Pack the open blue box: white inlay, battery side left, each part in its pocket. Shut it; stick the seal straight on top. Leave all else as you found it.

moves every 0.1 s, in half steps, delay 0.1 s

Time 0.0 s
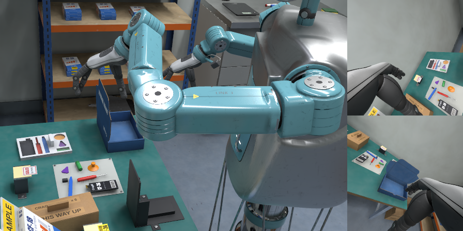C531 R525680588500600500400500506096t515488623i521606624m504606625e618644608 L469644506500600500600500494096t515512623i521394624m504394625e506610433

hold
B501498499
B504491495
B508482490
B511472486
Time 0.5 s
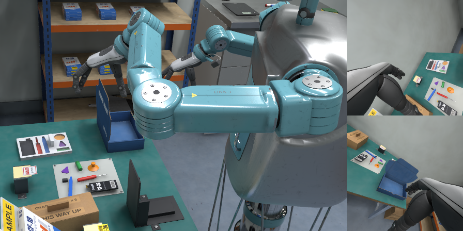C531 R525680592500600501400500507096t515488623i521606624m504606625e618644612 L468643511500600500600500493096t515512623i521394624m504394625e504610438

B514464482
B517457478
B520451474
B522445471
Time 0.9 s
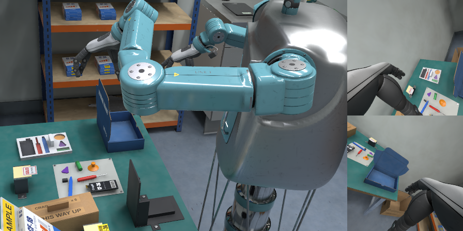C531 R526680616500600500401500514096t515488623i521606624m504606625e620645629 L464643538500600500599500486096t515512623i521394624m504394625e494610463

B523441469
B524439468
B524438468
B524437468
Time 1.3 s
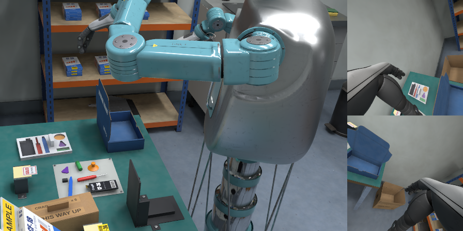C531 R530680650500600500403500523096t515488623i521606624m504606625e625644653 L460644579500600500597500477096t515512623i521394624m504394625e483610501

B524438468
B523441469
B521446471
B519451474
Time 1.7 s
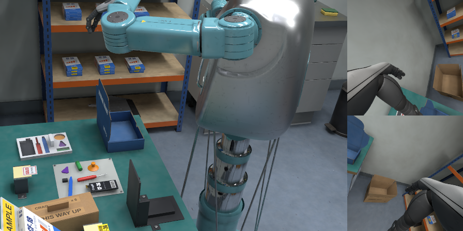C531 R537681682500600500405500532096t515488623i521606624m504606625e631644677 L461644618500600500595500468096t515512623i521394624m504394625e476610538

B517457478
B514465481
B511473485
B508481490
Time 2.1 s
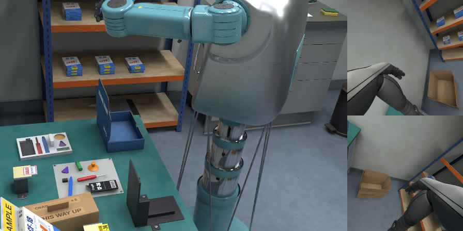C531 R543681702500600500407500538096t515488623i521606624m504606625e637644691 L463644643500600500593500462096t515512623i521394624m504394625e474610562

B504490495
hold
hold
hold
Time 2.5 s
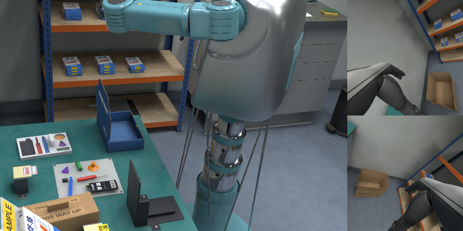C531 R544681705500600500408500539096t515488623i521606624m504606625e638644693 L464644646500600500592500461096t515512623i521394624m504394625e474610566

hold
hold
hold
hold
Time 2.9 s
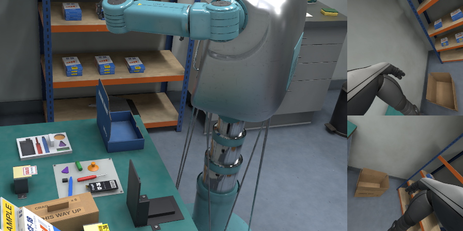C531 R544680705500600500408500539096t515488623i521606624m504606625e638645693 L464644646500600500592500461096t515512623i521394624m504394625e474610565

L500502500
R500510500e498514496 L500510502e504530504
R500526500e498532492 L500526500e506566510
R500542500e496548490 L500544500e508592514
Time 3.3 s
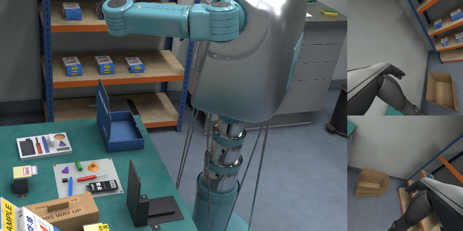C531 R544683705500600500408500539096t515488623i521606624m504606625e638648692 L464646646500600500592500461096t515512623i521394624m504394625e474617566

R498552502e496556486 L498554500e510598514
R498558502e494562480 L498558500e510596514
R500554502498500498500e492556486 L500550500e508584514
R500550500498500496500e494546496 L500544500e508576514
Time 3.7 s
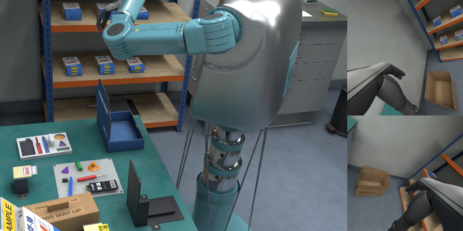C531 R544695705501600499408501539096t515488623i521606624m504606625e637660689 L463658646500600500592500461096t515512623i521394624m504394625e476637569

R498548502e494538502 L500538500e508572516
R498542500500500498500e496538504 L502532500e510572520
R500526500e496530506 L502518500e512560522
Le512536516
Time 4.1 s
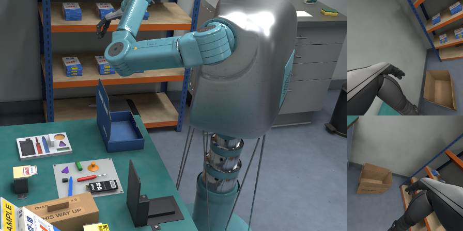C531 R543703705502600499408503539096t515488623i521606624m504606625e636667689 L463664646500600500592500461096t515512623i521394624m504394625e478651573

hold
hold
hold
hold
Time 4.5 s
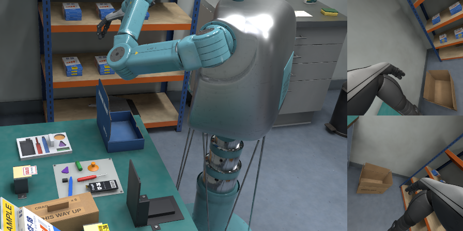C531 R543703705502600499408502539096t515488623i521606624m504606625e636667689 L464664646500600500592500461096t515512623i521394624m504394625e479653574

L490502480500510502500t500498501i500502501m500503500e484498470
L480504458500522504500t500492501i500508501m500508500e468492432
L466506430500536504500t500489501i500511501m500512500e456484390
L456508410500548504500t500488500i500513500m500512500e464490364
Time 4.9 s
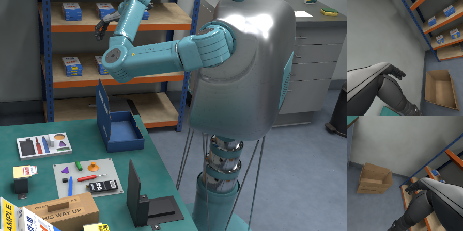C531 R543703705502600499408502539096t515488623i521606624m504606625e636667689 L459665638497600500585502448088t515505624i521402626m504401625e473651561

L450508396498556506500t500488500i500511500m500512500e482500348
L448508388498560506500t500488500i500511500m500512500
L446510386498560506500t500486500i500512500m500512500
L446510386498560508500t500487500i500512500m500512500
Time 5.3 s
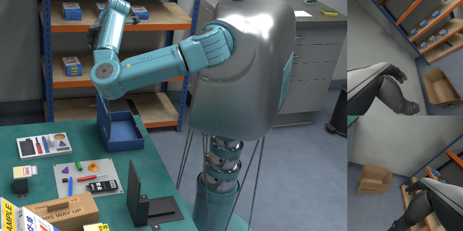C531 R543703705502600499408502539096t515488623i521606624m504606625e636667689 L449666616493600501557505418059t515490624i521417626m504416625e472651530

L444510386496562508500t500489500i500512500m500512500
L444510386494562508500t500491500i500505500m500507500
L444510388494562508500t500498500i500505500m500505500
L446510388494560510500t500498500i500503500m500503500
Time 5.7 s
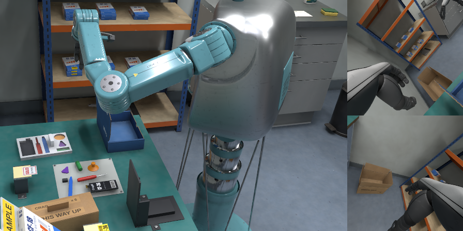C531 R543703705502600499408502539096t515488623i521606624m504606625e636667689 L438668595488599502521504402038t515479624i521427626m504427625e477647513

L446508388494560510500t500499500m500501500
L448510388492562510500t501485497i500510498m500505499
L448520394490564510500t500499500i500501500m500501500
L454534404488566512500t500489498i500507499m500505499
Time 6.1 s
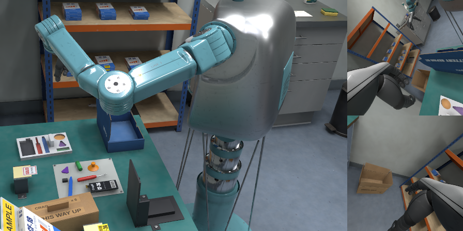C531 R543703705502600499408502539096t515488623i521606624m504606625e636667689 L425671568482598505472499404024t516471623i521434625m504431625e479643506

L470566434486566512500t499505501i500495501m500499500
L486598466484564512500
L494620488482562512500
L498624498484560512500i500498500
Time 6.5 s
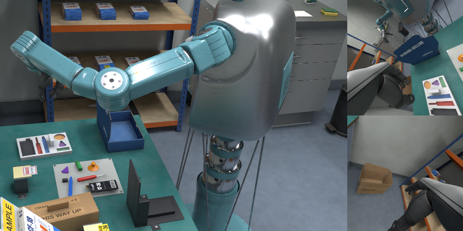C531 R543703705502600499408502539096t515488623i521606624m504606625e636667689 L420689559476597505433487427030t515475624i521430625m504430625e476645513

L502618500486556510500
L502604500488550510500t500501500
L502578500490538508500
L500554502494526506500
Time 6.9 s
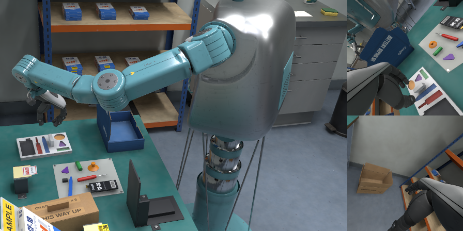C531 R543703705502600499408503539096t515488623i521606624m504606625e636667689 L421711559472596506413478456032t515476624i521430625m504430625e475651522

L500528502496514502500
hold
hold
hold
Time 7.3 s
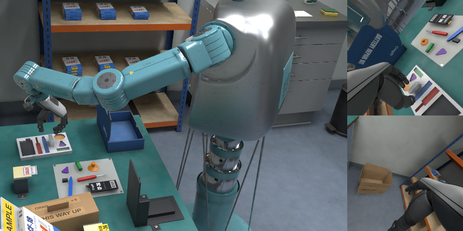C531 R543703705502600499408502539096t515488623i521606624m504606625e636667689 L421714559472596506411476462032t515476624i521430625m504430625e474652524

hold
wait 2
L502514500
L504528500
L506540502
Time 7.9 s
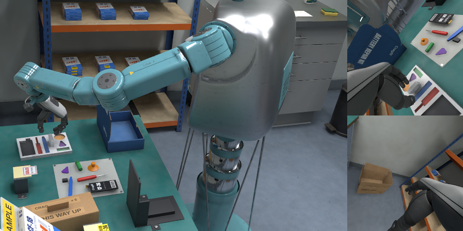C531 R543703705502600499408502539096t515488623i521606624m504606625e636667689 L421716559472596507411476462032t515476624i521430625m504430625e474652524

L504542502
L502538502
L502528500
L502516500
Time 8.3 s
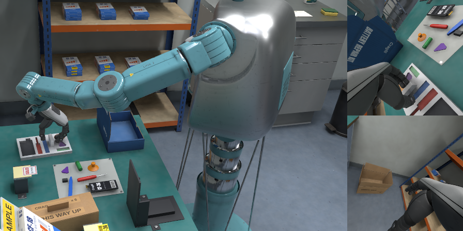C531 R543703705502600499408503539096t515488623i521606624m504606625e636667689 L421724559472596507411476462032t515476624i521430625m504430625e475655527

hold
L498508498
hold
Li501497501
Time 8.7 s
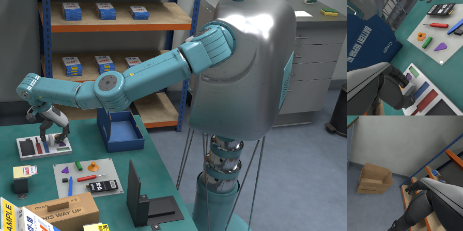C531 R544703705502600499408502539096t515488623i521606624m504606625e636667689 L422724560472596507411477462031t515476624i521431625m504430625e475655528

Lt500496500i500502501m500504500
hold
Lt500496500i500503500m500504500
Lt500496500i500504500m500504500
Li500504500m500504500
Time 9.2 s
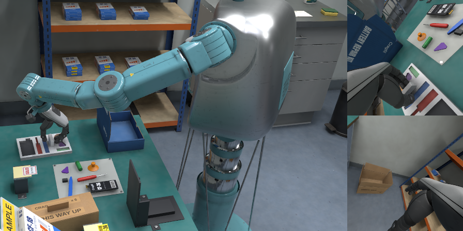C531 R544703705502600499408502539096t515488623i521606624m504606625e636667689 L422724560472596507411477462023t515473624i521435625m504434625e475655528

Lt500497500m500504500
Lt500497500i501503500m500504500
L500504498500500502500t500497500i501498500m500504500
L498504498t500496500m500504500
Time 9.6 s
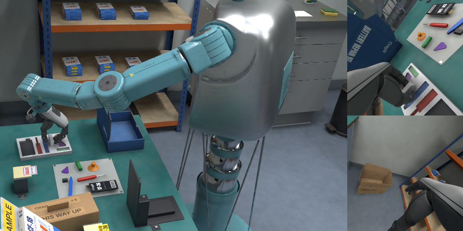C531 R544703705502600499408502539096t515488623i521606624m504606625e636667689 L422725560472596507411476462015t515469624i521439625m504439625e475656527

L498504498t500496500i500497501m500505500
Lt500496500i500496501m500499500
Lt500496500
Lt500499500i500498501m500502499
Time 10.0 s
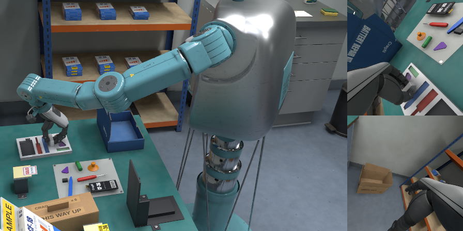C531 R544703705502600499408502539096t515488623i521606624m504606625e636667689 L422725560471595507411476462011t515465624i521438624m504439625e475656527

Lt500496499i500502500m500505499
Lt501492497i500505499m500507498
Lt501490497
Lt501489497i500505499m500506498
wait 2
Lt501490496
hold
L498500498
L498480498
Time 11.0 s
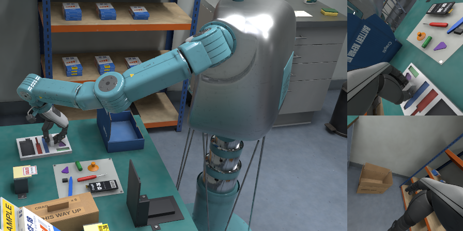C531 R544703705502600499408502539096t515488623i521606624m504606625e636667689 L422725559471596507411476462009t515464624i521441624m504441626e475656527

L500454500e498482474
L504426504500494500500e498474464
L510408510500486498500e500472458
L520392520500468496500
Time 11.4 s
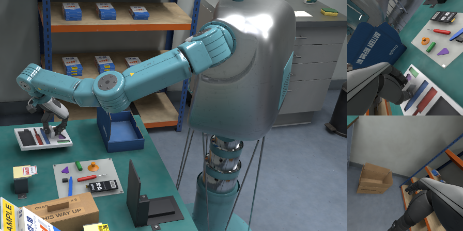C531 R543703705502600499408502539096t515488623i521606624m504606625e636667689 L422714560471596506412476459008t516463624i521440625m504441626e475653523

L532384530502452494500
L538380536502442494500
L542380538502438492500
L544382540502436492500
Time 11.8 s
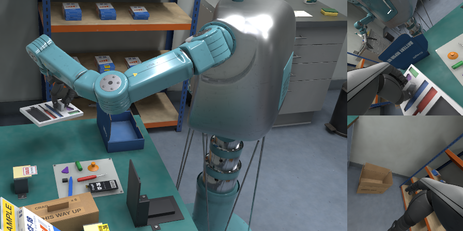C531 R543703705502600499408502539096t515488623i521606624m504606625e636668689 L430686567474597495434479428008t516463624i521440625m504441626e477646511

L552388540502436492500
L574418546500434496500
L598452552500434498500t499491498i499506498
L616480554498436500500
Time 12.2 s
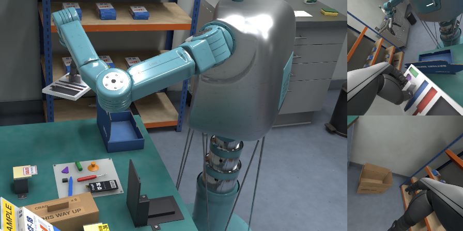C531 R543703705502600499408503539096t515488623i521606624m504606625e636668689 L442669575480597486468480407008t516463624i521440625m504441626e478643507

L622494556496438502500
L622502556496438502500
L618510554498440502500
L592546544498452502500
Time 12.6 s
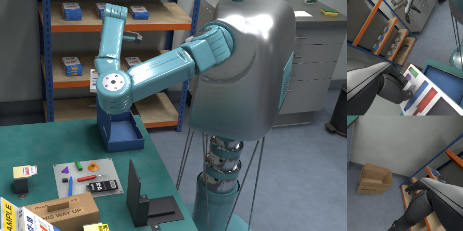C531 R543703705502600499408503539096t515488623i521606624m504606625e636668690 L471668587487596475517477404008t515464624i520440625m504441626e477645510

L560586532498466500500
L526614518500482498500
L504624508e536548480
L492624502e538538474
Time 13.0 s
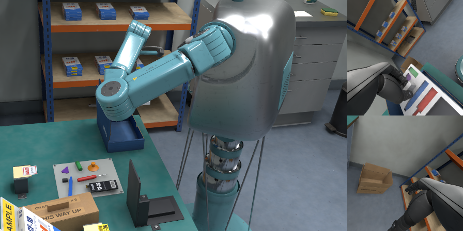C531 R543703705502600499408503539096t515488623i521606624m504606625e636668690 L479690591492596472532476408008t515464624i520440625m504441626e481656513

L490614502
L490588500
L494560500
L496530500
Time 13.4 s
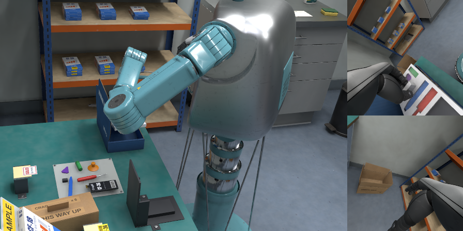C531 R543703705502600499408502539096t515488623i521606624m504606625e636667689 L477709592492596472532476408008t515464624i520440625m504441626e486662511

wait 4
L500500500
hold
hold
L496510494506506502500
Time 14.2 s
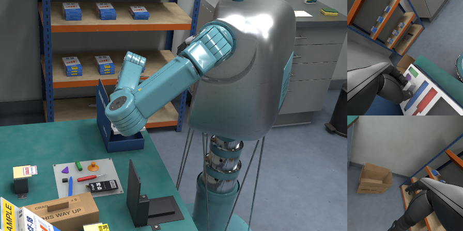C531 R543703705502600499408503539096t515488623i521606624m504606625e636667689 L477710592492596473532477408008t515464624i520440625m504441626e487662510

L492520488512510504500
L492534488512510502500
L494542492510506500500
L496546496
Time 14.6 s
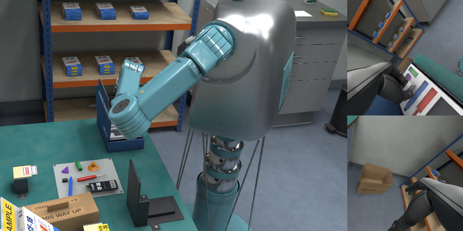C531 R543703705502600499408502539096t515488623i521606624m504606625e636667689 L475716590489597481526484405008t515464624i520440625m504441626e490662504

L496542498
L496534500
L496524500
L498512498
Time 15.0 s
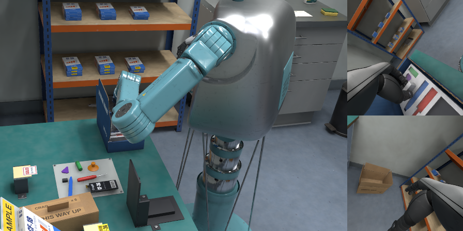C531 R543703705502600499408503539096t515488623i521606624m504606625e636667689 L474724590489598481526485405008t515464624i520440625m504441626e492664504

L500504500
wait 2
Lt499493498i500504499m500504499
Lt500498499i500501499m500501499
Lt500501500i500499500m500499500
Lt500501500i500499500
Lt500502500i500498500m500498500
Lt500502500i500497500m500497500
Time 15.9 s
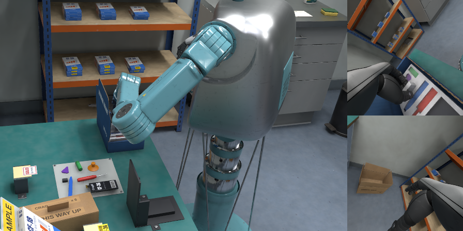C531 R543703705502600499408503539096t515488623i521606624m504606625e636667689 L474724590489598481526485405012t515466624i520439625m504440626e492664504

Lt500507500i500494500m500493500
Li500494501
Li501494501
Li501494501
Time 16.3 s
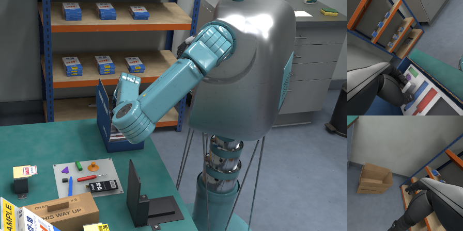C531 R543703705502600499408502539096t515488623i521606624m504606625e636667689 L474724590489598481526485405023t515472624i520434625m504433626e492664504

Li501494501
hold
Li500495501m501501499
hold
Li500495501
hold
L500492498
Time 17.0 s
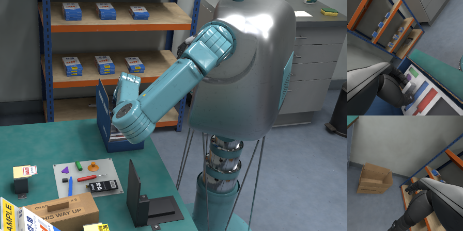C531 R543703705502600499408502539096t515488623i521606624m504606625e636667689 L474724590489598482526485405025t515473624i521431625m505434625e492664504

L500470498
L506444504i500501500
L520426508i500505499
L528428510i500506499
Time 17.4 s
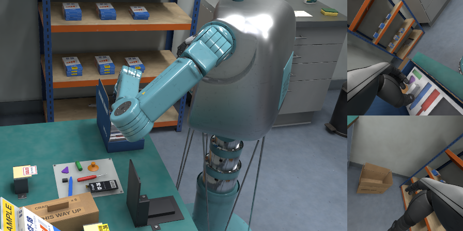C531 R543703705502600499408503539096t515488623i521606624m504606625e636667689 L475716590489598482526485405027t515473624i521428626m505434625e491662504

L528444510
L518466508
L508486502500502500500i500501500
L502496500
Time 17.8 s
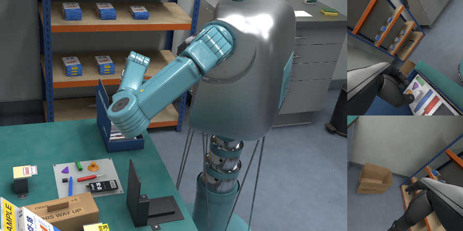C531 R543703705502600499408503539096t515488623i521606624m504606625e636667689 L480706592489598482526485405024t515473624i521433625m505434625e488660505

hold
hold
hold
B500499506
B501498517
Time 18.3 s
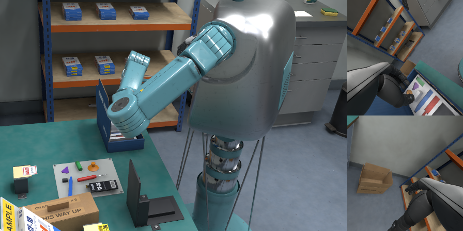C531 R543703705502600499408502538096t515488623i521606624m504606625e635667690 L480705591489598482526485405024t515473624i521433625m505434625e489660505

B502496529
B502494539
B502492549
B503490558
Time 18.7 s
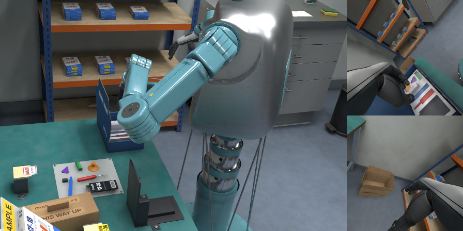C531 R533703703503600499404503529096t515488623i521606624m504606625e628667695 L481706584490598481535485407024t515473624i521433625m505434625e496660500

B504489565
B505489570
B505489574
B504488577
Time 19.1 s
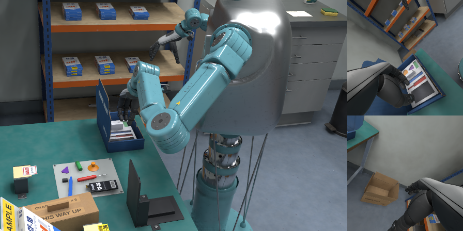C531 R508703696503600500400503506096t515488623i521606624m504606625e600667711 L485705568495598479555485418024t515473624i521433625m505434625e521660489

B504488577
B504488574
B504489570
B504490565
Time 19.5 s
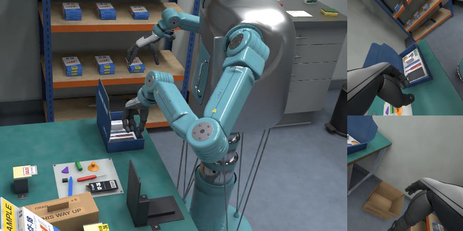C531 R487703683503600501401503484096t515488623i521606624m504606625e573667719 L494705553500598478573485433024t515473624i521433625m505434625e547660484

B504491558
B503492550
B502494540
B502495529
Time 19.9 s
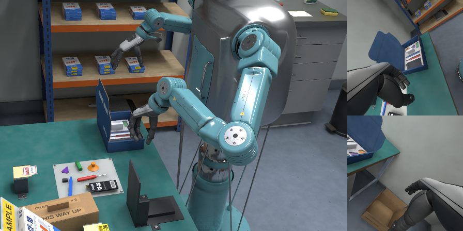C531 R474703671503600501405503468096t515488623i521606624m504606625e553667720 L501705544503598479582485445024t515473624i521433625m505434625e564660484

B501497518
hold
hold
hold
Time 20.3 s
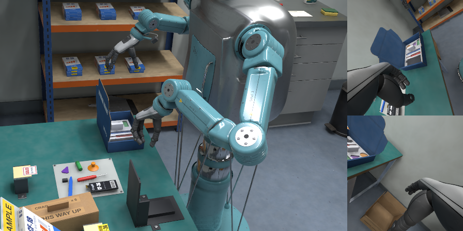C531 R471703668502600501406503465096t515488623i521606624m504606625e549667720 L503705542504598479584485448024t515473624i521433625m505434625e568660485

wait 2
Lt500502500i500498501
Lt500511502i499487503m500509494
Lt500524502i497473502m501519476
Lt500533499i495467498m501520461
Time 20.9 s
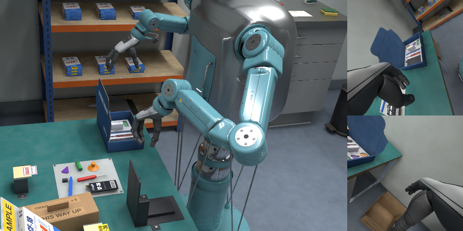C531 R471703668502600501406502465096t515488623i521606624m504606625e549667720 L503705542504598479584485448031t515478626i521426628m504439621e568660485

Lt500529497i495474496m502511461
Lm501504476
Lt501509498
Lm500501494
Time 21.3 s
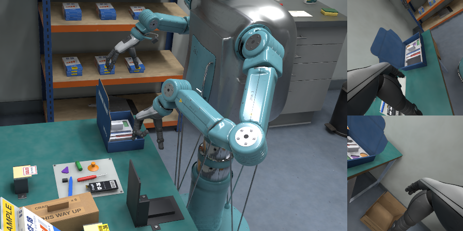C531 R471703668502600501406503465096t515488623i521606624m504606625e549667720 L503705542504598479584485448069t515510624i516396624m506456579e568660485

Lt501500500i500501501
L494504492502494502500i500502501
L482508480502484504500t500490503i500511503m500500498
L468516464506468506500t500497501i500501500m501500500
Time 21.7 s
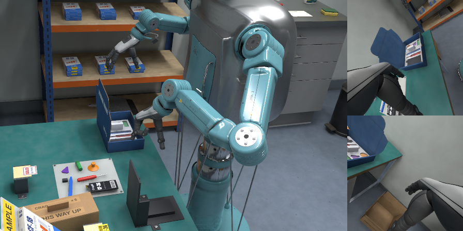C531 R471703668502600501406503465096t515488623i521606624m504606625e549667720 L502706542504598479585486449070t516511623i515397625m506456574e568660485

L454522452508456508500m500500501
L444528438510446510500m500500501
L438530432510440512500
L436532428510436512500
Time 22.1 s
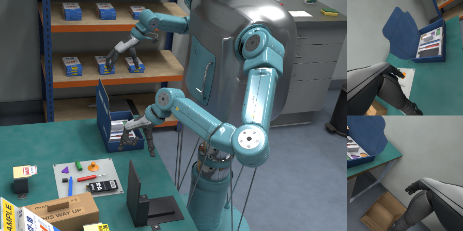C531 R471703668502600501406502465096t515488623i521606624m504606625e549667720 L491711531504599487598494481066t516508624i515398625m506457575e570664487

L434532428510436510500
L438532432510440508500
L444528438510444506500
L454522450508456504500
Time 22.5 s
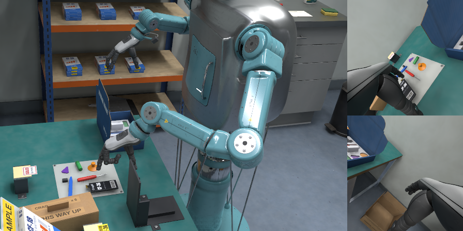C531 R471703668502600501406503465096t515488623i521606624m504606625e549667720 L478718516502600496597499525066t516508624i515398625m506457575e566670492

L466514466506468504500
L480508480502482504500
L492504492500492502500
hold
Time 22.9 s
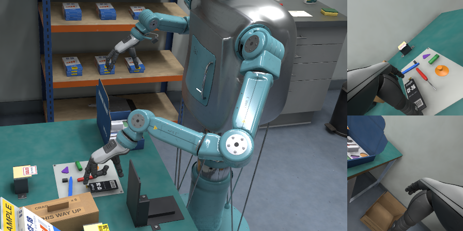C531 R471703668502600501406503465096t515488623i521606624m504606625e549667720 L472721510500600500590500544066t516508624i515398625m506457575e563672495

hold
hold
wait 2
L500518500e500498498
L500534500e502504504
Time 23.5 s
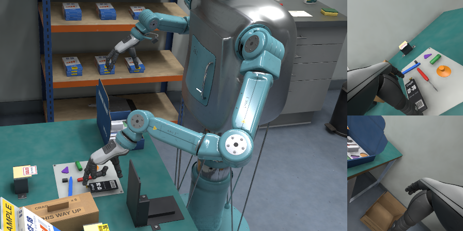C531 R471703668502600501406502465096t515488623i521606624m504606625e549667720 L472721510500600500590500544066t516508624i515398625m506457575e563672495

L502536498
L502530500
L500518500
hold
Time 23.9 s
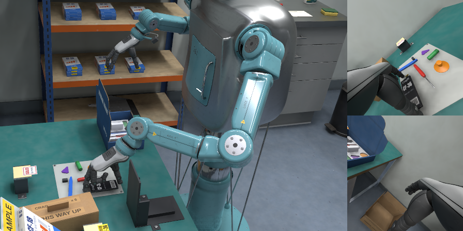C531 R471703668502600501406502465096t515488623i521606624m504606625e549667720 L472728510500600500590500544066t516508624i515398625m506457575e563673496

hold
hold
Lt500495500i500508501
hold
hold
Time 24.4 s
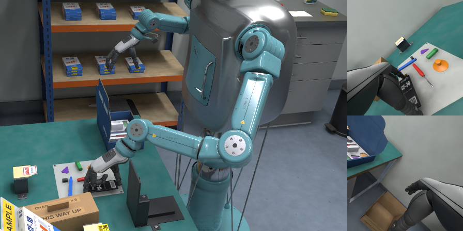C531 R471703668502600501406503465096t515488623i521606624m504606625e549667720 L472728510500600500590500544059t516504625i515404625m506457575e563673496

Lt500496500i500505500
Lt500499500i500501500
Lt500495501i500505501m500500498
Lt499491501i500507501m500500497
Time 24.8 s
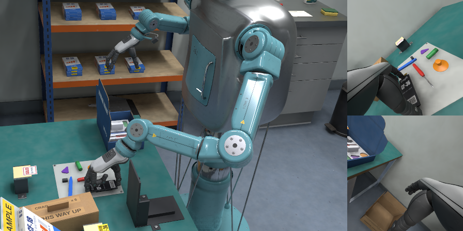C531 R471703668502600501406503465096t515488623i521606624m504606625e549667720 L472728510500600500590500544057t516503624i515406625m506456574e563673496

Li500508501m500500497
Li500508501m500500497
Lt500493501m500500497
Lm500500497
Lt501493501m500500497
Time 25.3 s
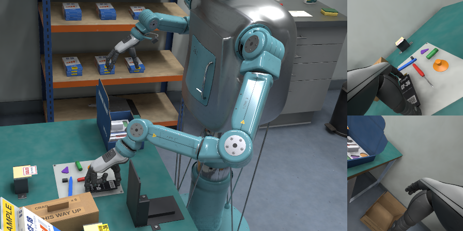C531 R471703668502600501406502465096t515488623i521606624m504606625e549667720 L472728510500600500590500544055t515502625i515406626m506456570e563673496

hold
L500496500m500500497
L500478500
L504460504m500500497
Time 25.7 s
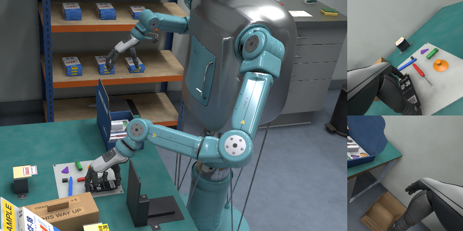C531 R471703668502600501406503465096t515488623i521606624m504606625e549667720 L472726510500600500590500544056t516502625i515407626m506456566e563673496

L528458526
L556468552
L576482572m500499498
L582490586e538514506
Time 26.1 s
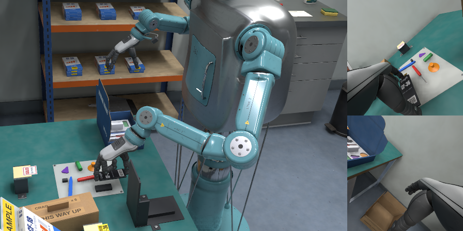C531 R471703668502600501406503465096t515488623i521606624m504606625e549667720 L480720517500600500590500544056t516502625i515407626m506456564e567672495

L574494600
L556492608
L538492618
L520490622
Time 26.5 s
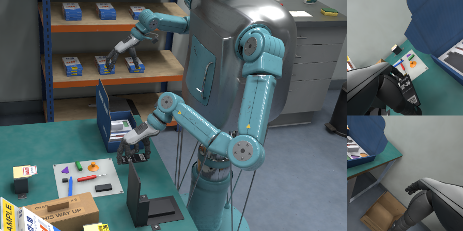C531 R471703668502600501406503465096t515488623i521606624m504606625e549667720 L494718538499600500590501544056t516502625i515407626m506455563e572678499

L496490622e440544586
L472488616e426532590
L446490594e422518584
L432492572e428504572
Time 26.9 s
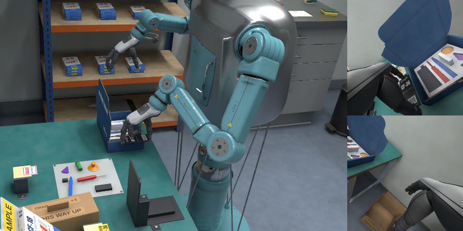C531 R471703668502600501406503465096t515488623i521606624m504606625e549667720 L490716565500600500590500544056t516502625i515407626m506455563e557688521

L444502546e448498548
L464510526
L484510510
hold
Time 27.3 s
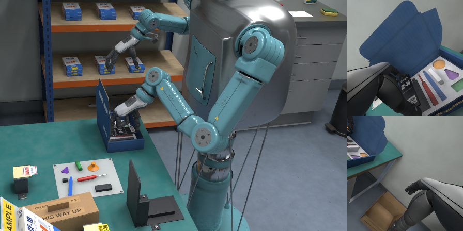C531 R471703668502600501406503465096t515488623i521606624m504606625e549667720 L481717572500600500590500544056t516502625i515407626m506455563e549687528

hold
hold
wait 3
L502508500508500504500
L504518498516500508500
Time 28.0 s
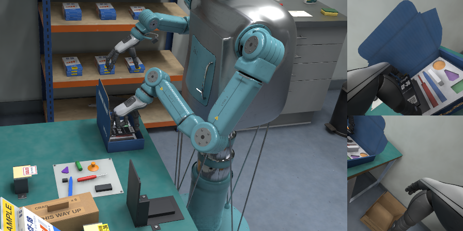C531 R471703668502600501406503465096t515488623i521606624m504606625e549667720 L481717572500600501590500544056t516502625i515407626m506455563e551688528

L504530496516502508500
L502538498510502506500
L500536500
L500528500502500500500
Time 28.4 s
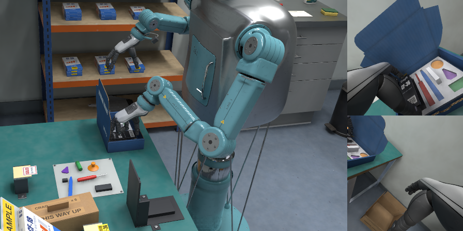C531 R471703668502600501406503465096t515488623i521606624m504606625e549667720 L482724572495599510590500543056t516502625i515407626m506455563e557689525

hold
L502506500
hold
hold
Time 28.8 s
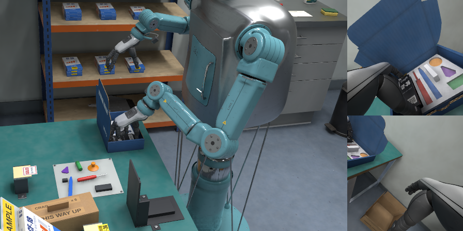C531 R471703668502600501406502465096t515488623i521606624m504606625e549667720 L482725572494599510590501543056t516502625i515407626m506455563e557689525

L502502498t499496500i500504500
L500498498t500501500i500501500
L500498500i500499500
Lt500502500i500498500
hold
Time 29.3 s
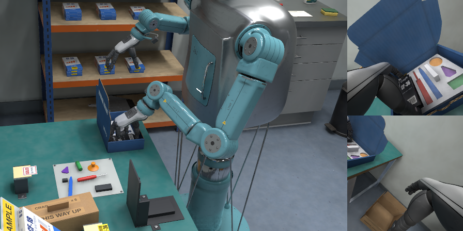C531 R471703668502600501406503465096t515488623i521606624m504606625e549667720 L482725572495599510590500543059t516504624i515405625m506455563e557689525

hold
Li500499500m500501504
L500500498i500498500m500501506
L500502496m500500507
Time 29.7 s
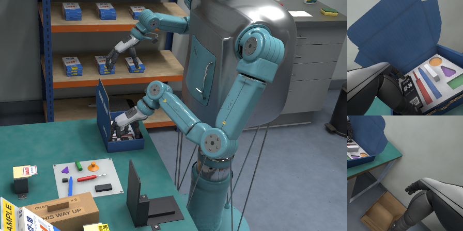C531 R471703668502600501406502465096t515488623i521606624m504606625e549667720 L482725572495599510590500543060t516504624i515404625m506456565e557689525

Lm500500506
Lm500500505
hold
Lm500500502
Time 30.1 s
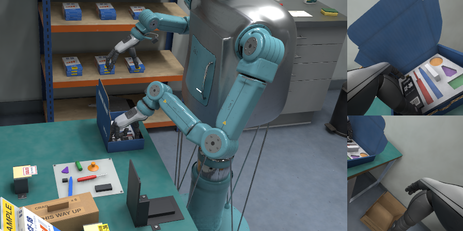C531 R471703668502600501406502465096t515488623i521606624m504606625e549667720 L482725571495599511590500543060t516504624i515402625m506456572e557689525

hold
Lt499502500i500498500
Li500497500
Lt500502500
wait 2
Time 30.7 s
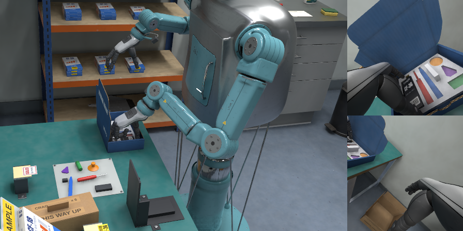C531 R471703668502600501406502465096t515488623i521606624m504606625e549667720 L482725571495599510590500543064t515507624i515399625m506456573e557689525

L498500500
Lt500496501i500502501
Lt500492502i500506502m500500498
Lt500491502i500507502m500500497
Lm500500497
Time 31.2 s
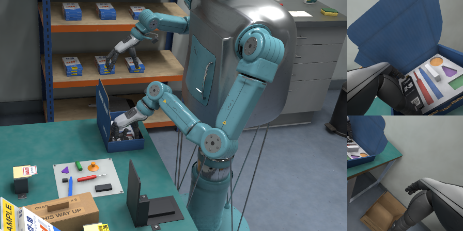C531 R471703668502600501406502465096t515488623i521606624m504606625e549667720 L481725571495599510590500543059t515503625i515402626m506456573e557689525

L500496504498500500500t500486501i500512502m500500497
L496486510496504498500t500493501i500505501m500500497
L490484522492508496500t500500499i500498500m500500498
L486490534488510494500t500504499i500495499m500500501e458492526
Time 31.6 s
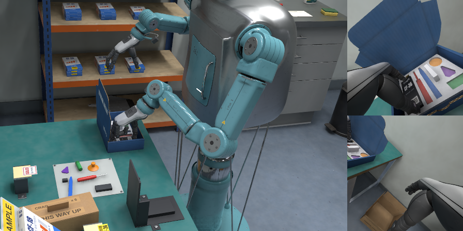C531 R471703668502600501406502465096t515488623i521606624m504606625e549667720 L481724572496599509591500542045t515494627i515412628m506456569e556689525

L486500536488512492500t500502500i500498500m500500501
L490510526490510494500t500506499i500492498m500500506
L496510512t500500499i500497498
Lt500496498i500503498
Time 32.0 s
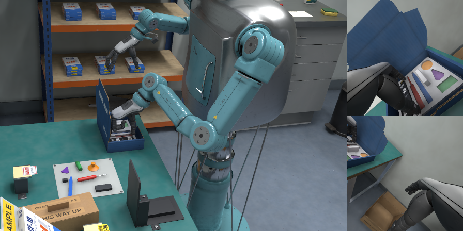C531 R471703668502600501406503465096t515488623i521606624m504606625e549667720 L479724578501600501594499535051t515498626i515407627m506456570e549688531

Lt500494499i500508499
L500500500500500500500t500492499i500509499
Lt500496500i500504500
Lt500496500i500505500
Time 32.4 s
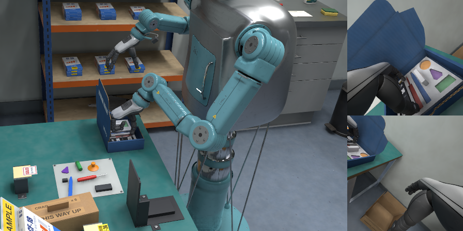C531 R471703668502600501406502465096t515488623i521606624m504606625e549667720 L479724579501600501594499535042t515492624i515414625m506456574e548688531

Lt500485499i501516499m500500498
Lt500499500i500503500m500501500
Lt501488499i501512499m500500499
Lt500506500i500493500m500500501
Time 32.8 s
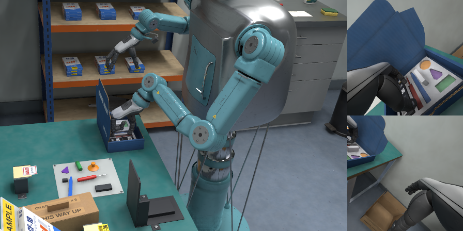C531 R471703668502600501406503465096t515488623i521606624m504606625e549667720 L479724579501600501594499535028t515483624i516424625m506456573e548688531

L500504496
L500506494
L500504490
L502502490
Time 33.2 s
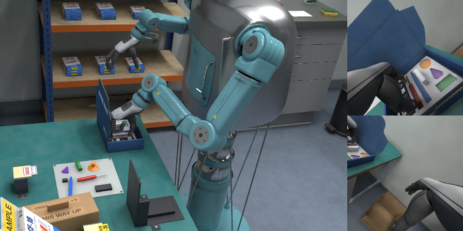C531 R471703668502600501406502465096t515488623i521606624m504606625e549667720 L479725578501600501594499535036t515488624i516418625m506456574e549688530

hold
hold
hold
hold
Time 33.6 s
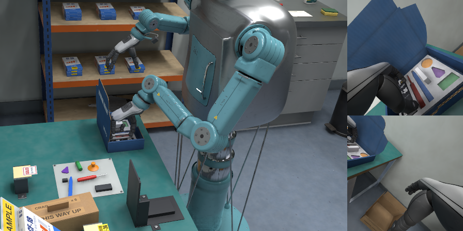C531 R471703668502600501406502465096t515488623i521606624m504606625e549667720 L479725577501600501594499535037t515488624i516417625m506456574e549688530

L500498498i499500501
L500478498
L502456494
L516448468
L532454436
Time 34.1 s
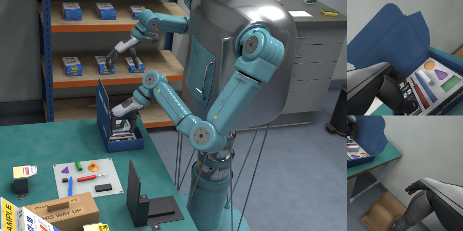C531 R471703668502600501406503465096t515488623i521606624m504606625e549667720 L480719576501600501594499535037t515489624i515417626m506456574e549687529

L542470412e542486422
L544486408
L536494424
L526498448
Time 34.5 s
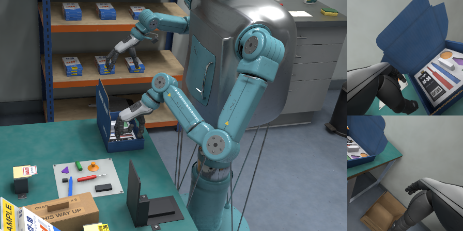C531 R471703668502600501406502465096t515488623i521606624m504606625e549667720 L489714556501600501594499535037t515489624i515417626m506456574e559684512

L512498474
L504500492
hold
hold
Lt500501501i501499500
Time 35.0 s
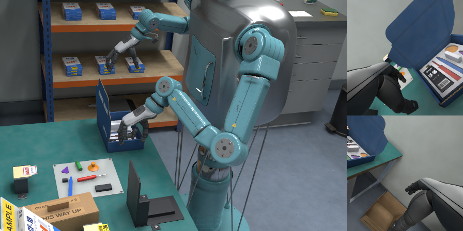C531 R471703668502600501406503465096t515488623i521606624m504606625e549667720 L491713553501600501594499535038t515489624i515417626m506456574e562683509

Lt500506501i500493500
Lt500514501i500485500
Lt500519499i500481498
Lt500517498i501485498
hold
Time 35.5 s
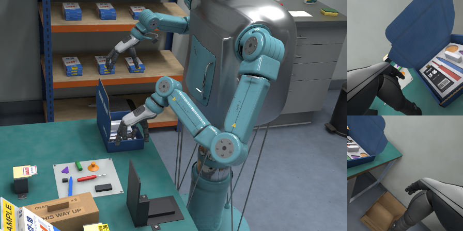C531 R471703668502600501406502465096t515488623i521606624m504606625e549667720 L490713553501600501594499535066t515508624i515398625m506456574e562683509

Li500496499
hold
hold
L486504482498502500500t500495501i500511502
L468510460496506498500t500490501i500512502
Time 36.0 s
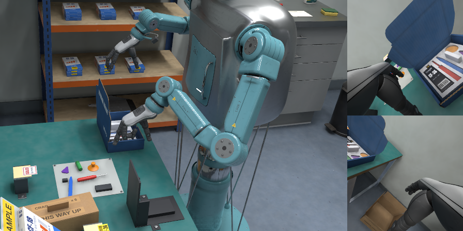C531 R471703668502600501406502465096t515488623i521606624m504606625e549667720 L490713553501600500594499535072t515512623i515394624m506456574e562683509

L448516434494508498500t500486501i500511501
L432520416492510500500t500487497i500510494e482468464
L422522404490510500500t500489492i500511489e476466466
L416522400490510498500t500488484i500512483e468466474
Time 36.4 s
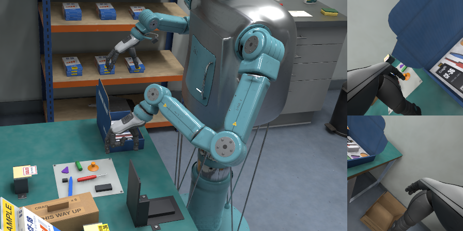C531 R471703668502600501406502465096t515488623i521606624m504606625e549668720 L478717538502600495596500529047t515496623i515412623m506456574e558677502

L412520404490512498500t501490485i501511487
L408520406490512500500t501489490i502510493
L412520412490510500500t501488495i501510498
L420516422490510500500t501490498i501505499
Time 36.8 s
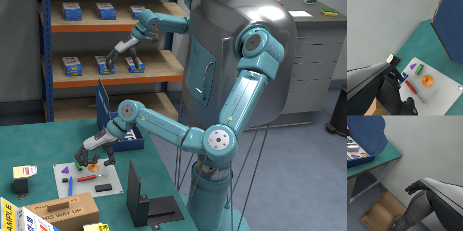C531 R471703668502600501406502465096t515488623i521606624m504606625e549667720 L462721520503599489598500522029t516484608i516425608m506456574e551672500

L438512440492508500500t501491499i501505500
L458510460494506500500t500499500i500502499
L478506482t500498498i501509497m500500498
Lt500503500i500503500m500500501
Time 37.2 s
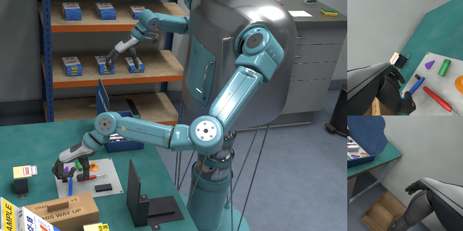C531 R471703668502600501406503465096t515488623i521606624m504606625e549667720 L448724506503598483599500516015t517474606i517432607m506456574e541668503

L500500500t500498500m500500501
Lt501494499i501505499m500500499
Lt500499501i500499501m500499500
Lt500497499i500503499m500500499
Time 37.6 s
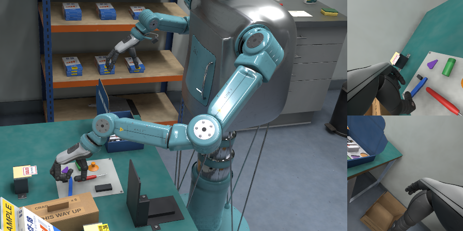C531 R471703668502600501406502465096t515488623i521606624m504606625e549667720 L448724506503598483599500516009t518471605i518437606m506457574e541668503

Lt500501501i499497501m500500501
hold
hold
L500520500
L502536500t500501500
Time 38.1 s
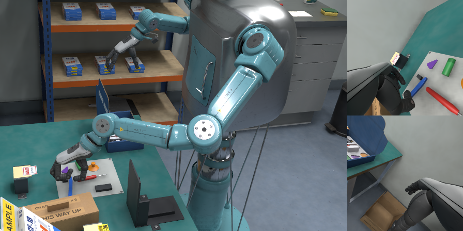C531 R471703668502600501406502465096t515488623i521606624m504606625e549667720 L448724506503598483599500516010t518471606i518435607m506456574e541668503

L502540500
L500528498
L500516500
hold
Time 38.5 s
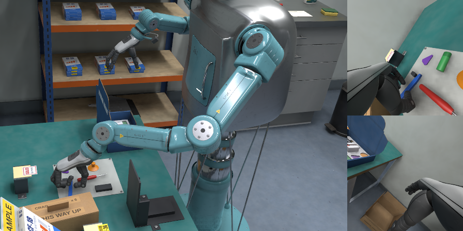C531 R471703668502600501406503465096t515488623i521606624m504606625e549667720 L448731505503598483599500516011t518472606i518435607m506456574e541670505

hold
hold
Lt500495500i500504500
hold
Li500505500
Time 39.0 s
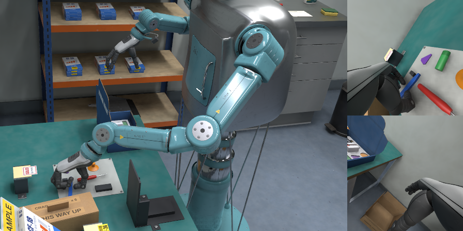C531 R471703668502600501406503465096t515488623i521606624m504606625e549667720 L448732506503598483599500516007t518469606i518437608m506456574e541670505

Li500505500
Lt500499500i501505500
Lt500498500i501505500
Lt500497500i501505500
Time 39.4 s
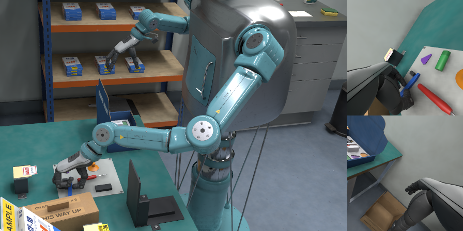C531 R471703668502600501406503465096t515488623i521606624m504606625e549667720 L448732506503598483599500516002t518466606i518442608m506456574e541670505

Lt500501500i499500500
Lt500499499i500501499m500500499
Lt500498498i500503498m500500497
hold
Lt501497499i501504499m500500497
Lm500500497
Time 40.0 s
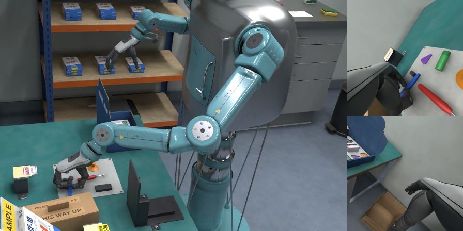C531 R471703668502600501406502465096t515488623i521606624m504606625e549667720 L448732506503598483599500516001t517466606i519444608m506456571e541670505

Li501504498m500500497
Lm500500497
L500500500
L500490500t500496498m500500497
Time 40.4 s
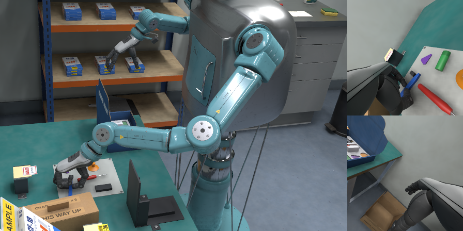C531 R471703668502600501406502465096t515488623i521606624m504606625e549667720 L448731506503598483599500516001t518466606i519444608m506456568e541670505

L502478500
L514466508500494500500
L534462520500486500500m500499498e524500480
L564476538500474500500e540514484
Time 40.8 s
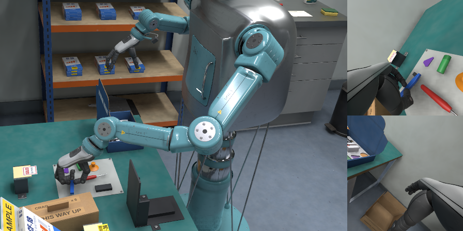C531 R471703668502600501406503465096t515488623i521606624m504606625e549667720 L451725508503598483598500521001t518466606i519444608m506456565e544670503

L590492552502466500500
L604500562502460500500
L604500564500456498500
L592500576500456498500
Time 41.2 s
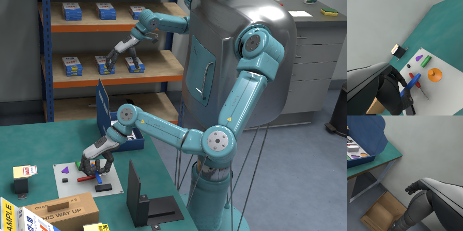C531 R471703668502600501406503465096t515488623i521606624m504606625e549668720 L472724519507599485588500547001t518466606i519444608m506455564e555677504

L578502588500458498500
L564502598500458498500e492540570
L550504598498462498500e482536578
L534518576498472498500e486526566
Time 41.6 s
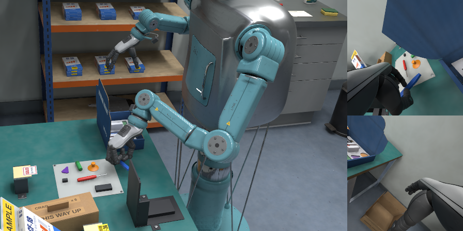C531 R471703668502600501406503465096t515488623i521606624m504606625e549667720 L485724536511599488573500568001t518466606i519444608m506455564e556684513

L520534546500484498500
L508536518500492498500
L502530506
L500516502
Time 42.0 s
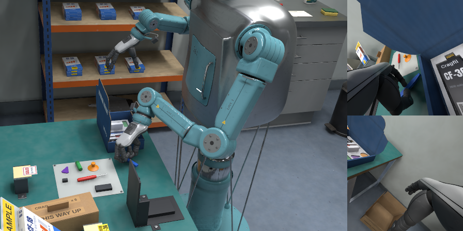C531 R471703668502600501406502465096t515488623i521606624m504606625e549667720 L489730544513598488565500576001t518466606i519444608m506455564e555688523

L500506500
hold
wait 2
Lt500498499i500502499
Lt501500500i500501500
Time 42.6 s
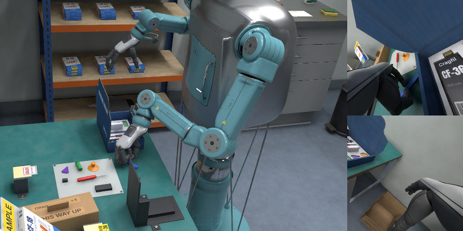C531 R471703668502600501406502465096t515488623i521606624m504606625e549667720 L489732544513598489565500576001t518466606i519444608m506455564e556688523

Lt500501500i500499500
Lt500502500i500498500
Lt500503501i500497500
Lt500504500i500496500m500500501
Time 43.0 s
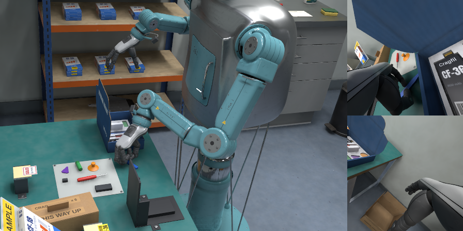C531 R471703668502600501406503465096t515488623i521606624m504606625e549667720 L489732544513598489565500576003t518467606i519443608m506455564e556688523

Lt499506500i499492500m500501505
Lt500503500m500500506
Lm500500506
Lm500500505
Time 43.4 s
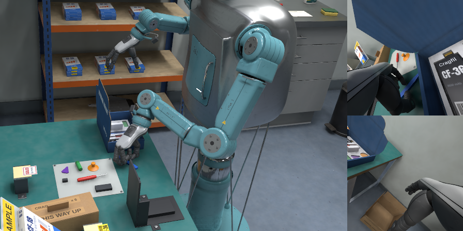C531 R471703668502600501406503465096t515488623i521606624m504606625e549667720 L489732544513598489565500576012t518472606i518436608m506456568e556688523

Lm500501504
hold
hold
L500484500
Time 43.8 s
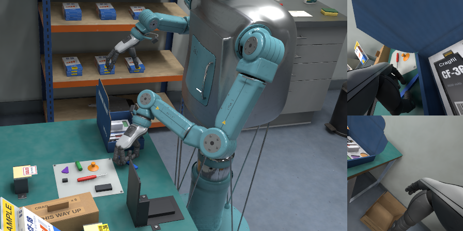C531 R471703668502600501406503465096t515488623i521606624m504606625e549667720 L489732544513598489565500576012t518472607i518434608m506457574e556688523

L500470500
L500464500
L500470500
L500482500
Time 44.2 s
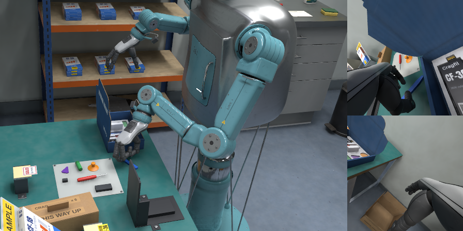C531 R471703668502600501406502465096t515488623i521606624m504606625e549667720 L489727544513598489565500576012t518472607i518434608m506457574e555688523

hold
hold
hold
L500500500502512500500i500501500
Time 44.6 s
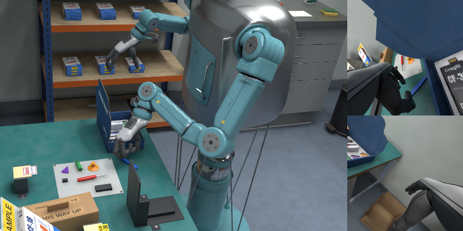C531 R471703668502600501406503465096t515488623i521606624m504606625e549667720 L489724544513598489565500576012t518472607i518434608m506457574e554687522

L502500498504526500500
L504500496506542498500
L506500496510554498500e528480438
L506500496512562498500
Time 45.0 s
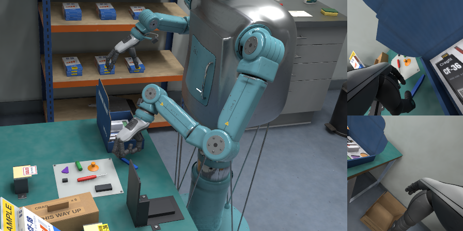C531 R471703668502600501406502465096t515488623i521606624m504606625e549667720 L489724544511599489584496555011t518472607i518435608m506457574e559685514

L506500496512566498500
L506500496510568498500
L506500496510568498500
L506500494510568500500e520448436
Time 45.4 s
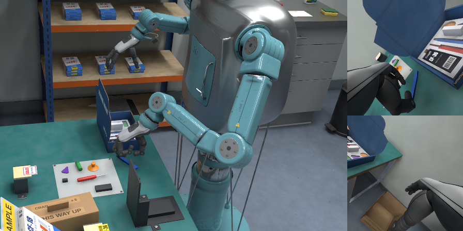C531 R471703668502600501406502465096t515488623i521606624m504606625e549668720 L490725543508599492599492508011t518472607i518435608m506457574e565678500

L504500494510568500500
L506500494510568500500
L506500496510570500500
L506500496508570500500
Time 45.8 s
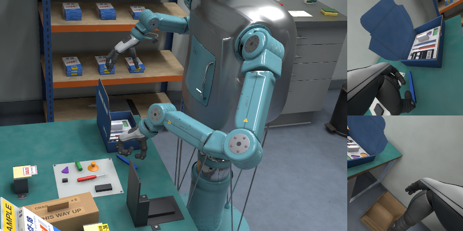C531 R471703668502600501406502465096t515488623i521606624m504606625e549668720 L491724543505600494593493465011t518472607i518435608m506457574e567669491

L504500494508568500500
L504500494506568502500
L504500494506568502500
L506500496506570502500
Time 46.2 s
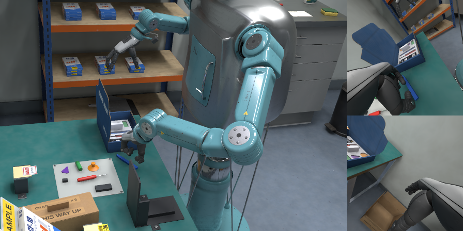C531 R471703668502600501406502465096t515488623i521606624m504606625e549668720 L492725541502600497561497421011t518472607i518435608m506457574e563659485

L506500498506570504500
L506500498504570504500
L506500498504570504500
L506500496504570504500
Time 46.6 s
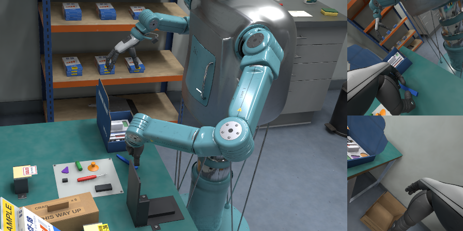C531 R471703668502600501406502465096t515488623i521606624m504606625e549668720 L493725541499600500521500402011t518472607i518435608m506457574e558659486

L506500496502570506500
L506500496500570506500
L506502496500570506500
L504500496500566506500
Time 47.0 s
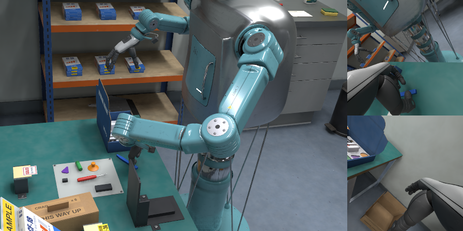C531 R471703668502600501406503465096t515488623i521606624m504606625e549668720 L494725540495600504465502406011t518472607i518435608m506457574e548659491

L504500496500558506500
L504500498500544504500
L502500498500530502500
hold
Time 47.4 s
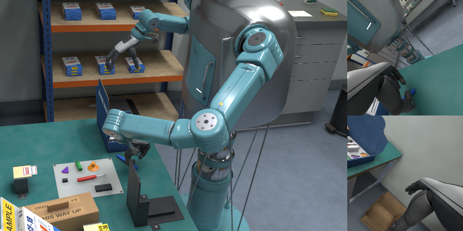C531 R471703668502600501406503465096t515488623i521606624m504606625e549668720 L495725540494600506437501422011t518472607i518435608m506457574e543659494

hold
hold
hold
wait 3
L500520502
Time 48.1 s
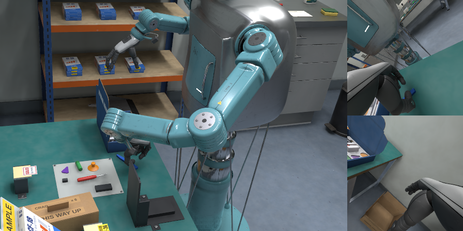C531 R471703668502600501406503465096t515488623i521606624m504606625e549668720 L495725539494600506435500424011t518472607i518435608m506457574e542659495

L500536502e496508510
L500538502500498500500
L498528500
L500518500
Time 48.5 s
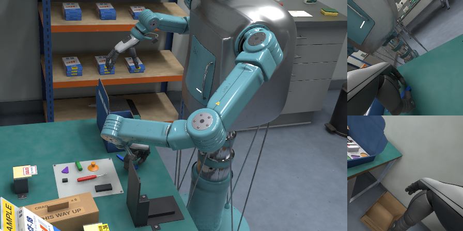C531 R471703668502600501406503465096t515488623i521606624m504606625e549667720 L495731540494600506436501424011t518472607i518435608m506457574e541661497

hold
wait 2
Lt499495500i500506500
hold
Li501506500
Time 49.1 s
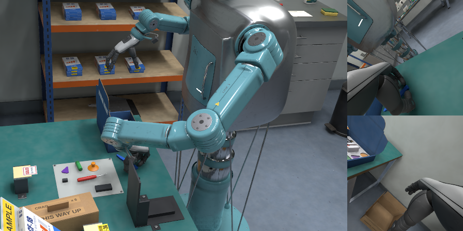C531 R471703668502600501406502465096t515488623i521606624m504606625e549667720 L495732540494600506436500424010t518471607i518436608m506457574e541661497

Lt500497499i501506499
Li501506500
Lt500498500i500505500
Lt500501499i500501499
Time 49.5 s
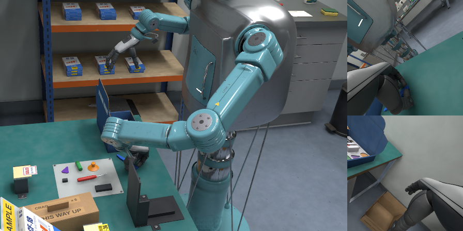C531 R471703668502600501406503465096t515488623i521606624m504606625e549667720 L495732540494600506436500424001t517467606i519444609m506457574e541661497

Lt501499498i501502497m500500498
Lm500500497
Lt501496499i501504499m500500497
Lm500500497
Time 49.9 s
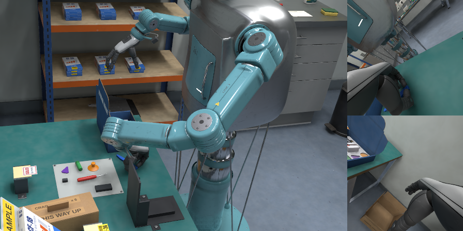C531 R471703668502600501406503465096t515488623i521606624m504606625e549667720 L495732540494600506436500423001t518467605i519444607m507457572e541661497

Li500504499m500500497
Lm500500497
L500498500m500500497
L500488500
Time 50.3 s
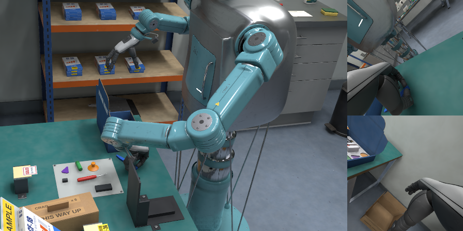C531 R471703668502600501406502465096t515488623i521606624m504606625e549667720 L495732540494600506436500424001t518466606i519444608m507457568e541661497

L500474500m500500497
L500450504500498500500
L502432514500492502500
L506440550498470504500
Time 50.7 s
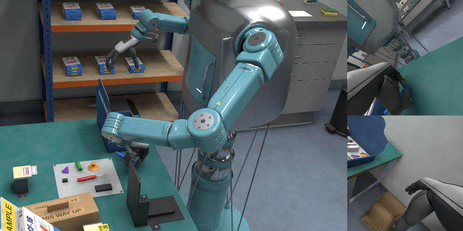C531 R471703668502600501406503465096t515488623i521606624m504606625e549667720 L495727540494600506436500423001t518466607i519445608m507456565e542659495

L508462588498448504500
L496480610500436506500e512512500
L478492614500430508500
L466498616502430510500
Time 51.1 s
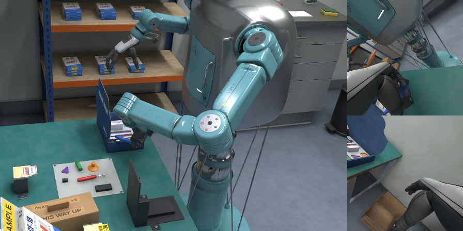C531 R471703668502600501406503465096t515488623i521606624m504606625e549667720 L495717555489599501463497407001t518466607i519445608m507457565e545659493

L464500616504432512500
L464500610504436512500
L468502598506442512500
L476508572504458510500
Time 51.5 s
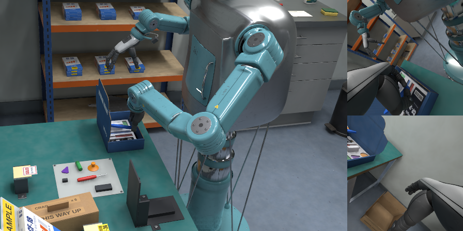C531 R471703668502600501406503465096t515488623i521606624m504606625e549667720 L487717581482598495516497401001t518466607i519445608m507457565e540669505

L486514544502474508500
L492512520502486504500
hold
hold
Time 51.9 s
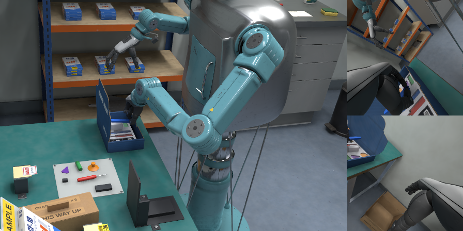C531 R471703668502600501406502465096t515488623i521606624m504606625e549667720 L484719589479598493533501406001t518466607i519445608m507457565e541673510

hold
hold
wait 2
L498516498500506502500
L498532496500510502500
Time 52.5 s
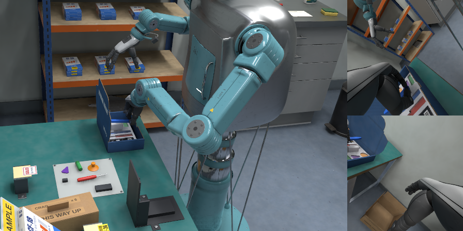C531 R471703668502600501406502465096t515488623i521606624m504606625e549667720 L484720589478597494532501405001t518466607i519445608m507457565e541673510

L498540496500508502500t499498498i501504497m500499500
L500538498
L500530500
L500520500
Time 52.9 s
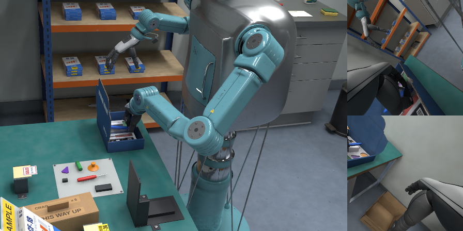C531 R471703668502600501406503465096t515488623i521606624m504606625e549667720 L484727589477597494528501404001t518466606i519444608m507456565e542674510

L502514502
L504508502
L502504500
hold
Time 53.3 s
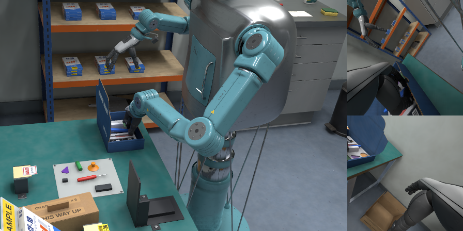C531 R471703668502600501406502465096t515488623i521606624m504606625e549667720 L484729589477597495528501404001t518466606i519444608m507456565e543676511

hold
Lt499499499i500502499
Lt500500501i500501500
Lt500501500i500499500
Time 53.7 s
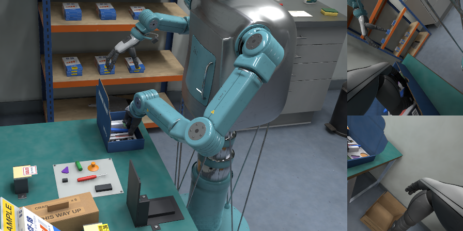C531 R471703668502600501406502465096t515488623i521606624m504606625e549667720 L484729589477597495528501404002t518466606i519444608m507456565e543676511

Lt500502500i500498500
Lt500503500i500497500
Lt500504500i499496500
Lt500504500i499495501
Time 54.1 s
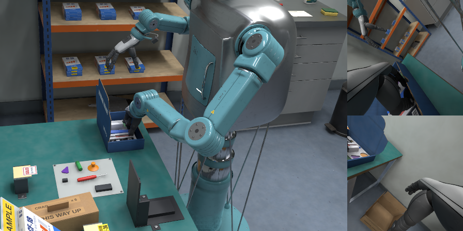C531 R471703668502600501406502465096t515488623i521606624m504606625e549667720 L484730589477597495528501404005t518469606i519442607m507456565e543676511

L500502500t500504500i499495501
hold
Lt500501500i500497501
Lt500499500
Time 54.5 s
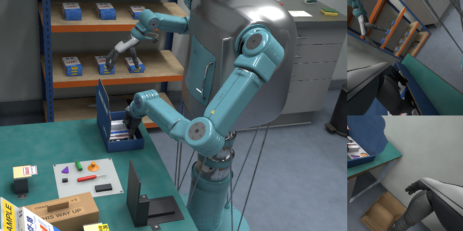C531 R471703668502600501406502465096t515488623i521606624m504606625e549667720 L484730589477597495528501404011t517473606i518439607m507456565e543676511

Lm500501510
Lt500498500i500501500m500501508
L500498500t500497499i500502499m500500505
L500478500t500499500i499500500m500500501
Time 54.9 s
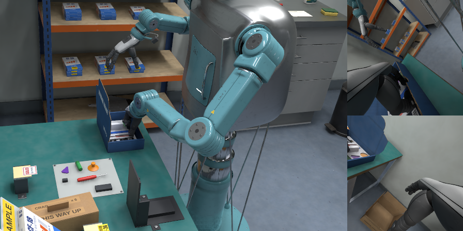C531 R471703668502600501406502465096t515488623i521606624m504606625e549667720 L484730589477597495528501404008t518471606i518438607m507457572e543676511

L500456492500498500500t500502500i499496500m500500501
L500448460502490498500t500504501i499493501m500500502
L500454422504482496500
L500472390506474494500
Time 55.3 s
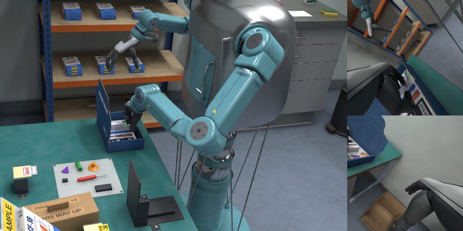C531 R471703668502600501406502465096t515488623i521606624m504606625e549667720 L485720581479598494535502406013t517473606i517433607m507457574e545672504

L500490374508470492500
L502500366508466492500
L500500366508466492500
L492500368508466492500
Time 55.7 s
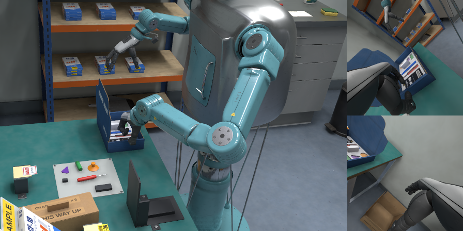C531 R471703668502600501406502465096t515488623i521606624m504606625e549667720 L485719557485599495553504415014t518473607i517432608m507457574e555666493

L476500374506466492500
L438502400506466492500
L398504432506464492500
L376512460504466492500
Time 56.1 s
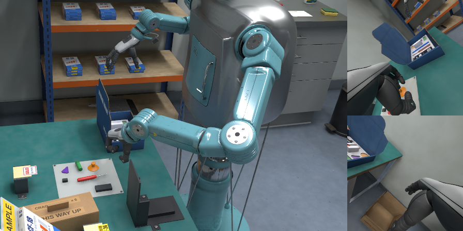C531 R471703668502600501406502465096t515488623i521606624m504606625e549667720 L473719532492600498575505434014t518473607i517432608m507457574e558661488

L370518474502466492500
L376522480502468492500
L386522484502472494500
L412518490500478496500
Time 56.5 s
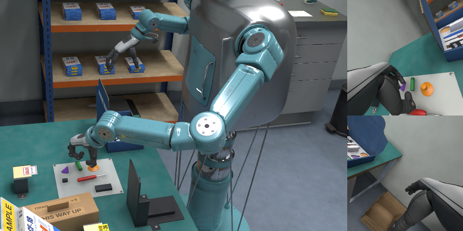C531 R471703668502600501406503465096t515488623i521606624m504606625e549668720 L448723527499600501588501453014t518473607i517432608m507457574e538663501

L440512496498484498500
L470506498
hold
hold
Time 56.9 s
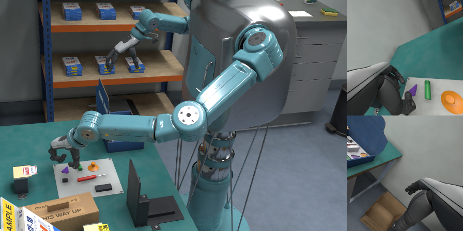C531 R471703668502600501406502465096t515488623i521606624m504606625e549667720 L440725526500600500591500459014t518473607i517432608m507457574e530662508

L500502502500500500500
hold
L500500500
hold
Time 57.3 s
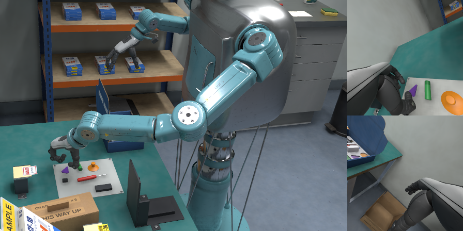C531 R471703668502600501406502465096t515488623i521606624m504606625e549667720 L440725527500600500591500459014t518473607i517432608m507457574e530662508

hold
hold
L500514500
L500528500
L500532500
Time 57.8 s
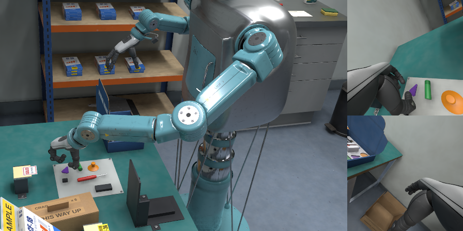C531 R471703668502600501406502465096t515488623i521606624m504606625e549667720 L440726526500600500591500459014t518473607i517432608m507457574e530662508

L500526500
L502516500
hold
hold
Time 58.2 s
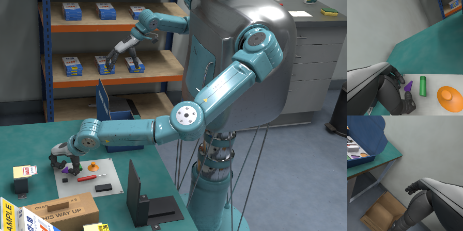C531 R471703668502600501406503465096t515488623i521606624m504606625e549667720 L440731526500600500591500459014t518473607i517432608m507457574e530664511

hold
L500502500
L498504500
L498504500
L500504500
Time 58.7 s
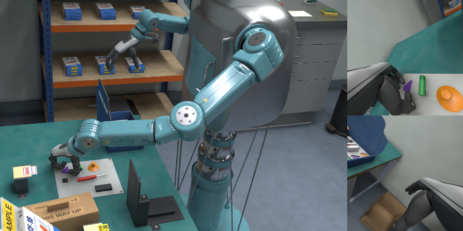C531 R471703668502600501406502465096t515488623i521606624m504606625e549667720 L440732526500600500591500459014t518473607i517432608m507457574e530664511

L500504500
L500506500
L500506500
L500500500
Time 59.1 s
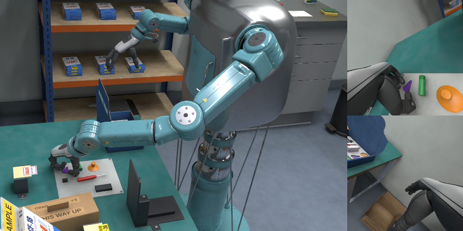C531 R471703668502600501406502465096t515488623i521606624m504606625e549667720 L440733526500600500591500459014t518474607i517433607m507457574e529664512

Lt499501500
hold
Li500499501
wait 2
Lt501498500i500501501
Lt501495500i500505500
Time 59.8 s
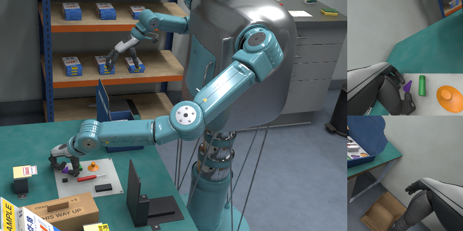C531 R471703668502600501406502465096t515488623i521606624m504606625e549667720 L440732526500600500591500459015t517474606i517433608m507457574e529664512

hold
Lt500496500i500505500
Li501505500
Lt499502500i500501500
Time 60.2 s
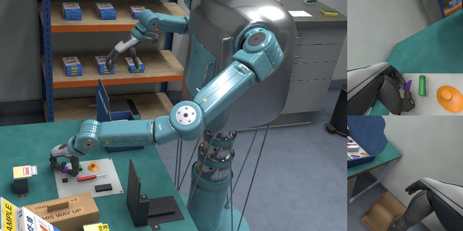C531 R471703668502600501406502465096t515488623i521606624m504606625e549667720 L440732526500600500591500459009t517470607i518437608m507457574e529664512

Lt500500498i501502498m500500499
Lt500498498i500503498m500500497
Lt501496499i501504499
Lm500500497
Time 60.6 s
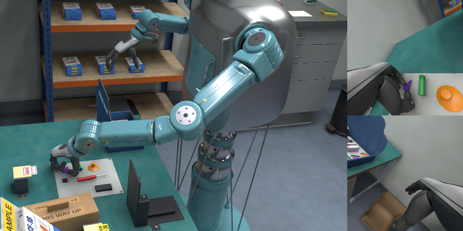C531 R471703668502600501406502465096t515488623i521606624m504606625e549667720 L440732526500600500591500459009t518471606i518438608m507456571e529664512

L500500500t500497499m500500497
Lm500500497
Li500504498m500500497
hold
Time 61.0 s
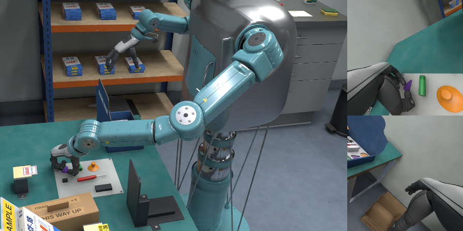C531 R471703668502600501406502465096t515488623i521606624m504606625e549667720 L440732526500600500591500459008t518470607i518438608m507456568e529664512

L500498500500496500500m500500497
L500490500500490500500
L500486498500478500500
L502488496500460500500i501504499m500499499
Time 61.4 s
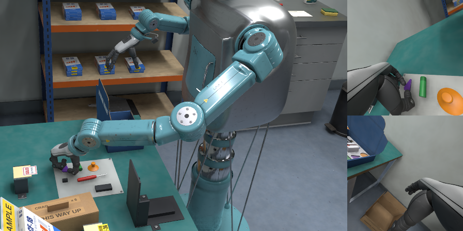C531 R471703668502600501406503465096t515488623i521606624m504606625e549667720 L440731526500600500594500466008t518470607i518438608m507456565e531664510

L502492494500446500500m500499501
L500496496500440500500m500500502
L498498496500438500500
L498500496500438502500
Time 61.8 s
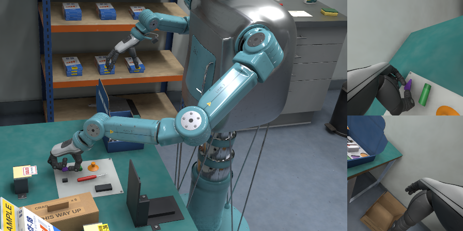C531 R471703668502600501406503465096t515488623i521606624m504606625e549667720 L440730525501600500600499507008t518469607i518438609m507456567e534667510

L500500494500436502500
L500500496500436500500
L498498498500436500500
L498500496498438500500i501505497m500500499
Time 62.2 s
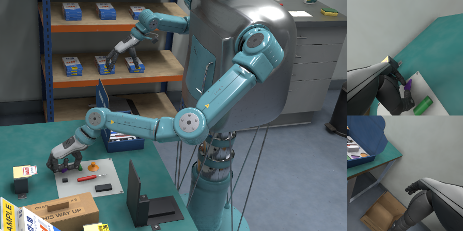C531 R471703668502600501406503465096t515488623i521606624m504606625e549667720 L440730524500600501586500550007t518469607i518438609m507456567e532671517

L498500496498438500500t500497498
L498500498500440500500m500499498
L498502498500446500500
L500506498498456500500t500498499
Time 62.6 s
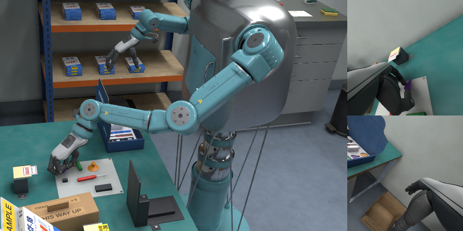C531 R471703668502600501406503465096t515488623i521606624m504606625e549667720 L440730523500600501558500582008t518469607i518438608m507455565e525670528

L500508500498466500500t500499499i500504498
L498512500500476500500m500501502
L498514500500484500500
L498508500500492500500m500501502
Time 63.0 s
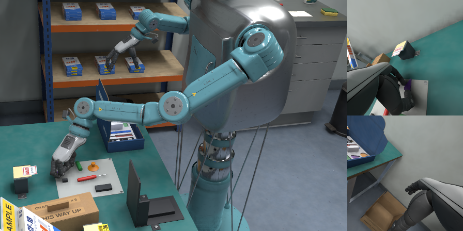C531 R471703668502600501406503465096t515488623i521606624m504606625e549667720 L440732523500600500541500591008t518470607i518438608m507456566e521666535

L500502500
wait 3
Li500503499m500500501
Lt500499500i500501500
Lt500501500i500499500m500500499
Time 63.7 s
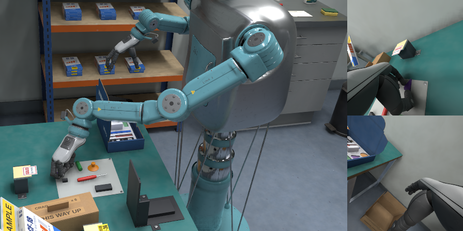C531 R471703668502600501406502465096t515488623i521606624m504606625e549667720 L440732523500600500540500592007t518470607i518438608m507456568e520666535

Lm500500499
Lt500503500i500498500
Lt500503500i500497500
Lt499505500i499494500m500500501
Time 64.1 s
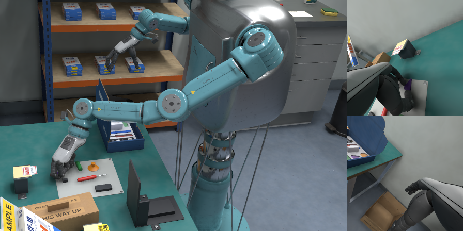C531 R471703668502600501406503465096t515488623i521606624m504606625e549667720 L440732523500600500540500592010t518472607i518437608m507456567e520666535

Lt499506500i499490500m500500504
Li499490500m500500505
Li499492500m500500505
Lm499500504
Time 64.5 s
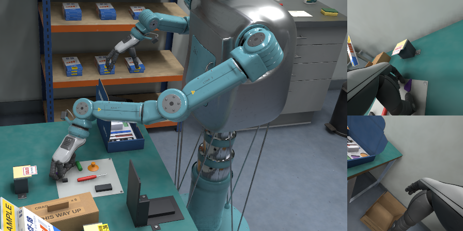C531 R471703668502600501406502465096t515488623i521606624m504606625e549667720 L440732523500600500540500592020t517477607i517429608m507457570e520666535

Lt499500500
hold
Li500501500
hold
Li500502500
L500496500500502500500t500499499
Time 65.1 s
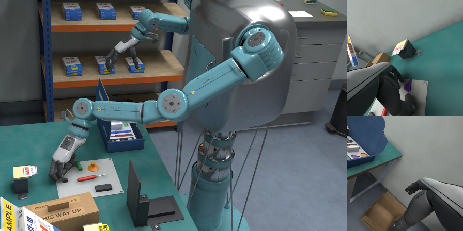C531 R471703668502600501406503465096t515488623i521606624m504606625e549667720 L440732523500600500540500592022t516478607i516426607m506457574e520666535

L500482500500508500500t500496499i500504499m500500498
L498476500500518500500t500501500i500501500m501500500e514506466
L496484500500536500500m500500501
L494494500500552500500
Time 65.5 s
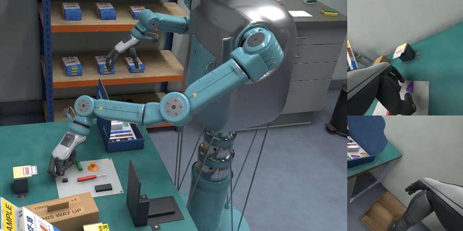C531 R471703668502600501406502465096t515488623i521606624m504606625e549667720 L439729523500600500552500585020t516477606i517428607m506457574e523668529

L494500498500562500500
L492500498500566500500
L492500500500566500500
L492500500500564500500
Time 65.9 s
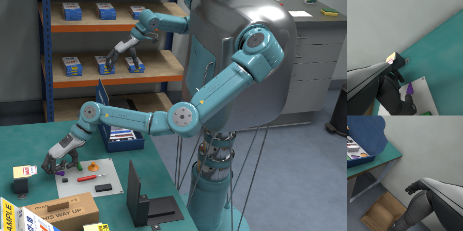C531 R471703668502600501406502465096t515488623i521606624m504606625e549667720 L438729523500600499585500553022t516479607i517427607m506457575e529669519

L492500500502560500500
L494498498502552500500
L496498498500538500500e500484478
L498500500500524500500
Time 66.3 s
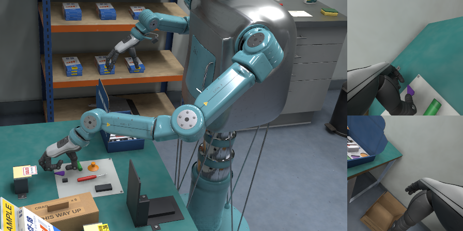C531 R471703668502600501406502465096t515488623i521606624m504606625e549667720 L436729523500600500598500521022t516479607i517427607m506457575e531668515

L498500500500512500500
hold
hold
hold
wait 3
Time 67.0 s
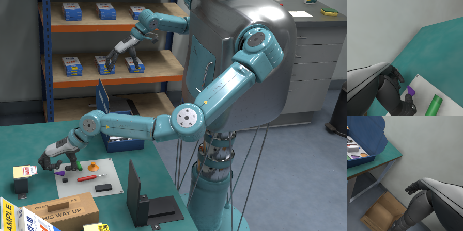C531 R471703668502600501406502465096t515488623i521606624m504606625e549667720 L436729523500600500599500513022t516479607i517427607m506457575e530666513

L500508500
L498516502
L498520502
L500516500
L500510500
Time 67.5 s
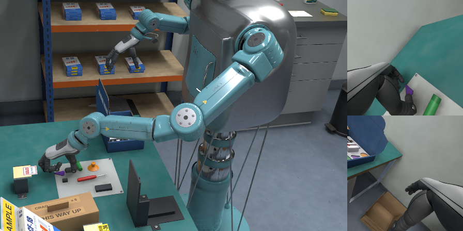C531 R471703668502600501406503465096t515488623i521606624m504606625e549667720 L436732523500600500599500513022t516479607i517427607m506457575e530667515

hold
L500500500
hold
hold
Lt501495500i501505500
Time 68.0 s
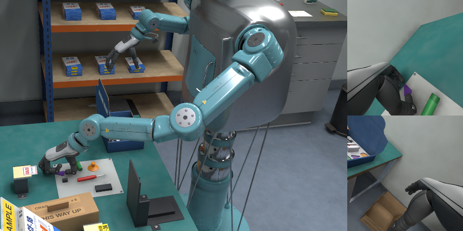C531 R471703668502600501406503465096t515488623i521606624m504606625e549667720 L436732523500600500599500513022t516479607i517427607m506457575e530667515

hold
hold
Li500505500
Lt500503500i500501500
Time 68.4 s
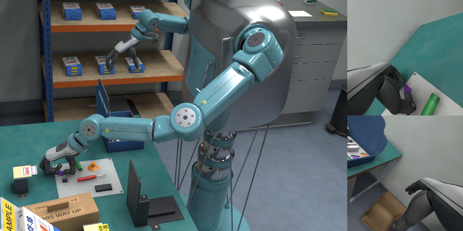C531 R471703668502600501406503465096t515488623i521606624m504606625e549667720 L436732523500600500599500513016t517475607i517432608m506457575e530667515

Lt499500499i500502499m500500498
Lt500498499i501502499m501500497
Lt500496499i500504499m501500497
Lm500500497
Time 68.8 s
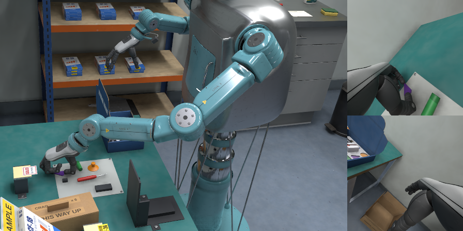C531 R471703668502600501406503465096t515488623i521606624m504606625e549667720 L436732523500600500599500513016t517475607i518433607m506457572e530667515

Lm500500497
Lm500500497
Lm500500497
Lm500500497
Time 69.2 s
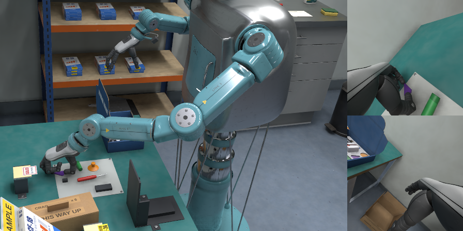C531 R471703668502600501406502465096t515488623i521606624m504606625e549667720 L436732523500600500599500513016t517475607i517433608m506457568e530667515

hold
Lm500499497
L500500500
L500490500
L500476500
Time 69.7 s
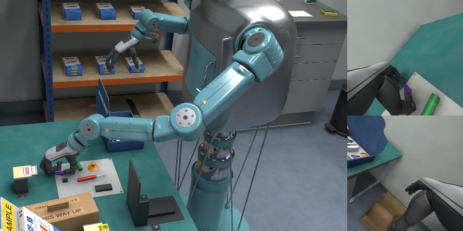C531 R471703668502600501406503465096t515488623i521606624m504606625e549667720 L436732523500600500599500513016t517475607i517433608m506456565e530667515

L500452500
L506434504
L536430518500498500500
L570438534500494500500
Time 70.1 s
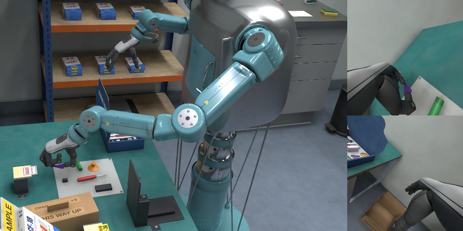C531 R471703668502600501406503465096t515488623i521606624m504606625e549667720 L437721524500600500599500514016t517475607i517433608m506456564e533666509

L594454544500490500500e562514454
L606468550502490498500
L612484552502490498500
L616494552500490498500
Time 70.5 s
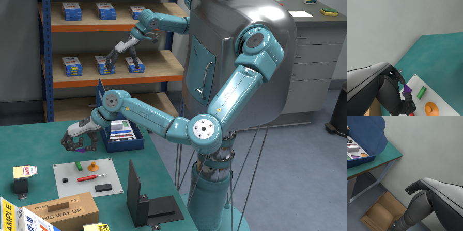C531 R471703668502600501406503465096t515488623i521606624m504606625e549667720 L457712533499600500598501520016t517475607i517433608m506456564e547670501

L616500554500490498500
L614502554500490498500
L612504558500490498500e546526504
L602504566500490498500
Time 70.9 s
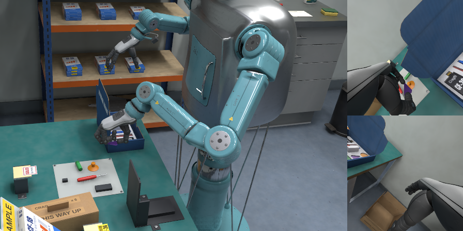C531 R471703668502600501406503465096t515488623i521606624m504606625e549667720 L481712544499600500596501527016t517475607i517433608m506456564e558675500

L558508586
L508512606500496498500
L470514616500496498500e432534600
L452514616e428520604
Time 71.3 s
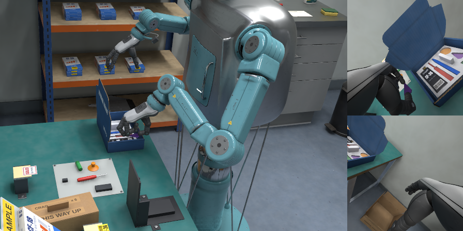C531 R471703668502600501406503465096t515488623i521606624m504606625e549668720 L491713560500600500595501531016t517475607i517433608m506456564e556682509

L446514612e432510604
L446514610500498500500e440502604
L450512604e448496598
L456510592e452484580
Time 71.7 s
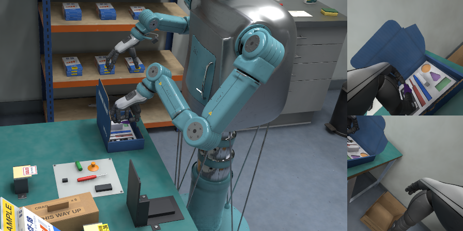C531 R471703668502600501406503465096t515488623i521606624m504606625e549667720 L479716586501600499594500533016t517475607i517433608m506456564e539684537

L470516564e460478546
L480518538e470480520
L492514516e484488504
hold
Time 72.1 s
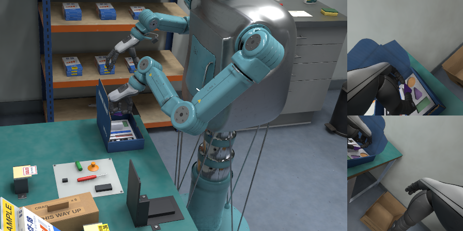C531 R471703668502600501406502465096t515488623i521606624m504606625e549667720 L473719598500600499594500533016t517475607i517433608m506456564e533681543

hold
L500500498
hold
hold
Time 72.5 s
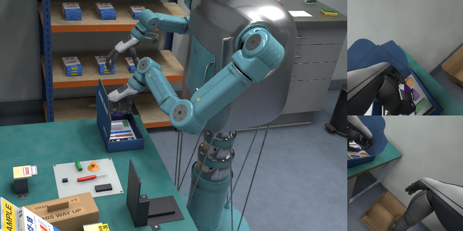C531 R471703668502600501406503465096t515488623i521606624m504606625e549667720 L473720598500600499594500533016t517475607i517433608m506456564e533680543

hold
L500514498500494502500e496498500
L502528498500488502500e492494500
L502536498e490492498
L500536500e490490496
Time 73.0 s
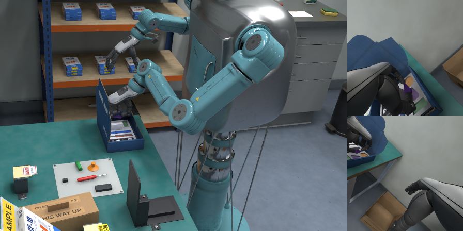C531 R471703668502600501406503465096t515488623i521606624m504606625e549667720 L473723598499600499593501538016t517475607i517433608m506456564e531679543

L500532498500498500500e494494498
L500522500
L500512500
hold
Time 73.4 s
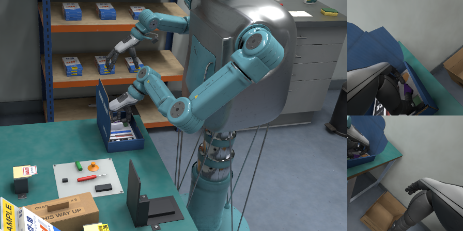C531 R471703668502600501406503465096t515488623i521606624m504606625e549667720 L473729598499600499592501539016t517475607i517433608m506456564e531678543

L500500500
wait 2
Lt500499499i501502499
Lt499500500i500501500
Lt500501500i500499500
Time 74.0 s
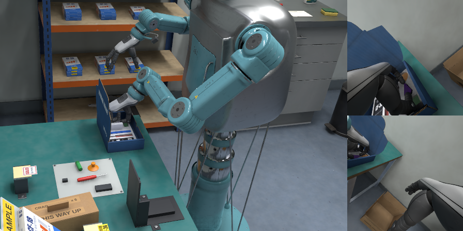C531 R471703668502600501406503465096t515488623i521606624m504606625e549667720 L473729598499600499592501539016t517475607i517433608m506456564e531678543

Lt500502500i500498500
Lt500503500i500497500
Lt500502500i499497500m500501504
Lm500500506
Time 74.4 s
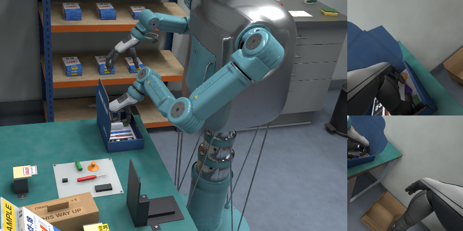C531 R471703668502600501406503465096t515488623i521606624m504606625e549667720 L473729598499600499592501539019t517477607i517431608m506456565e531678543

Lm500500506
Lm500500506
hold
hold
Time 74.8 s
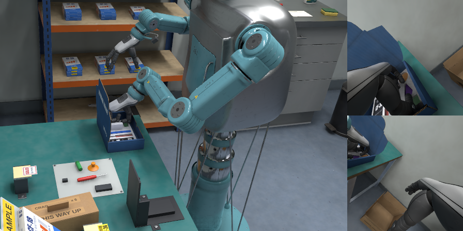C531 R471703668502600501406502465096t515488623i521606624m504606625e549667720 L473729598499600499592501539020t517478607i517429608m506456572e531678543

L500478500m500500501
L502456494500498500500e480482486
L512448466500486500500e480478466
L524456432500472500500e498490452
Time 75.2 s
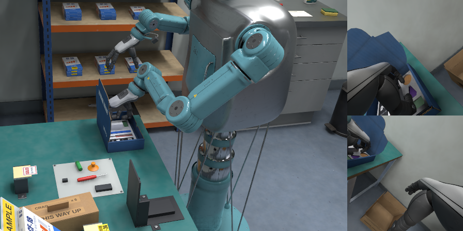C531 R471703668502600501406502465096t515488623i521606624m504606625e549667720 L473723597499600499592501540020t517478607i517429608m506456574e529677542

L534474400500458500500e522508442
L540490382500450500500e538516438
L544500376500446500500e546518436
L542502378500448500500e544508436
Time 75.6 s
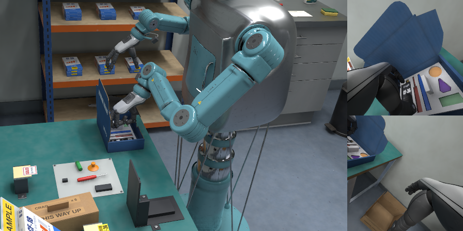C531 R471703668502600501406502465096t515488623i521606624m504606625e549668720 L481719576499600500575501566020t517478607i517429608m506456574e533677530

L538502396500454498500e502462422
L532502412498462498500e474430420
L524500422498466498500e478436434
L520500438500472498500e496460454
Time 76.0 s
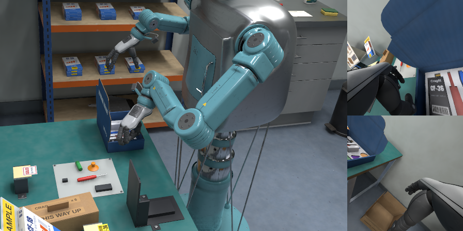C531 R471703668502600501406503465096t515488623i521606624m504606625e549667720 L488719555499600499551501586020t517478607i517429608m506456574e535671514

L516500456500480498500e502476470
L508500478e502488484
L502500492
hold
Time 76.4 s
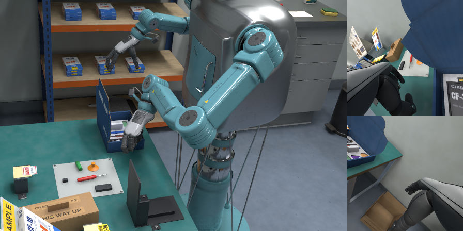C531 R471703668502600501406503465096t515488623i521606624m504606625e549667720 L491719547500600500541501591020t517478607i517429608m506456574e535665507

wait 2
Lt500500502i499498503
Lt501507510i498490512
Lt503520516i498477516
Lt500529514i500470511
Lt499526507i501480505
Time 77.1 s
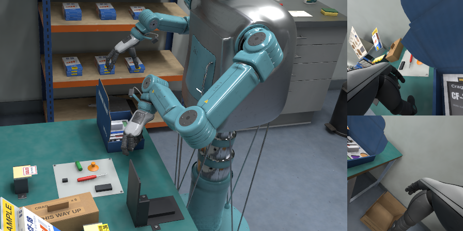C531 R471703668502600501406502465096t515488623i521606624m504606625e549667720 L491719547500600499541501591041t519490620i514412623m506456574e535665507

Lt498516500i501490500
Lt497507499i500496500
Lt498503499
hold
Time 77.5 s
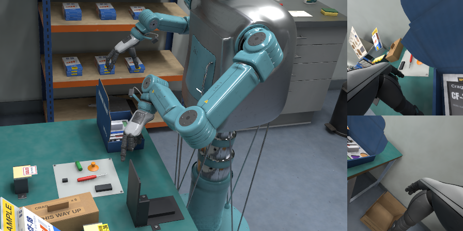C531 R471703668502600501406502465096t515488623i521606624m504606625e549667720 L491719547500600499541501591071t515512623i515395624m506456574e535665507

Lt500496501i500501500
L500500486500494500500t500489501i500506501
L500500464500484500500t500484501i500510501
L500502434500472500500t500486500i500510500
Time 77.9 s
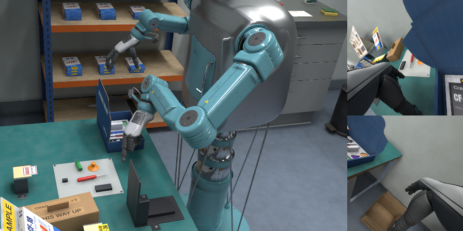C531 R471703668502600501406502465096t515488623i521606624m504606625e549667720 L491719544500600499536501593058t515502624i515403626m506456574e536665505

L498502410500462500500t500488500e526488462
L482500398500452500500t500487500i500508499e518484468
L460498396500446500500t500486500i500511500e502484486
L430500420500444500500t500487500i500512500e470488518
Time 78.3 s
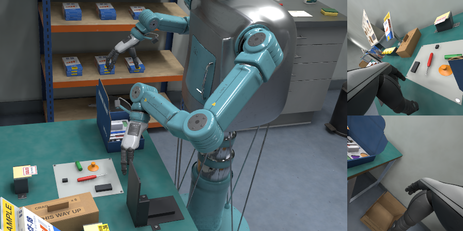C531 R471703668502600501406502465096t515488623i521606624m504606625e549667720 L487719524500600500504500600036t515486624i515415625m506456574e539663500

L404502452500446500500t500490500i500512500e436490552
L396504482500454500500t500492500i500512500e418488578
L404504498498460502500t500493500i500512500e420482590
L418504504498466502500t500496499i500507499e426474594
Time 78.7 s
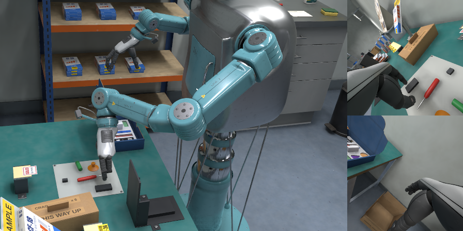C531 R471703668502600501406503465096t515488623i521606624m504606625e549667720 L467720517501600500469500595017t515475624i515429626m506456574e525660514

L436504506498474502500t500502500i500501500
L454502506498484502500t500499500i500502500
L476500504498492502500t501487497i502515496m500500499
Lt500501500i500501500
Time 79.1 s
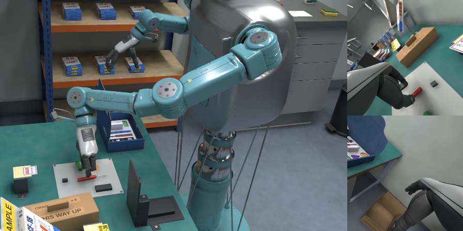C531 R471703668502600501406503465096t515488623i521606624m504606625e549667720 L457721518501600500457500590015t515474624i516433625m506456574e516656527

Lt500498500i500502500m500500501
Lt500505502i499493502
L500500502t500501501
hold
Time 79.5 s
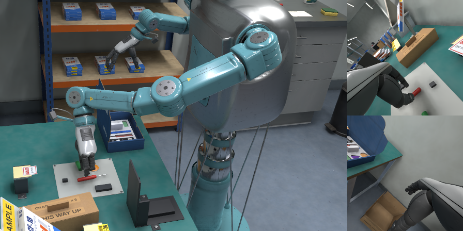C531 R471703668502600501406502465096t515488623i521606624m504606625e549667720 L457720518500600500456500590011t515472624i516436625m506456574e515655528

hold
L500518500
L500534502
L500538504
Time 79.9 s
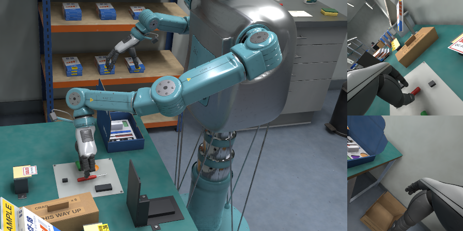C531 R471703668502600501406503465096t515488623i521606624m504606625e549667720 L457724519500600500456500590012t515472625i516434625m506456575e515656531

L500530502
L500518500
hold
L500502500
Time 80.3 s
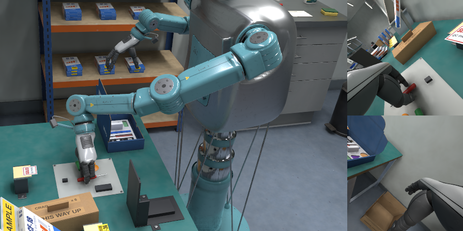C531 R471703668502600501406502465096t515488623i521606624m504606625e549667720 L457728519500600500456500590012t515472624i516434625m506456575e514656534

hold
Li499500500
Lt501494500i500504500
Lt500494500
Li500505500
Lt500494500i500505500
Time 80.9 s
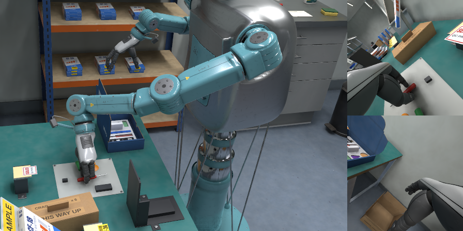C531 R471703668502600501406502465096t515488623i521606624m504606625e549667720 L457728519500600500456500590007t515469625i516437625m506456575e515657534

Lt500494500i500505500
Lt500494500i501505500
Lt500493499i501506500
Lt501495498i501504499m500500499
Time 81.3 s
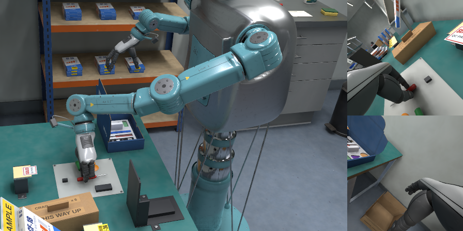C531 R471703668502600501406502465096t515488623i521606624m504606625e549667720 L457728519500600500456500590002t515465625i516441626m506456575e514656534

Lt501492497i501507497m500500497
hold
Lm500500497
Lm500500497
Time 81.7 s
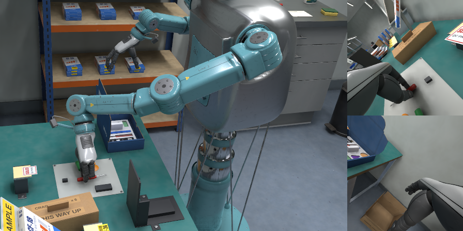C531 R471703668502600501406502465096t515488623i521606624m504606625e549667720 L457728519500600500456500590000t515464625i516442625m506456572e515657534

hold
Lm500500497
hold
L500498500m500500497
L500480500
L502456498500502500500m500500497
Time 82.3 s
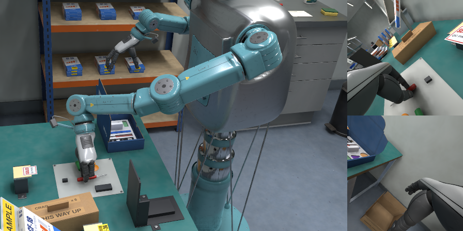C531 R471703668502600501406503465096t515488623i521606624m504606625e549667720 L457727519500600500456500590000t515464625i516442625m507456567e515656533

L506438488502520500500
L514434480502540500500
L534454488500554500500e552500394
L554478504500562498500
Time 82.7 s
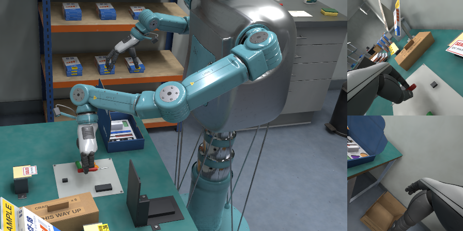C531 R471703668502600501406502465096t515488623i521606624m504606625e549667720 L459715516499600500474500597000t515464625i516442625m507456565e522656514

L568494520500568498500
L572498526500570498500
L576500528500570500500
L576500530502570498500e570484434
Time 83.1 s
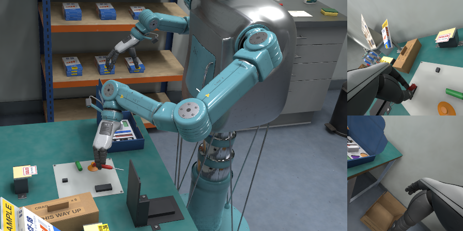C531 R471703668502600501406502465096t515488623i521606624m504606625e549668720 L473713520500600499523501597000t515464625i516442625m507456565e537657497

L576500530502570498500e568478440
L574500528502570498500e570476444
L574500528502570500500e572476450
L570500530502570500500e570472456
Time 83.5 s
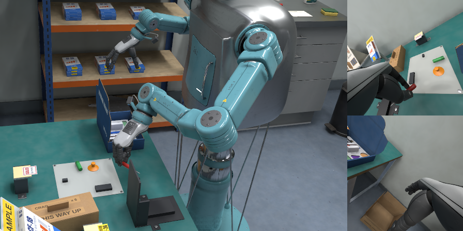C531 R471703668502600501406502465096t515488623i521606624m504606625e549668720 L489713525500600500567500574000t515464625i516442625m507456565e552652485

L554500538502570498500
L532500546500568498500
L506500558500568500500
L486500568502570500500
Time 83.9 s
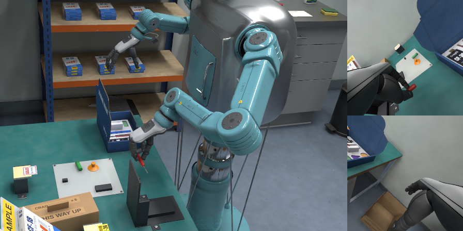C531 R471703668502600501406502465096t515488623i521606624m504606625e549668720 L499713533500600500593500538000t515464625i516442625m507456565e559649481

L476500574502570500500e464486508
L472500574502568500500e454482510
L472500576500570500500
L474500574500570500500
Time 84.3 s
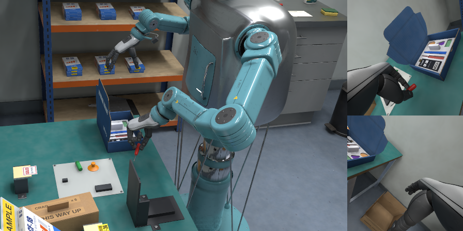C531 R471703668502600501406503465096t515488623i521606624m504606625e549667720 L495713548500600500599500488000t515464625i516442625m507456565e554646482

L474500574502570500500
L472498574502568500500
L474498576500570500500e414452542
L474500576500570500500
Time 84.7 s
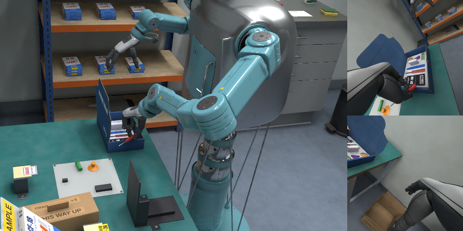C531 R471703668502600501406503465096t515488623i521606624m504606625e549668720 L489713565500600500577500436000t515464625i516442625m507456565e535639490

L476500568500564500500
L478500560500558498500e422440570
L482504544500544500500e448470556
L488512530502528500500
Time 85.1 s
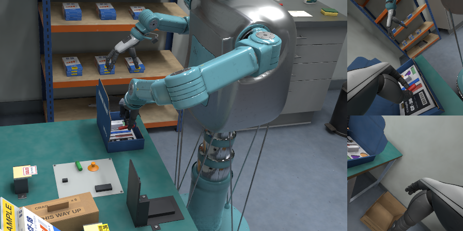C531 R471703668502600501406503465096t515488623i521606624m504606625e549667720 L484714579500600499541499409000t515464625i516442625m507456565e520628503

L498512516502514500500
hold
L500500502
hold
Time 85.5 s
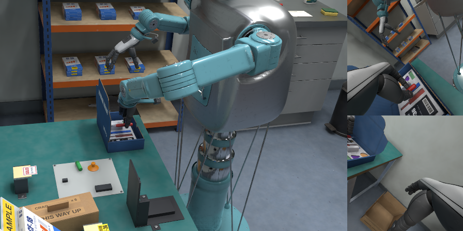C531 R471703668502600501406502465096t515488623i521606624m504606625e549667720 L483715582500600500533500406000t515464625i516442625m507456565e518630505

hold
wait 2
L504514498500496502500
L506528498498492504500
L504536500
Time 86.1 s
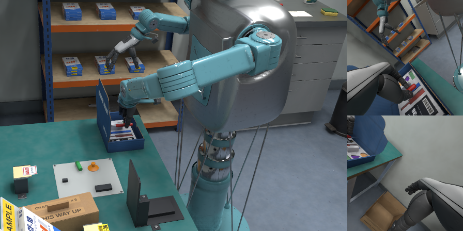C531 R471703668502600501406502465096t515488623i521606624m504606625e549667720 L483716582500600500534500406000t515464625i516442625m507456565e518630505

L502536500
L500532500
L500522500
L500510500
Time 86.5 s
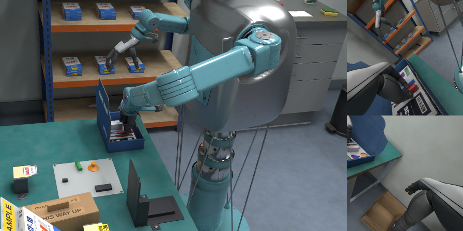C531 R471703668502600501406503465096t515488623i521606624m504606625e549667720 L483724582498600499537500407000t515464625i516442625m507456565e519636506

hold
hold
L500500500t501495499i501505499
Lt500498500i500502500
Lt500501500i500499500
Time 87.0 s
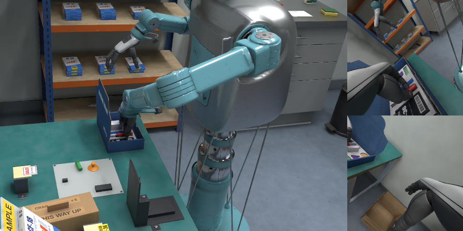C531 R471703668502600501406502465096t515488623i521606624m504606625e549667720 L483725582498600499536500407000t515464625i516442626m507456565e519636506

Lt500501500
Lt500502499i500498499
Lt500502500i499497500
Lt500504500i499496500
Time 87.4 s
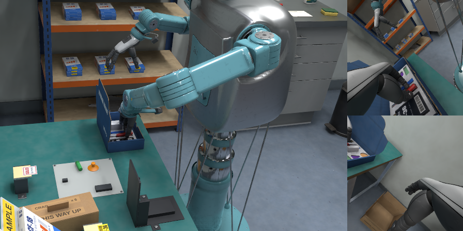C531 R471703668502600501406503465096t515488623i521606624m504606625e549667720 L483725582498600499536500407003t515466625i516441625m507456565e519636506

Lm500500502
hold
Lm500501507
hold
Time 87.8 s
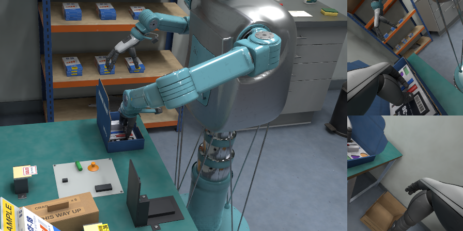C531 R471703668502600501406503465096t515488623i521606624m504606625e549667720 L483725582498600499536500407008t515469625i515437625m507456566e519636506

hold
L500478500t500503500i500497500m500500502
L500452500500498500500m499500502
L500420500500490500500e506454478
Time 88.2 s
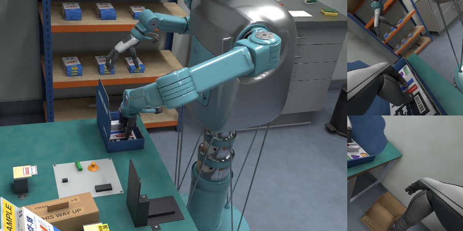C531 R471703668502600501406503465096t515488623i521606624m504606625e549667720 L483722582498600499537500407010t515471625i515435625m507457572e519634505

L500398500500482500500m500499502e512446472
L500382500502472498500e518444470
L500374500502464498500
L500372500502460498500
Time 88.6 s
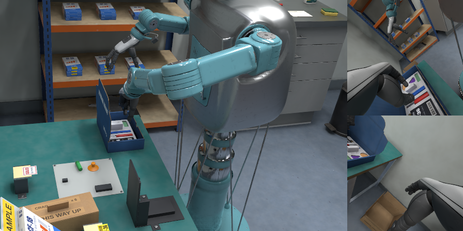C531 R471703668502600501406502465096t515488623i521606624m504606625e549667720 L483703582499600499548500412012t515472625i515434626m506456574e521625500

L496374496500460498500
L482388476500456496500e518434488
L466408452502452496500e526438484
L446444424502454498500e532466476
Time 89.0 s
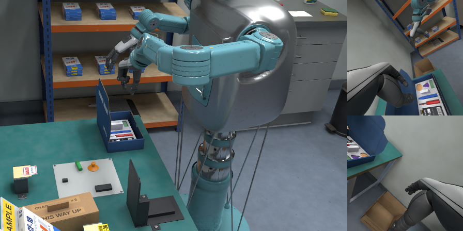C531 R471703668502600501406502465096t515488623i521606624m504606625e549667720 L481675578500600500575500434013t515472625i515433626m507456575e527609495

L432478404500458498500
L426498394500458496500
L426502394500458496500
L426502394500460498500
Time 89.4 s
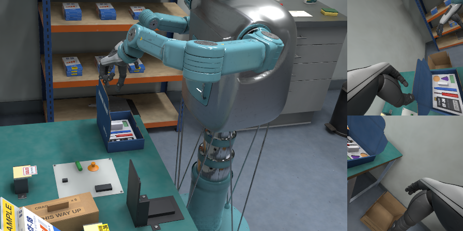C531 R471703668502600501406502465096t515488623i521606624m504606625e550667720 L467670559503600501592498460013t515472625i515433626m507456575e532609490

L426504396498460500500e504502496
L432526404498456498500e494506504
L442552420498454498500
L464588450498454498500
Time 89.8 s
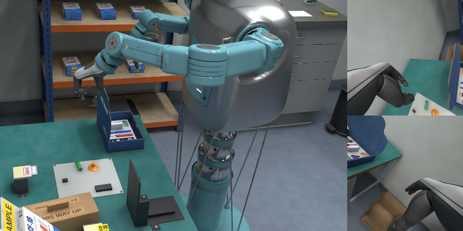C531 R471703668502600501406502465096t515488623i521606624m504606625e550667720 L452674538504600502599496490013t515472625i515433626m507456575e531612491

L486618480498456498500
L498630498498458498500e466566528
L500630504498460498500e466568534
L500622504498464498500e472570536
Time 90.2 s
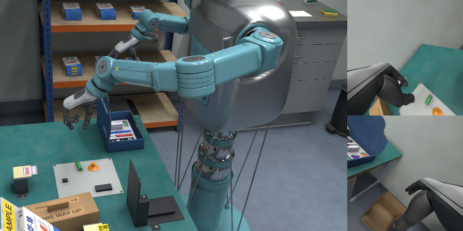C531 R471703668502600501406503465096t515488623i521606624m504606625e549668720 L449697533506600503597494522013t515472625i515433626m507456575e525625496

L500610502498468500500e476568538
L502582500498474500500
L502556502498482500500
L500528502500492500500
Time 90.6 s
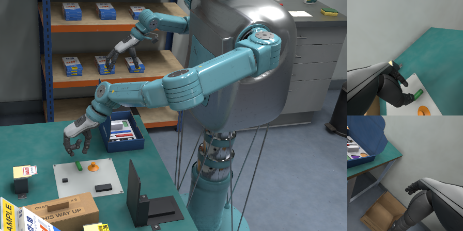C531 R471703668502600501406503465096t515488623i521606624m504606625e549667720 L449716533506600503591493541013t515472625i515433626m507456575e522635502

hold
hold
hold
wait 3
L500518498
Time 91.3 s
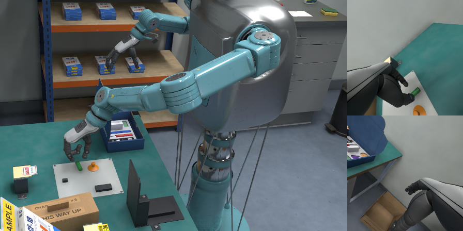C531 R471703668502600501406503465096t515488623i521606624m504606625e549667720 L449720533506600503590493544013t515472625i515433626m507456575e521637503

L500536496
L502540496
L500530498
L500518500
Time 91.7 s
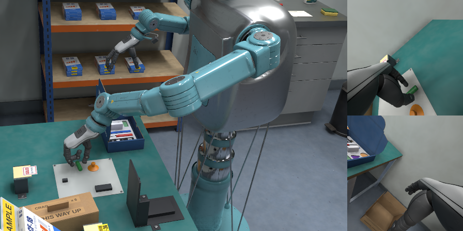C531 R471703668502600501406503465096t515488623i521606624m504606625e549667720 L449725533506600503590493544013t515472625i515433626m507456575e521641504

hold
hold
Lt500494500i500505500
hold
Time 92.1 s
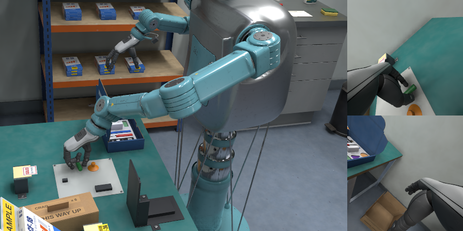C531 R471703668502600501406502465096t515488623i521606624m504606625e549667720 L449727533506600503590493544012t515472625i515434625m507456575e521642505

Lt500494500
Lt500494500i500505500
Lt500494500i500505500
Lt500494500i501506500
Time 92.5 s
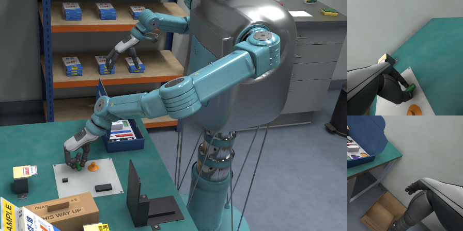C531 R471703668502600501406502465096t515488623i521606624m504606625e549667720 L449727533506600503590493544003t515465625i515439626m507456575e521642505

Lt501496498i501504498m500500499
Lt501493497i501507497m500500497
hold
Lt501491498i501508498m500500497
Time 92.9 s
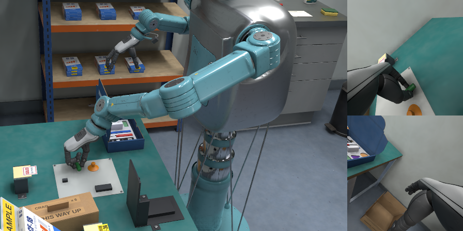C531 R471703668502600501406503465096t515488623i521606624m504606625e549667720 L449727533506600503590493544001t515464625i516440625m507456572e521642505

Lm500500497
hold
Lm500500497
L500500500
L500482500m500500497
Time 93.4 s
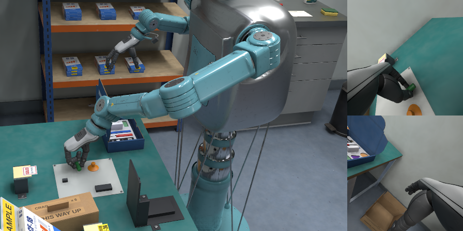C531 R471703668502600501406502465096t515488623i521606624m504606625e549667720 L449727533506600503590493544001t515464625i516440626m507456569e521642505

L504460498e500470486
L516434488500500498500m500500497e512450466
L538426482502502496500e526446452
L570446496502502494500e538460448
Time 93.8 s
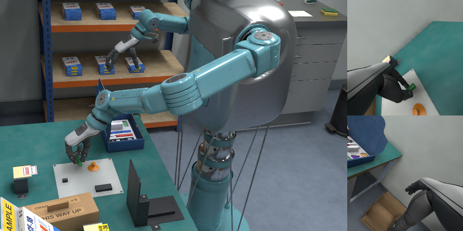C531 R471703668502600501406503465096t515488623i521606624m504606625e549668720 L452718531507600503590493544001t515464625i516440626m507456566e524634499

L598476520502504492500e540478456
L614494536504504490500e538492464
L616498540504504490500e534498470
L616502540504504492500e530504476
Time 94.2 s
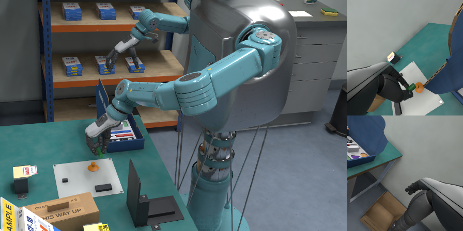C531 R471703668502600501406502465096t515488623i521606624m504606625e549667720 L469712535511599505590488542001t515464625i516440626m507456565e530631492

L612502544504504492500e524512484
L594502564504504490500e498514504
L568502584504504488500e468518530
L522502602504504490500e438522560
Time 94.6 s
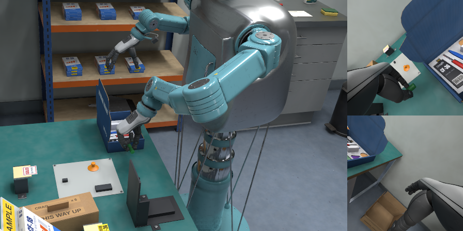C531 R471703668502600501406502465096t515488623i521606624m504606625e549667720 L492712545516598507590482539001t515464625i516440626m507456565e535633489

L482502612502504490500e424522580
L462502616502504492500e424520594
L458500616504504492500e434516598
L458500616504504494500e444516598
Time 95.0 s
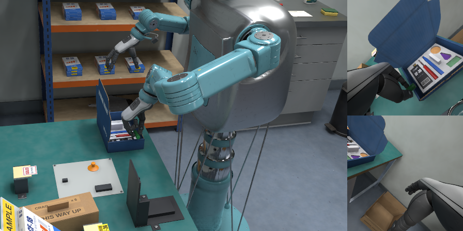C531 R471703668502600501406503465096t515488623i521606624m504606625e549667720 L491713570524597508590475535001t515464625i516440626m507456565e517638509

L458500614504504494500e452514600
L462500606504504494500e464512596
L466500594504504494500
L476506566e490524560
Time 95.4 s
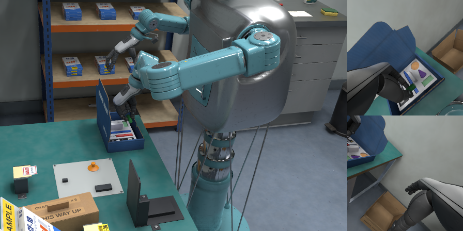C531 R471703668502600501406503465096t515488623i521606624m504606625e549667720 L483713593529595510589469532001t515464625i516440626m507456565e509641530

L486514540e502534534
L494512516502500500500e506526514
hold
hold
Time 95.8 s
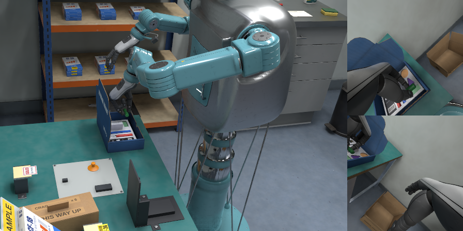C531 R471703668502600501406503465096t515488623i521606624m504606625e549667720 L480715601531594511589467531001t515464625i516440626m507456565e509645535

hold
hold
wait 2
L500512496506500502500e510522486
L502526494512500504500e520540476
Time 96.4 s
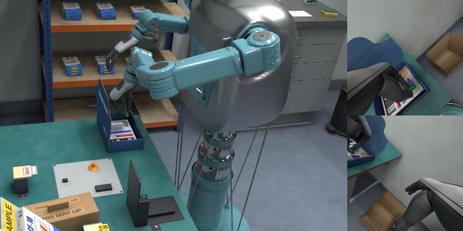C531 R471703668502600501406502465096t515488623i521606624m504606625e549667720 L480715601531595511589467531001t515464625i516440626m507456565e509645535

L502534494e520540482
L500534498504500502500e514526496
L500530500
L500522500
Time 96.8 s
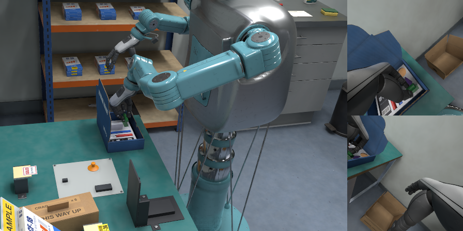C531 R471703668502600501406503465096t515488623i521606624m504606625e549667720 L480722600529594516590467529001t515464625i516440626m507456565e513653532

hold
hold
L500500500
hold
hold
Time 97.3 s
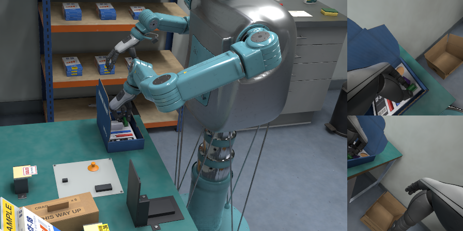C531 R471703668502600501406502465096t515488623i521606624m504606625e549667720 L480724600529594516590468529001t515464625i516440626m507456565e514654532

L500498500t500496499i501504499
Lt500499500i500501500
Lt500501500i500499500
Lt500502500i499498500
Lt500502500i499498500
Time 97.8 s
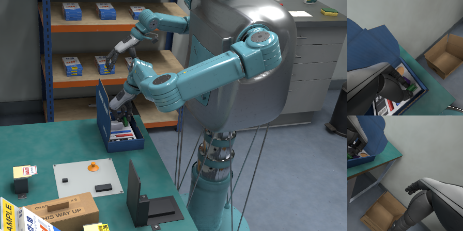C531 R471703668502600501406502465096t515488623i521606624m504606625e549667720 L481723600529594516590468529004t515465625i515438626m507456565e514654532

Lt500503500i499497500
Lt500505499i500497499m500501503
Lt500504499i500499499m500502504
Lm499500507
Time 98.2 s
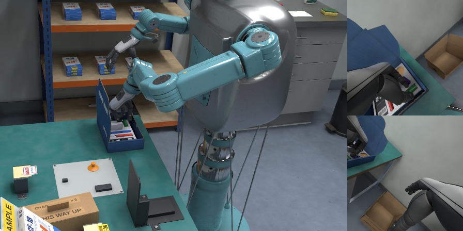C531 R471703668502600501406503465096t515488623i521606624m504606625e549667720 L480723600529594516590468529008t515469625i515436625m507457567e514654532

Lt500501500i500501500m499500505
Lm500499504
Lt500499500m500500502
Lm500500502
hold
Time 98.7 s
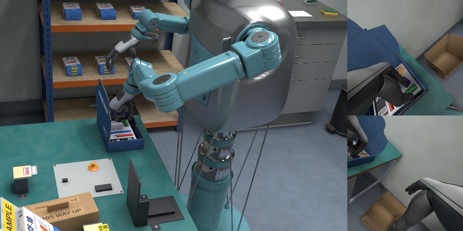C531 R471703668502600501406502465096t515488623i521606624m504606625e549667720 L480723600529594516590468529008t515470624i515437625m506457573e514654532

hold
L500476500t500503500i500497500
L500448500500502502500
L500416500500510506500
L502394500500518510500e482440476
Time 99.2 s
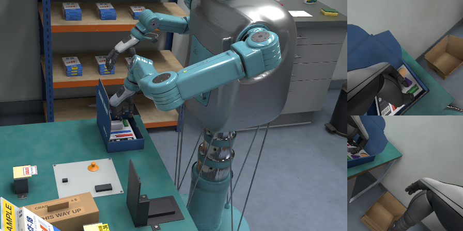C531 R471703668502600501406502465096t515488623i521606624m504606625e549667720 L480716600528595516591469528012t515472624i515434625m506457574e512649530

L502376500498526516500e482426472
L504368502498532520500e486422472
L504366500498536522500e492422472
L500372492498538522500e500424464
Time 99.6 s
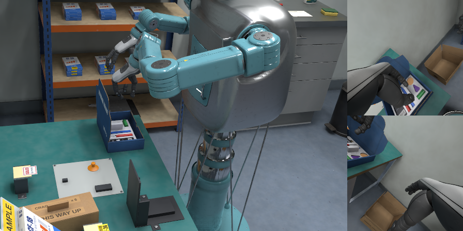C531 R471703668502600501406502465096t515488623i521606624m504606625e549667720 L481690600518598511598481509013t515473624i515434625m506457574e509633524

L490398458496542522500
L480428422492544524500
L472462392490542522500
L466486378490540518500
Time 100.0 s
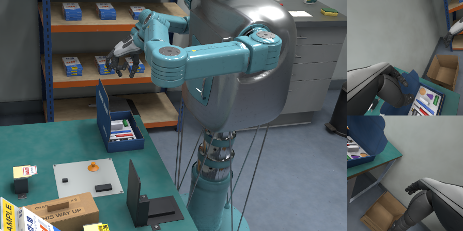C531 R471703668502600501406502465096t515488623i521606624m504606625e549667720 L477671589503600503598498479013t515473624i515434625m506457574e517623507

L466500374488538516500e586494396
L466502372488538518500e590494410
L466502372488538518500e590494424
L466504372488538518500e586496438
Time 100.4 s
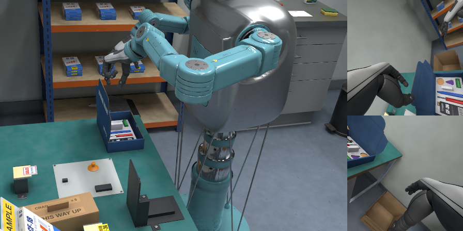C531 R471703668502600501406502465096t515488623i521606624m504606625e549668720 L470670562490599496588507453013t515473624i515434625m506457574e535622487

L466514376486540520500e576502454
L470534388484542520500e560510468
L480574424482540518500e534528484
L490610464478538518500e510546498
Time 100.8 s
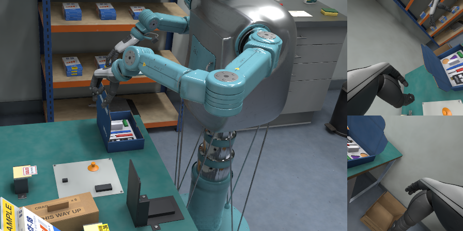C531 R471703668502600501406502465096t515488623i521606624m504606625e549667720 L462675538474596492570513429013t515473624i515434625m506457574e548625480

L498632490476538516500e494552508
L502634500476536516500e486550514
L504626502478534514500
L504614502482530512500
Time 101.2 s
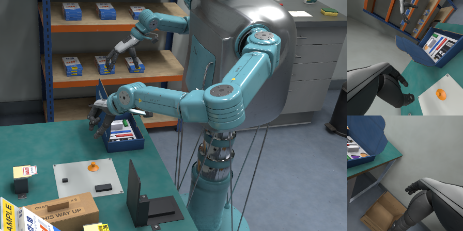C531 R471703668502600501406503465096t515488623i521606624m504606625e549668720 L462702535461591485547506412013t515473624i515434625m506457574e545635482

L502588502486522510500
L502558500490514506500
L502528500494508504500
hold
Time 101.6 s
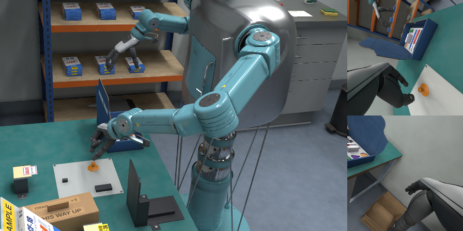C531 R471703668502600501406502465096t515488623i521606624m504606625e549667720 L462718535453587484534500406013t515473624i515434625m506457574e543641485

hold
hold
hold
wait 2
L498518498
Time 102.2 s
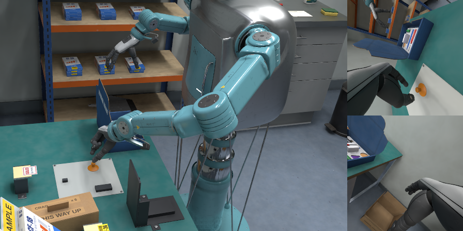C531 R471703668502600501406502465096t515488623i521606624m504606625e549667720 L462718535453586483533500406013t515473624i515434625m506457574e543641485

L498534498
L498538500
L500530500
L500516500
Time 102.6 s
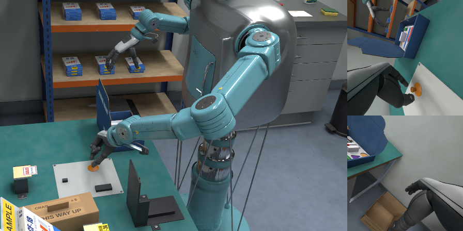C531 R471703668502600501406503465096t515488623i521606624m504606625e549667720 L461724535453586484533500406013t515473624i515434625m506457574e541644487

L500506500
hold
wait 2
Lt501494500i500504500
hold
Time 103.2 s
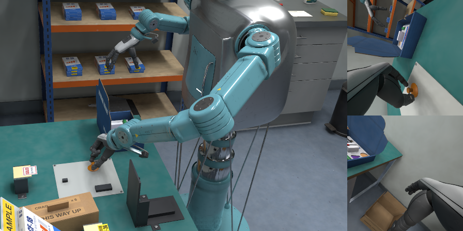C531 R471703668502600501406502465096t515488623i521606624m504606625e549667720 L461726535453586483533500406013t515473624i515434625m506457574e541644488

Lt500494500i500504500
Lt500495500i500505500
Lt500496500
Lt500496500i500505500
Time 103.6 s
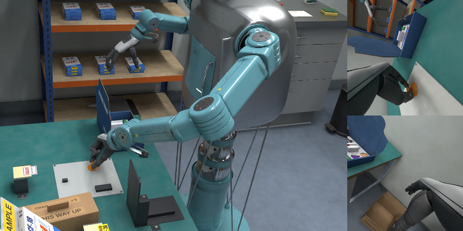C531 R471703668502600501406503465096t515488623i521606624m504606625e549667720 L461726535453586483533500406003t515466625i515439626m506457574e541644487

Lt500498499i500503499
Lt500494498i501506498m500500498
Lm500500497
Lt501492498i501507498m500500497
Lm500500497
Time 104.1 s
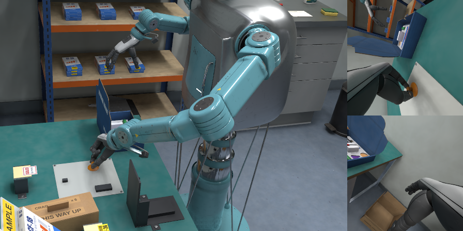C531 R471703668502600501406503465096t515488623i521606624m504606625e549667720 L461726535453586483533500406001t515465624i516441625m506457572e541644487

Lm500500497
Lm500500497
L500496500
L500478500m500500497
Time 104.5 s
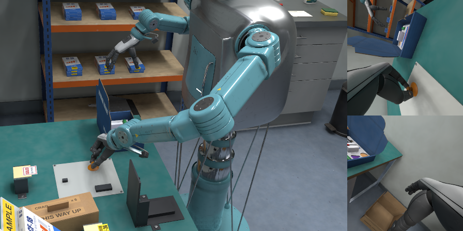C531 R471703668502600501406503465096t515488623i521606624m504606625e549667720 L461726535453586483533500406001t515465624i516441625m506456569e541644487

L504456500
L532442500500502498500
L562440506500506498500m500499498
L590460528500516500500
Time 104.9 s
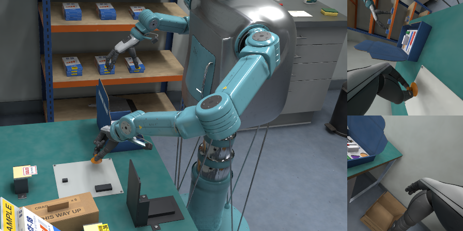C531 R471703668502600501406503465096t515488623i521606624m504606625e549667720 L468715535453587484531500405001t515464624i516440625m507456566e548640482

L604484552500524498500
L602498570502528498500
L584500582502528498500
L534500598500526498500
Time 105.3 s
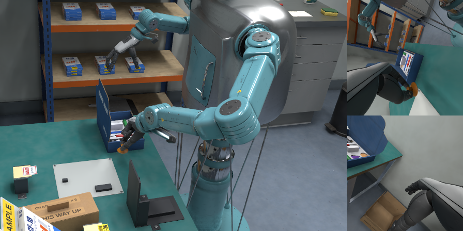C531 R471703668502600501406503465096t515488623i521606624m504606625e549667720 L486713546451587492516500401002t515464624i516440625m507455565e556640479

L482498612500526500500e414518542
L450498614500524500500e392512560
L442498612500522500500e392506572
L440496612502520502500e398502580
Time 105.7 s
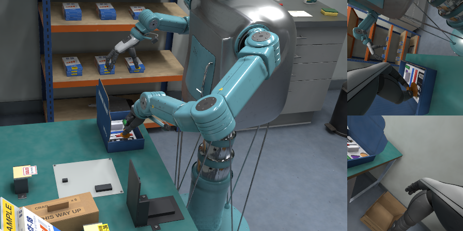C531 R471703668502600501406503465096t515488623i521606624m504606625e549667720 L481712572451587502496500400002t515464624i516440625m507455565e536644491

L440496610502520502500
L440496600500518502500
L444496584500516502500
L454504548
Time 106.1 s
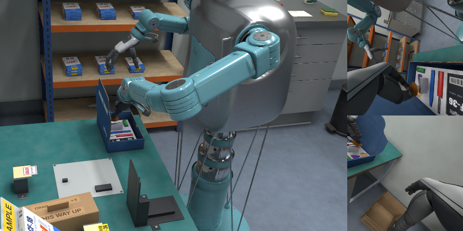C531 R471703668502600501406503465096t515488623i521606624m504606625e549667720 L470712592451587508484500401002t515464624i516440625m507455565e522643505

L466512512
L482512496
hold
hold
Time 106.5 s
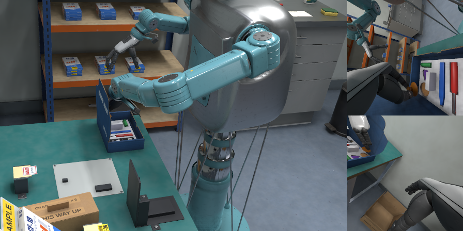C531 R471703668502600501406503465096t515488623i521606624m504606625e549667720 L464713595451586509482500402002t515464624i516440625m507455565e517643513

hold
hold
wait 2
L498516498502502498500
L496532496502502496500
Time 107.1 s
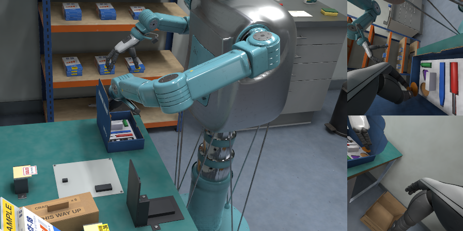C531 R471703668502600501406502465096t515488623i521606624m504606625e549667720 L464714595451586509482500402002t515464624i516440625m507455565e517643512

L496542496502500496500
L498542498
L500536500
L500526500
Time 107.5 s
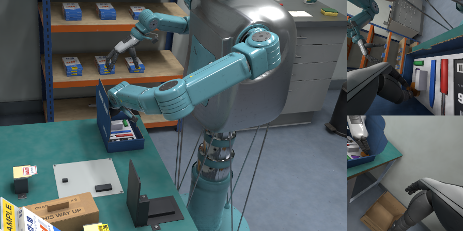C531 R471703668502600501406503465096t515488623i521606624m504606625e549667720 L463723595453587511482502402002t515464624i516440625m507455565e519651515

hold
L502504500
hold
hold
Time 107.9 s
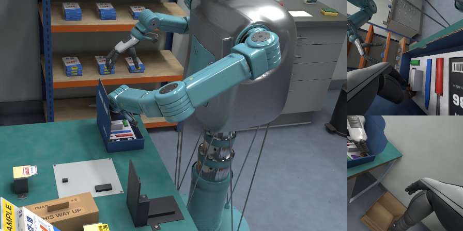C531 R471703668502600501406502465096t515488623i521606624m504606625e549667720 L464725595452587511482502402002t515464624i516440625m507455565e519652515

hold
Lt500496499i501503499
Lt501500500i500501500
Lt500501500i500499500
Lt500502500i500498500
Lt500502500i500498500
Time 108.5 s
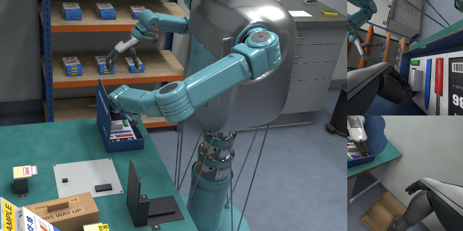C531 R471703668502600501406502465096t515488623i521606624m504606625e549667720 L464725595452587511482502402003t516466625i516439626m507455565e519652515

Lt500503500i500497500
Lt500504500m500500501
Lm500500502
Lm500503505
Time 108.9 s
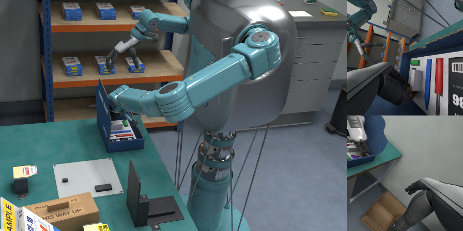C531 R471703668502600501406503465096t515488623i521606624m504606625e549667720 L464725595452587511482502402008t515469625i516437626m507455565e519652515

Lm500502505
Lm500500503
Lm500500502
Lm500500502
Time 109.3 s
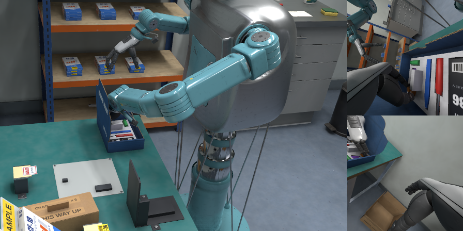C531 R471703668502600501406502465096t515488623i521606624m504606625e549667720 L464725595452587511482502402009t515470625i516436626m507457571e519652515

Lm500500502
Lm500500502
L500498500m500500502
L500480500m500499502
L502458496e490464486
L514436482498504498500
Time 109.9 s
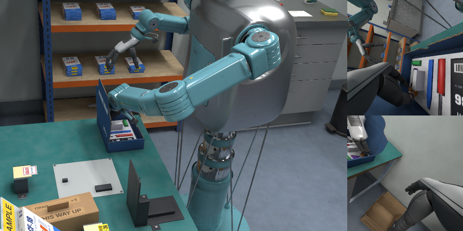C531 R471703668502600501406503465096t515488623i521606624m504606625e549667720 L464722595452587511482502402009t515470625i516436626m507457574e519651515

L530424462496508494500
L542422438496512490500
L544428420496514490500
L540430408496514488500
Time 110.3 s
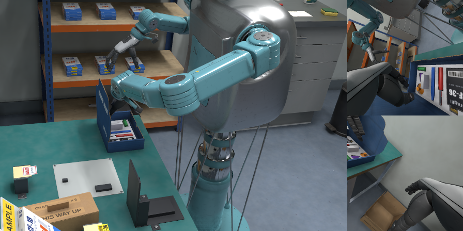C531 R471703668502600501406502465096t515488623i521606624m504606625e549668720 L470707585457590511476500403009t515470625i516436626m507456574e521640505

L534430404496516488500e550460438
L524434408496516488500e544460450
L514442418498514490500
L508456436498510492500
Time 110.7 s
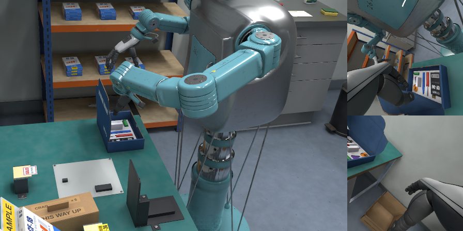C531 R471703668502600501406502465096t515488623i521606624m504606625e549667720 L477693566465593513466500406009t515470625i516436626m507456574e531632491

L504470456498506494500
L502486478
L500496494500502500500
hold
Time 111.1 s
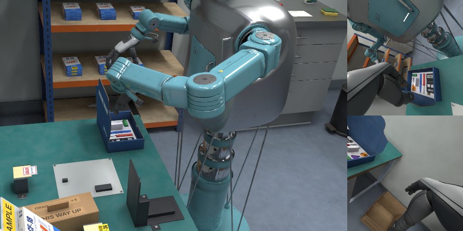C531 R471703668502600501406503465096t515488623i521606624m504606625e549668720 L478687558468594513462500408010t515470625i516436626m507456574e535629488

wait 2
L500500500t500504501i499494501m499500504
Lt499517502i500480502m498495522
Lt500531501i503468501m497473544
Lt500536498i503469498m499448545
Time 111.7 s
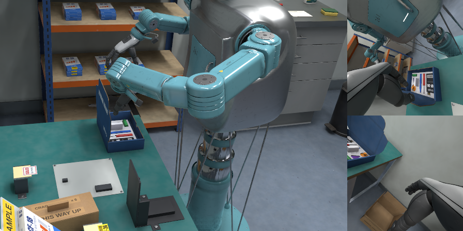C531 R471703668502600501406502465096t515488623i521606624m504606625e549667720 L478687558468594513462500408025t515480626i516423628m505456587e535629488

Lt500527496i502477496m501448528
Li503489497m499465509
Lt500506498m500481500
hold
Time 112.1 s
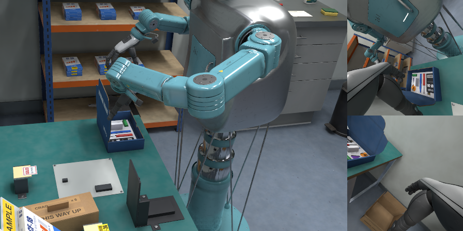C531 R471703668502600501406502465096t515488623i521606624m504606625e549667720 L478687558468594513462500408096t515511623i519396625m505401626e535629488

Li501499500
hold
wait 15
R500500498500498500500 Lt500497501i500501500m500501500
R498498490498490502500t500506501i500494501m500494500 Lt500488502i500506501m500507500
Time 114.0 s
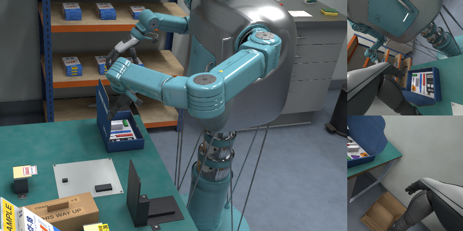C531 R471703668502600501406503465096t515488623i521606624m504606625e549667720 L478687558468594513462500408096t515512623i521395625m504394625e535629488

R496494478496478502500t500511501i500489501m500488500 Lt500483501i500511500m500512500
R494490464496462504500t500511501i500488501m500488500 Li500508500m500513501
R492488452494448506500t500513500i500488500m500488500 Lt500489500i500505499m500513501
R492486444492440508500t500512500i500489500m500488500 Lt500489500i500507499m500512500
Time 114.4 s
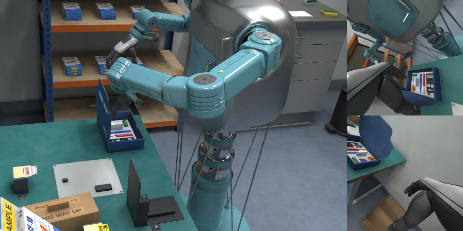C531 R470702663500600499415500447081t515499624i521594626m504595625e543664724 L478687558468594513462500408074t515496624i521408626m505407625e535629488

R492484440492436508500t500512500i500489500m500488500 Lt500486500i500509499m500512499
R490484440492434508500t500513500i500489500m500488500 Lt500487500i500510500m500512500
R490484438492434510500t500511500i500489500m500488500 Lt500491500i500511500m500512500
R490484438492434512500t500510500i500494500m500493500e414468500 Lt500498500i500512500m500505500
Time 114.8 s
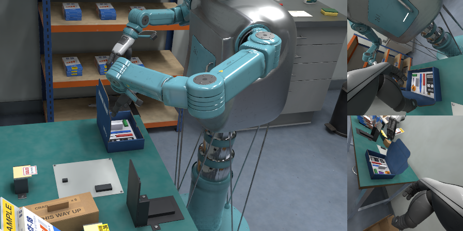C531 R469699651497600494444493418055t515512624i521582626m504582625e531658727 L478687558468594513462500408051t515483624i521416625m505420625e535629488

R490484438494434514500t500502500i500494500m500495500e416484486 Lt500498500i500505500m500505500
R490484440494434514500t500502500m500497500e422506472 Li500505500
R490484440494434514500t500502499e430530456 Lt501492498i500505499m500504499
R490484438496434516500t501515497i500490498m500494499 Lt500499500i501502500m500501500
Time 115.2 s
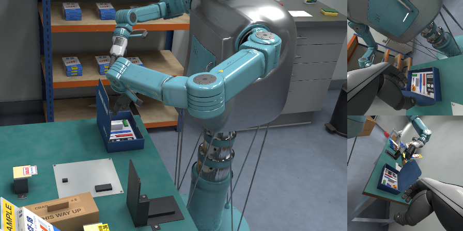C531 R466695637492599486495485401039t515519624i521573626m504573625e510656722 L478688558468594513462500408037t515479624i521426625m505428625e535629488

R490484436496436516500t500502500i500498500m500499500 Lt501492499i500506499m500503499
R490484436498436518500t501510498i500493498m500496499 Lt500503501i500499501m499499501
R490484436498436520500t499494501i500505500m500502500 Li500499500
R490482438500436522500i500504500 Lm500498500
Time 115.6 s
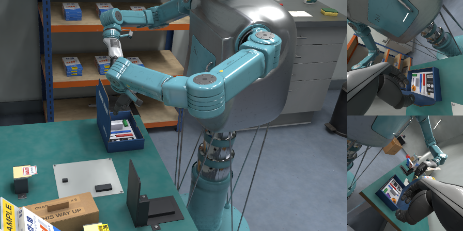C531 R464692623488597479542486410025t516528623i521566624m504570625e496664707 L478687558468594513462500408031t516475624i521430625m504429625e535629488

R490484440500438522500
R490486444500442520500t500497501i500502501
R492488450500448518500
R494490462500460514500
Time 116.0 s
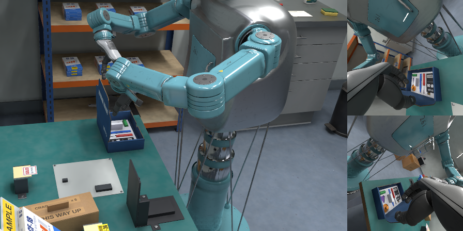C531 R462689611485595473578495438035t515522624i521572625m504572625e484665690 L478687558468594513462500408035t515478624i521428625m504428625e535629488

R496492474500474510500
R498496486500488506500
hold
hold
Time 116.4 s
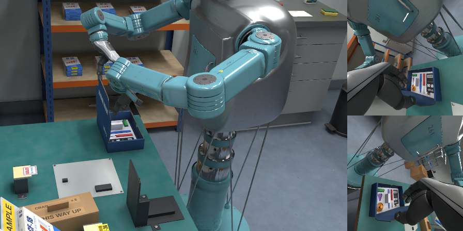C531 R461687606483594470588500452035t515522625i521572625m504572625e481664685 L478687558468594513462500408035t515478624i521428625m504428625e535629488

hold
hold
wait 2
R484502492 L482502496
R470506484 L466506494
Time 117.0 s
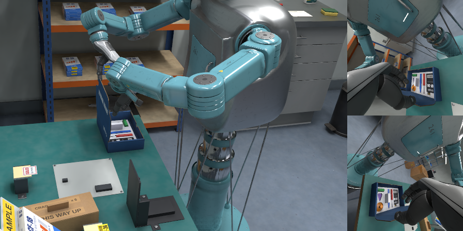C531 R460688605483594470587500451035t515522625i521572625m504572625e480664684 L477688558468594513462500408035t515478624i521428625m504428625e535629488

R470518484 L466520496
R478532488 L476532498
R488536494 L488536498
R498532498500504500500 L496532500500494500500
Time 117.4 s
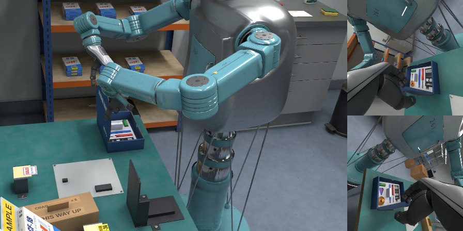C531 R455693603483594470587500451035t515522625i521572625m504572625e480665680 L471693557468594513462500408035t515478624i521428625m504428625e531633491

R508520498500530500500 L502520506498468500500e512492488
R514508496500558500500 L506508510498442500500e520470478
R518500496498566500500 L510500512500434500500e520458478
R516498496498562500500 L512498514500438500500e510460488
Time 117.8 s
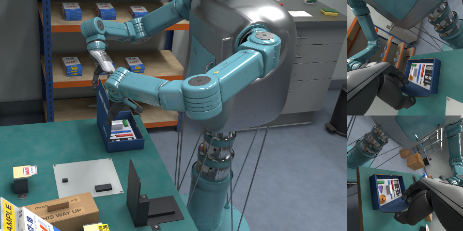C531 R457696602475594477567500426036t515521625i521572625m504572625e485669687 L472696558466594501494499400036t515479624i521428625m505428625e534629488

R516500492500556500500 L510498518502444500500e506482494
R516500488498554498500 L508498520506446500500t501499500m499500501e506508496
R516496488486550494500m499501501 L504496522516450504500m499500501
R516494486474542492500t502502500 L502494520524456510500
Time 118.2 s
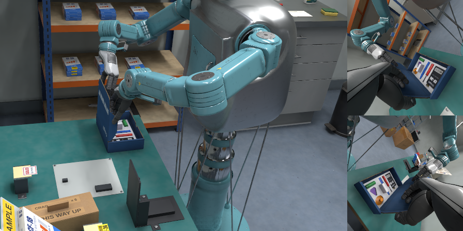C531 R460696601469594486538498407036t514521625i521572625m505571624e490672690 L474696561467594492528502404037t514480625i521428625m504429625e535627487

R514494486470526492500 L500492518528472512500t502496499
R514494486470510492500t503503499 L500494518528488512500
R510496488474494492500m500502501 L498496516526504512500
R508498488478484494500 L498496514522516510500t503496499m499498500
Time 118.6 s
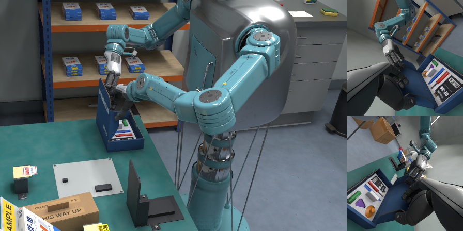C531 R463694598472591471522477405037t514520624i521572625m504571625e498676694 L474694566460592505542523412036t514480624i521428625m504429625e542638485

R504498490484482496500t502504500 L498498512516520506500t503495500
R502498492488484496500t502504500 L496498508512516504500t502495500m500499500
R502498496494490498500 L496498502506510502500t500497500m501501500
R502500498t501504499m500499499 L498500500m501501500
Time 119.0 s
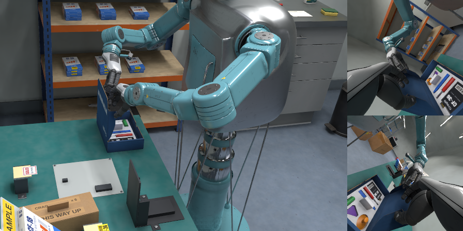C531 R464694595479588458533466412036t516521624i521572625m504573626e499677695 L473694569458588520529534411035t516478624i521428625m504428625e540631485

R502500498500498500500
hold
R500500500t500502500 Lt499498500
Rt499502500
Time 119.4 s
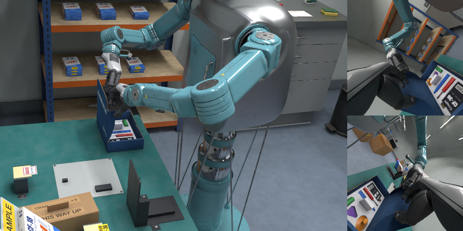C531 R464694595479588458533466412034t517523624i521572625m504572625e499677694 L473694568458588520529534411035t516478624i521428625m504428625e540631485

Lt499499500
hold
R498502502504508502500t499495500i500506500m500506500 L502502500496494498500t500505500i500495500m500494500
R496504508514520504500t499491500i500508500m500508500 L504502496486482496500t500508500i500492500m500492500
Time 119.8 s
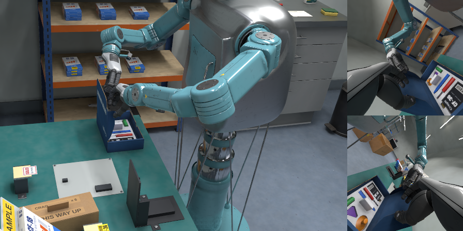C531 R464694595479588458533466412034t516523624i521572625m504572625e499676695 L473694569458589520529534410035t515478624i521428625m504428625e540631485

R492506514524522506500t499490500 L502504486476478492500t500509500
R486504518532512510500t499492500i500503500 L498504476470486488500t500507500
R484506518534496510500 L496506478468504486500i500499500
R484506514532480510500t500500501 L496504480468520488500t501500500
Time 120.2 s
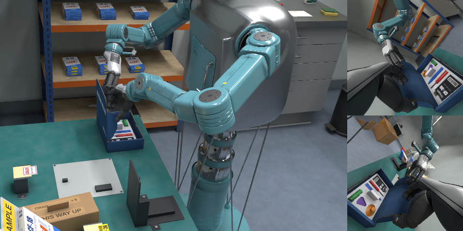C531 R461695600470593480526488404053t515512624i521579626m504579625e494674693 L474695564464593497539512409053t515488625i521421625m504421625e539635486

R490484516524476506500t501502500 L502484480476524492500t500498500
R498448522512486502500 L510448480488514494500
R494438540504504492500e486472518 L520440464502494490500t500498500
R478458566500524480500e506476540 L524458436512474484500
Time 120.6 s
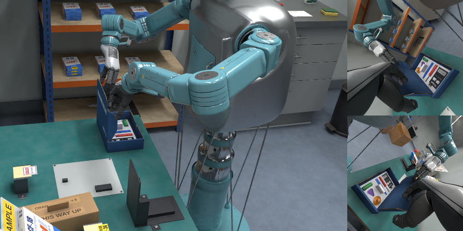C531 R459687605470595488534499406051t515514624i521579626m504580625e488668693 L476687558469595491532501405051t515486625i521421625m504420625e539624485

R464486562498542466500 L512486428522458476500
R454502530498558456500 L484500448530444468500e526500486
R452508498498564452500 L460508472532436464500
R454512480498564452500 L452512488532436464500
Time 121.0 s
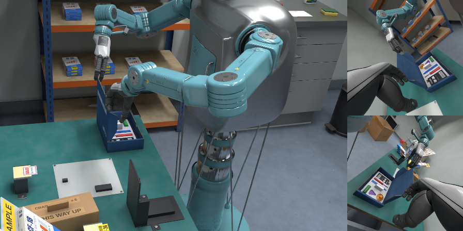C531 R453686613491599493502493400051t515514624i521579626m504580625e489666697 L476686548488599500560507421051t515486625i521421625m504420625e546623480

R474520468498552462500 L460522510526450472500
R504530454500528480500 L474530536514472486500
R522534450 L486534550
R524530458 L492530548
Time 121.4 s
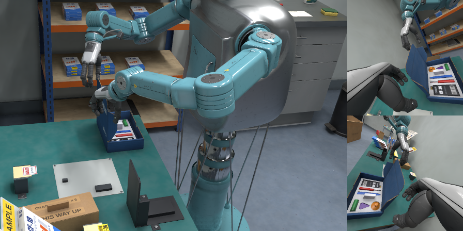C531 R451692604512599492471495404051t515514624i521579626m504580625e488671688 L469692554503599514582505443050t515486625i521421625m504420625e538627485

R520522466 L494522540
R518514472 L498514532500500500500e478504516
R518508478498500502500 L500508528
R516502484498498502500 L502502524500502502500
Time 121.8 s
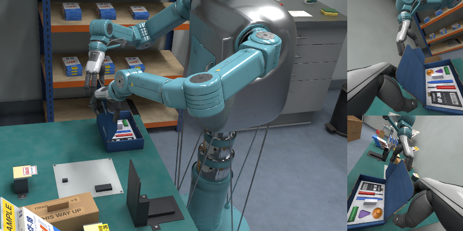C531 R455695598511599491471495404051t515514624i521579626m504580625e489674684 L468695561503599514582505443051t515486625i521421625m504420625e533629489

R516500488496494504500 L504500520500506506500
R520500490494490506500t500501500 L510500518502510508500
R524502496492488506500 L516502518502512510500
R526504504490488508500 L524504514502512514500
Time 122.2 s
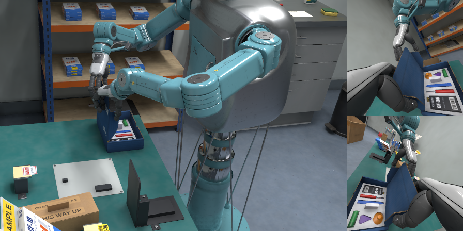C531 R458695596508599489476491403051t515513624i521579626m504580625e490674684 L469695565500599514579509439051t515486624i521421625m504420625e533630489

R530508510486490510500 L530506512504510516500
R532510512484492510500 L534510510506508516500
R534514514484494508500 L534514510508506516500
R532518514484494508500t500502501 L534518510508508516500t501498500
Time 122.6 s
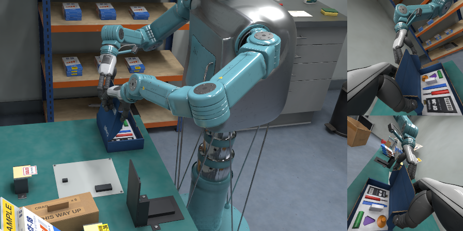C531 R465697598502598478484479404051t515513624i521579626m504580625e498677693 L476697567488598518572521434051t515487625i521421625m504420625e540636486

R532520514484492506500 L532520510508508516500
R528522512484490504500 L530522510510510514500
R526524512486490502500t500502500 L528524508510512512500
R524528512486488502500 L526526506510512510500
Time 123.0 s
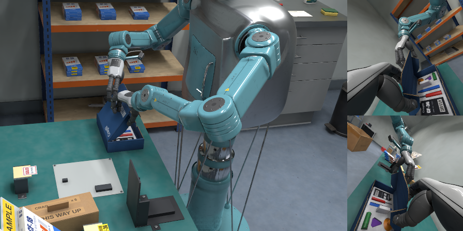C531 R471701600500595468491468406051t515514625i521580626m504580625e504678698 L482701569481595525566532432051t515487625i521420625m504420625e546642484

R522528510486486500500 L524528504510512508500
R518528508488486498500 L520528504510514506500t501497500i501501501
R514528508492486498500t501502499i500499499 L516528504508514504500
R512528506492486498500 L514528504508514504500
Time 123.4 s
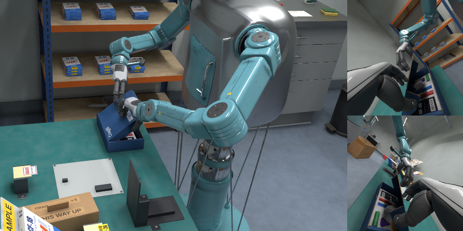C531 R475706602504592460499460408051t515514625i521580626m504580625e509677703 L486706571478592534557540428051t515486625i521420626m504420625e549645483

R510524506494486500500 L512526504506514502500t500498499
R508520504494488500500i500500501 L508522502504514502500
R506514502496490500500 L506516502502510502500i500502499
Rt500501500
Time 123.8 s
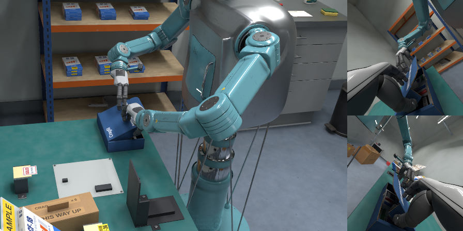C531 R477712603508589456508455411050t515515624i521579626m504580625e511679702 L488711571480589540549545425050t516485624i521420626m504420625e544641485

hold
R500500498
Lt499499500
Rt500501500i500500499
R500500500 Lt499499501
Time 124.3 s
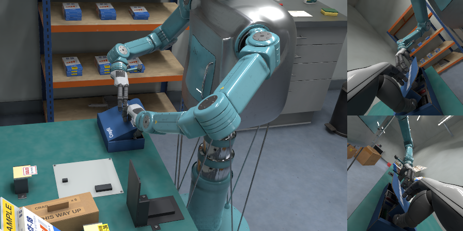C531 R477712603509589456509455411050t515514624i521579626m504580625e511679702 L489712572480589540548545425050t515485624i521420625m504420625e544641485

R500490504502502498500t500495500i500506499m500505500
R498470514506506498500t500494500i500506500
R500456516518518496500t500494500e492480520 Lt500498500
R508450508534532492500t500498500e496496502
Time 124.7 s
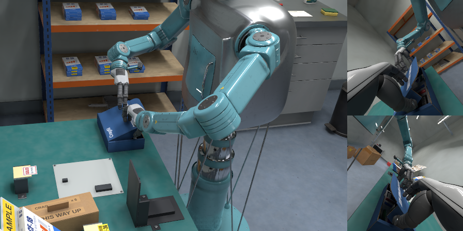C531 R477708605508591459506459409059t515510624i521584625m504584625e510676705 L489712572480589540548544425051t515486625i521421625m504420625e544641485

R514452498542542490500
R514460488546550488500
R516476482546552488500 Li499502500
R516496472544550488500
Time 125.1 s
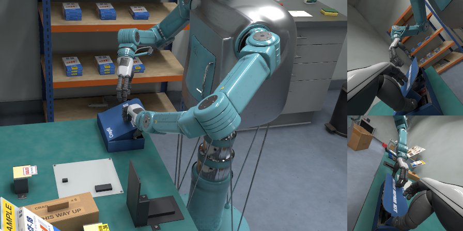C531 R480699605507599486474488404061t515509624i521585625m504584625e504679696 L489712572480590540548544425050t515485625i521421625m504420625e544641485

R518510466544548490500
R518516464544546490500
R516518466538540492500
R510526474526526494500
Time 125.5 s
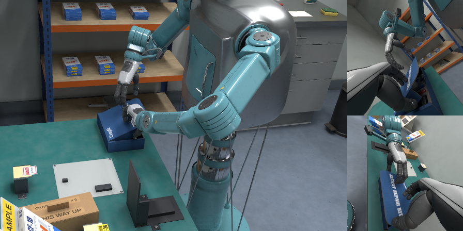C531 R484701600513599511447516417061t515509624i521585625m504584625e499684678 L489712572480590540548544425050t515486625i520421625m504420625e544641485

R504530484514514496500
R504524494504506500500 Li501501501
R506516500496500504500 L498496498t501499499i501500500
R508516502490498508500 L494482488498500498500i501499500
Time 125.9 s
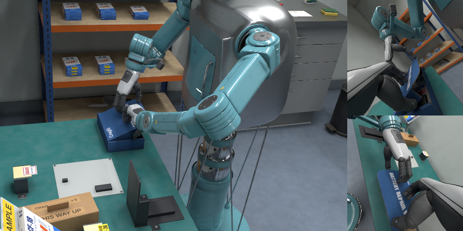C531 R485706596518596521437527428061t515509624i521585625m504584625e499685668 L489712571480590540548544425049t515485625i521422625m504420625e544641485

R510520504488500510500 L480468486492502496500
R512524504484500512500t501501500 L452464496480508490500i500499500
R512524502482500514500 L428470510470512484500t500501501
R510526502484500514500e544510540 L418488522468510482500
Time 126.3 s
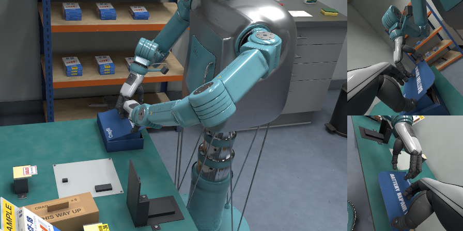C531 R487710596510599511436515425061t515509624i521585625m504584625e505687677 L482706570486594532547535419049t516484624i521421625m504420625e529621492

R510526504484500514500e546510540 L420510530472508486500
R510522502482500514500e540504542 L426524536476508490500e418462634
R506518502482500516500 L432532542480508492500e440502616
R504514504480500518500 L436536546482506492500e458528594
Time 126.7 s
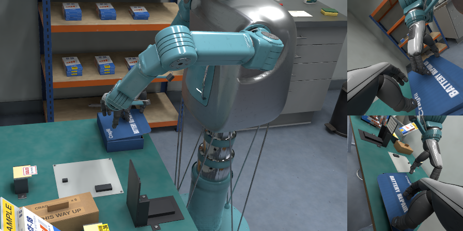C531 R489715596500600499435499424061t515509624i521585625m504584625e514688686 L466709575496599514544514411050t515486625i521421625m504420625e510611520

R504512504476500520500 L442540544484504492500e470550576
R504510506474500522500 L458548532488502494500e480560556
R502510506474500522500t500501501 L478550520e490556534
R500512504476500520500 L500544510498500498500e498546508
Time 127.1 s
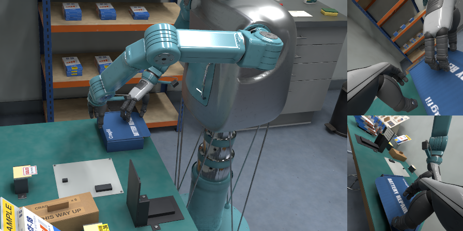C531 R489717597485597482437477426061t515509624i521585625m504584625e522686696 L456718583502600504541502409050t515486625i521421625m504420625e506622533

R498512504478500520500 L512528506e502526494
R496512502480500518500 L510514502e502510492
R494514502482500514500 L504504502500500502500
R492512502486502512500
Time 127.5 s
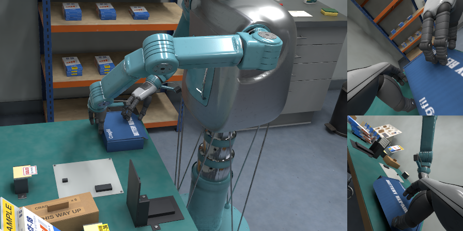C531 R489718597474592470441460430061t515509625i521585625m504584625e529685701 L458723584503600503541502409050t515486625i521421625m504420625e506625532

R492510500490502510500
R492508500t500502499
Rt499503499
hold
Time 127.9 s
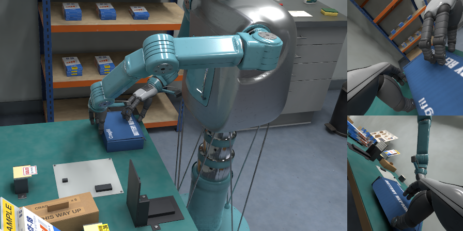C531 R488719597468587463443451434062t516508625i521585625m504584625e534685702 L458723584502600503541502409050t515486625i521421625m504420625e506625532

Lt500500499
R494504498t498503500
R496500498506500494500
R500498496516500486500t498503500
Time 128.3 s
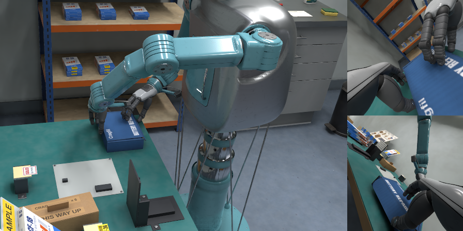C531 R488719597468587463443451434061t516509624i521585625m504584625e534685702 L458723584502600503541502409050t515486624i521421625m504420625e506625532

R504494496522500482500
R512492500524500480500
R514492502520500482500 Lt501500501
R512494502514500486500
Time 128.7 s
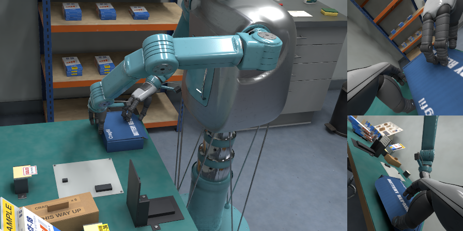C531 R490718597481595477438470428059t514511624i521585625m504584625e525686698 L458723584502600503541502409050t515486624i521421625m504420625e506625532

R506490500512500490500t500499500
R502482498512500490500t501498500
R500476496512500490500
R496476496512500490500
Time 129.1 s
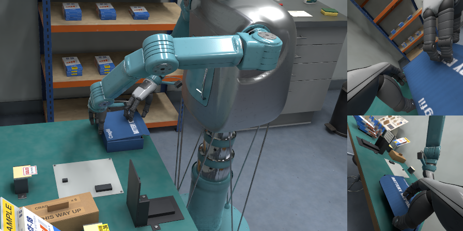C531 R492716597488598486436482426060t515510624i521585625m504584625e521688693 L458723584502600503541502409050t515486625i521421625m504420625e506625532

R496484498510500492500
hold
Ri500499500
hold
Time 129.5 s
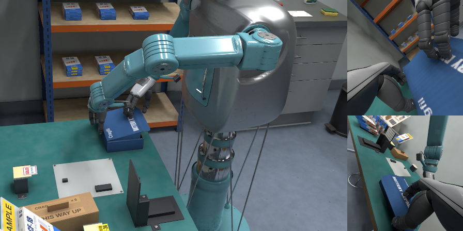C531 R492713597493599491435489425060t515510624i521585625m504584625e518688690 L458723584502600503541502409050t515486625i521421625m504420625e506625532

hold
R496500498498500502500
R494502498496500504500
R492504500492500508500
R492506500488500510500 Lt501499499
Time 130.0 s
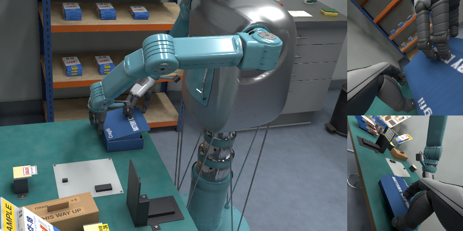C531 R491713597491599490435487425061t515509624i521584625m504584625e518688690 L458723584502600503541502409050t515486625i521421625m504420625e506625532

R490504500486500512500
R488498498486500510500
R486492498492500508500t498503500
R488488496496500504500t498503500 Lt502500500
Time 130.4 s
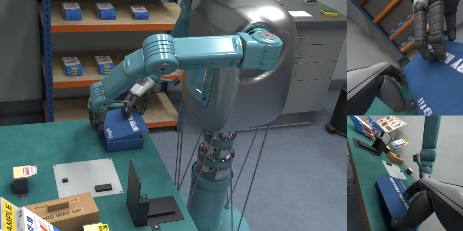C531 R488713596484597480437475427063t516507624i521584625m504584625e521687695 L457723584502600503541502409050t515485624i521421625m504420625e506625532

R486488494t498505500 Li500499500
R484490494498500502500
R480496492500500500500t498507500 Lt502500501
R478502490502500498500t497508501
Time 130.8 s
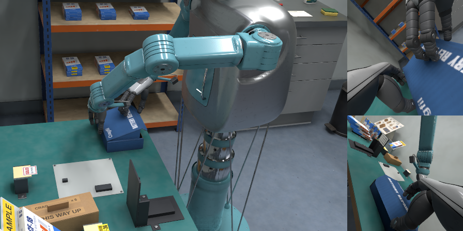C531 R486711596482596479437473427064t516506624i521584625m504584625e519687694 L457723584502600503541502409050t515485624i521421625m504420625e506625532

R478506490504500496500e474496486
R480508492506500496500t498508500
R486510496t499508500 Lt502500500
R494512496504498498500
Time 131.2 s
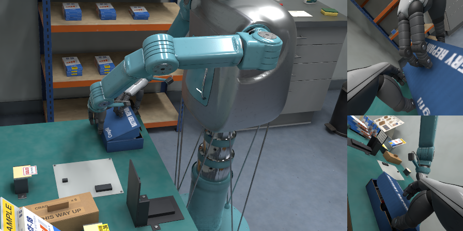C531 R482712594485597482436477427060t514509625i521584625m504584625e515686691 L457723584502600503541502409050t515486625i521421625m504420625e506625532

R498510498 Li501499500
R502510500502500498500 Lt502501500
R504510500502500498500
R506508500502500498500t500504499
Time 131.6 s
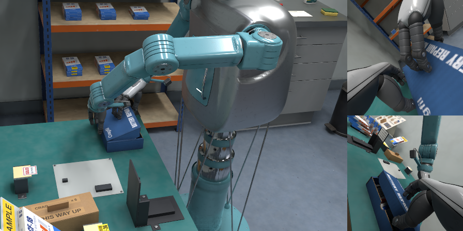C531 R482714594486598484436479426059t514511625i521585625m504584625e515686691 L457723584502600503541502409050t515486624i521421625m504420625e506625532

R506508500t500503499 Li501500500
R506508502500500500500
R504508500i501499501
R504506500500498500500t500503500
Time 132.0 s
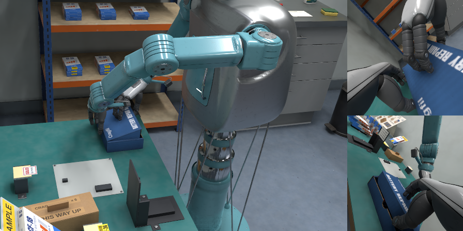C531 R482715594486598484436478426060t515511624i521585625m504585625e516687691 L457723584502600503541502409051t515486624i521421625m504420625e506625532

R502504500i501498501 Lt502500500
Rt500503500
Rt499503500i501497500
Rt499503500
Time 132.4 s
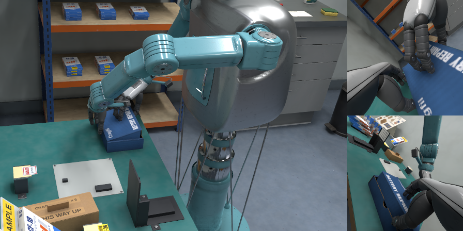C531 R483715594485597483436477426061t516510624i521586626m504585625e516686692 L457723584502600503541502409050t515486624i521421625m504420625e506625532

Ri501497500 Li500499500
R504500498508500492500t498497500i501502500m500505500
R510500494520500482500t498496500i501503500
R518500496524498480500t498496500i501504500
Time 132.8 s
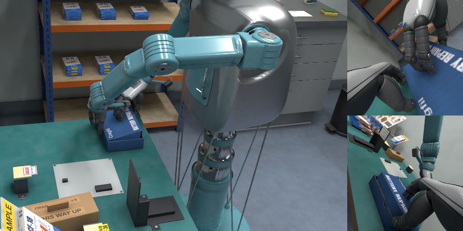C531 R484715594491599489435486425065t514508624i522587626m504588625e514687689 L458723584502600503541502409051t516486624i521420625m504420625e506625532

R524504502516498488500t500497500 Lt501500500
R526506508t501498500i500501500 Li500501500
R524508510502500498500
R518510506502500498500
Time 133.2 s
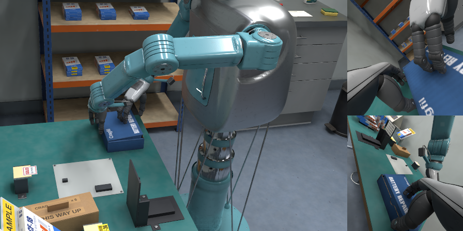C531 R489716595496600496435494424071t515505624i522590626m504590625e514688686 L458723584502600503541502409051t516486624i521421625m504420625e506625532

R508514502i499499500m501499500
R502514500m501498500 Lt500500501
R500512500 Lt499500500
R500508500
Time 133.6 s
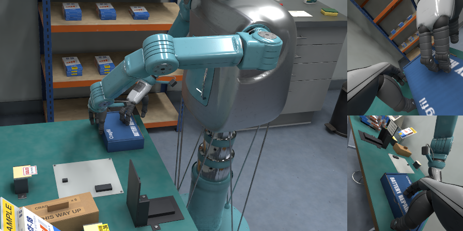C531 R490719596497600496435495424071t515505624i521590626m504590625e515688687 L458723584502600503541502409051t516486625i521421625m504420625e506625532

Rm500498501
hold
Rm500498501
hold
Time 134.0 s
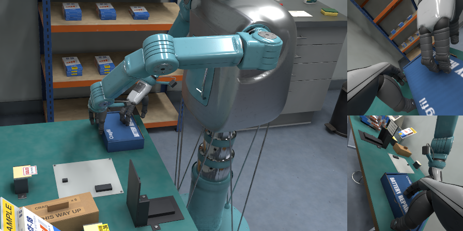C531 R490719596497600496435495424070t515505624i521590626m504589625e515688687 L458723584502600503541502409050t515486624i521421625m504420625e506625532

hold
R494486504 L494482498
R482466510500494500500 L488462490500496500500e502472486
R454456530494480504500m499500500 L484450468502480504500e510458460
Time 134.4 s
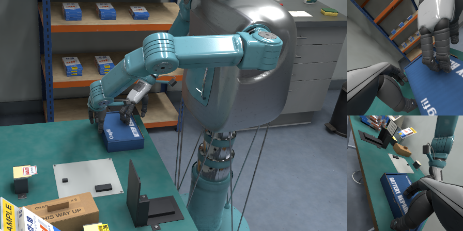C531 R488715597497600496436495423070t515505624i521590626m504588626e513688688 L456719583502600503542502409050t515486624i521421625m504420625e506622531

R428462554488466506500m500501500 L486450446506464508500e520456436
R412462570484458506500 L488454430508450512500
R406462576482456506500 L490464420510442514500
R412464570484460506500 L490468418510440514500
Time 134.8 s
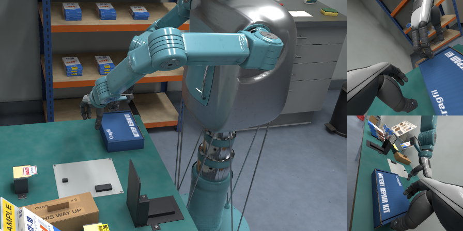C531 R474709607495599487457486411070t515505624i521590626m504589626e504674703 L454711572494600507565509425050t515486624i521421625m504420625e510616520

R420466562484464506500 L492468418510442514500
R438472550488472504500 L492470426508446514500
R454480536490482504500 L494474432508450512500
R478492518496490502500 L494480448506462510500
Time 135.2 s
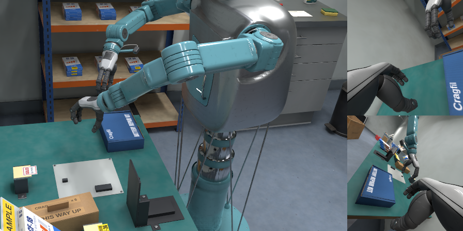C531 R458702620495597475480475405070t515505624i521590626m504589626e497652717 L451703554479597508590522462050t515486624i521421625m504420625e522617500

R494498506498496500500 L494486464504474508500
L498494482502486504500
hold
L500500500
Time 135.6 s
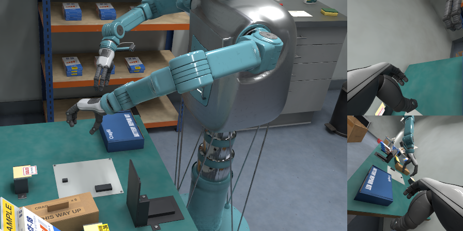C531 R457701621495596474482474405070t515505624i521590626m504589626e497651717 L450701549475596508593526474050t515486624i521421625m504420625e525619496

hold
R500500498
Rt503501501i500502500m500501500
Rt528517500i501511498m500510501
Rt551542488i503534488m500531498
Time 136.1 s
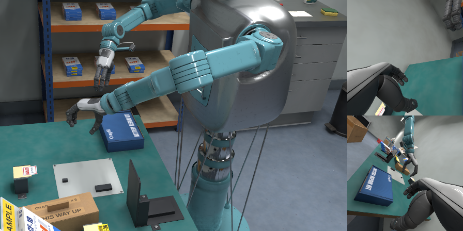C531 R457701620495597474482474405070t522507625i521593625m504591626e497651717 L450701549475597507593526474050t515486624i521421625m504420625e525618496

Rt553566470i505544479m500544491
Rt524576455i505539475m500546482
Rt493563459i503522482m500531482
Rt483538474i501510490
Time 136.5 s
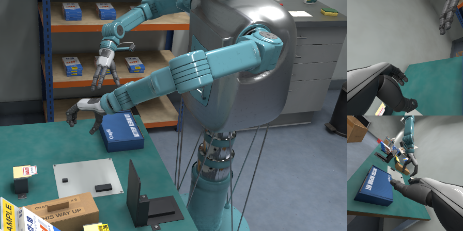C531 R457701620495597474482474405040t572587585i526639601m504643612e497651717 L450701549475597507593526474050t515486624i521421625m504420625e525618496

Ri499500501m500509492
Rt495497503i494479518m500486510
Rt494481512i491447530m499440519
Rt485466513i492421524m501402493
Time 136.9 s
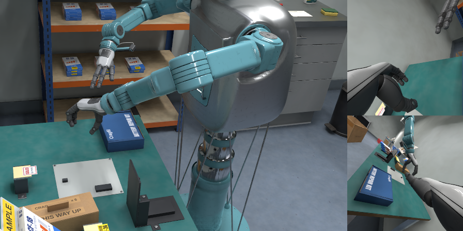C531 R457701620495597474482474405015t557596581i521622616m504629620e497651717 L450701549475597507593526474050t515486624i521421625m504420625e525618496

Rt472456504i496431510m502414459
Rt471461495m502453453
Ri500485497m501488473
Rt488486498
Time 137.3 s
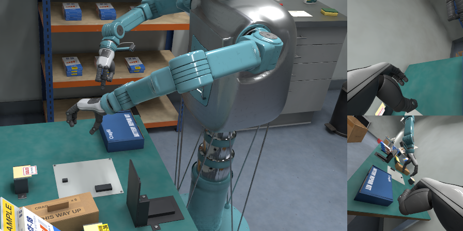C531 R457701620495597474482474405000t528550583i516554626m506544580e497651717 L450701549475597507593526474050t515486624i521421625m504420625e525618496

Rt494495498i500496499m500500495
Rt497498498i501496499 Li500499500m500501500
Rt499499499 Lt500505501i499493501m500509497
Rt499499499i500498499 Lt500515501i497483501m500523483
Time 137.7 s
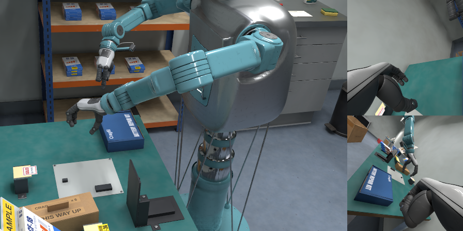C531 R457701620495597474482474405000t522545581i517550625m506544575e497651717 L450701549475597507593526474050t515486624i521420625m504421625e525618496

Lt500522499i495478499m501531464
Lt500521498i495481497m502526460
Ri500499500 Lm502513470
Ri500498500
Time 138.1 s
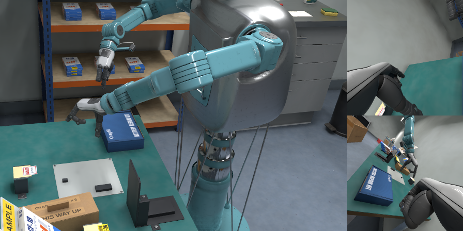C531 R457701620495597474482474405000t522544581i517548624m506544575e497651717 L450701549475597507593526474069t515509624i516397625m505455587e525618496

Ri500499500 Lm500502493
Ri500501500 Lm500500495
hold
hold
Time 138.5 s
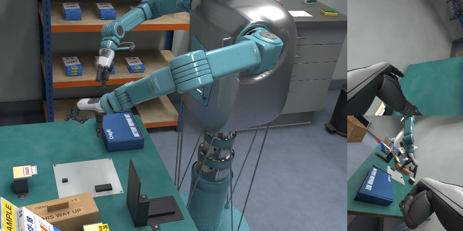C531 R457701620495597474482474405000t521544581i518546624m506544575e497651717 L450701549475597507593526474072t515512623i515394624m506457575e525618496

hold
Ri500502501
hold
hold
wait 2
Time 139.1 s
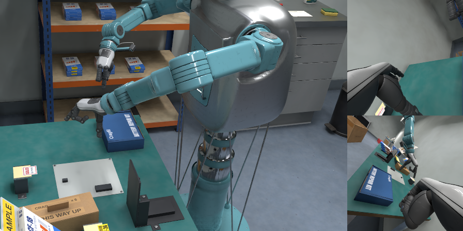C531 R457701620495597474482474405000t521544581i518548625m506544575e497651717 L450701549475597507593526474072t515512623i515394624m506456575e525618496

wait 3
L492498484500492504500t500491502i500510502
L482498466498482508500t500486502i500515502
L470498442498472514500t500485501i500516501
L460498428500462518500t500489500i500512500
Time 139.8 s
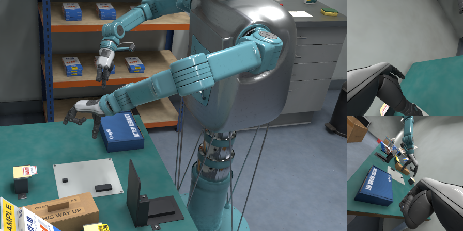C531 R457701620495597474482474405000t521544581i518548625m506544575e497651717 L447701543469595503594531484052t515500625i516408626m506456575e527622494

L454498414500454522500t500491500i500511500
L452498408500452524500t500489500i500512500e506540498
L454496412498456524500t500489500i500512500e498534506
L458496426498460520500t500491500i500512500e494532512
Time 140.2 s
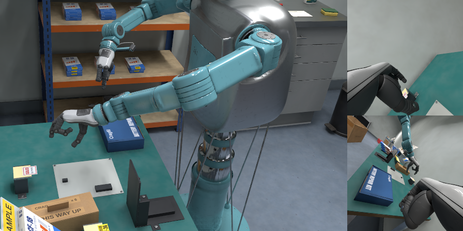C531 R457701620495597474482474405000t521544581i518548625m506544575e497651717 L436700524455589491588546514033t515487625i515423626m506456575e528630493

L468498446498470516500t500491500i500512500e494526512
L480500464498480510500t500491500i500505500e494516510
L490500480500490506500t500490500i500505500e496508506
Lt500496499i500507499
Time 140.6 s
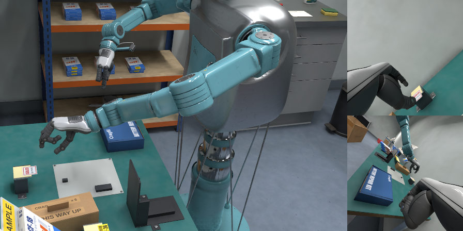C531 R457701620495597474482474405000t521544581i518548625m506544575e497651717 L431700515450585483580553528018t515477625i516432626m506456574e527634495

Lt501484495i502520494m500500497
Lt500498499i500502499m500500499
Lt501488497i501508497m500500499
Lt499505502i498489503m500500502
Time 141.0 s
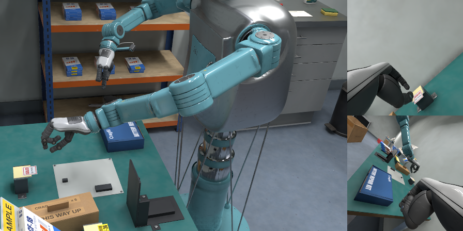C531 R457701620495597474482474405000t521544581i518548625m506544575e497651717 L431700515450585483580553528004t516468623i516442623m506456573e527634496

Lt500500501i500499501m500500501
Lt499506502i499491502
hold
hold
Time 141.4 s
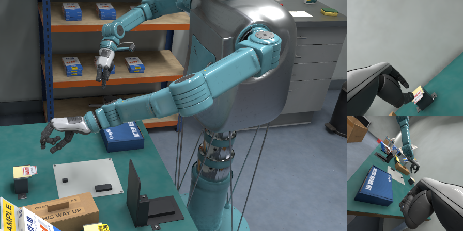C531 R457701620495597474482474405000t521544581i518548625m506544575e497651717 L431700515450585483580553528010t515471624i516436625m506456574e527634496

L498514498496500510500
L496530498492498522500
L494546498488498532500
L492552498486500536500
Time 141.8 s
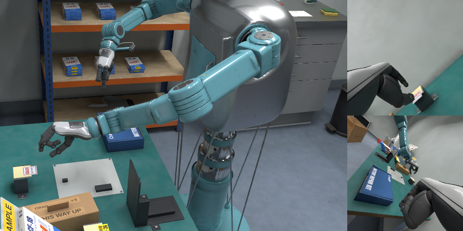C531 R457701620495597474482474405000t521544581i518548625m506544575e497651717 L430705514439576478572564526012t515472624i515435625m506456574e527643498

L492556498488500536500e494578550
L490552498490500532500
L482536496492502524500
L476522492494500512500
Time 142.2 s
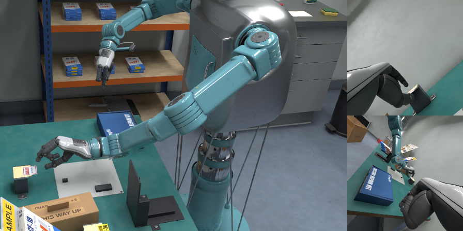C531 R457701620495597474482474405000t521544581i518548625m506544575e497651717 L427714514425561474557579520012t515472624i515435625m506456574e526655507

L474510490498500504500
L476504492
L484498494
hold
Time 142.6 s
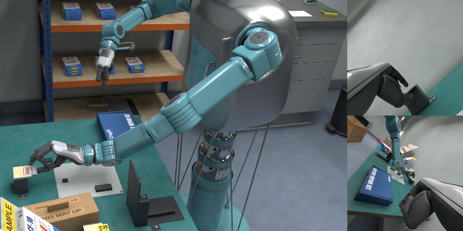C531 R457701620495597474482474405000t521544581i518548625m506544575e497651717 L422716512423558473555582519012t515472624i515435625m506456574e524660515

L500500498
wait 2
Lt500495500i500503500
hold
Lt500495500i500503500
Lt500495500i500504500
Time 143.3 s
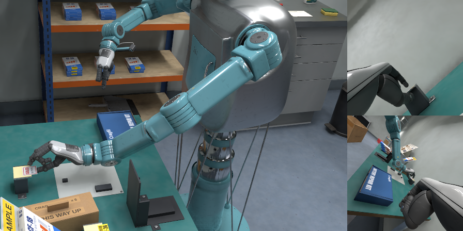C531 R457701620495597474482474405000t521544581i518548625m506544575e497651717 L422715512423558473555582519007t515468624i516437625m506456574e524660515

Lt500496500
Lt500496500i500504500
Lt500496500i500504500
Lt500496500i500504500
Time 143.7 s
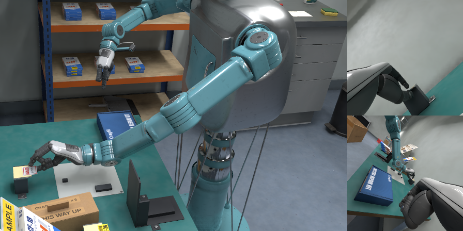C531 R457701620495597474482474405000t521544581i518548625m506544575e497651717 L422715512423558473555582519000t515464624i516440625m506456574e524660515

Lt500496500i500504500
Lt500495500i501504500
Li501504500
Li501505500
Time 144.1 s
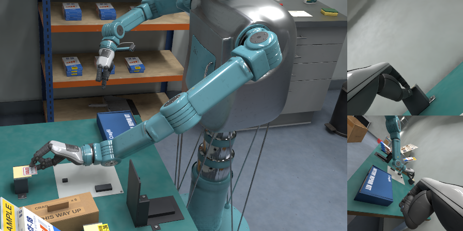C531 R457701620495597474482474405000t521544581i518548625m506544575e497651717 L422715512423558473555582519000t515459625i516445626m506456574e524660515

Lt501494498i501506498m500500499
Lt501486494i502513494m500500497
Lt502480491i503519491
Li503518491m500500497
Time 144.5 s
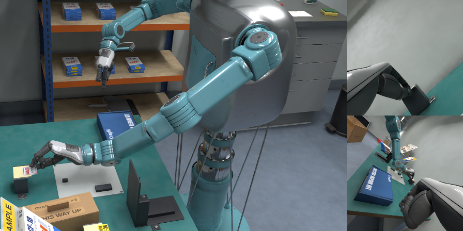C531 R457701620495597474482474405000t521544581i518548625m506544575e497651717 L422715512423558473555582519000t515457624i517446625m506456572e524660515

Li503519491m500500497
Lm500500497
Lt501483493m500500497
Lm500500497
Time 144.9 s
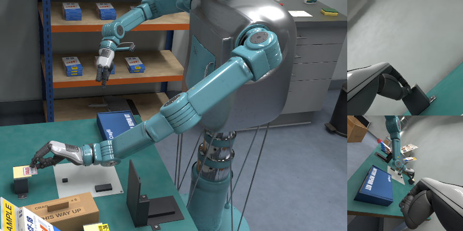C531 R457701620495597474482474405000t521544581i518548625m506544575e497651717 L422716512423558473555582519000t515456624i516446625m506456569e524660515

Lm500500497
hold
L500496500502500492500m500500497
L498492498506500482500
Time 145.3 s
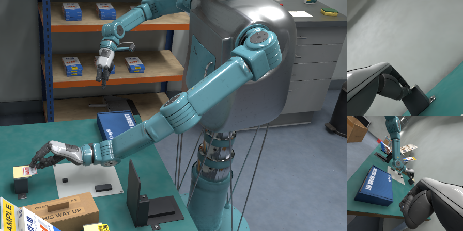C531 R457701620495597474482474405000t521544581i518548625m506544575e497651717 L422716512423558473555581519000t515456624i516446625m506456566e524659514

L498490498508500478500
L498488498508500476500m500499498
L496486498508500474500
L496482498510500472500e490452476
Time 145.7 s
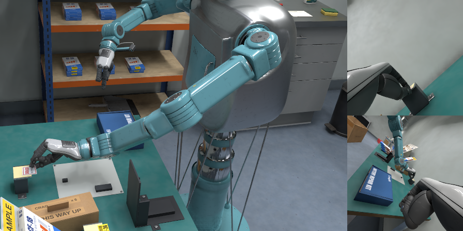C531 R457701620495597474482474405000t521544581i518548625m506544575e497651717 L421715511432570476566572523000t515456624i516447625m506456563e524654510

L498480500510500476500
L500474500506500482500
L504466506
L512458514
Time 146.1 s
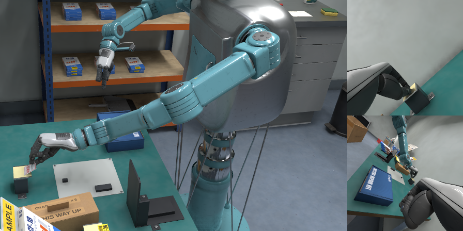C531 R457701620495597474482474405000t521544581i518548625m506544575e497651717 L421711511445581481577558527000t515456624i516447625m506455562e523645505

L532466544498500504500e508480480
L554482574498500510500e508496488
L568496596496500512500e504514500
L574504602496500512500e500526512
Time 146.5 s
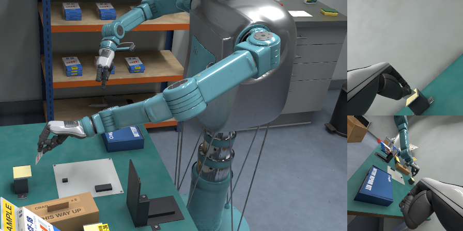C531 R457701620495597474482474405000t521544581i518548625m506544575e497651717 L430704523442579480575561526000t515456624i516447625m506455562e524642501

L576504606496500514500e496534524
L576504606496500514500e492540534
L574504606494500512500e488544544
L574506606494500512500e486548554
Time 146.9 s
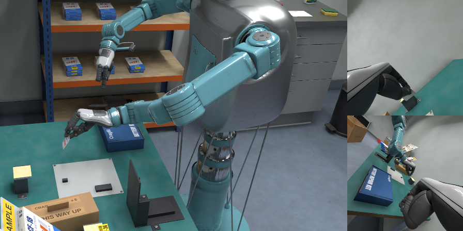C531 R457701620495597474482474405000t521544581i518548625m506544575e497651717 L444704542436573478569568525000t515456624i516447625m506455562e524647505

L576506606496500514500e492558560
L576504606496500514500e514580562
L574504606496500514500e536598564
L574504602494500512500e550600570
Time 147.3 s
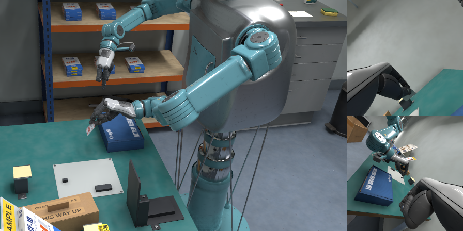C531 R457701621495597474482474405000t521544581i518548625m506544575e497651717 L461705567428565475562576522000t515456624i516447625m506455562e525665520

L570504596494500512500e556592572
L562504586496500512500e558576570
L542514560498500508500e550556554
L524522534498500504500e540536534
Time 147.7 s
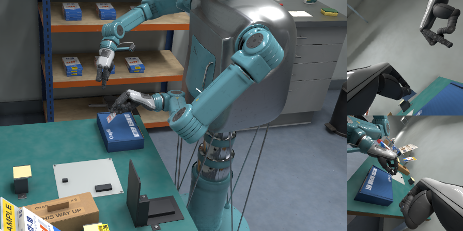C531 R457701621495597474482474405000t521544581i518548625m506544575e497651717 L475705586424559473555581520000t515456624i516447625m506455562e537682534

L510518514e524520516
L502508504
hold
hold
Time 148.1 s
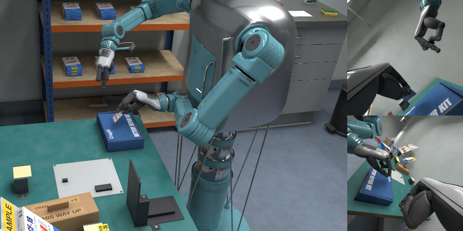C531 R457701620495597474482474405000t521544581i518548625m506544575e497651717 L477708589423558472554582519000t515456624i516447625m506455562e540684536

hold
hold
hold
R502506486498490494500 L498512500508496496500e514510506
R502510470494478488500 L494524500516494490500e528518512
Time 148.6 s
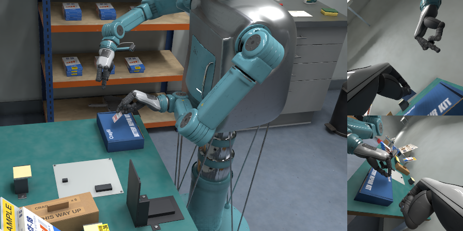C531 R457702620497596474484474405000t521544581i518548625m506544575e496652716 L477709588424559473555581521000t515456624i516447625m506455562e541685536

R502516452490466484500 L494530500514494492500e528518512
R504518440488456480500 L496526500508496494500e522514510
R506518434486452478500 L500516500504500494500e518510506
R504518434486452476500 L500508500502500492500e514508500
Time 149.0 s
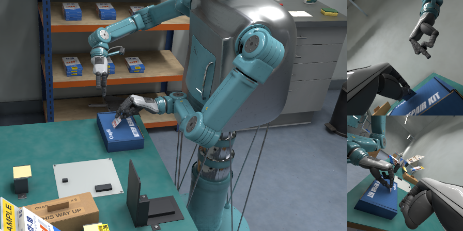C531 R459705608519593468507466406000t521544581i518548625m506544575e489663700 L476715589428565475559576528000t515456624i516447625m506455562e546688539

R506520434486452476500 L500502500502500492500e508504498
R506522434488452478500 L500502500504500492500
R504520438488456480500 L500500500504500492500
R506520442490460482500 L502500500502500492500
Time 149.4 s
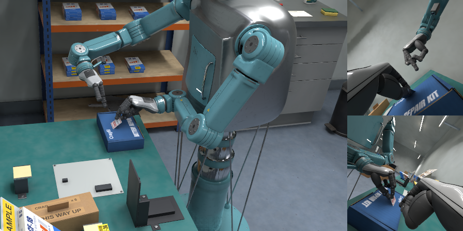C531 R461709594545584470532454417000t521544581i518548625m506544575e480668673 L476715589432570477563571530000t515456624i516447625m506455562e547689538

R514518446492468486500 L500500500502500492500
R526520450496478490500 L500500500502500492500
R534520456498488494500 L500500500504500492500
R536516466 L500500500504500492500
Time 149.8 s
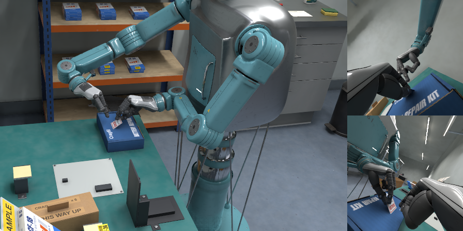C531 R466712584557579475541447426000t521544581i518548625m506544575e479667652 L476715589436574478567567531000t515456624i516447625m506455562e547688538

R528512478 L500502500502500492500
R514506490 L500500500502500492500
L500500500504500492500
Lt503483493i503518492
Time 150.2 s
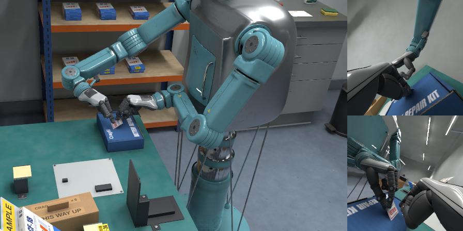C531 R470714581557579475542447426000t521544581i518548625m506544575e480669652 L477716589440578480571563533000t515456624i516447625m506455562e547688538

hold
hold
R506508504
R514516506
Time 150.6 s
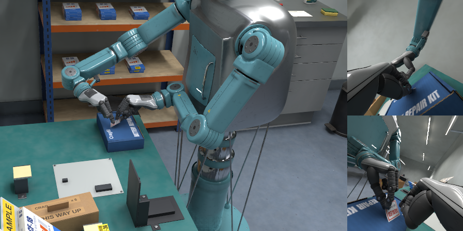C531 R470714581557579475542447426000t521544581i518548625m506544575e480669652 L477716589441579480571562533000t516455624i521447625m506455562e547688537

R516520506
R512520506
R506518504 Lt503483492i499519491
R502516502
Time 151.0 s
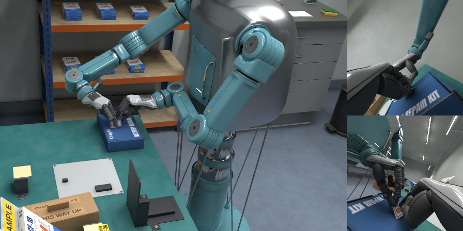C531 R473718582557579475541447426000t521544581i518548625m506544575e482671653 L477716589441579480571562533000t516455624i521447625m506455562e547688537

Ri499500500
L500500500t506482493i502518492
hold
hold
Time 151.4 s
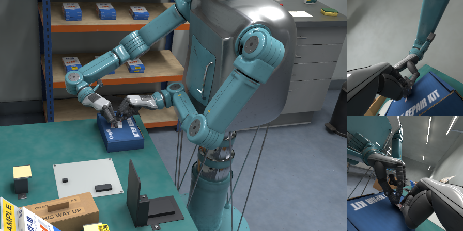C531 R473719582557579475541447426000t521544581i517548625m506544575e482671653 L477716589441579480571562533000t516456624i520447625m506455562e547688537

Lt501491497i498510496
Lt498500499i497501499
Lt498501500i498499500
Lt499502500i499499500
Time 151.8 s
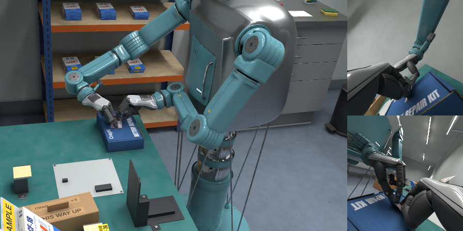C531 R473719582557579475542447426000t521544581i517548625m506544575e482671653 L477716589441579480571562533000t515457624i518446625m506455562e547688537

Lt500502500i499498500
Lt500503500i499497500
Lt500509500i499494500m500501504
Lt500510500
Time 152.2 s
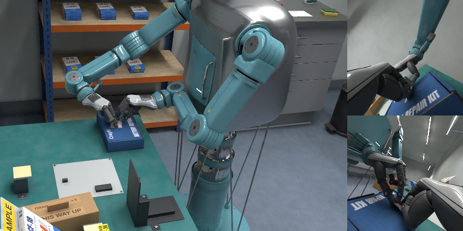C531 R473719582557579475542447426000t521544581i517548625m506544575e482671653 L477716589441578480571562533000t515460624i517444625m506455562e547688537

Lt501510500i499497500m500501508
Lt501507500i499499500m500500505
Ri500499500 Lm500500503
Li499500500m500500502
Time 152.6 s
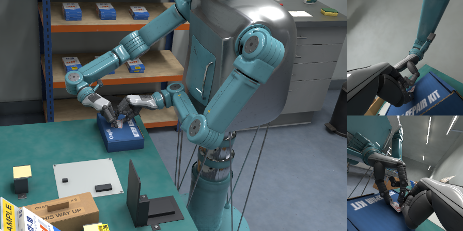C531 R473719582557579475542447426000t521544581i517548625m506544575e482671653 L477716589441578480571562533007t515470624i516440625m507456570e547688537

Lm500500502
Lt501501500
Lm500500502
Lt501500501m500500502
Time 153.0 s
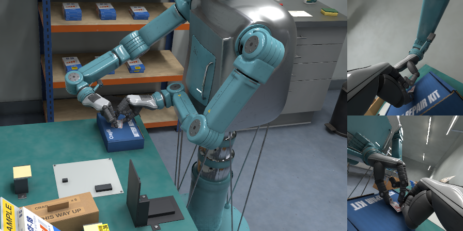C531 R473719582557579475541447426000t521544581i517548625m506544575e482671653 L477716589441578480571562533007t515470624i516439625m507456572e547688537

R500508500
Lt501499501m500500502
R500510500i500498499
hold
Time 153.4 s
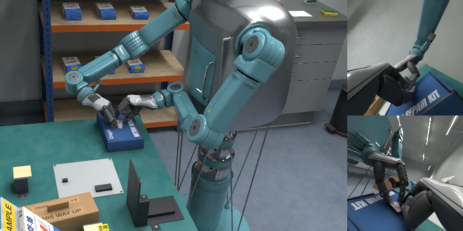C531 R473719582557578475541446426000t521544581i517549625m506544575e482671652 L477716589441578480571562533006t515469625i516439625m507457574e547688537

Ri500497499 Lt500499500
R502512498i500499500
Lt500499500
Ri500497499 Lt500499500
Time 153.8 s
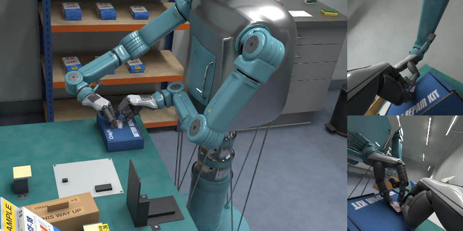C531 R473719582557578475541446427000t521544581i517549625m506544575e482671652 L477716589441578480571562533005t515468625i516439625m507457575e547688537

hold
Lt500499500
Ri500497499
R500510498502496500500
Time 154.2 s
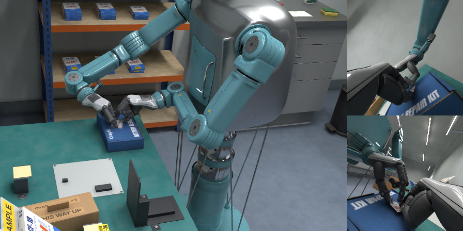C531 R473719582557578475541446427000t521544581i517548625m506544575e482671652 L477716589441578480571562533004t515467625i516439625m507457575e547688537

R500510498502490500500 L496500500
R500508498502486502500 L494500502
R500508498502484502500 L494500502
R500508498502484500500 L494500502
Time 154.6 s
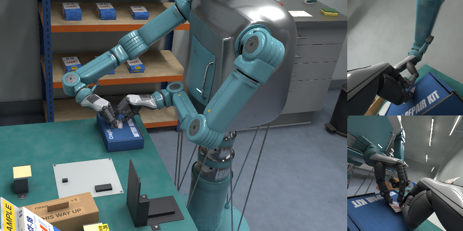C531 R473719582559578480548446430000t521544581i517548625m506544575e481667644 L476716589441578480571562533004t515467625i516439625m507457575e547688538

R502508498502486500500 L494502502t500499499
R504506500502490502500
Ri500497499e502486472 L496500500
hold
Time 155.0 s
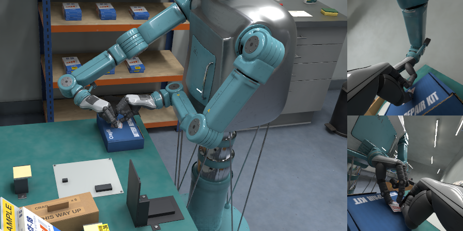C531 R473719582560578485552447434000t521544581i517548625m506544575e480661633 L476716589441579480571562533005t514468624i516439625m507457575e547688538

L498500500t502499500
Lt502498500
Ri500498499
R500506502
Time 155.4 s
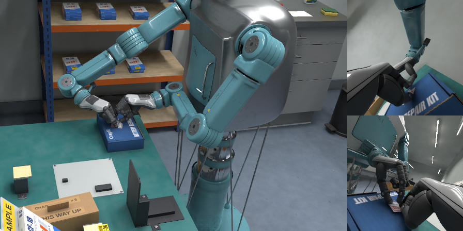C531 R473719582560579485553447434000t521544581i517547624m506544575e481661633 L475716589441579480571562533005t514468624i516439625m507457575e546688538

R494498500500504500500e496516532 L500500500t503497500
R488488502500510500500i500499500e492530566 L504500498
R476484508502518500500 L506500498
R464484512502526500500 L506502498
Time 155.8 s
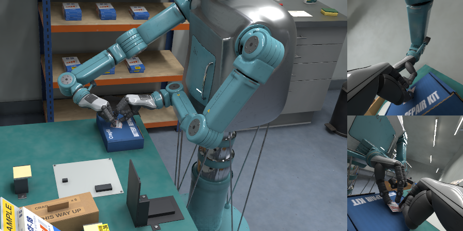C531 R470717582559579481548448430000t521544581i518545624m506544575e479665643 L476716589441579480571562533003t516466624i516439625m507457575e547688538

R462490528500522500500i500502501
R468496548498512500500 L502500500t500501500
R480502558i500502501
R492508556 Lt499501500
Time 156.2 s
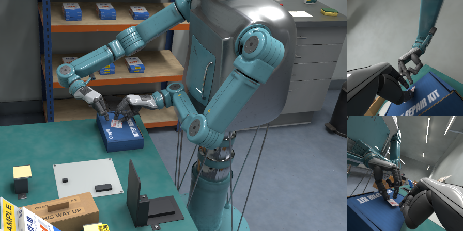C531 R464716590556579475541447425000t521544581i518547624m506544575e478667653 L477716589441579480571562533003t517466624i516439625m507457575e547688538

R500512546 Lt499501500
R506516534
R504518520 Lt499501500
R502516506
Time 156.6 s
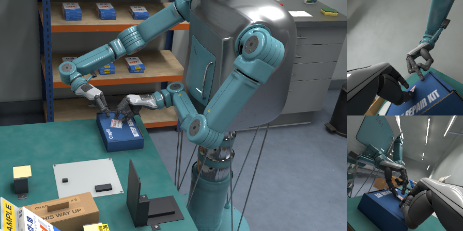C531 R464719598556579475541447425000t521544581i518547624m506544575e479668659 L477716589441579480571562533004t516467624i516439625m507457575e547688538

R502510500502500500500
R502510500i499500500 Lt499500500
hold
hold
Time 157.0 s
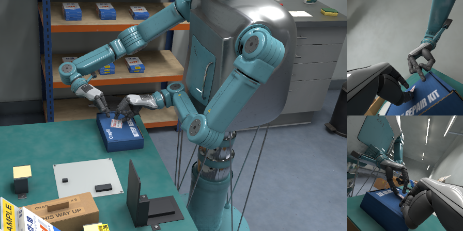C531 R464719598556579475541447425000t521544581i517549625m506544575e479668658 L477716589441578480571562533004t515467624i516439625m507457575e547688538

hold
Li500505500
L500502500
Li500505500
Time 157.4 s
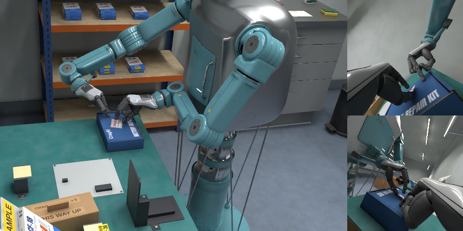C531 R464719598556579475541447425000t521544581i517549625m506544575e479668658 L477716589441578480571562533003t515467624i516443626m507457575e547688538

Ri500498499 Li501506500
hold
Lt501497499i501503498
Ri500499500 Lt501491497i501507496m500500498
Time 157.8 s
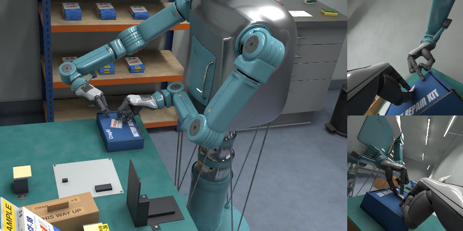C531 R464719598556579475541447425000t521544581i517549625m506544575e479668658 L477716589441578480571562533000t515467624i517448626m507457575e547689538

Ri499500500 Lt502484495i502512494m500500497
Ri500499500 Lt502482494i503513494m500500497
Ri500497499 L500500500t502488496i502510496m500500497
L502500500t501495499i499505498m500500497
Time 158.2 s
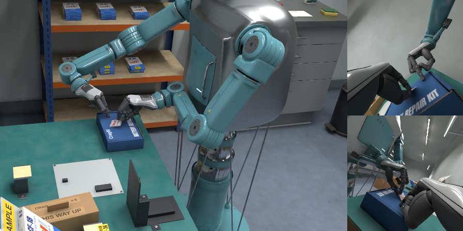C531 R464719598556579475541447425000t521544581i517549625m506544575e479668658 L477716589441578480571562533000t515460623i523452623m507456572e547689538

Ri500496499 Lt502499500i495502499m500500497
Lt505499500m500500497
L500502500m500500497
Lm500500497
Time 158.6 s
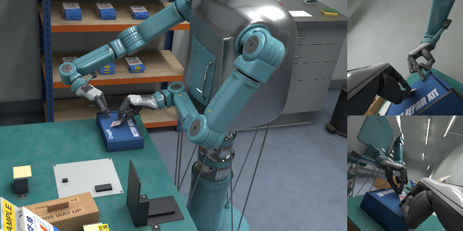C531 R464719598556579475541447425000t521544581i517548624m506544575e479668658 L477716589441578480571562533000t513461623i518451624m507456567e548689538

hold
Ri500498499 Lt505496499m500500497
hold
Ri500499500
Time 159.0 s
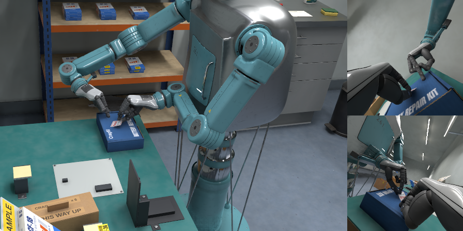C531 R464719598556579475541447425000t521544580i517547624m506544575e479668658 L477716589441578480571562533000t514462623i518451624m507456565e548689538

Ri500498499 Lt505496499m500499499
L498492500
Ri500499500 L498484500
Ri499500500 L500482500498492500500
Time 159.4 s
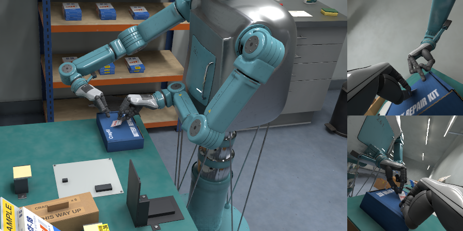C531 R464719598556579475541447425000t521544580i517547624m506544575e479668658 L477714589441578480571562533000t515462623i518451624m507455563e547689538

L500486500498484498500
L498490502498480498500e510510544
L498492502498476498500e520514552
Ri500499500 L500494502498478498500e518510552
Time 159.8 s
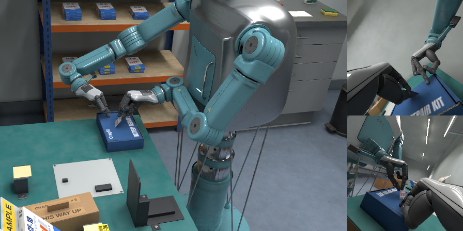C531 R464719598556579475541447425000t521544581i517548625m506544575e479668658 L477712589445579473568561540000t515462623i518451624m507455563e548689543

L498496502498482500500
L498498500500490500500
L500500500500496500500
Ri500498499
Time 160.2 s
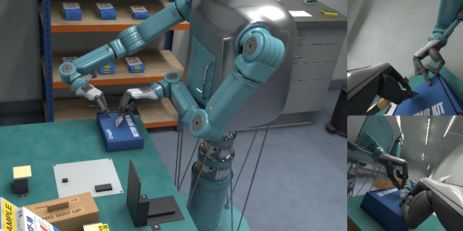C531 R464719598556579475541447425000t521544581i517549625m506544575e479668658 L478711589449579466563561547000t515462623i518451624m507455563e550691551

hold
Ri500497499
hold
hold
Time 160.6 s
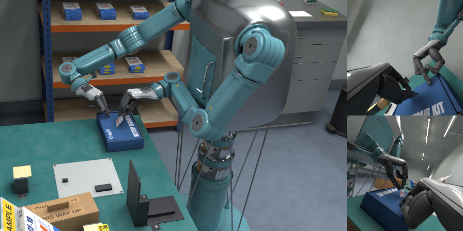C531 R464719598556579475541447425000t521544581i517549625m506544575e479668658 L478711589449579466563562547000t515462623i518451624m507455563e550691551

hold
Le486494494
Le474488488
R500504498504502500500 L494500498498496498500
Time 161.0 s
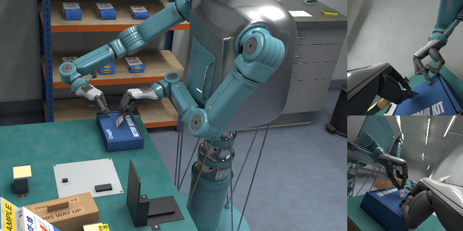C531 R464719598556579475541447425000t521544581i517548625m506544575e479668658 L478711589448579466563562547000t515462623i518451624m507455563e549690551

R500492494506504500500i500497499 L486500496496490494500
R498484488512506498500 L480500496496486490500
R494484482520508498500 L478500496494484488500
R490488478526510498500i500501500 L486504496494486490500e476484526
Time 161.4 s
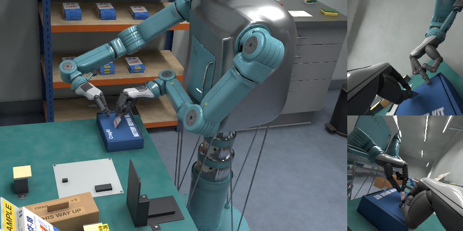C531 R463717596556580480537454419000t521544581i517546624m506544575e479668660 L474711588457580459563559550000t515462623i518451624m507455563e544687555

R492492476526512496500 L498510498496492494500e482488512
R492492476526514496500i500502501 L506512502e490494502
R492494478526512496500i500502501 L512514506e496498500
R494494476524512496500 L512514506e500500502
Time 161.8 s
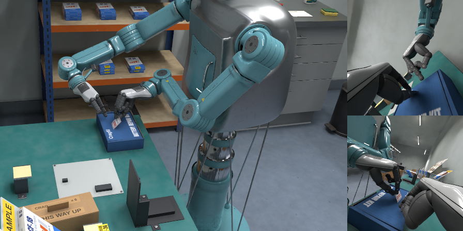C531 R462715592557581491529470409000t521544581i518546624m506544575e477666658 L475714588460581456562559552000t515462623i518451624m507455563e541686556

R502498474522510498500 L510514504e504504502
R514502474516508498500 L508512502
R520506478
R524508482 L502502500
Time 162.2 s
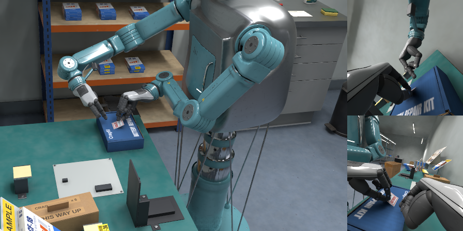C531 R464715587558581497523480405000t521544581i518547624m506544575e477666657 L477716589460581456562559551000t515462623i518451624m507455563e542686556

R524508484
R518506488
hold
hold
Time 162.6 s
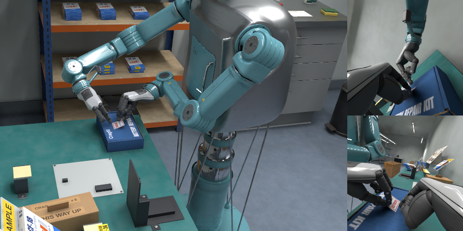C531 R467716584558581497523480405000t521544581i518547624m506544575e478667657 L477716589460581456562559551000t515462623i518451624m507455563e542686556

R500500500
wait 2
R508504504
R516506506e502502518
R516510506
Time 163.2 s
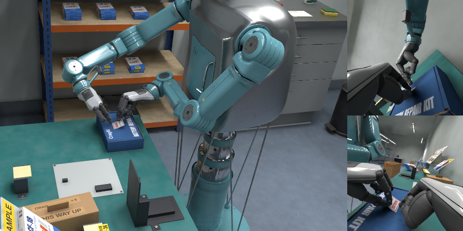C531 R468717584558581497523480405000t521544581i518547624m506544575e479668658 L477716589460581456562559551000t515462623i518451624m507455563e542686556

R510510504
R506512502 L498500500
R504510500 L496500500
Ri499501500 Lt505494499i500504499
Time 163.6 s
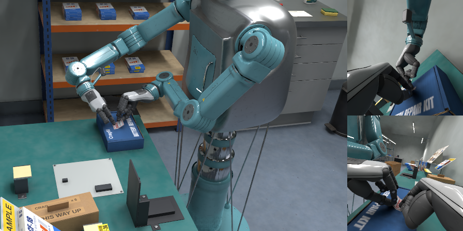C531 R470719585558581496523479405000t521544581i518547624m506544575e479669660 L477716589460581456562559551000t515462623i518451624m507455563e542686557

hold
Ri499502501
Lt504494498i500506498
hold
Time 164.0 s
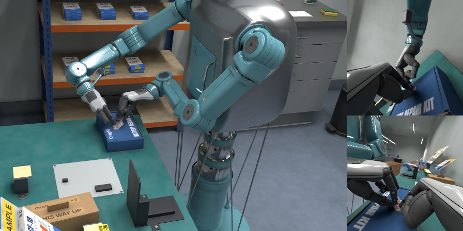C531 R471718585558581496523479405000t521544581i517546624m506544575e480669660 L477716589460581456562559551000t516462624i517451625m507455563e542686557

R500508502i499503501
Lt503495498i501504498
Lt501498500i500501500
Ri499504501 Lt500501500i500499500
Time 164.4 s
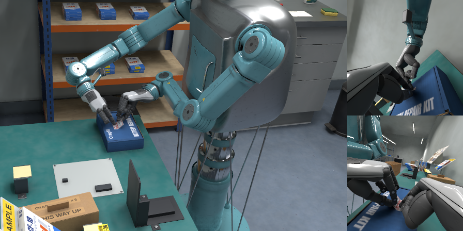C531 R471719585558581496523479405000t521544580i517546624m506544575e480669660 L477716589460581456562559551000t516462624i517451624m507455563e542686557

Li499498500
Lt501502500i500498500
Lt501502500i500497500
Ri499505502 Lt500505500i499493500m500500502
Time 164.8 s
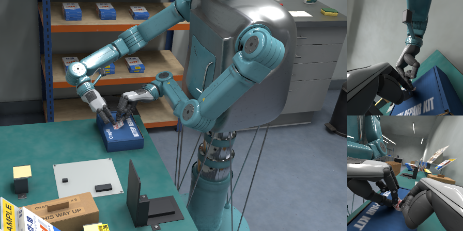C531 R471719585558581496523479405000t521544580i517546624m506544575e480669660 L477716589460581456562559551000t515463624i517449625m507455563e542686557

Lt500506500i499492500m500501505
Lt501506501i499493501m500501504
Lt501505501i499495501m500501507
L500500500t501505501
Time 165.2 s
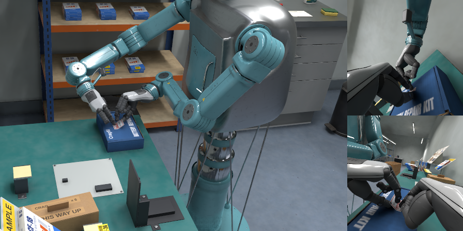C531 R470718585558581496523479405000t521544581i517547624m506544575e479669660 L476716589460581456562559551004t515468624i516441625m507456567e542686557

Lm499500505
hold
Lt501505501m500500502
hold
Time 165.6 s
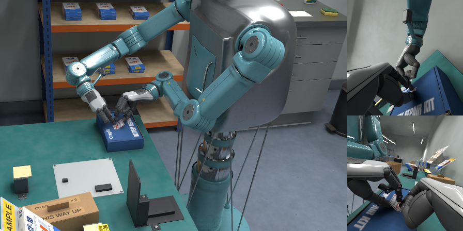C531 R470718585558581496523479405000t521544581i517547624m506544575e479669660 L476716589460581456562559551006t515469624i516439625m506457573e542686556

Lm500500501
hold
Lt501505501
hold
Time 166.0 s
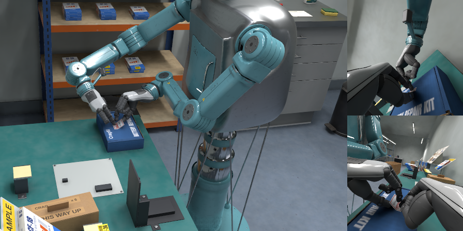C531 R470718585558581496523479405000t521544581i517547624m506544575e479669660 L477716589460581456562559551006t515469624i515439625m506457574e542686556

Ri499504501
hold
R500510502i499505501
R500512502i498506502 Lt501506501
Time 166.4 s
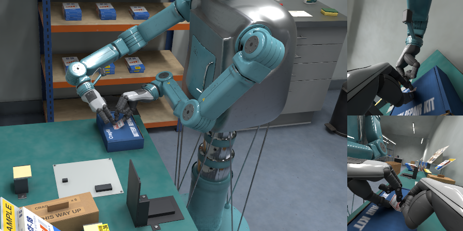C531 R470718585558581496523479405000t521544581i517548624m506544575e479669660 L477716589460581456562559551006t515469624i515439625m506457574e542686556

Ri498508502
hold
Ri499504501
R502510500 Lt501505502
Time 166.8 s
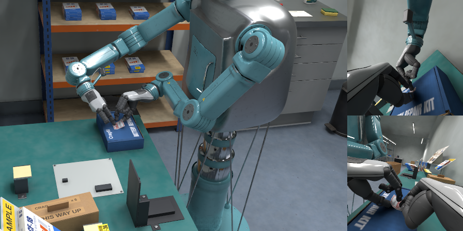C531 R470719585559581496523479405000t521544581i517548625m506544575e480669660 L477716589460581456562559551007t515470624i515439625m506457574e542686556

hold
Ri499505501 L498502500500498500500
hold
Ri499506501
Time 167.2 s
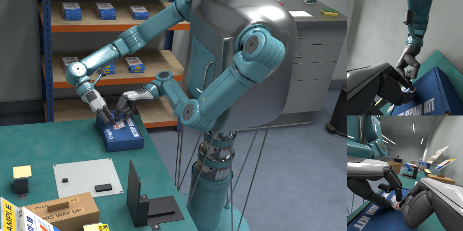C531 R471719585558581496523479405000t521544580i517547624m506544575e480669660 L477716589460581456562559552007t515469625i515439625m506457574e542686557

hold
hold
R500512502i498507502 Lt501506500
hold
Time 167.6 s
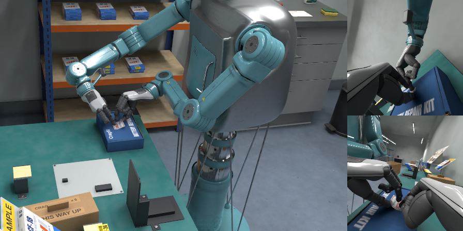C531 R471719585558581496523479405000t521544580i517547624m506544575e480669660 L477716589460581456562559552007t515469625i515439625m506457574e542686557

hold
hold
hold
Lt501505501
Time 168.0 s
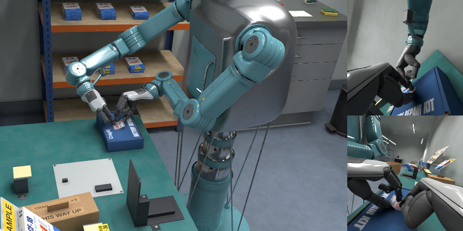C531 R470719585559581496523479405000t521544581i517548625m506544575e480669660 L477716589460581456562559552007t515470624i515439625m506457574e542686557

hold
R502512500
Ri499505501
Lt501504502
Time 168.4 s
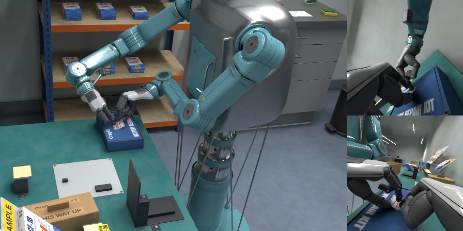C531 R470719585558581496523479405000t521544581i517548625m506544575e480669660 L476716589460581456562559552007t515470624i515439625m506457574e542686557

hold
Ri498507502
hold
R500512502
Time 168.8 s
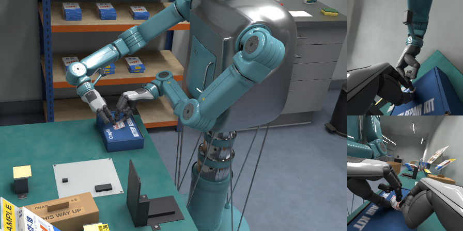C531 R470719585558581496523479405000t521544581i517548624m506544575e480669660 L477715589460581456562559552007t515469625i515439625m506457574e542686557

hold
Lt501505500
hold
hold
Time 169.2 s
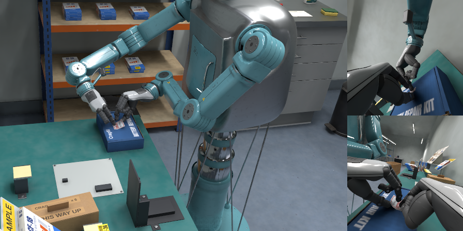C531 R470718585559581496523479405000t521544581i517548625m506544575e480669660 L477716589460581456562559552007t515470624i515439625m506457574e542686557

L502502500500506500500
L506502504500512500500e512510486
L508502506500514500500
L510502506500514500500e520512486
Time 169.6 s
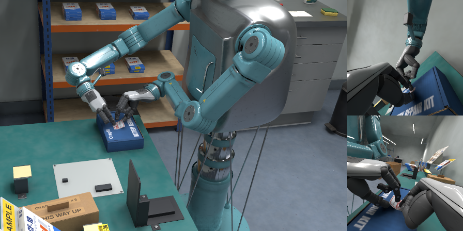C531 R470718585559581496523479405000t521544581i517548625m506544575e479669660 L477716590458581458565559549007t516470624i515439625m506457574e543687555

L508502506500514500500t500504501e522512484
L506502504500514500500e520510484
L506502504500516500500t499503501
L506502504500516500500t499503501e518510482
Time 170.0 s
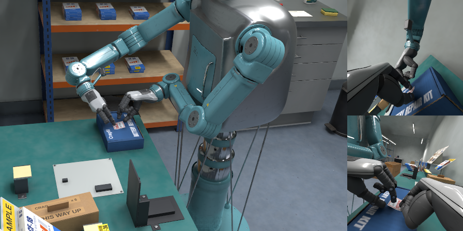C531 R470718585559581496523479405000t521544581i517548625m506544575e480669660 L479715591453581464570559541008t516471625i515439625m506457574e547689551

Ri499505501 L506502504500514500500
L506502504500512500500t499502500
L504500502500508500500
Ri498507502 L502500502500504500500
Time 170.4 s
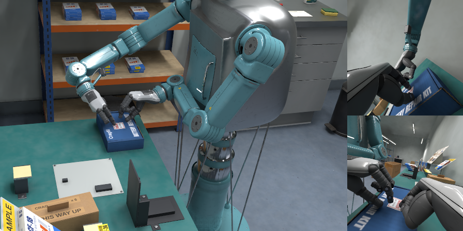C531 R470719585559581496523479405000t521544580i517547624m506544575e479669660 L480716593450581468573559535008t515471625i515439625m506457574e549691548

hold
L498502498t500501500
Ri498506502 L498502498t500500501
hold
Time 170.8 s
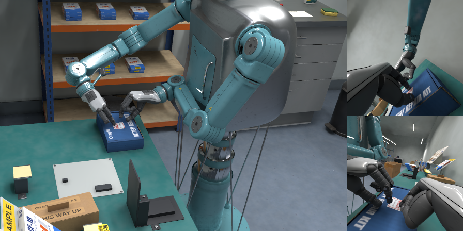C531 R470718585559581496523479405000t521544581i517548625m506544575e479669660 L481715593450581468573559534009t515471624i515439625m506457574e550691548

Lt500499500
Ri499504501 L496500498502502492500
L494498496506506484500
L492494494510506480500t500499500
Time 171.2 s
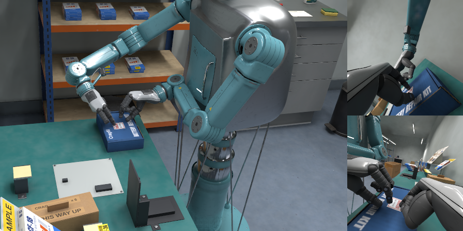C531 R470718585559581496523479405000t521544581i517549625m506544575e479669660 L480715593453583469576556534007t515470625i515439625m506457574e549690548

R502512502 L492494494510506478500t500497500
L492494496510506478500
L494496494508508478500
Ri499503501 L502496478508514482500
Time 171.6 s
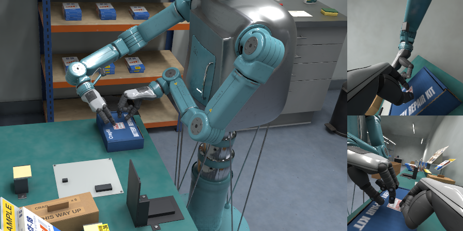C531 R470718585558581496523479405000t521544581i517549625m506544575e479669660 L479714592467592478586539533005t515468625i515439625m506457574e548690545

L512498460510520488500e512496430
L524500438508528498500e532492390
Ri499501500 L534500424508534506500e552482366
L536504426506532508500e560474370
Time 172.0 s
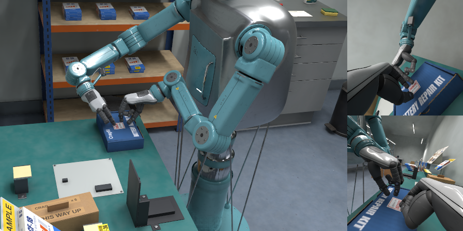C531 R470718585559581496523479405000t521544581i517548624m506544575e480669660 L484714580467594490592535518004t515467625i515439625m506457574e555688524

Ri499500500 L530510438506526508500e554468396
L518516464504516504500
Ri499500500 L506520486
Ri500499499 L500516498
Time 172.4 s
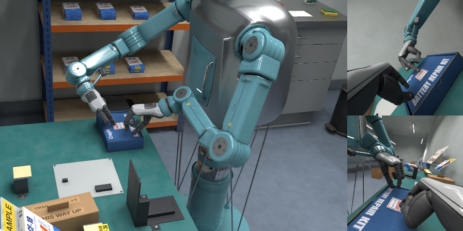C531 R470718585558581496523479405000t521544581i517548624m506544575e480669660 L488717572463593497592537507004t515467625i515439625m506457574e563684509

Ri500498499
hold
Lt501502500
R500514504i501496499
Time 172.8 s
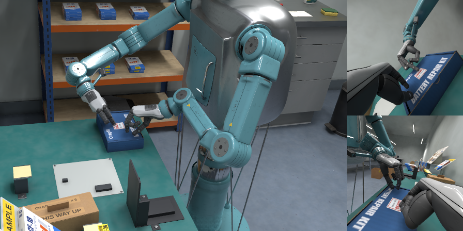C531 R471718585558581496523479405000t521544581i517547624m506544575e480669660 L489717572463593498593537507003t515466624i515439625m506457574e563684509

Ri501495498
Ri501494498 Lt501503501
Ri501493497
Ri501493497
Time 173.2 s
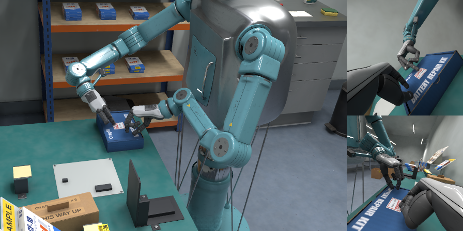C531 R470719584558581496523479405000t521544581i518546624m506544575e480669659 L489717572463593498593537507003t515466624i515439625m506457574e563684509

Ri501494497 Lt500504501
Ri501494497
hold
Ri501494498
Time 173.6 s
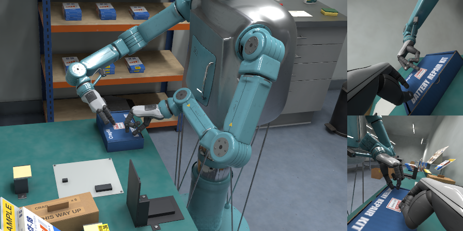C531 R471719584558581496523479405000t521544581i518543623m506544575e480669659 L488717572463593498592537507003t515466624i515439625m506457574e563684509

R500512508 Lt500504501
R498512512i501495497 Lt500505501
R498510516i500496497
R498510518i500496498
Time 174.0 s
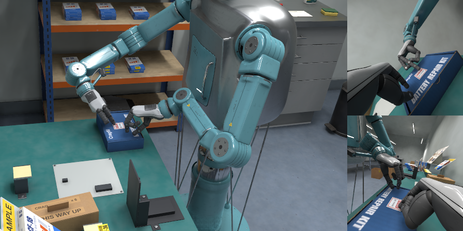C531 R470719585558581496523479405000t521544581i519544623m506544575e480669660 L488717572463593498592537507004t515466624i515439625m506457574e563684509

R498510520i500493497
R506512520
R516512516i502490496
R524510512i501493497
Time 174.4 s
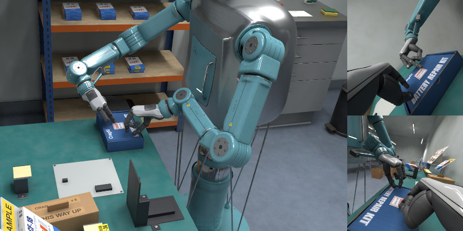C531 R471719588558581496522479405000t521544581i519540622m506544575e480670663 L488717572463593498592537507004t515467624i515439625m506457574e563684509

R526508510 Lt501505502
R526508508i501497498
R524508506i501497498
R518508498i500499499
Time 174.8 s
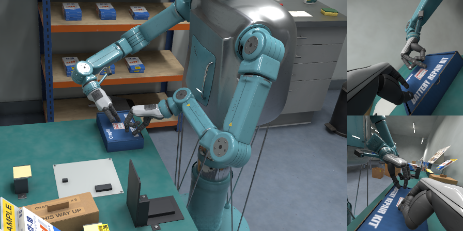C531 R476719589558581496523479405000t521543580i519537620m506544575e482671667 L488717572463593498592537507004t515467625i515439625m506457574e563684509

R510508488i499502501
R508508482
R506508482
R494508486i498506503 Lt501506501
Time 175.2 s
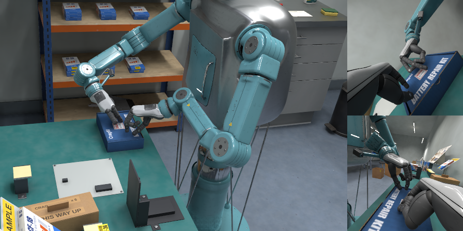C531 R478720587558581497523480405000t521543580i520532617m506544575e482672666 L488717572463593498592537507004t515467625i515439625m506457574e563684509

R482508488i498507504
R474506488i498509505 Lt501506500
R474508490i497510506
R470508490i497511506
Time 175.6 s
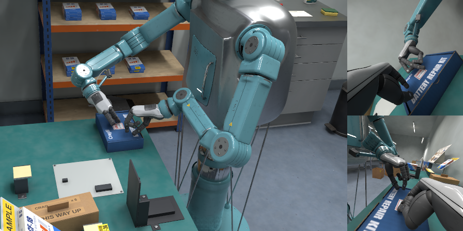C531 R475720585559581497523480405000t521543581i520532616m506544575e482671663 L488717572463593497592538507004t515466624i515439625m506457574e563684509

R476508490i497511506
R486508486i497512506
R494508480i496513507 Lt501506502
R500506476
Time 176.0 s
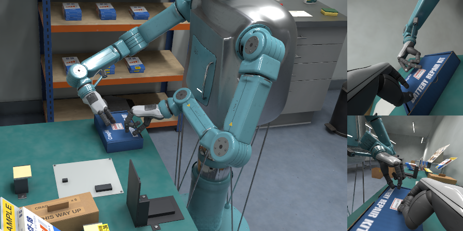C531 R472720583559581497523480405000t521543581i521531616m506544575e480669657 L488717572462593497592538507004t515467624i515439625m506457574e563684509

R506506478i496515508
R516506486
R524508500i496515507
R530508508i496515506
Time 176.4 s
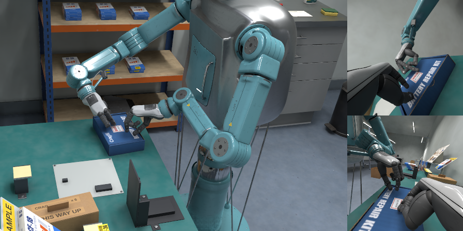C531 R473719581558581497523480405000t521543581i520534618m506544575e481670658 L488717572463593498592537507006t515468624i515439625m506457574e563684509

R532508508i496516507
R532508506i495517506
R532510506i495517505 Lt502504501
R518512506i496515503
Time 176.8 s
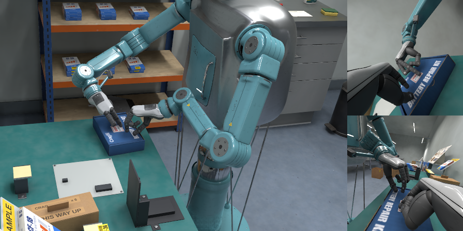C531 R478719583558581496523480405000t521543581i518545624m506544575e482672663 L488717572463593498592537507005t515468625i515439625m506457574e563684509

Ri496512502 Lt501504501
R504510502i496513502
Ri496512502 Lt501503501
hold
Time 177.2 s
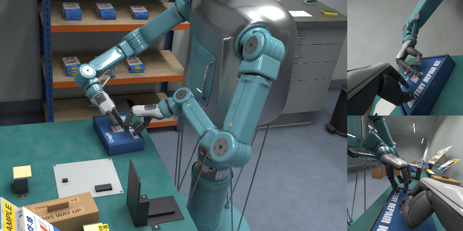C531 R479719583558581496523479405000t521544581i517550625m506544575e483672664 L488717572463593498592537507005t515468625i515439625m506457574e563684509

hold
hold
hold
hold
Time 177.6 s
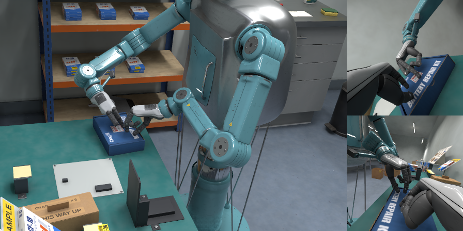C531 R479719584558581496523479405000t521544581i517550625m506544575e483672664 L488717572463593498593537507005t515468625i515439625m506457574e563684509

Ri497509501 Lt501503501
hold
R502506498 L498504498
R502498496 L498496494
R502492490i497508501 L498492488
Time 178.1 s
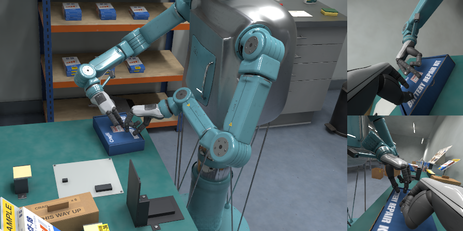C531 R479719583558581496523479405000t521544581i517550625m506544575e483672664 L488717572463593498593537507005t515468625i515439625m506457574e563684509

R498492478 L498498482t500501500
R496498476i500498499 L500508482500498500500t500498499
R496510484i501495499 L500518490t499497499
R498512494 L500518498
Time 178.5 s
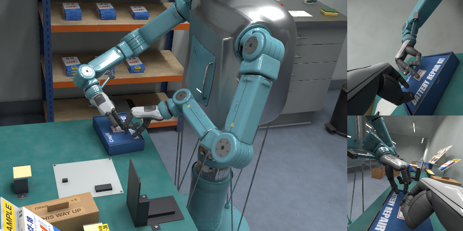C531 R478719579558581497523480405000t521544581i517549625m506544575e482672659 L488717569463593497592537508004t516467624i515439625m506457574e564683507

R500508498i500499500
hold
Lt499504501
Lt499505501
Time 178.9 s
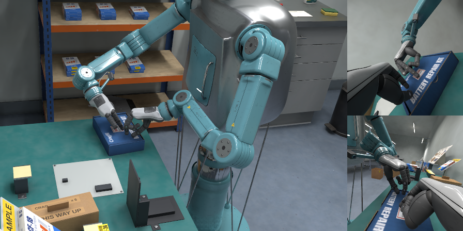C531 R479719579558581496523479405000t521544581i517547624m506544575e482672659 L488717569463593498592537508000t516463623i515439625m506457574e564683507

Lt499506501
Lt499507502
Lt499508502
Lt499508502
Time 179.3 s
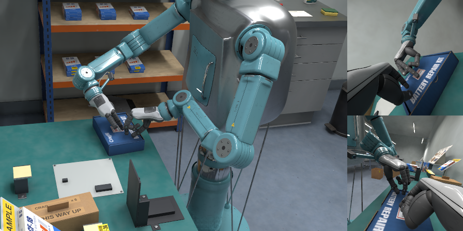C531 R479719579558581496523479405000t521544581i517547624m506544575e482672659 L488717569463593498592537508001t515464623i515439625m506457574e564683507

Lt499509502
Lt499510502
hold
R494508500i500502501 Lt498511503
R486508496 L500512498
R478508492 Lt498511503
R476508492i499502501 Lt498512502
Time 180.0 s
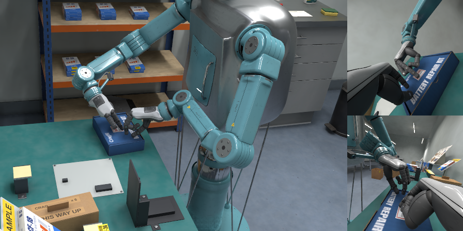C531 R478719579559581496523479405000t521544581i518547624m506544575e482672658 L488717569462593498592538508002t515464624i515439625m506457574e564683507

R474508490
R468506490 Lt498513502
R476506496 Lt498514502
R478506508i499504501
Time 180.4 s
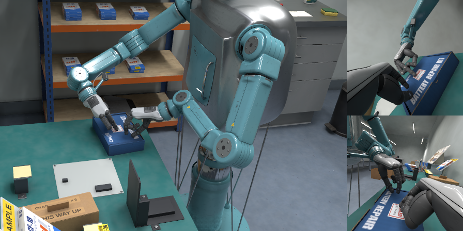C531 R473719576559581496523479405000t521544581i518546624m506544575e480669651 L488717569462593498592538508002t515465624i515439625m506457574e564683507

R486508520i499503501 Lt498515503
R488508526i499503501
R490508528 Lt498515503
R490508528i500498499
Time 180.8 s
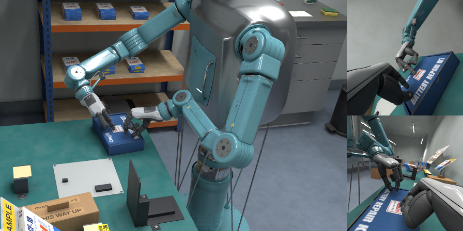C531 R470718580559581496523479405000t521544581i516553626m506544575e480669654 L488717569462593498592538508003t515465624i515439625m506457574e564683507

R496508524i500497499
R508510518i500493498 Lt498516502
R520510514i501491497
R524508512 Lt498516502
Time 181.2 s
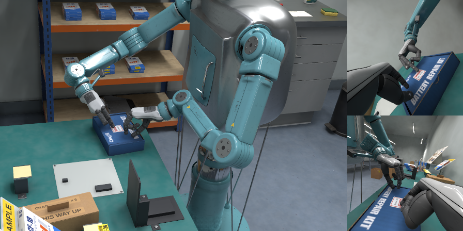C531 R471718583558581496523479405000t521544581i516553626m506544575e481670658 L488717569462593498592538508003t515466624i515439625m506457574e564683507

R524508512 Lt498516502
R524508512i501494498
R520508510i500498499 Lt498516502
R512508506i500497499
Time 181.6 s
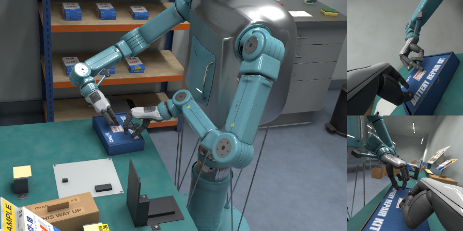C531 R475719585558581496523479405000t521544581i518546624m506544575e482672662 L488717569462593498592538508004t515467624i515439625m506457574e564683507

hold
Ri500499500
Ri499501500 Lt497516502
Ri499503501
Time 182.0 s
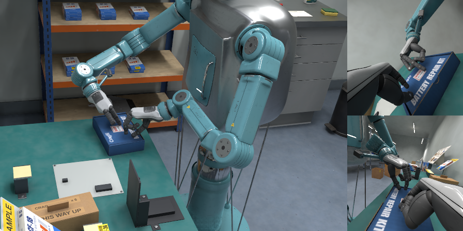C531 R476719585558581496523479405000t521544581i518543623m506544575e482672663 L488717569462593498592538508004t515467624i515439625m506457574e564683507

Ri499502501
R502504502 L504512498t498520502i500497500
R502488504i499503501 L504496490498500500500t498526501i500491500
R496468508500502504500i498505502 L504474478498502504500t498533500i500487500e504482474
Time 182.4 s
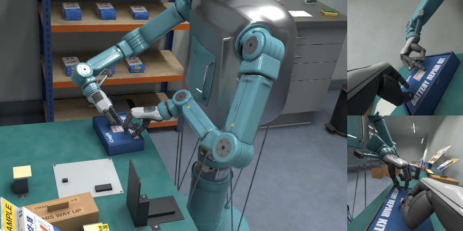C531 R476719585558581497523480405000t521544581i518545623m506544575e482672664 L488717569462593498592538508007t515469624i516438625m506457574e564682507

R476452530498514518500i499503501 L506458446498508512500t498530498e522456438
R456448560494526534500 L506446414500516520500t500508499
R442450582492534544500 L508444396500518524500t501489500
R436452590492538548500 L508446398500518524500t501483501
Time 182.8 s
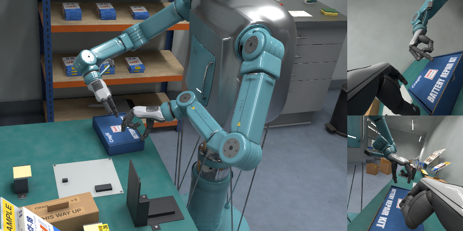C531 R471711592547588490516481403000t521544581i517548625m506544575e482670677 L488709558455589499589545502043t514499624i516427625m506457574e569674495

R438458586492538548500 L508460420500514518500t501486500
R446464576492534544500 L506472444500510512500
R458472558494526534500 L502486472
R470480540496516522500 L500496490500502502500
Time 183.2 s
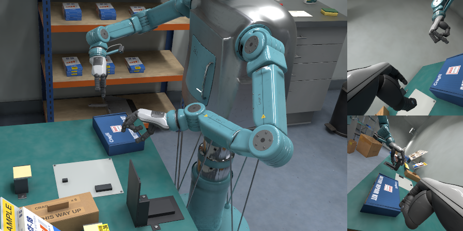C531 R456701610506597476495477403000t521544581i517548625m506544575e491660706 L490699541443582505582557493026t515482624i516426625m506457574e583657482

R484490520498508512500
R494498508
hold
R500502500
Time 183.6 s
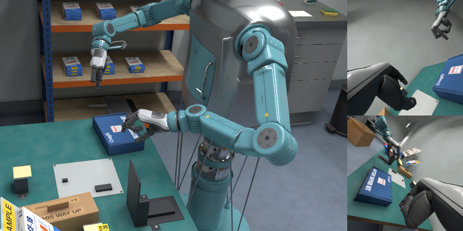C531 R452699614497597475492475404000t521544581i517548625m506544575e493658709 L490699540443582505582557493025t515481624i516426625m506457574e584656482

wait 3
Rt500500501i500502501
Rt499499515i499515503m500501508
Rt497484536i500535504m499507529
Rt495456542i501547501m498534547
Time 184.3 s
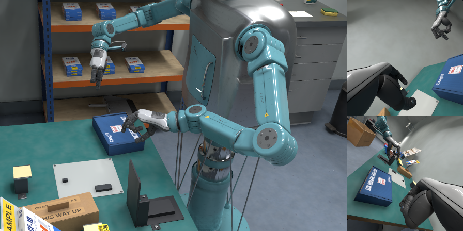C531 R452699614498597475492475404000t521544589i517556627m506544579e493659709 L490699540443582505582557493025t515481624i516426625m506457574e584657482

Rt495450528i504541497m498554540
Rt497458508i505526495m499550521
Rm500532505
Rt499490498m501516500
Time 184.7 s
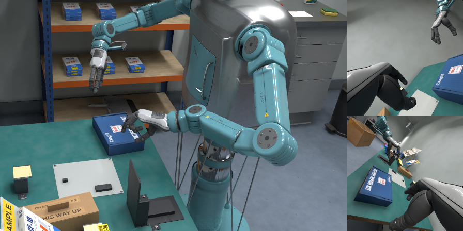C531 R452699614498597475492475404089t516494624i520601626m504595625e493659709 L490699540443582505582557493025t515481624i516426625m506457574e584657482

hold
hold
Rm500501500
hold
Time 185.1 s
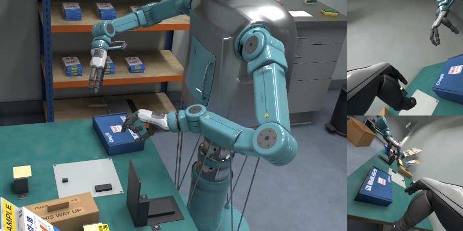C531 R452699614498597475492475404096t515487623i521602625m504606625e493659709 L490699540443582505582557493025t515481624i516426625m506457574e583657482

hold
hold
hold
hold
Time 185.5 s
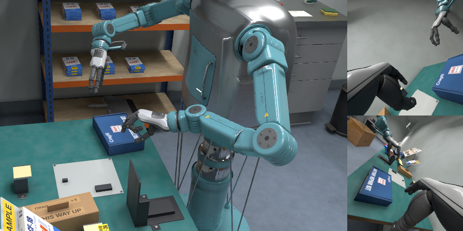C531 R452699614498597475492475404096t515487623i521602625m504606625e493659709 L490699540443582505582557493025t515481624i516426625m506457574e584657482

hold
hold
hold
hold
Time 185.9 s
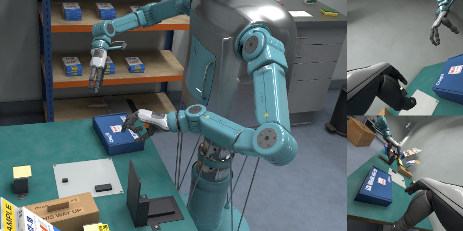C531 R452699614498597475492475404096t515487623i521602625m504606625e493659709 L490699540443582505582557493025t515481624i516426625m506457574e584657482

done
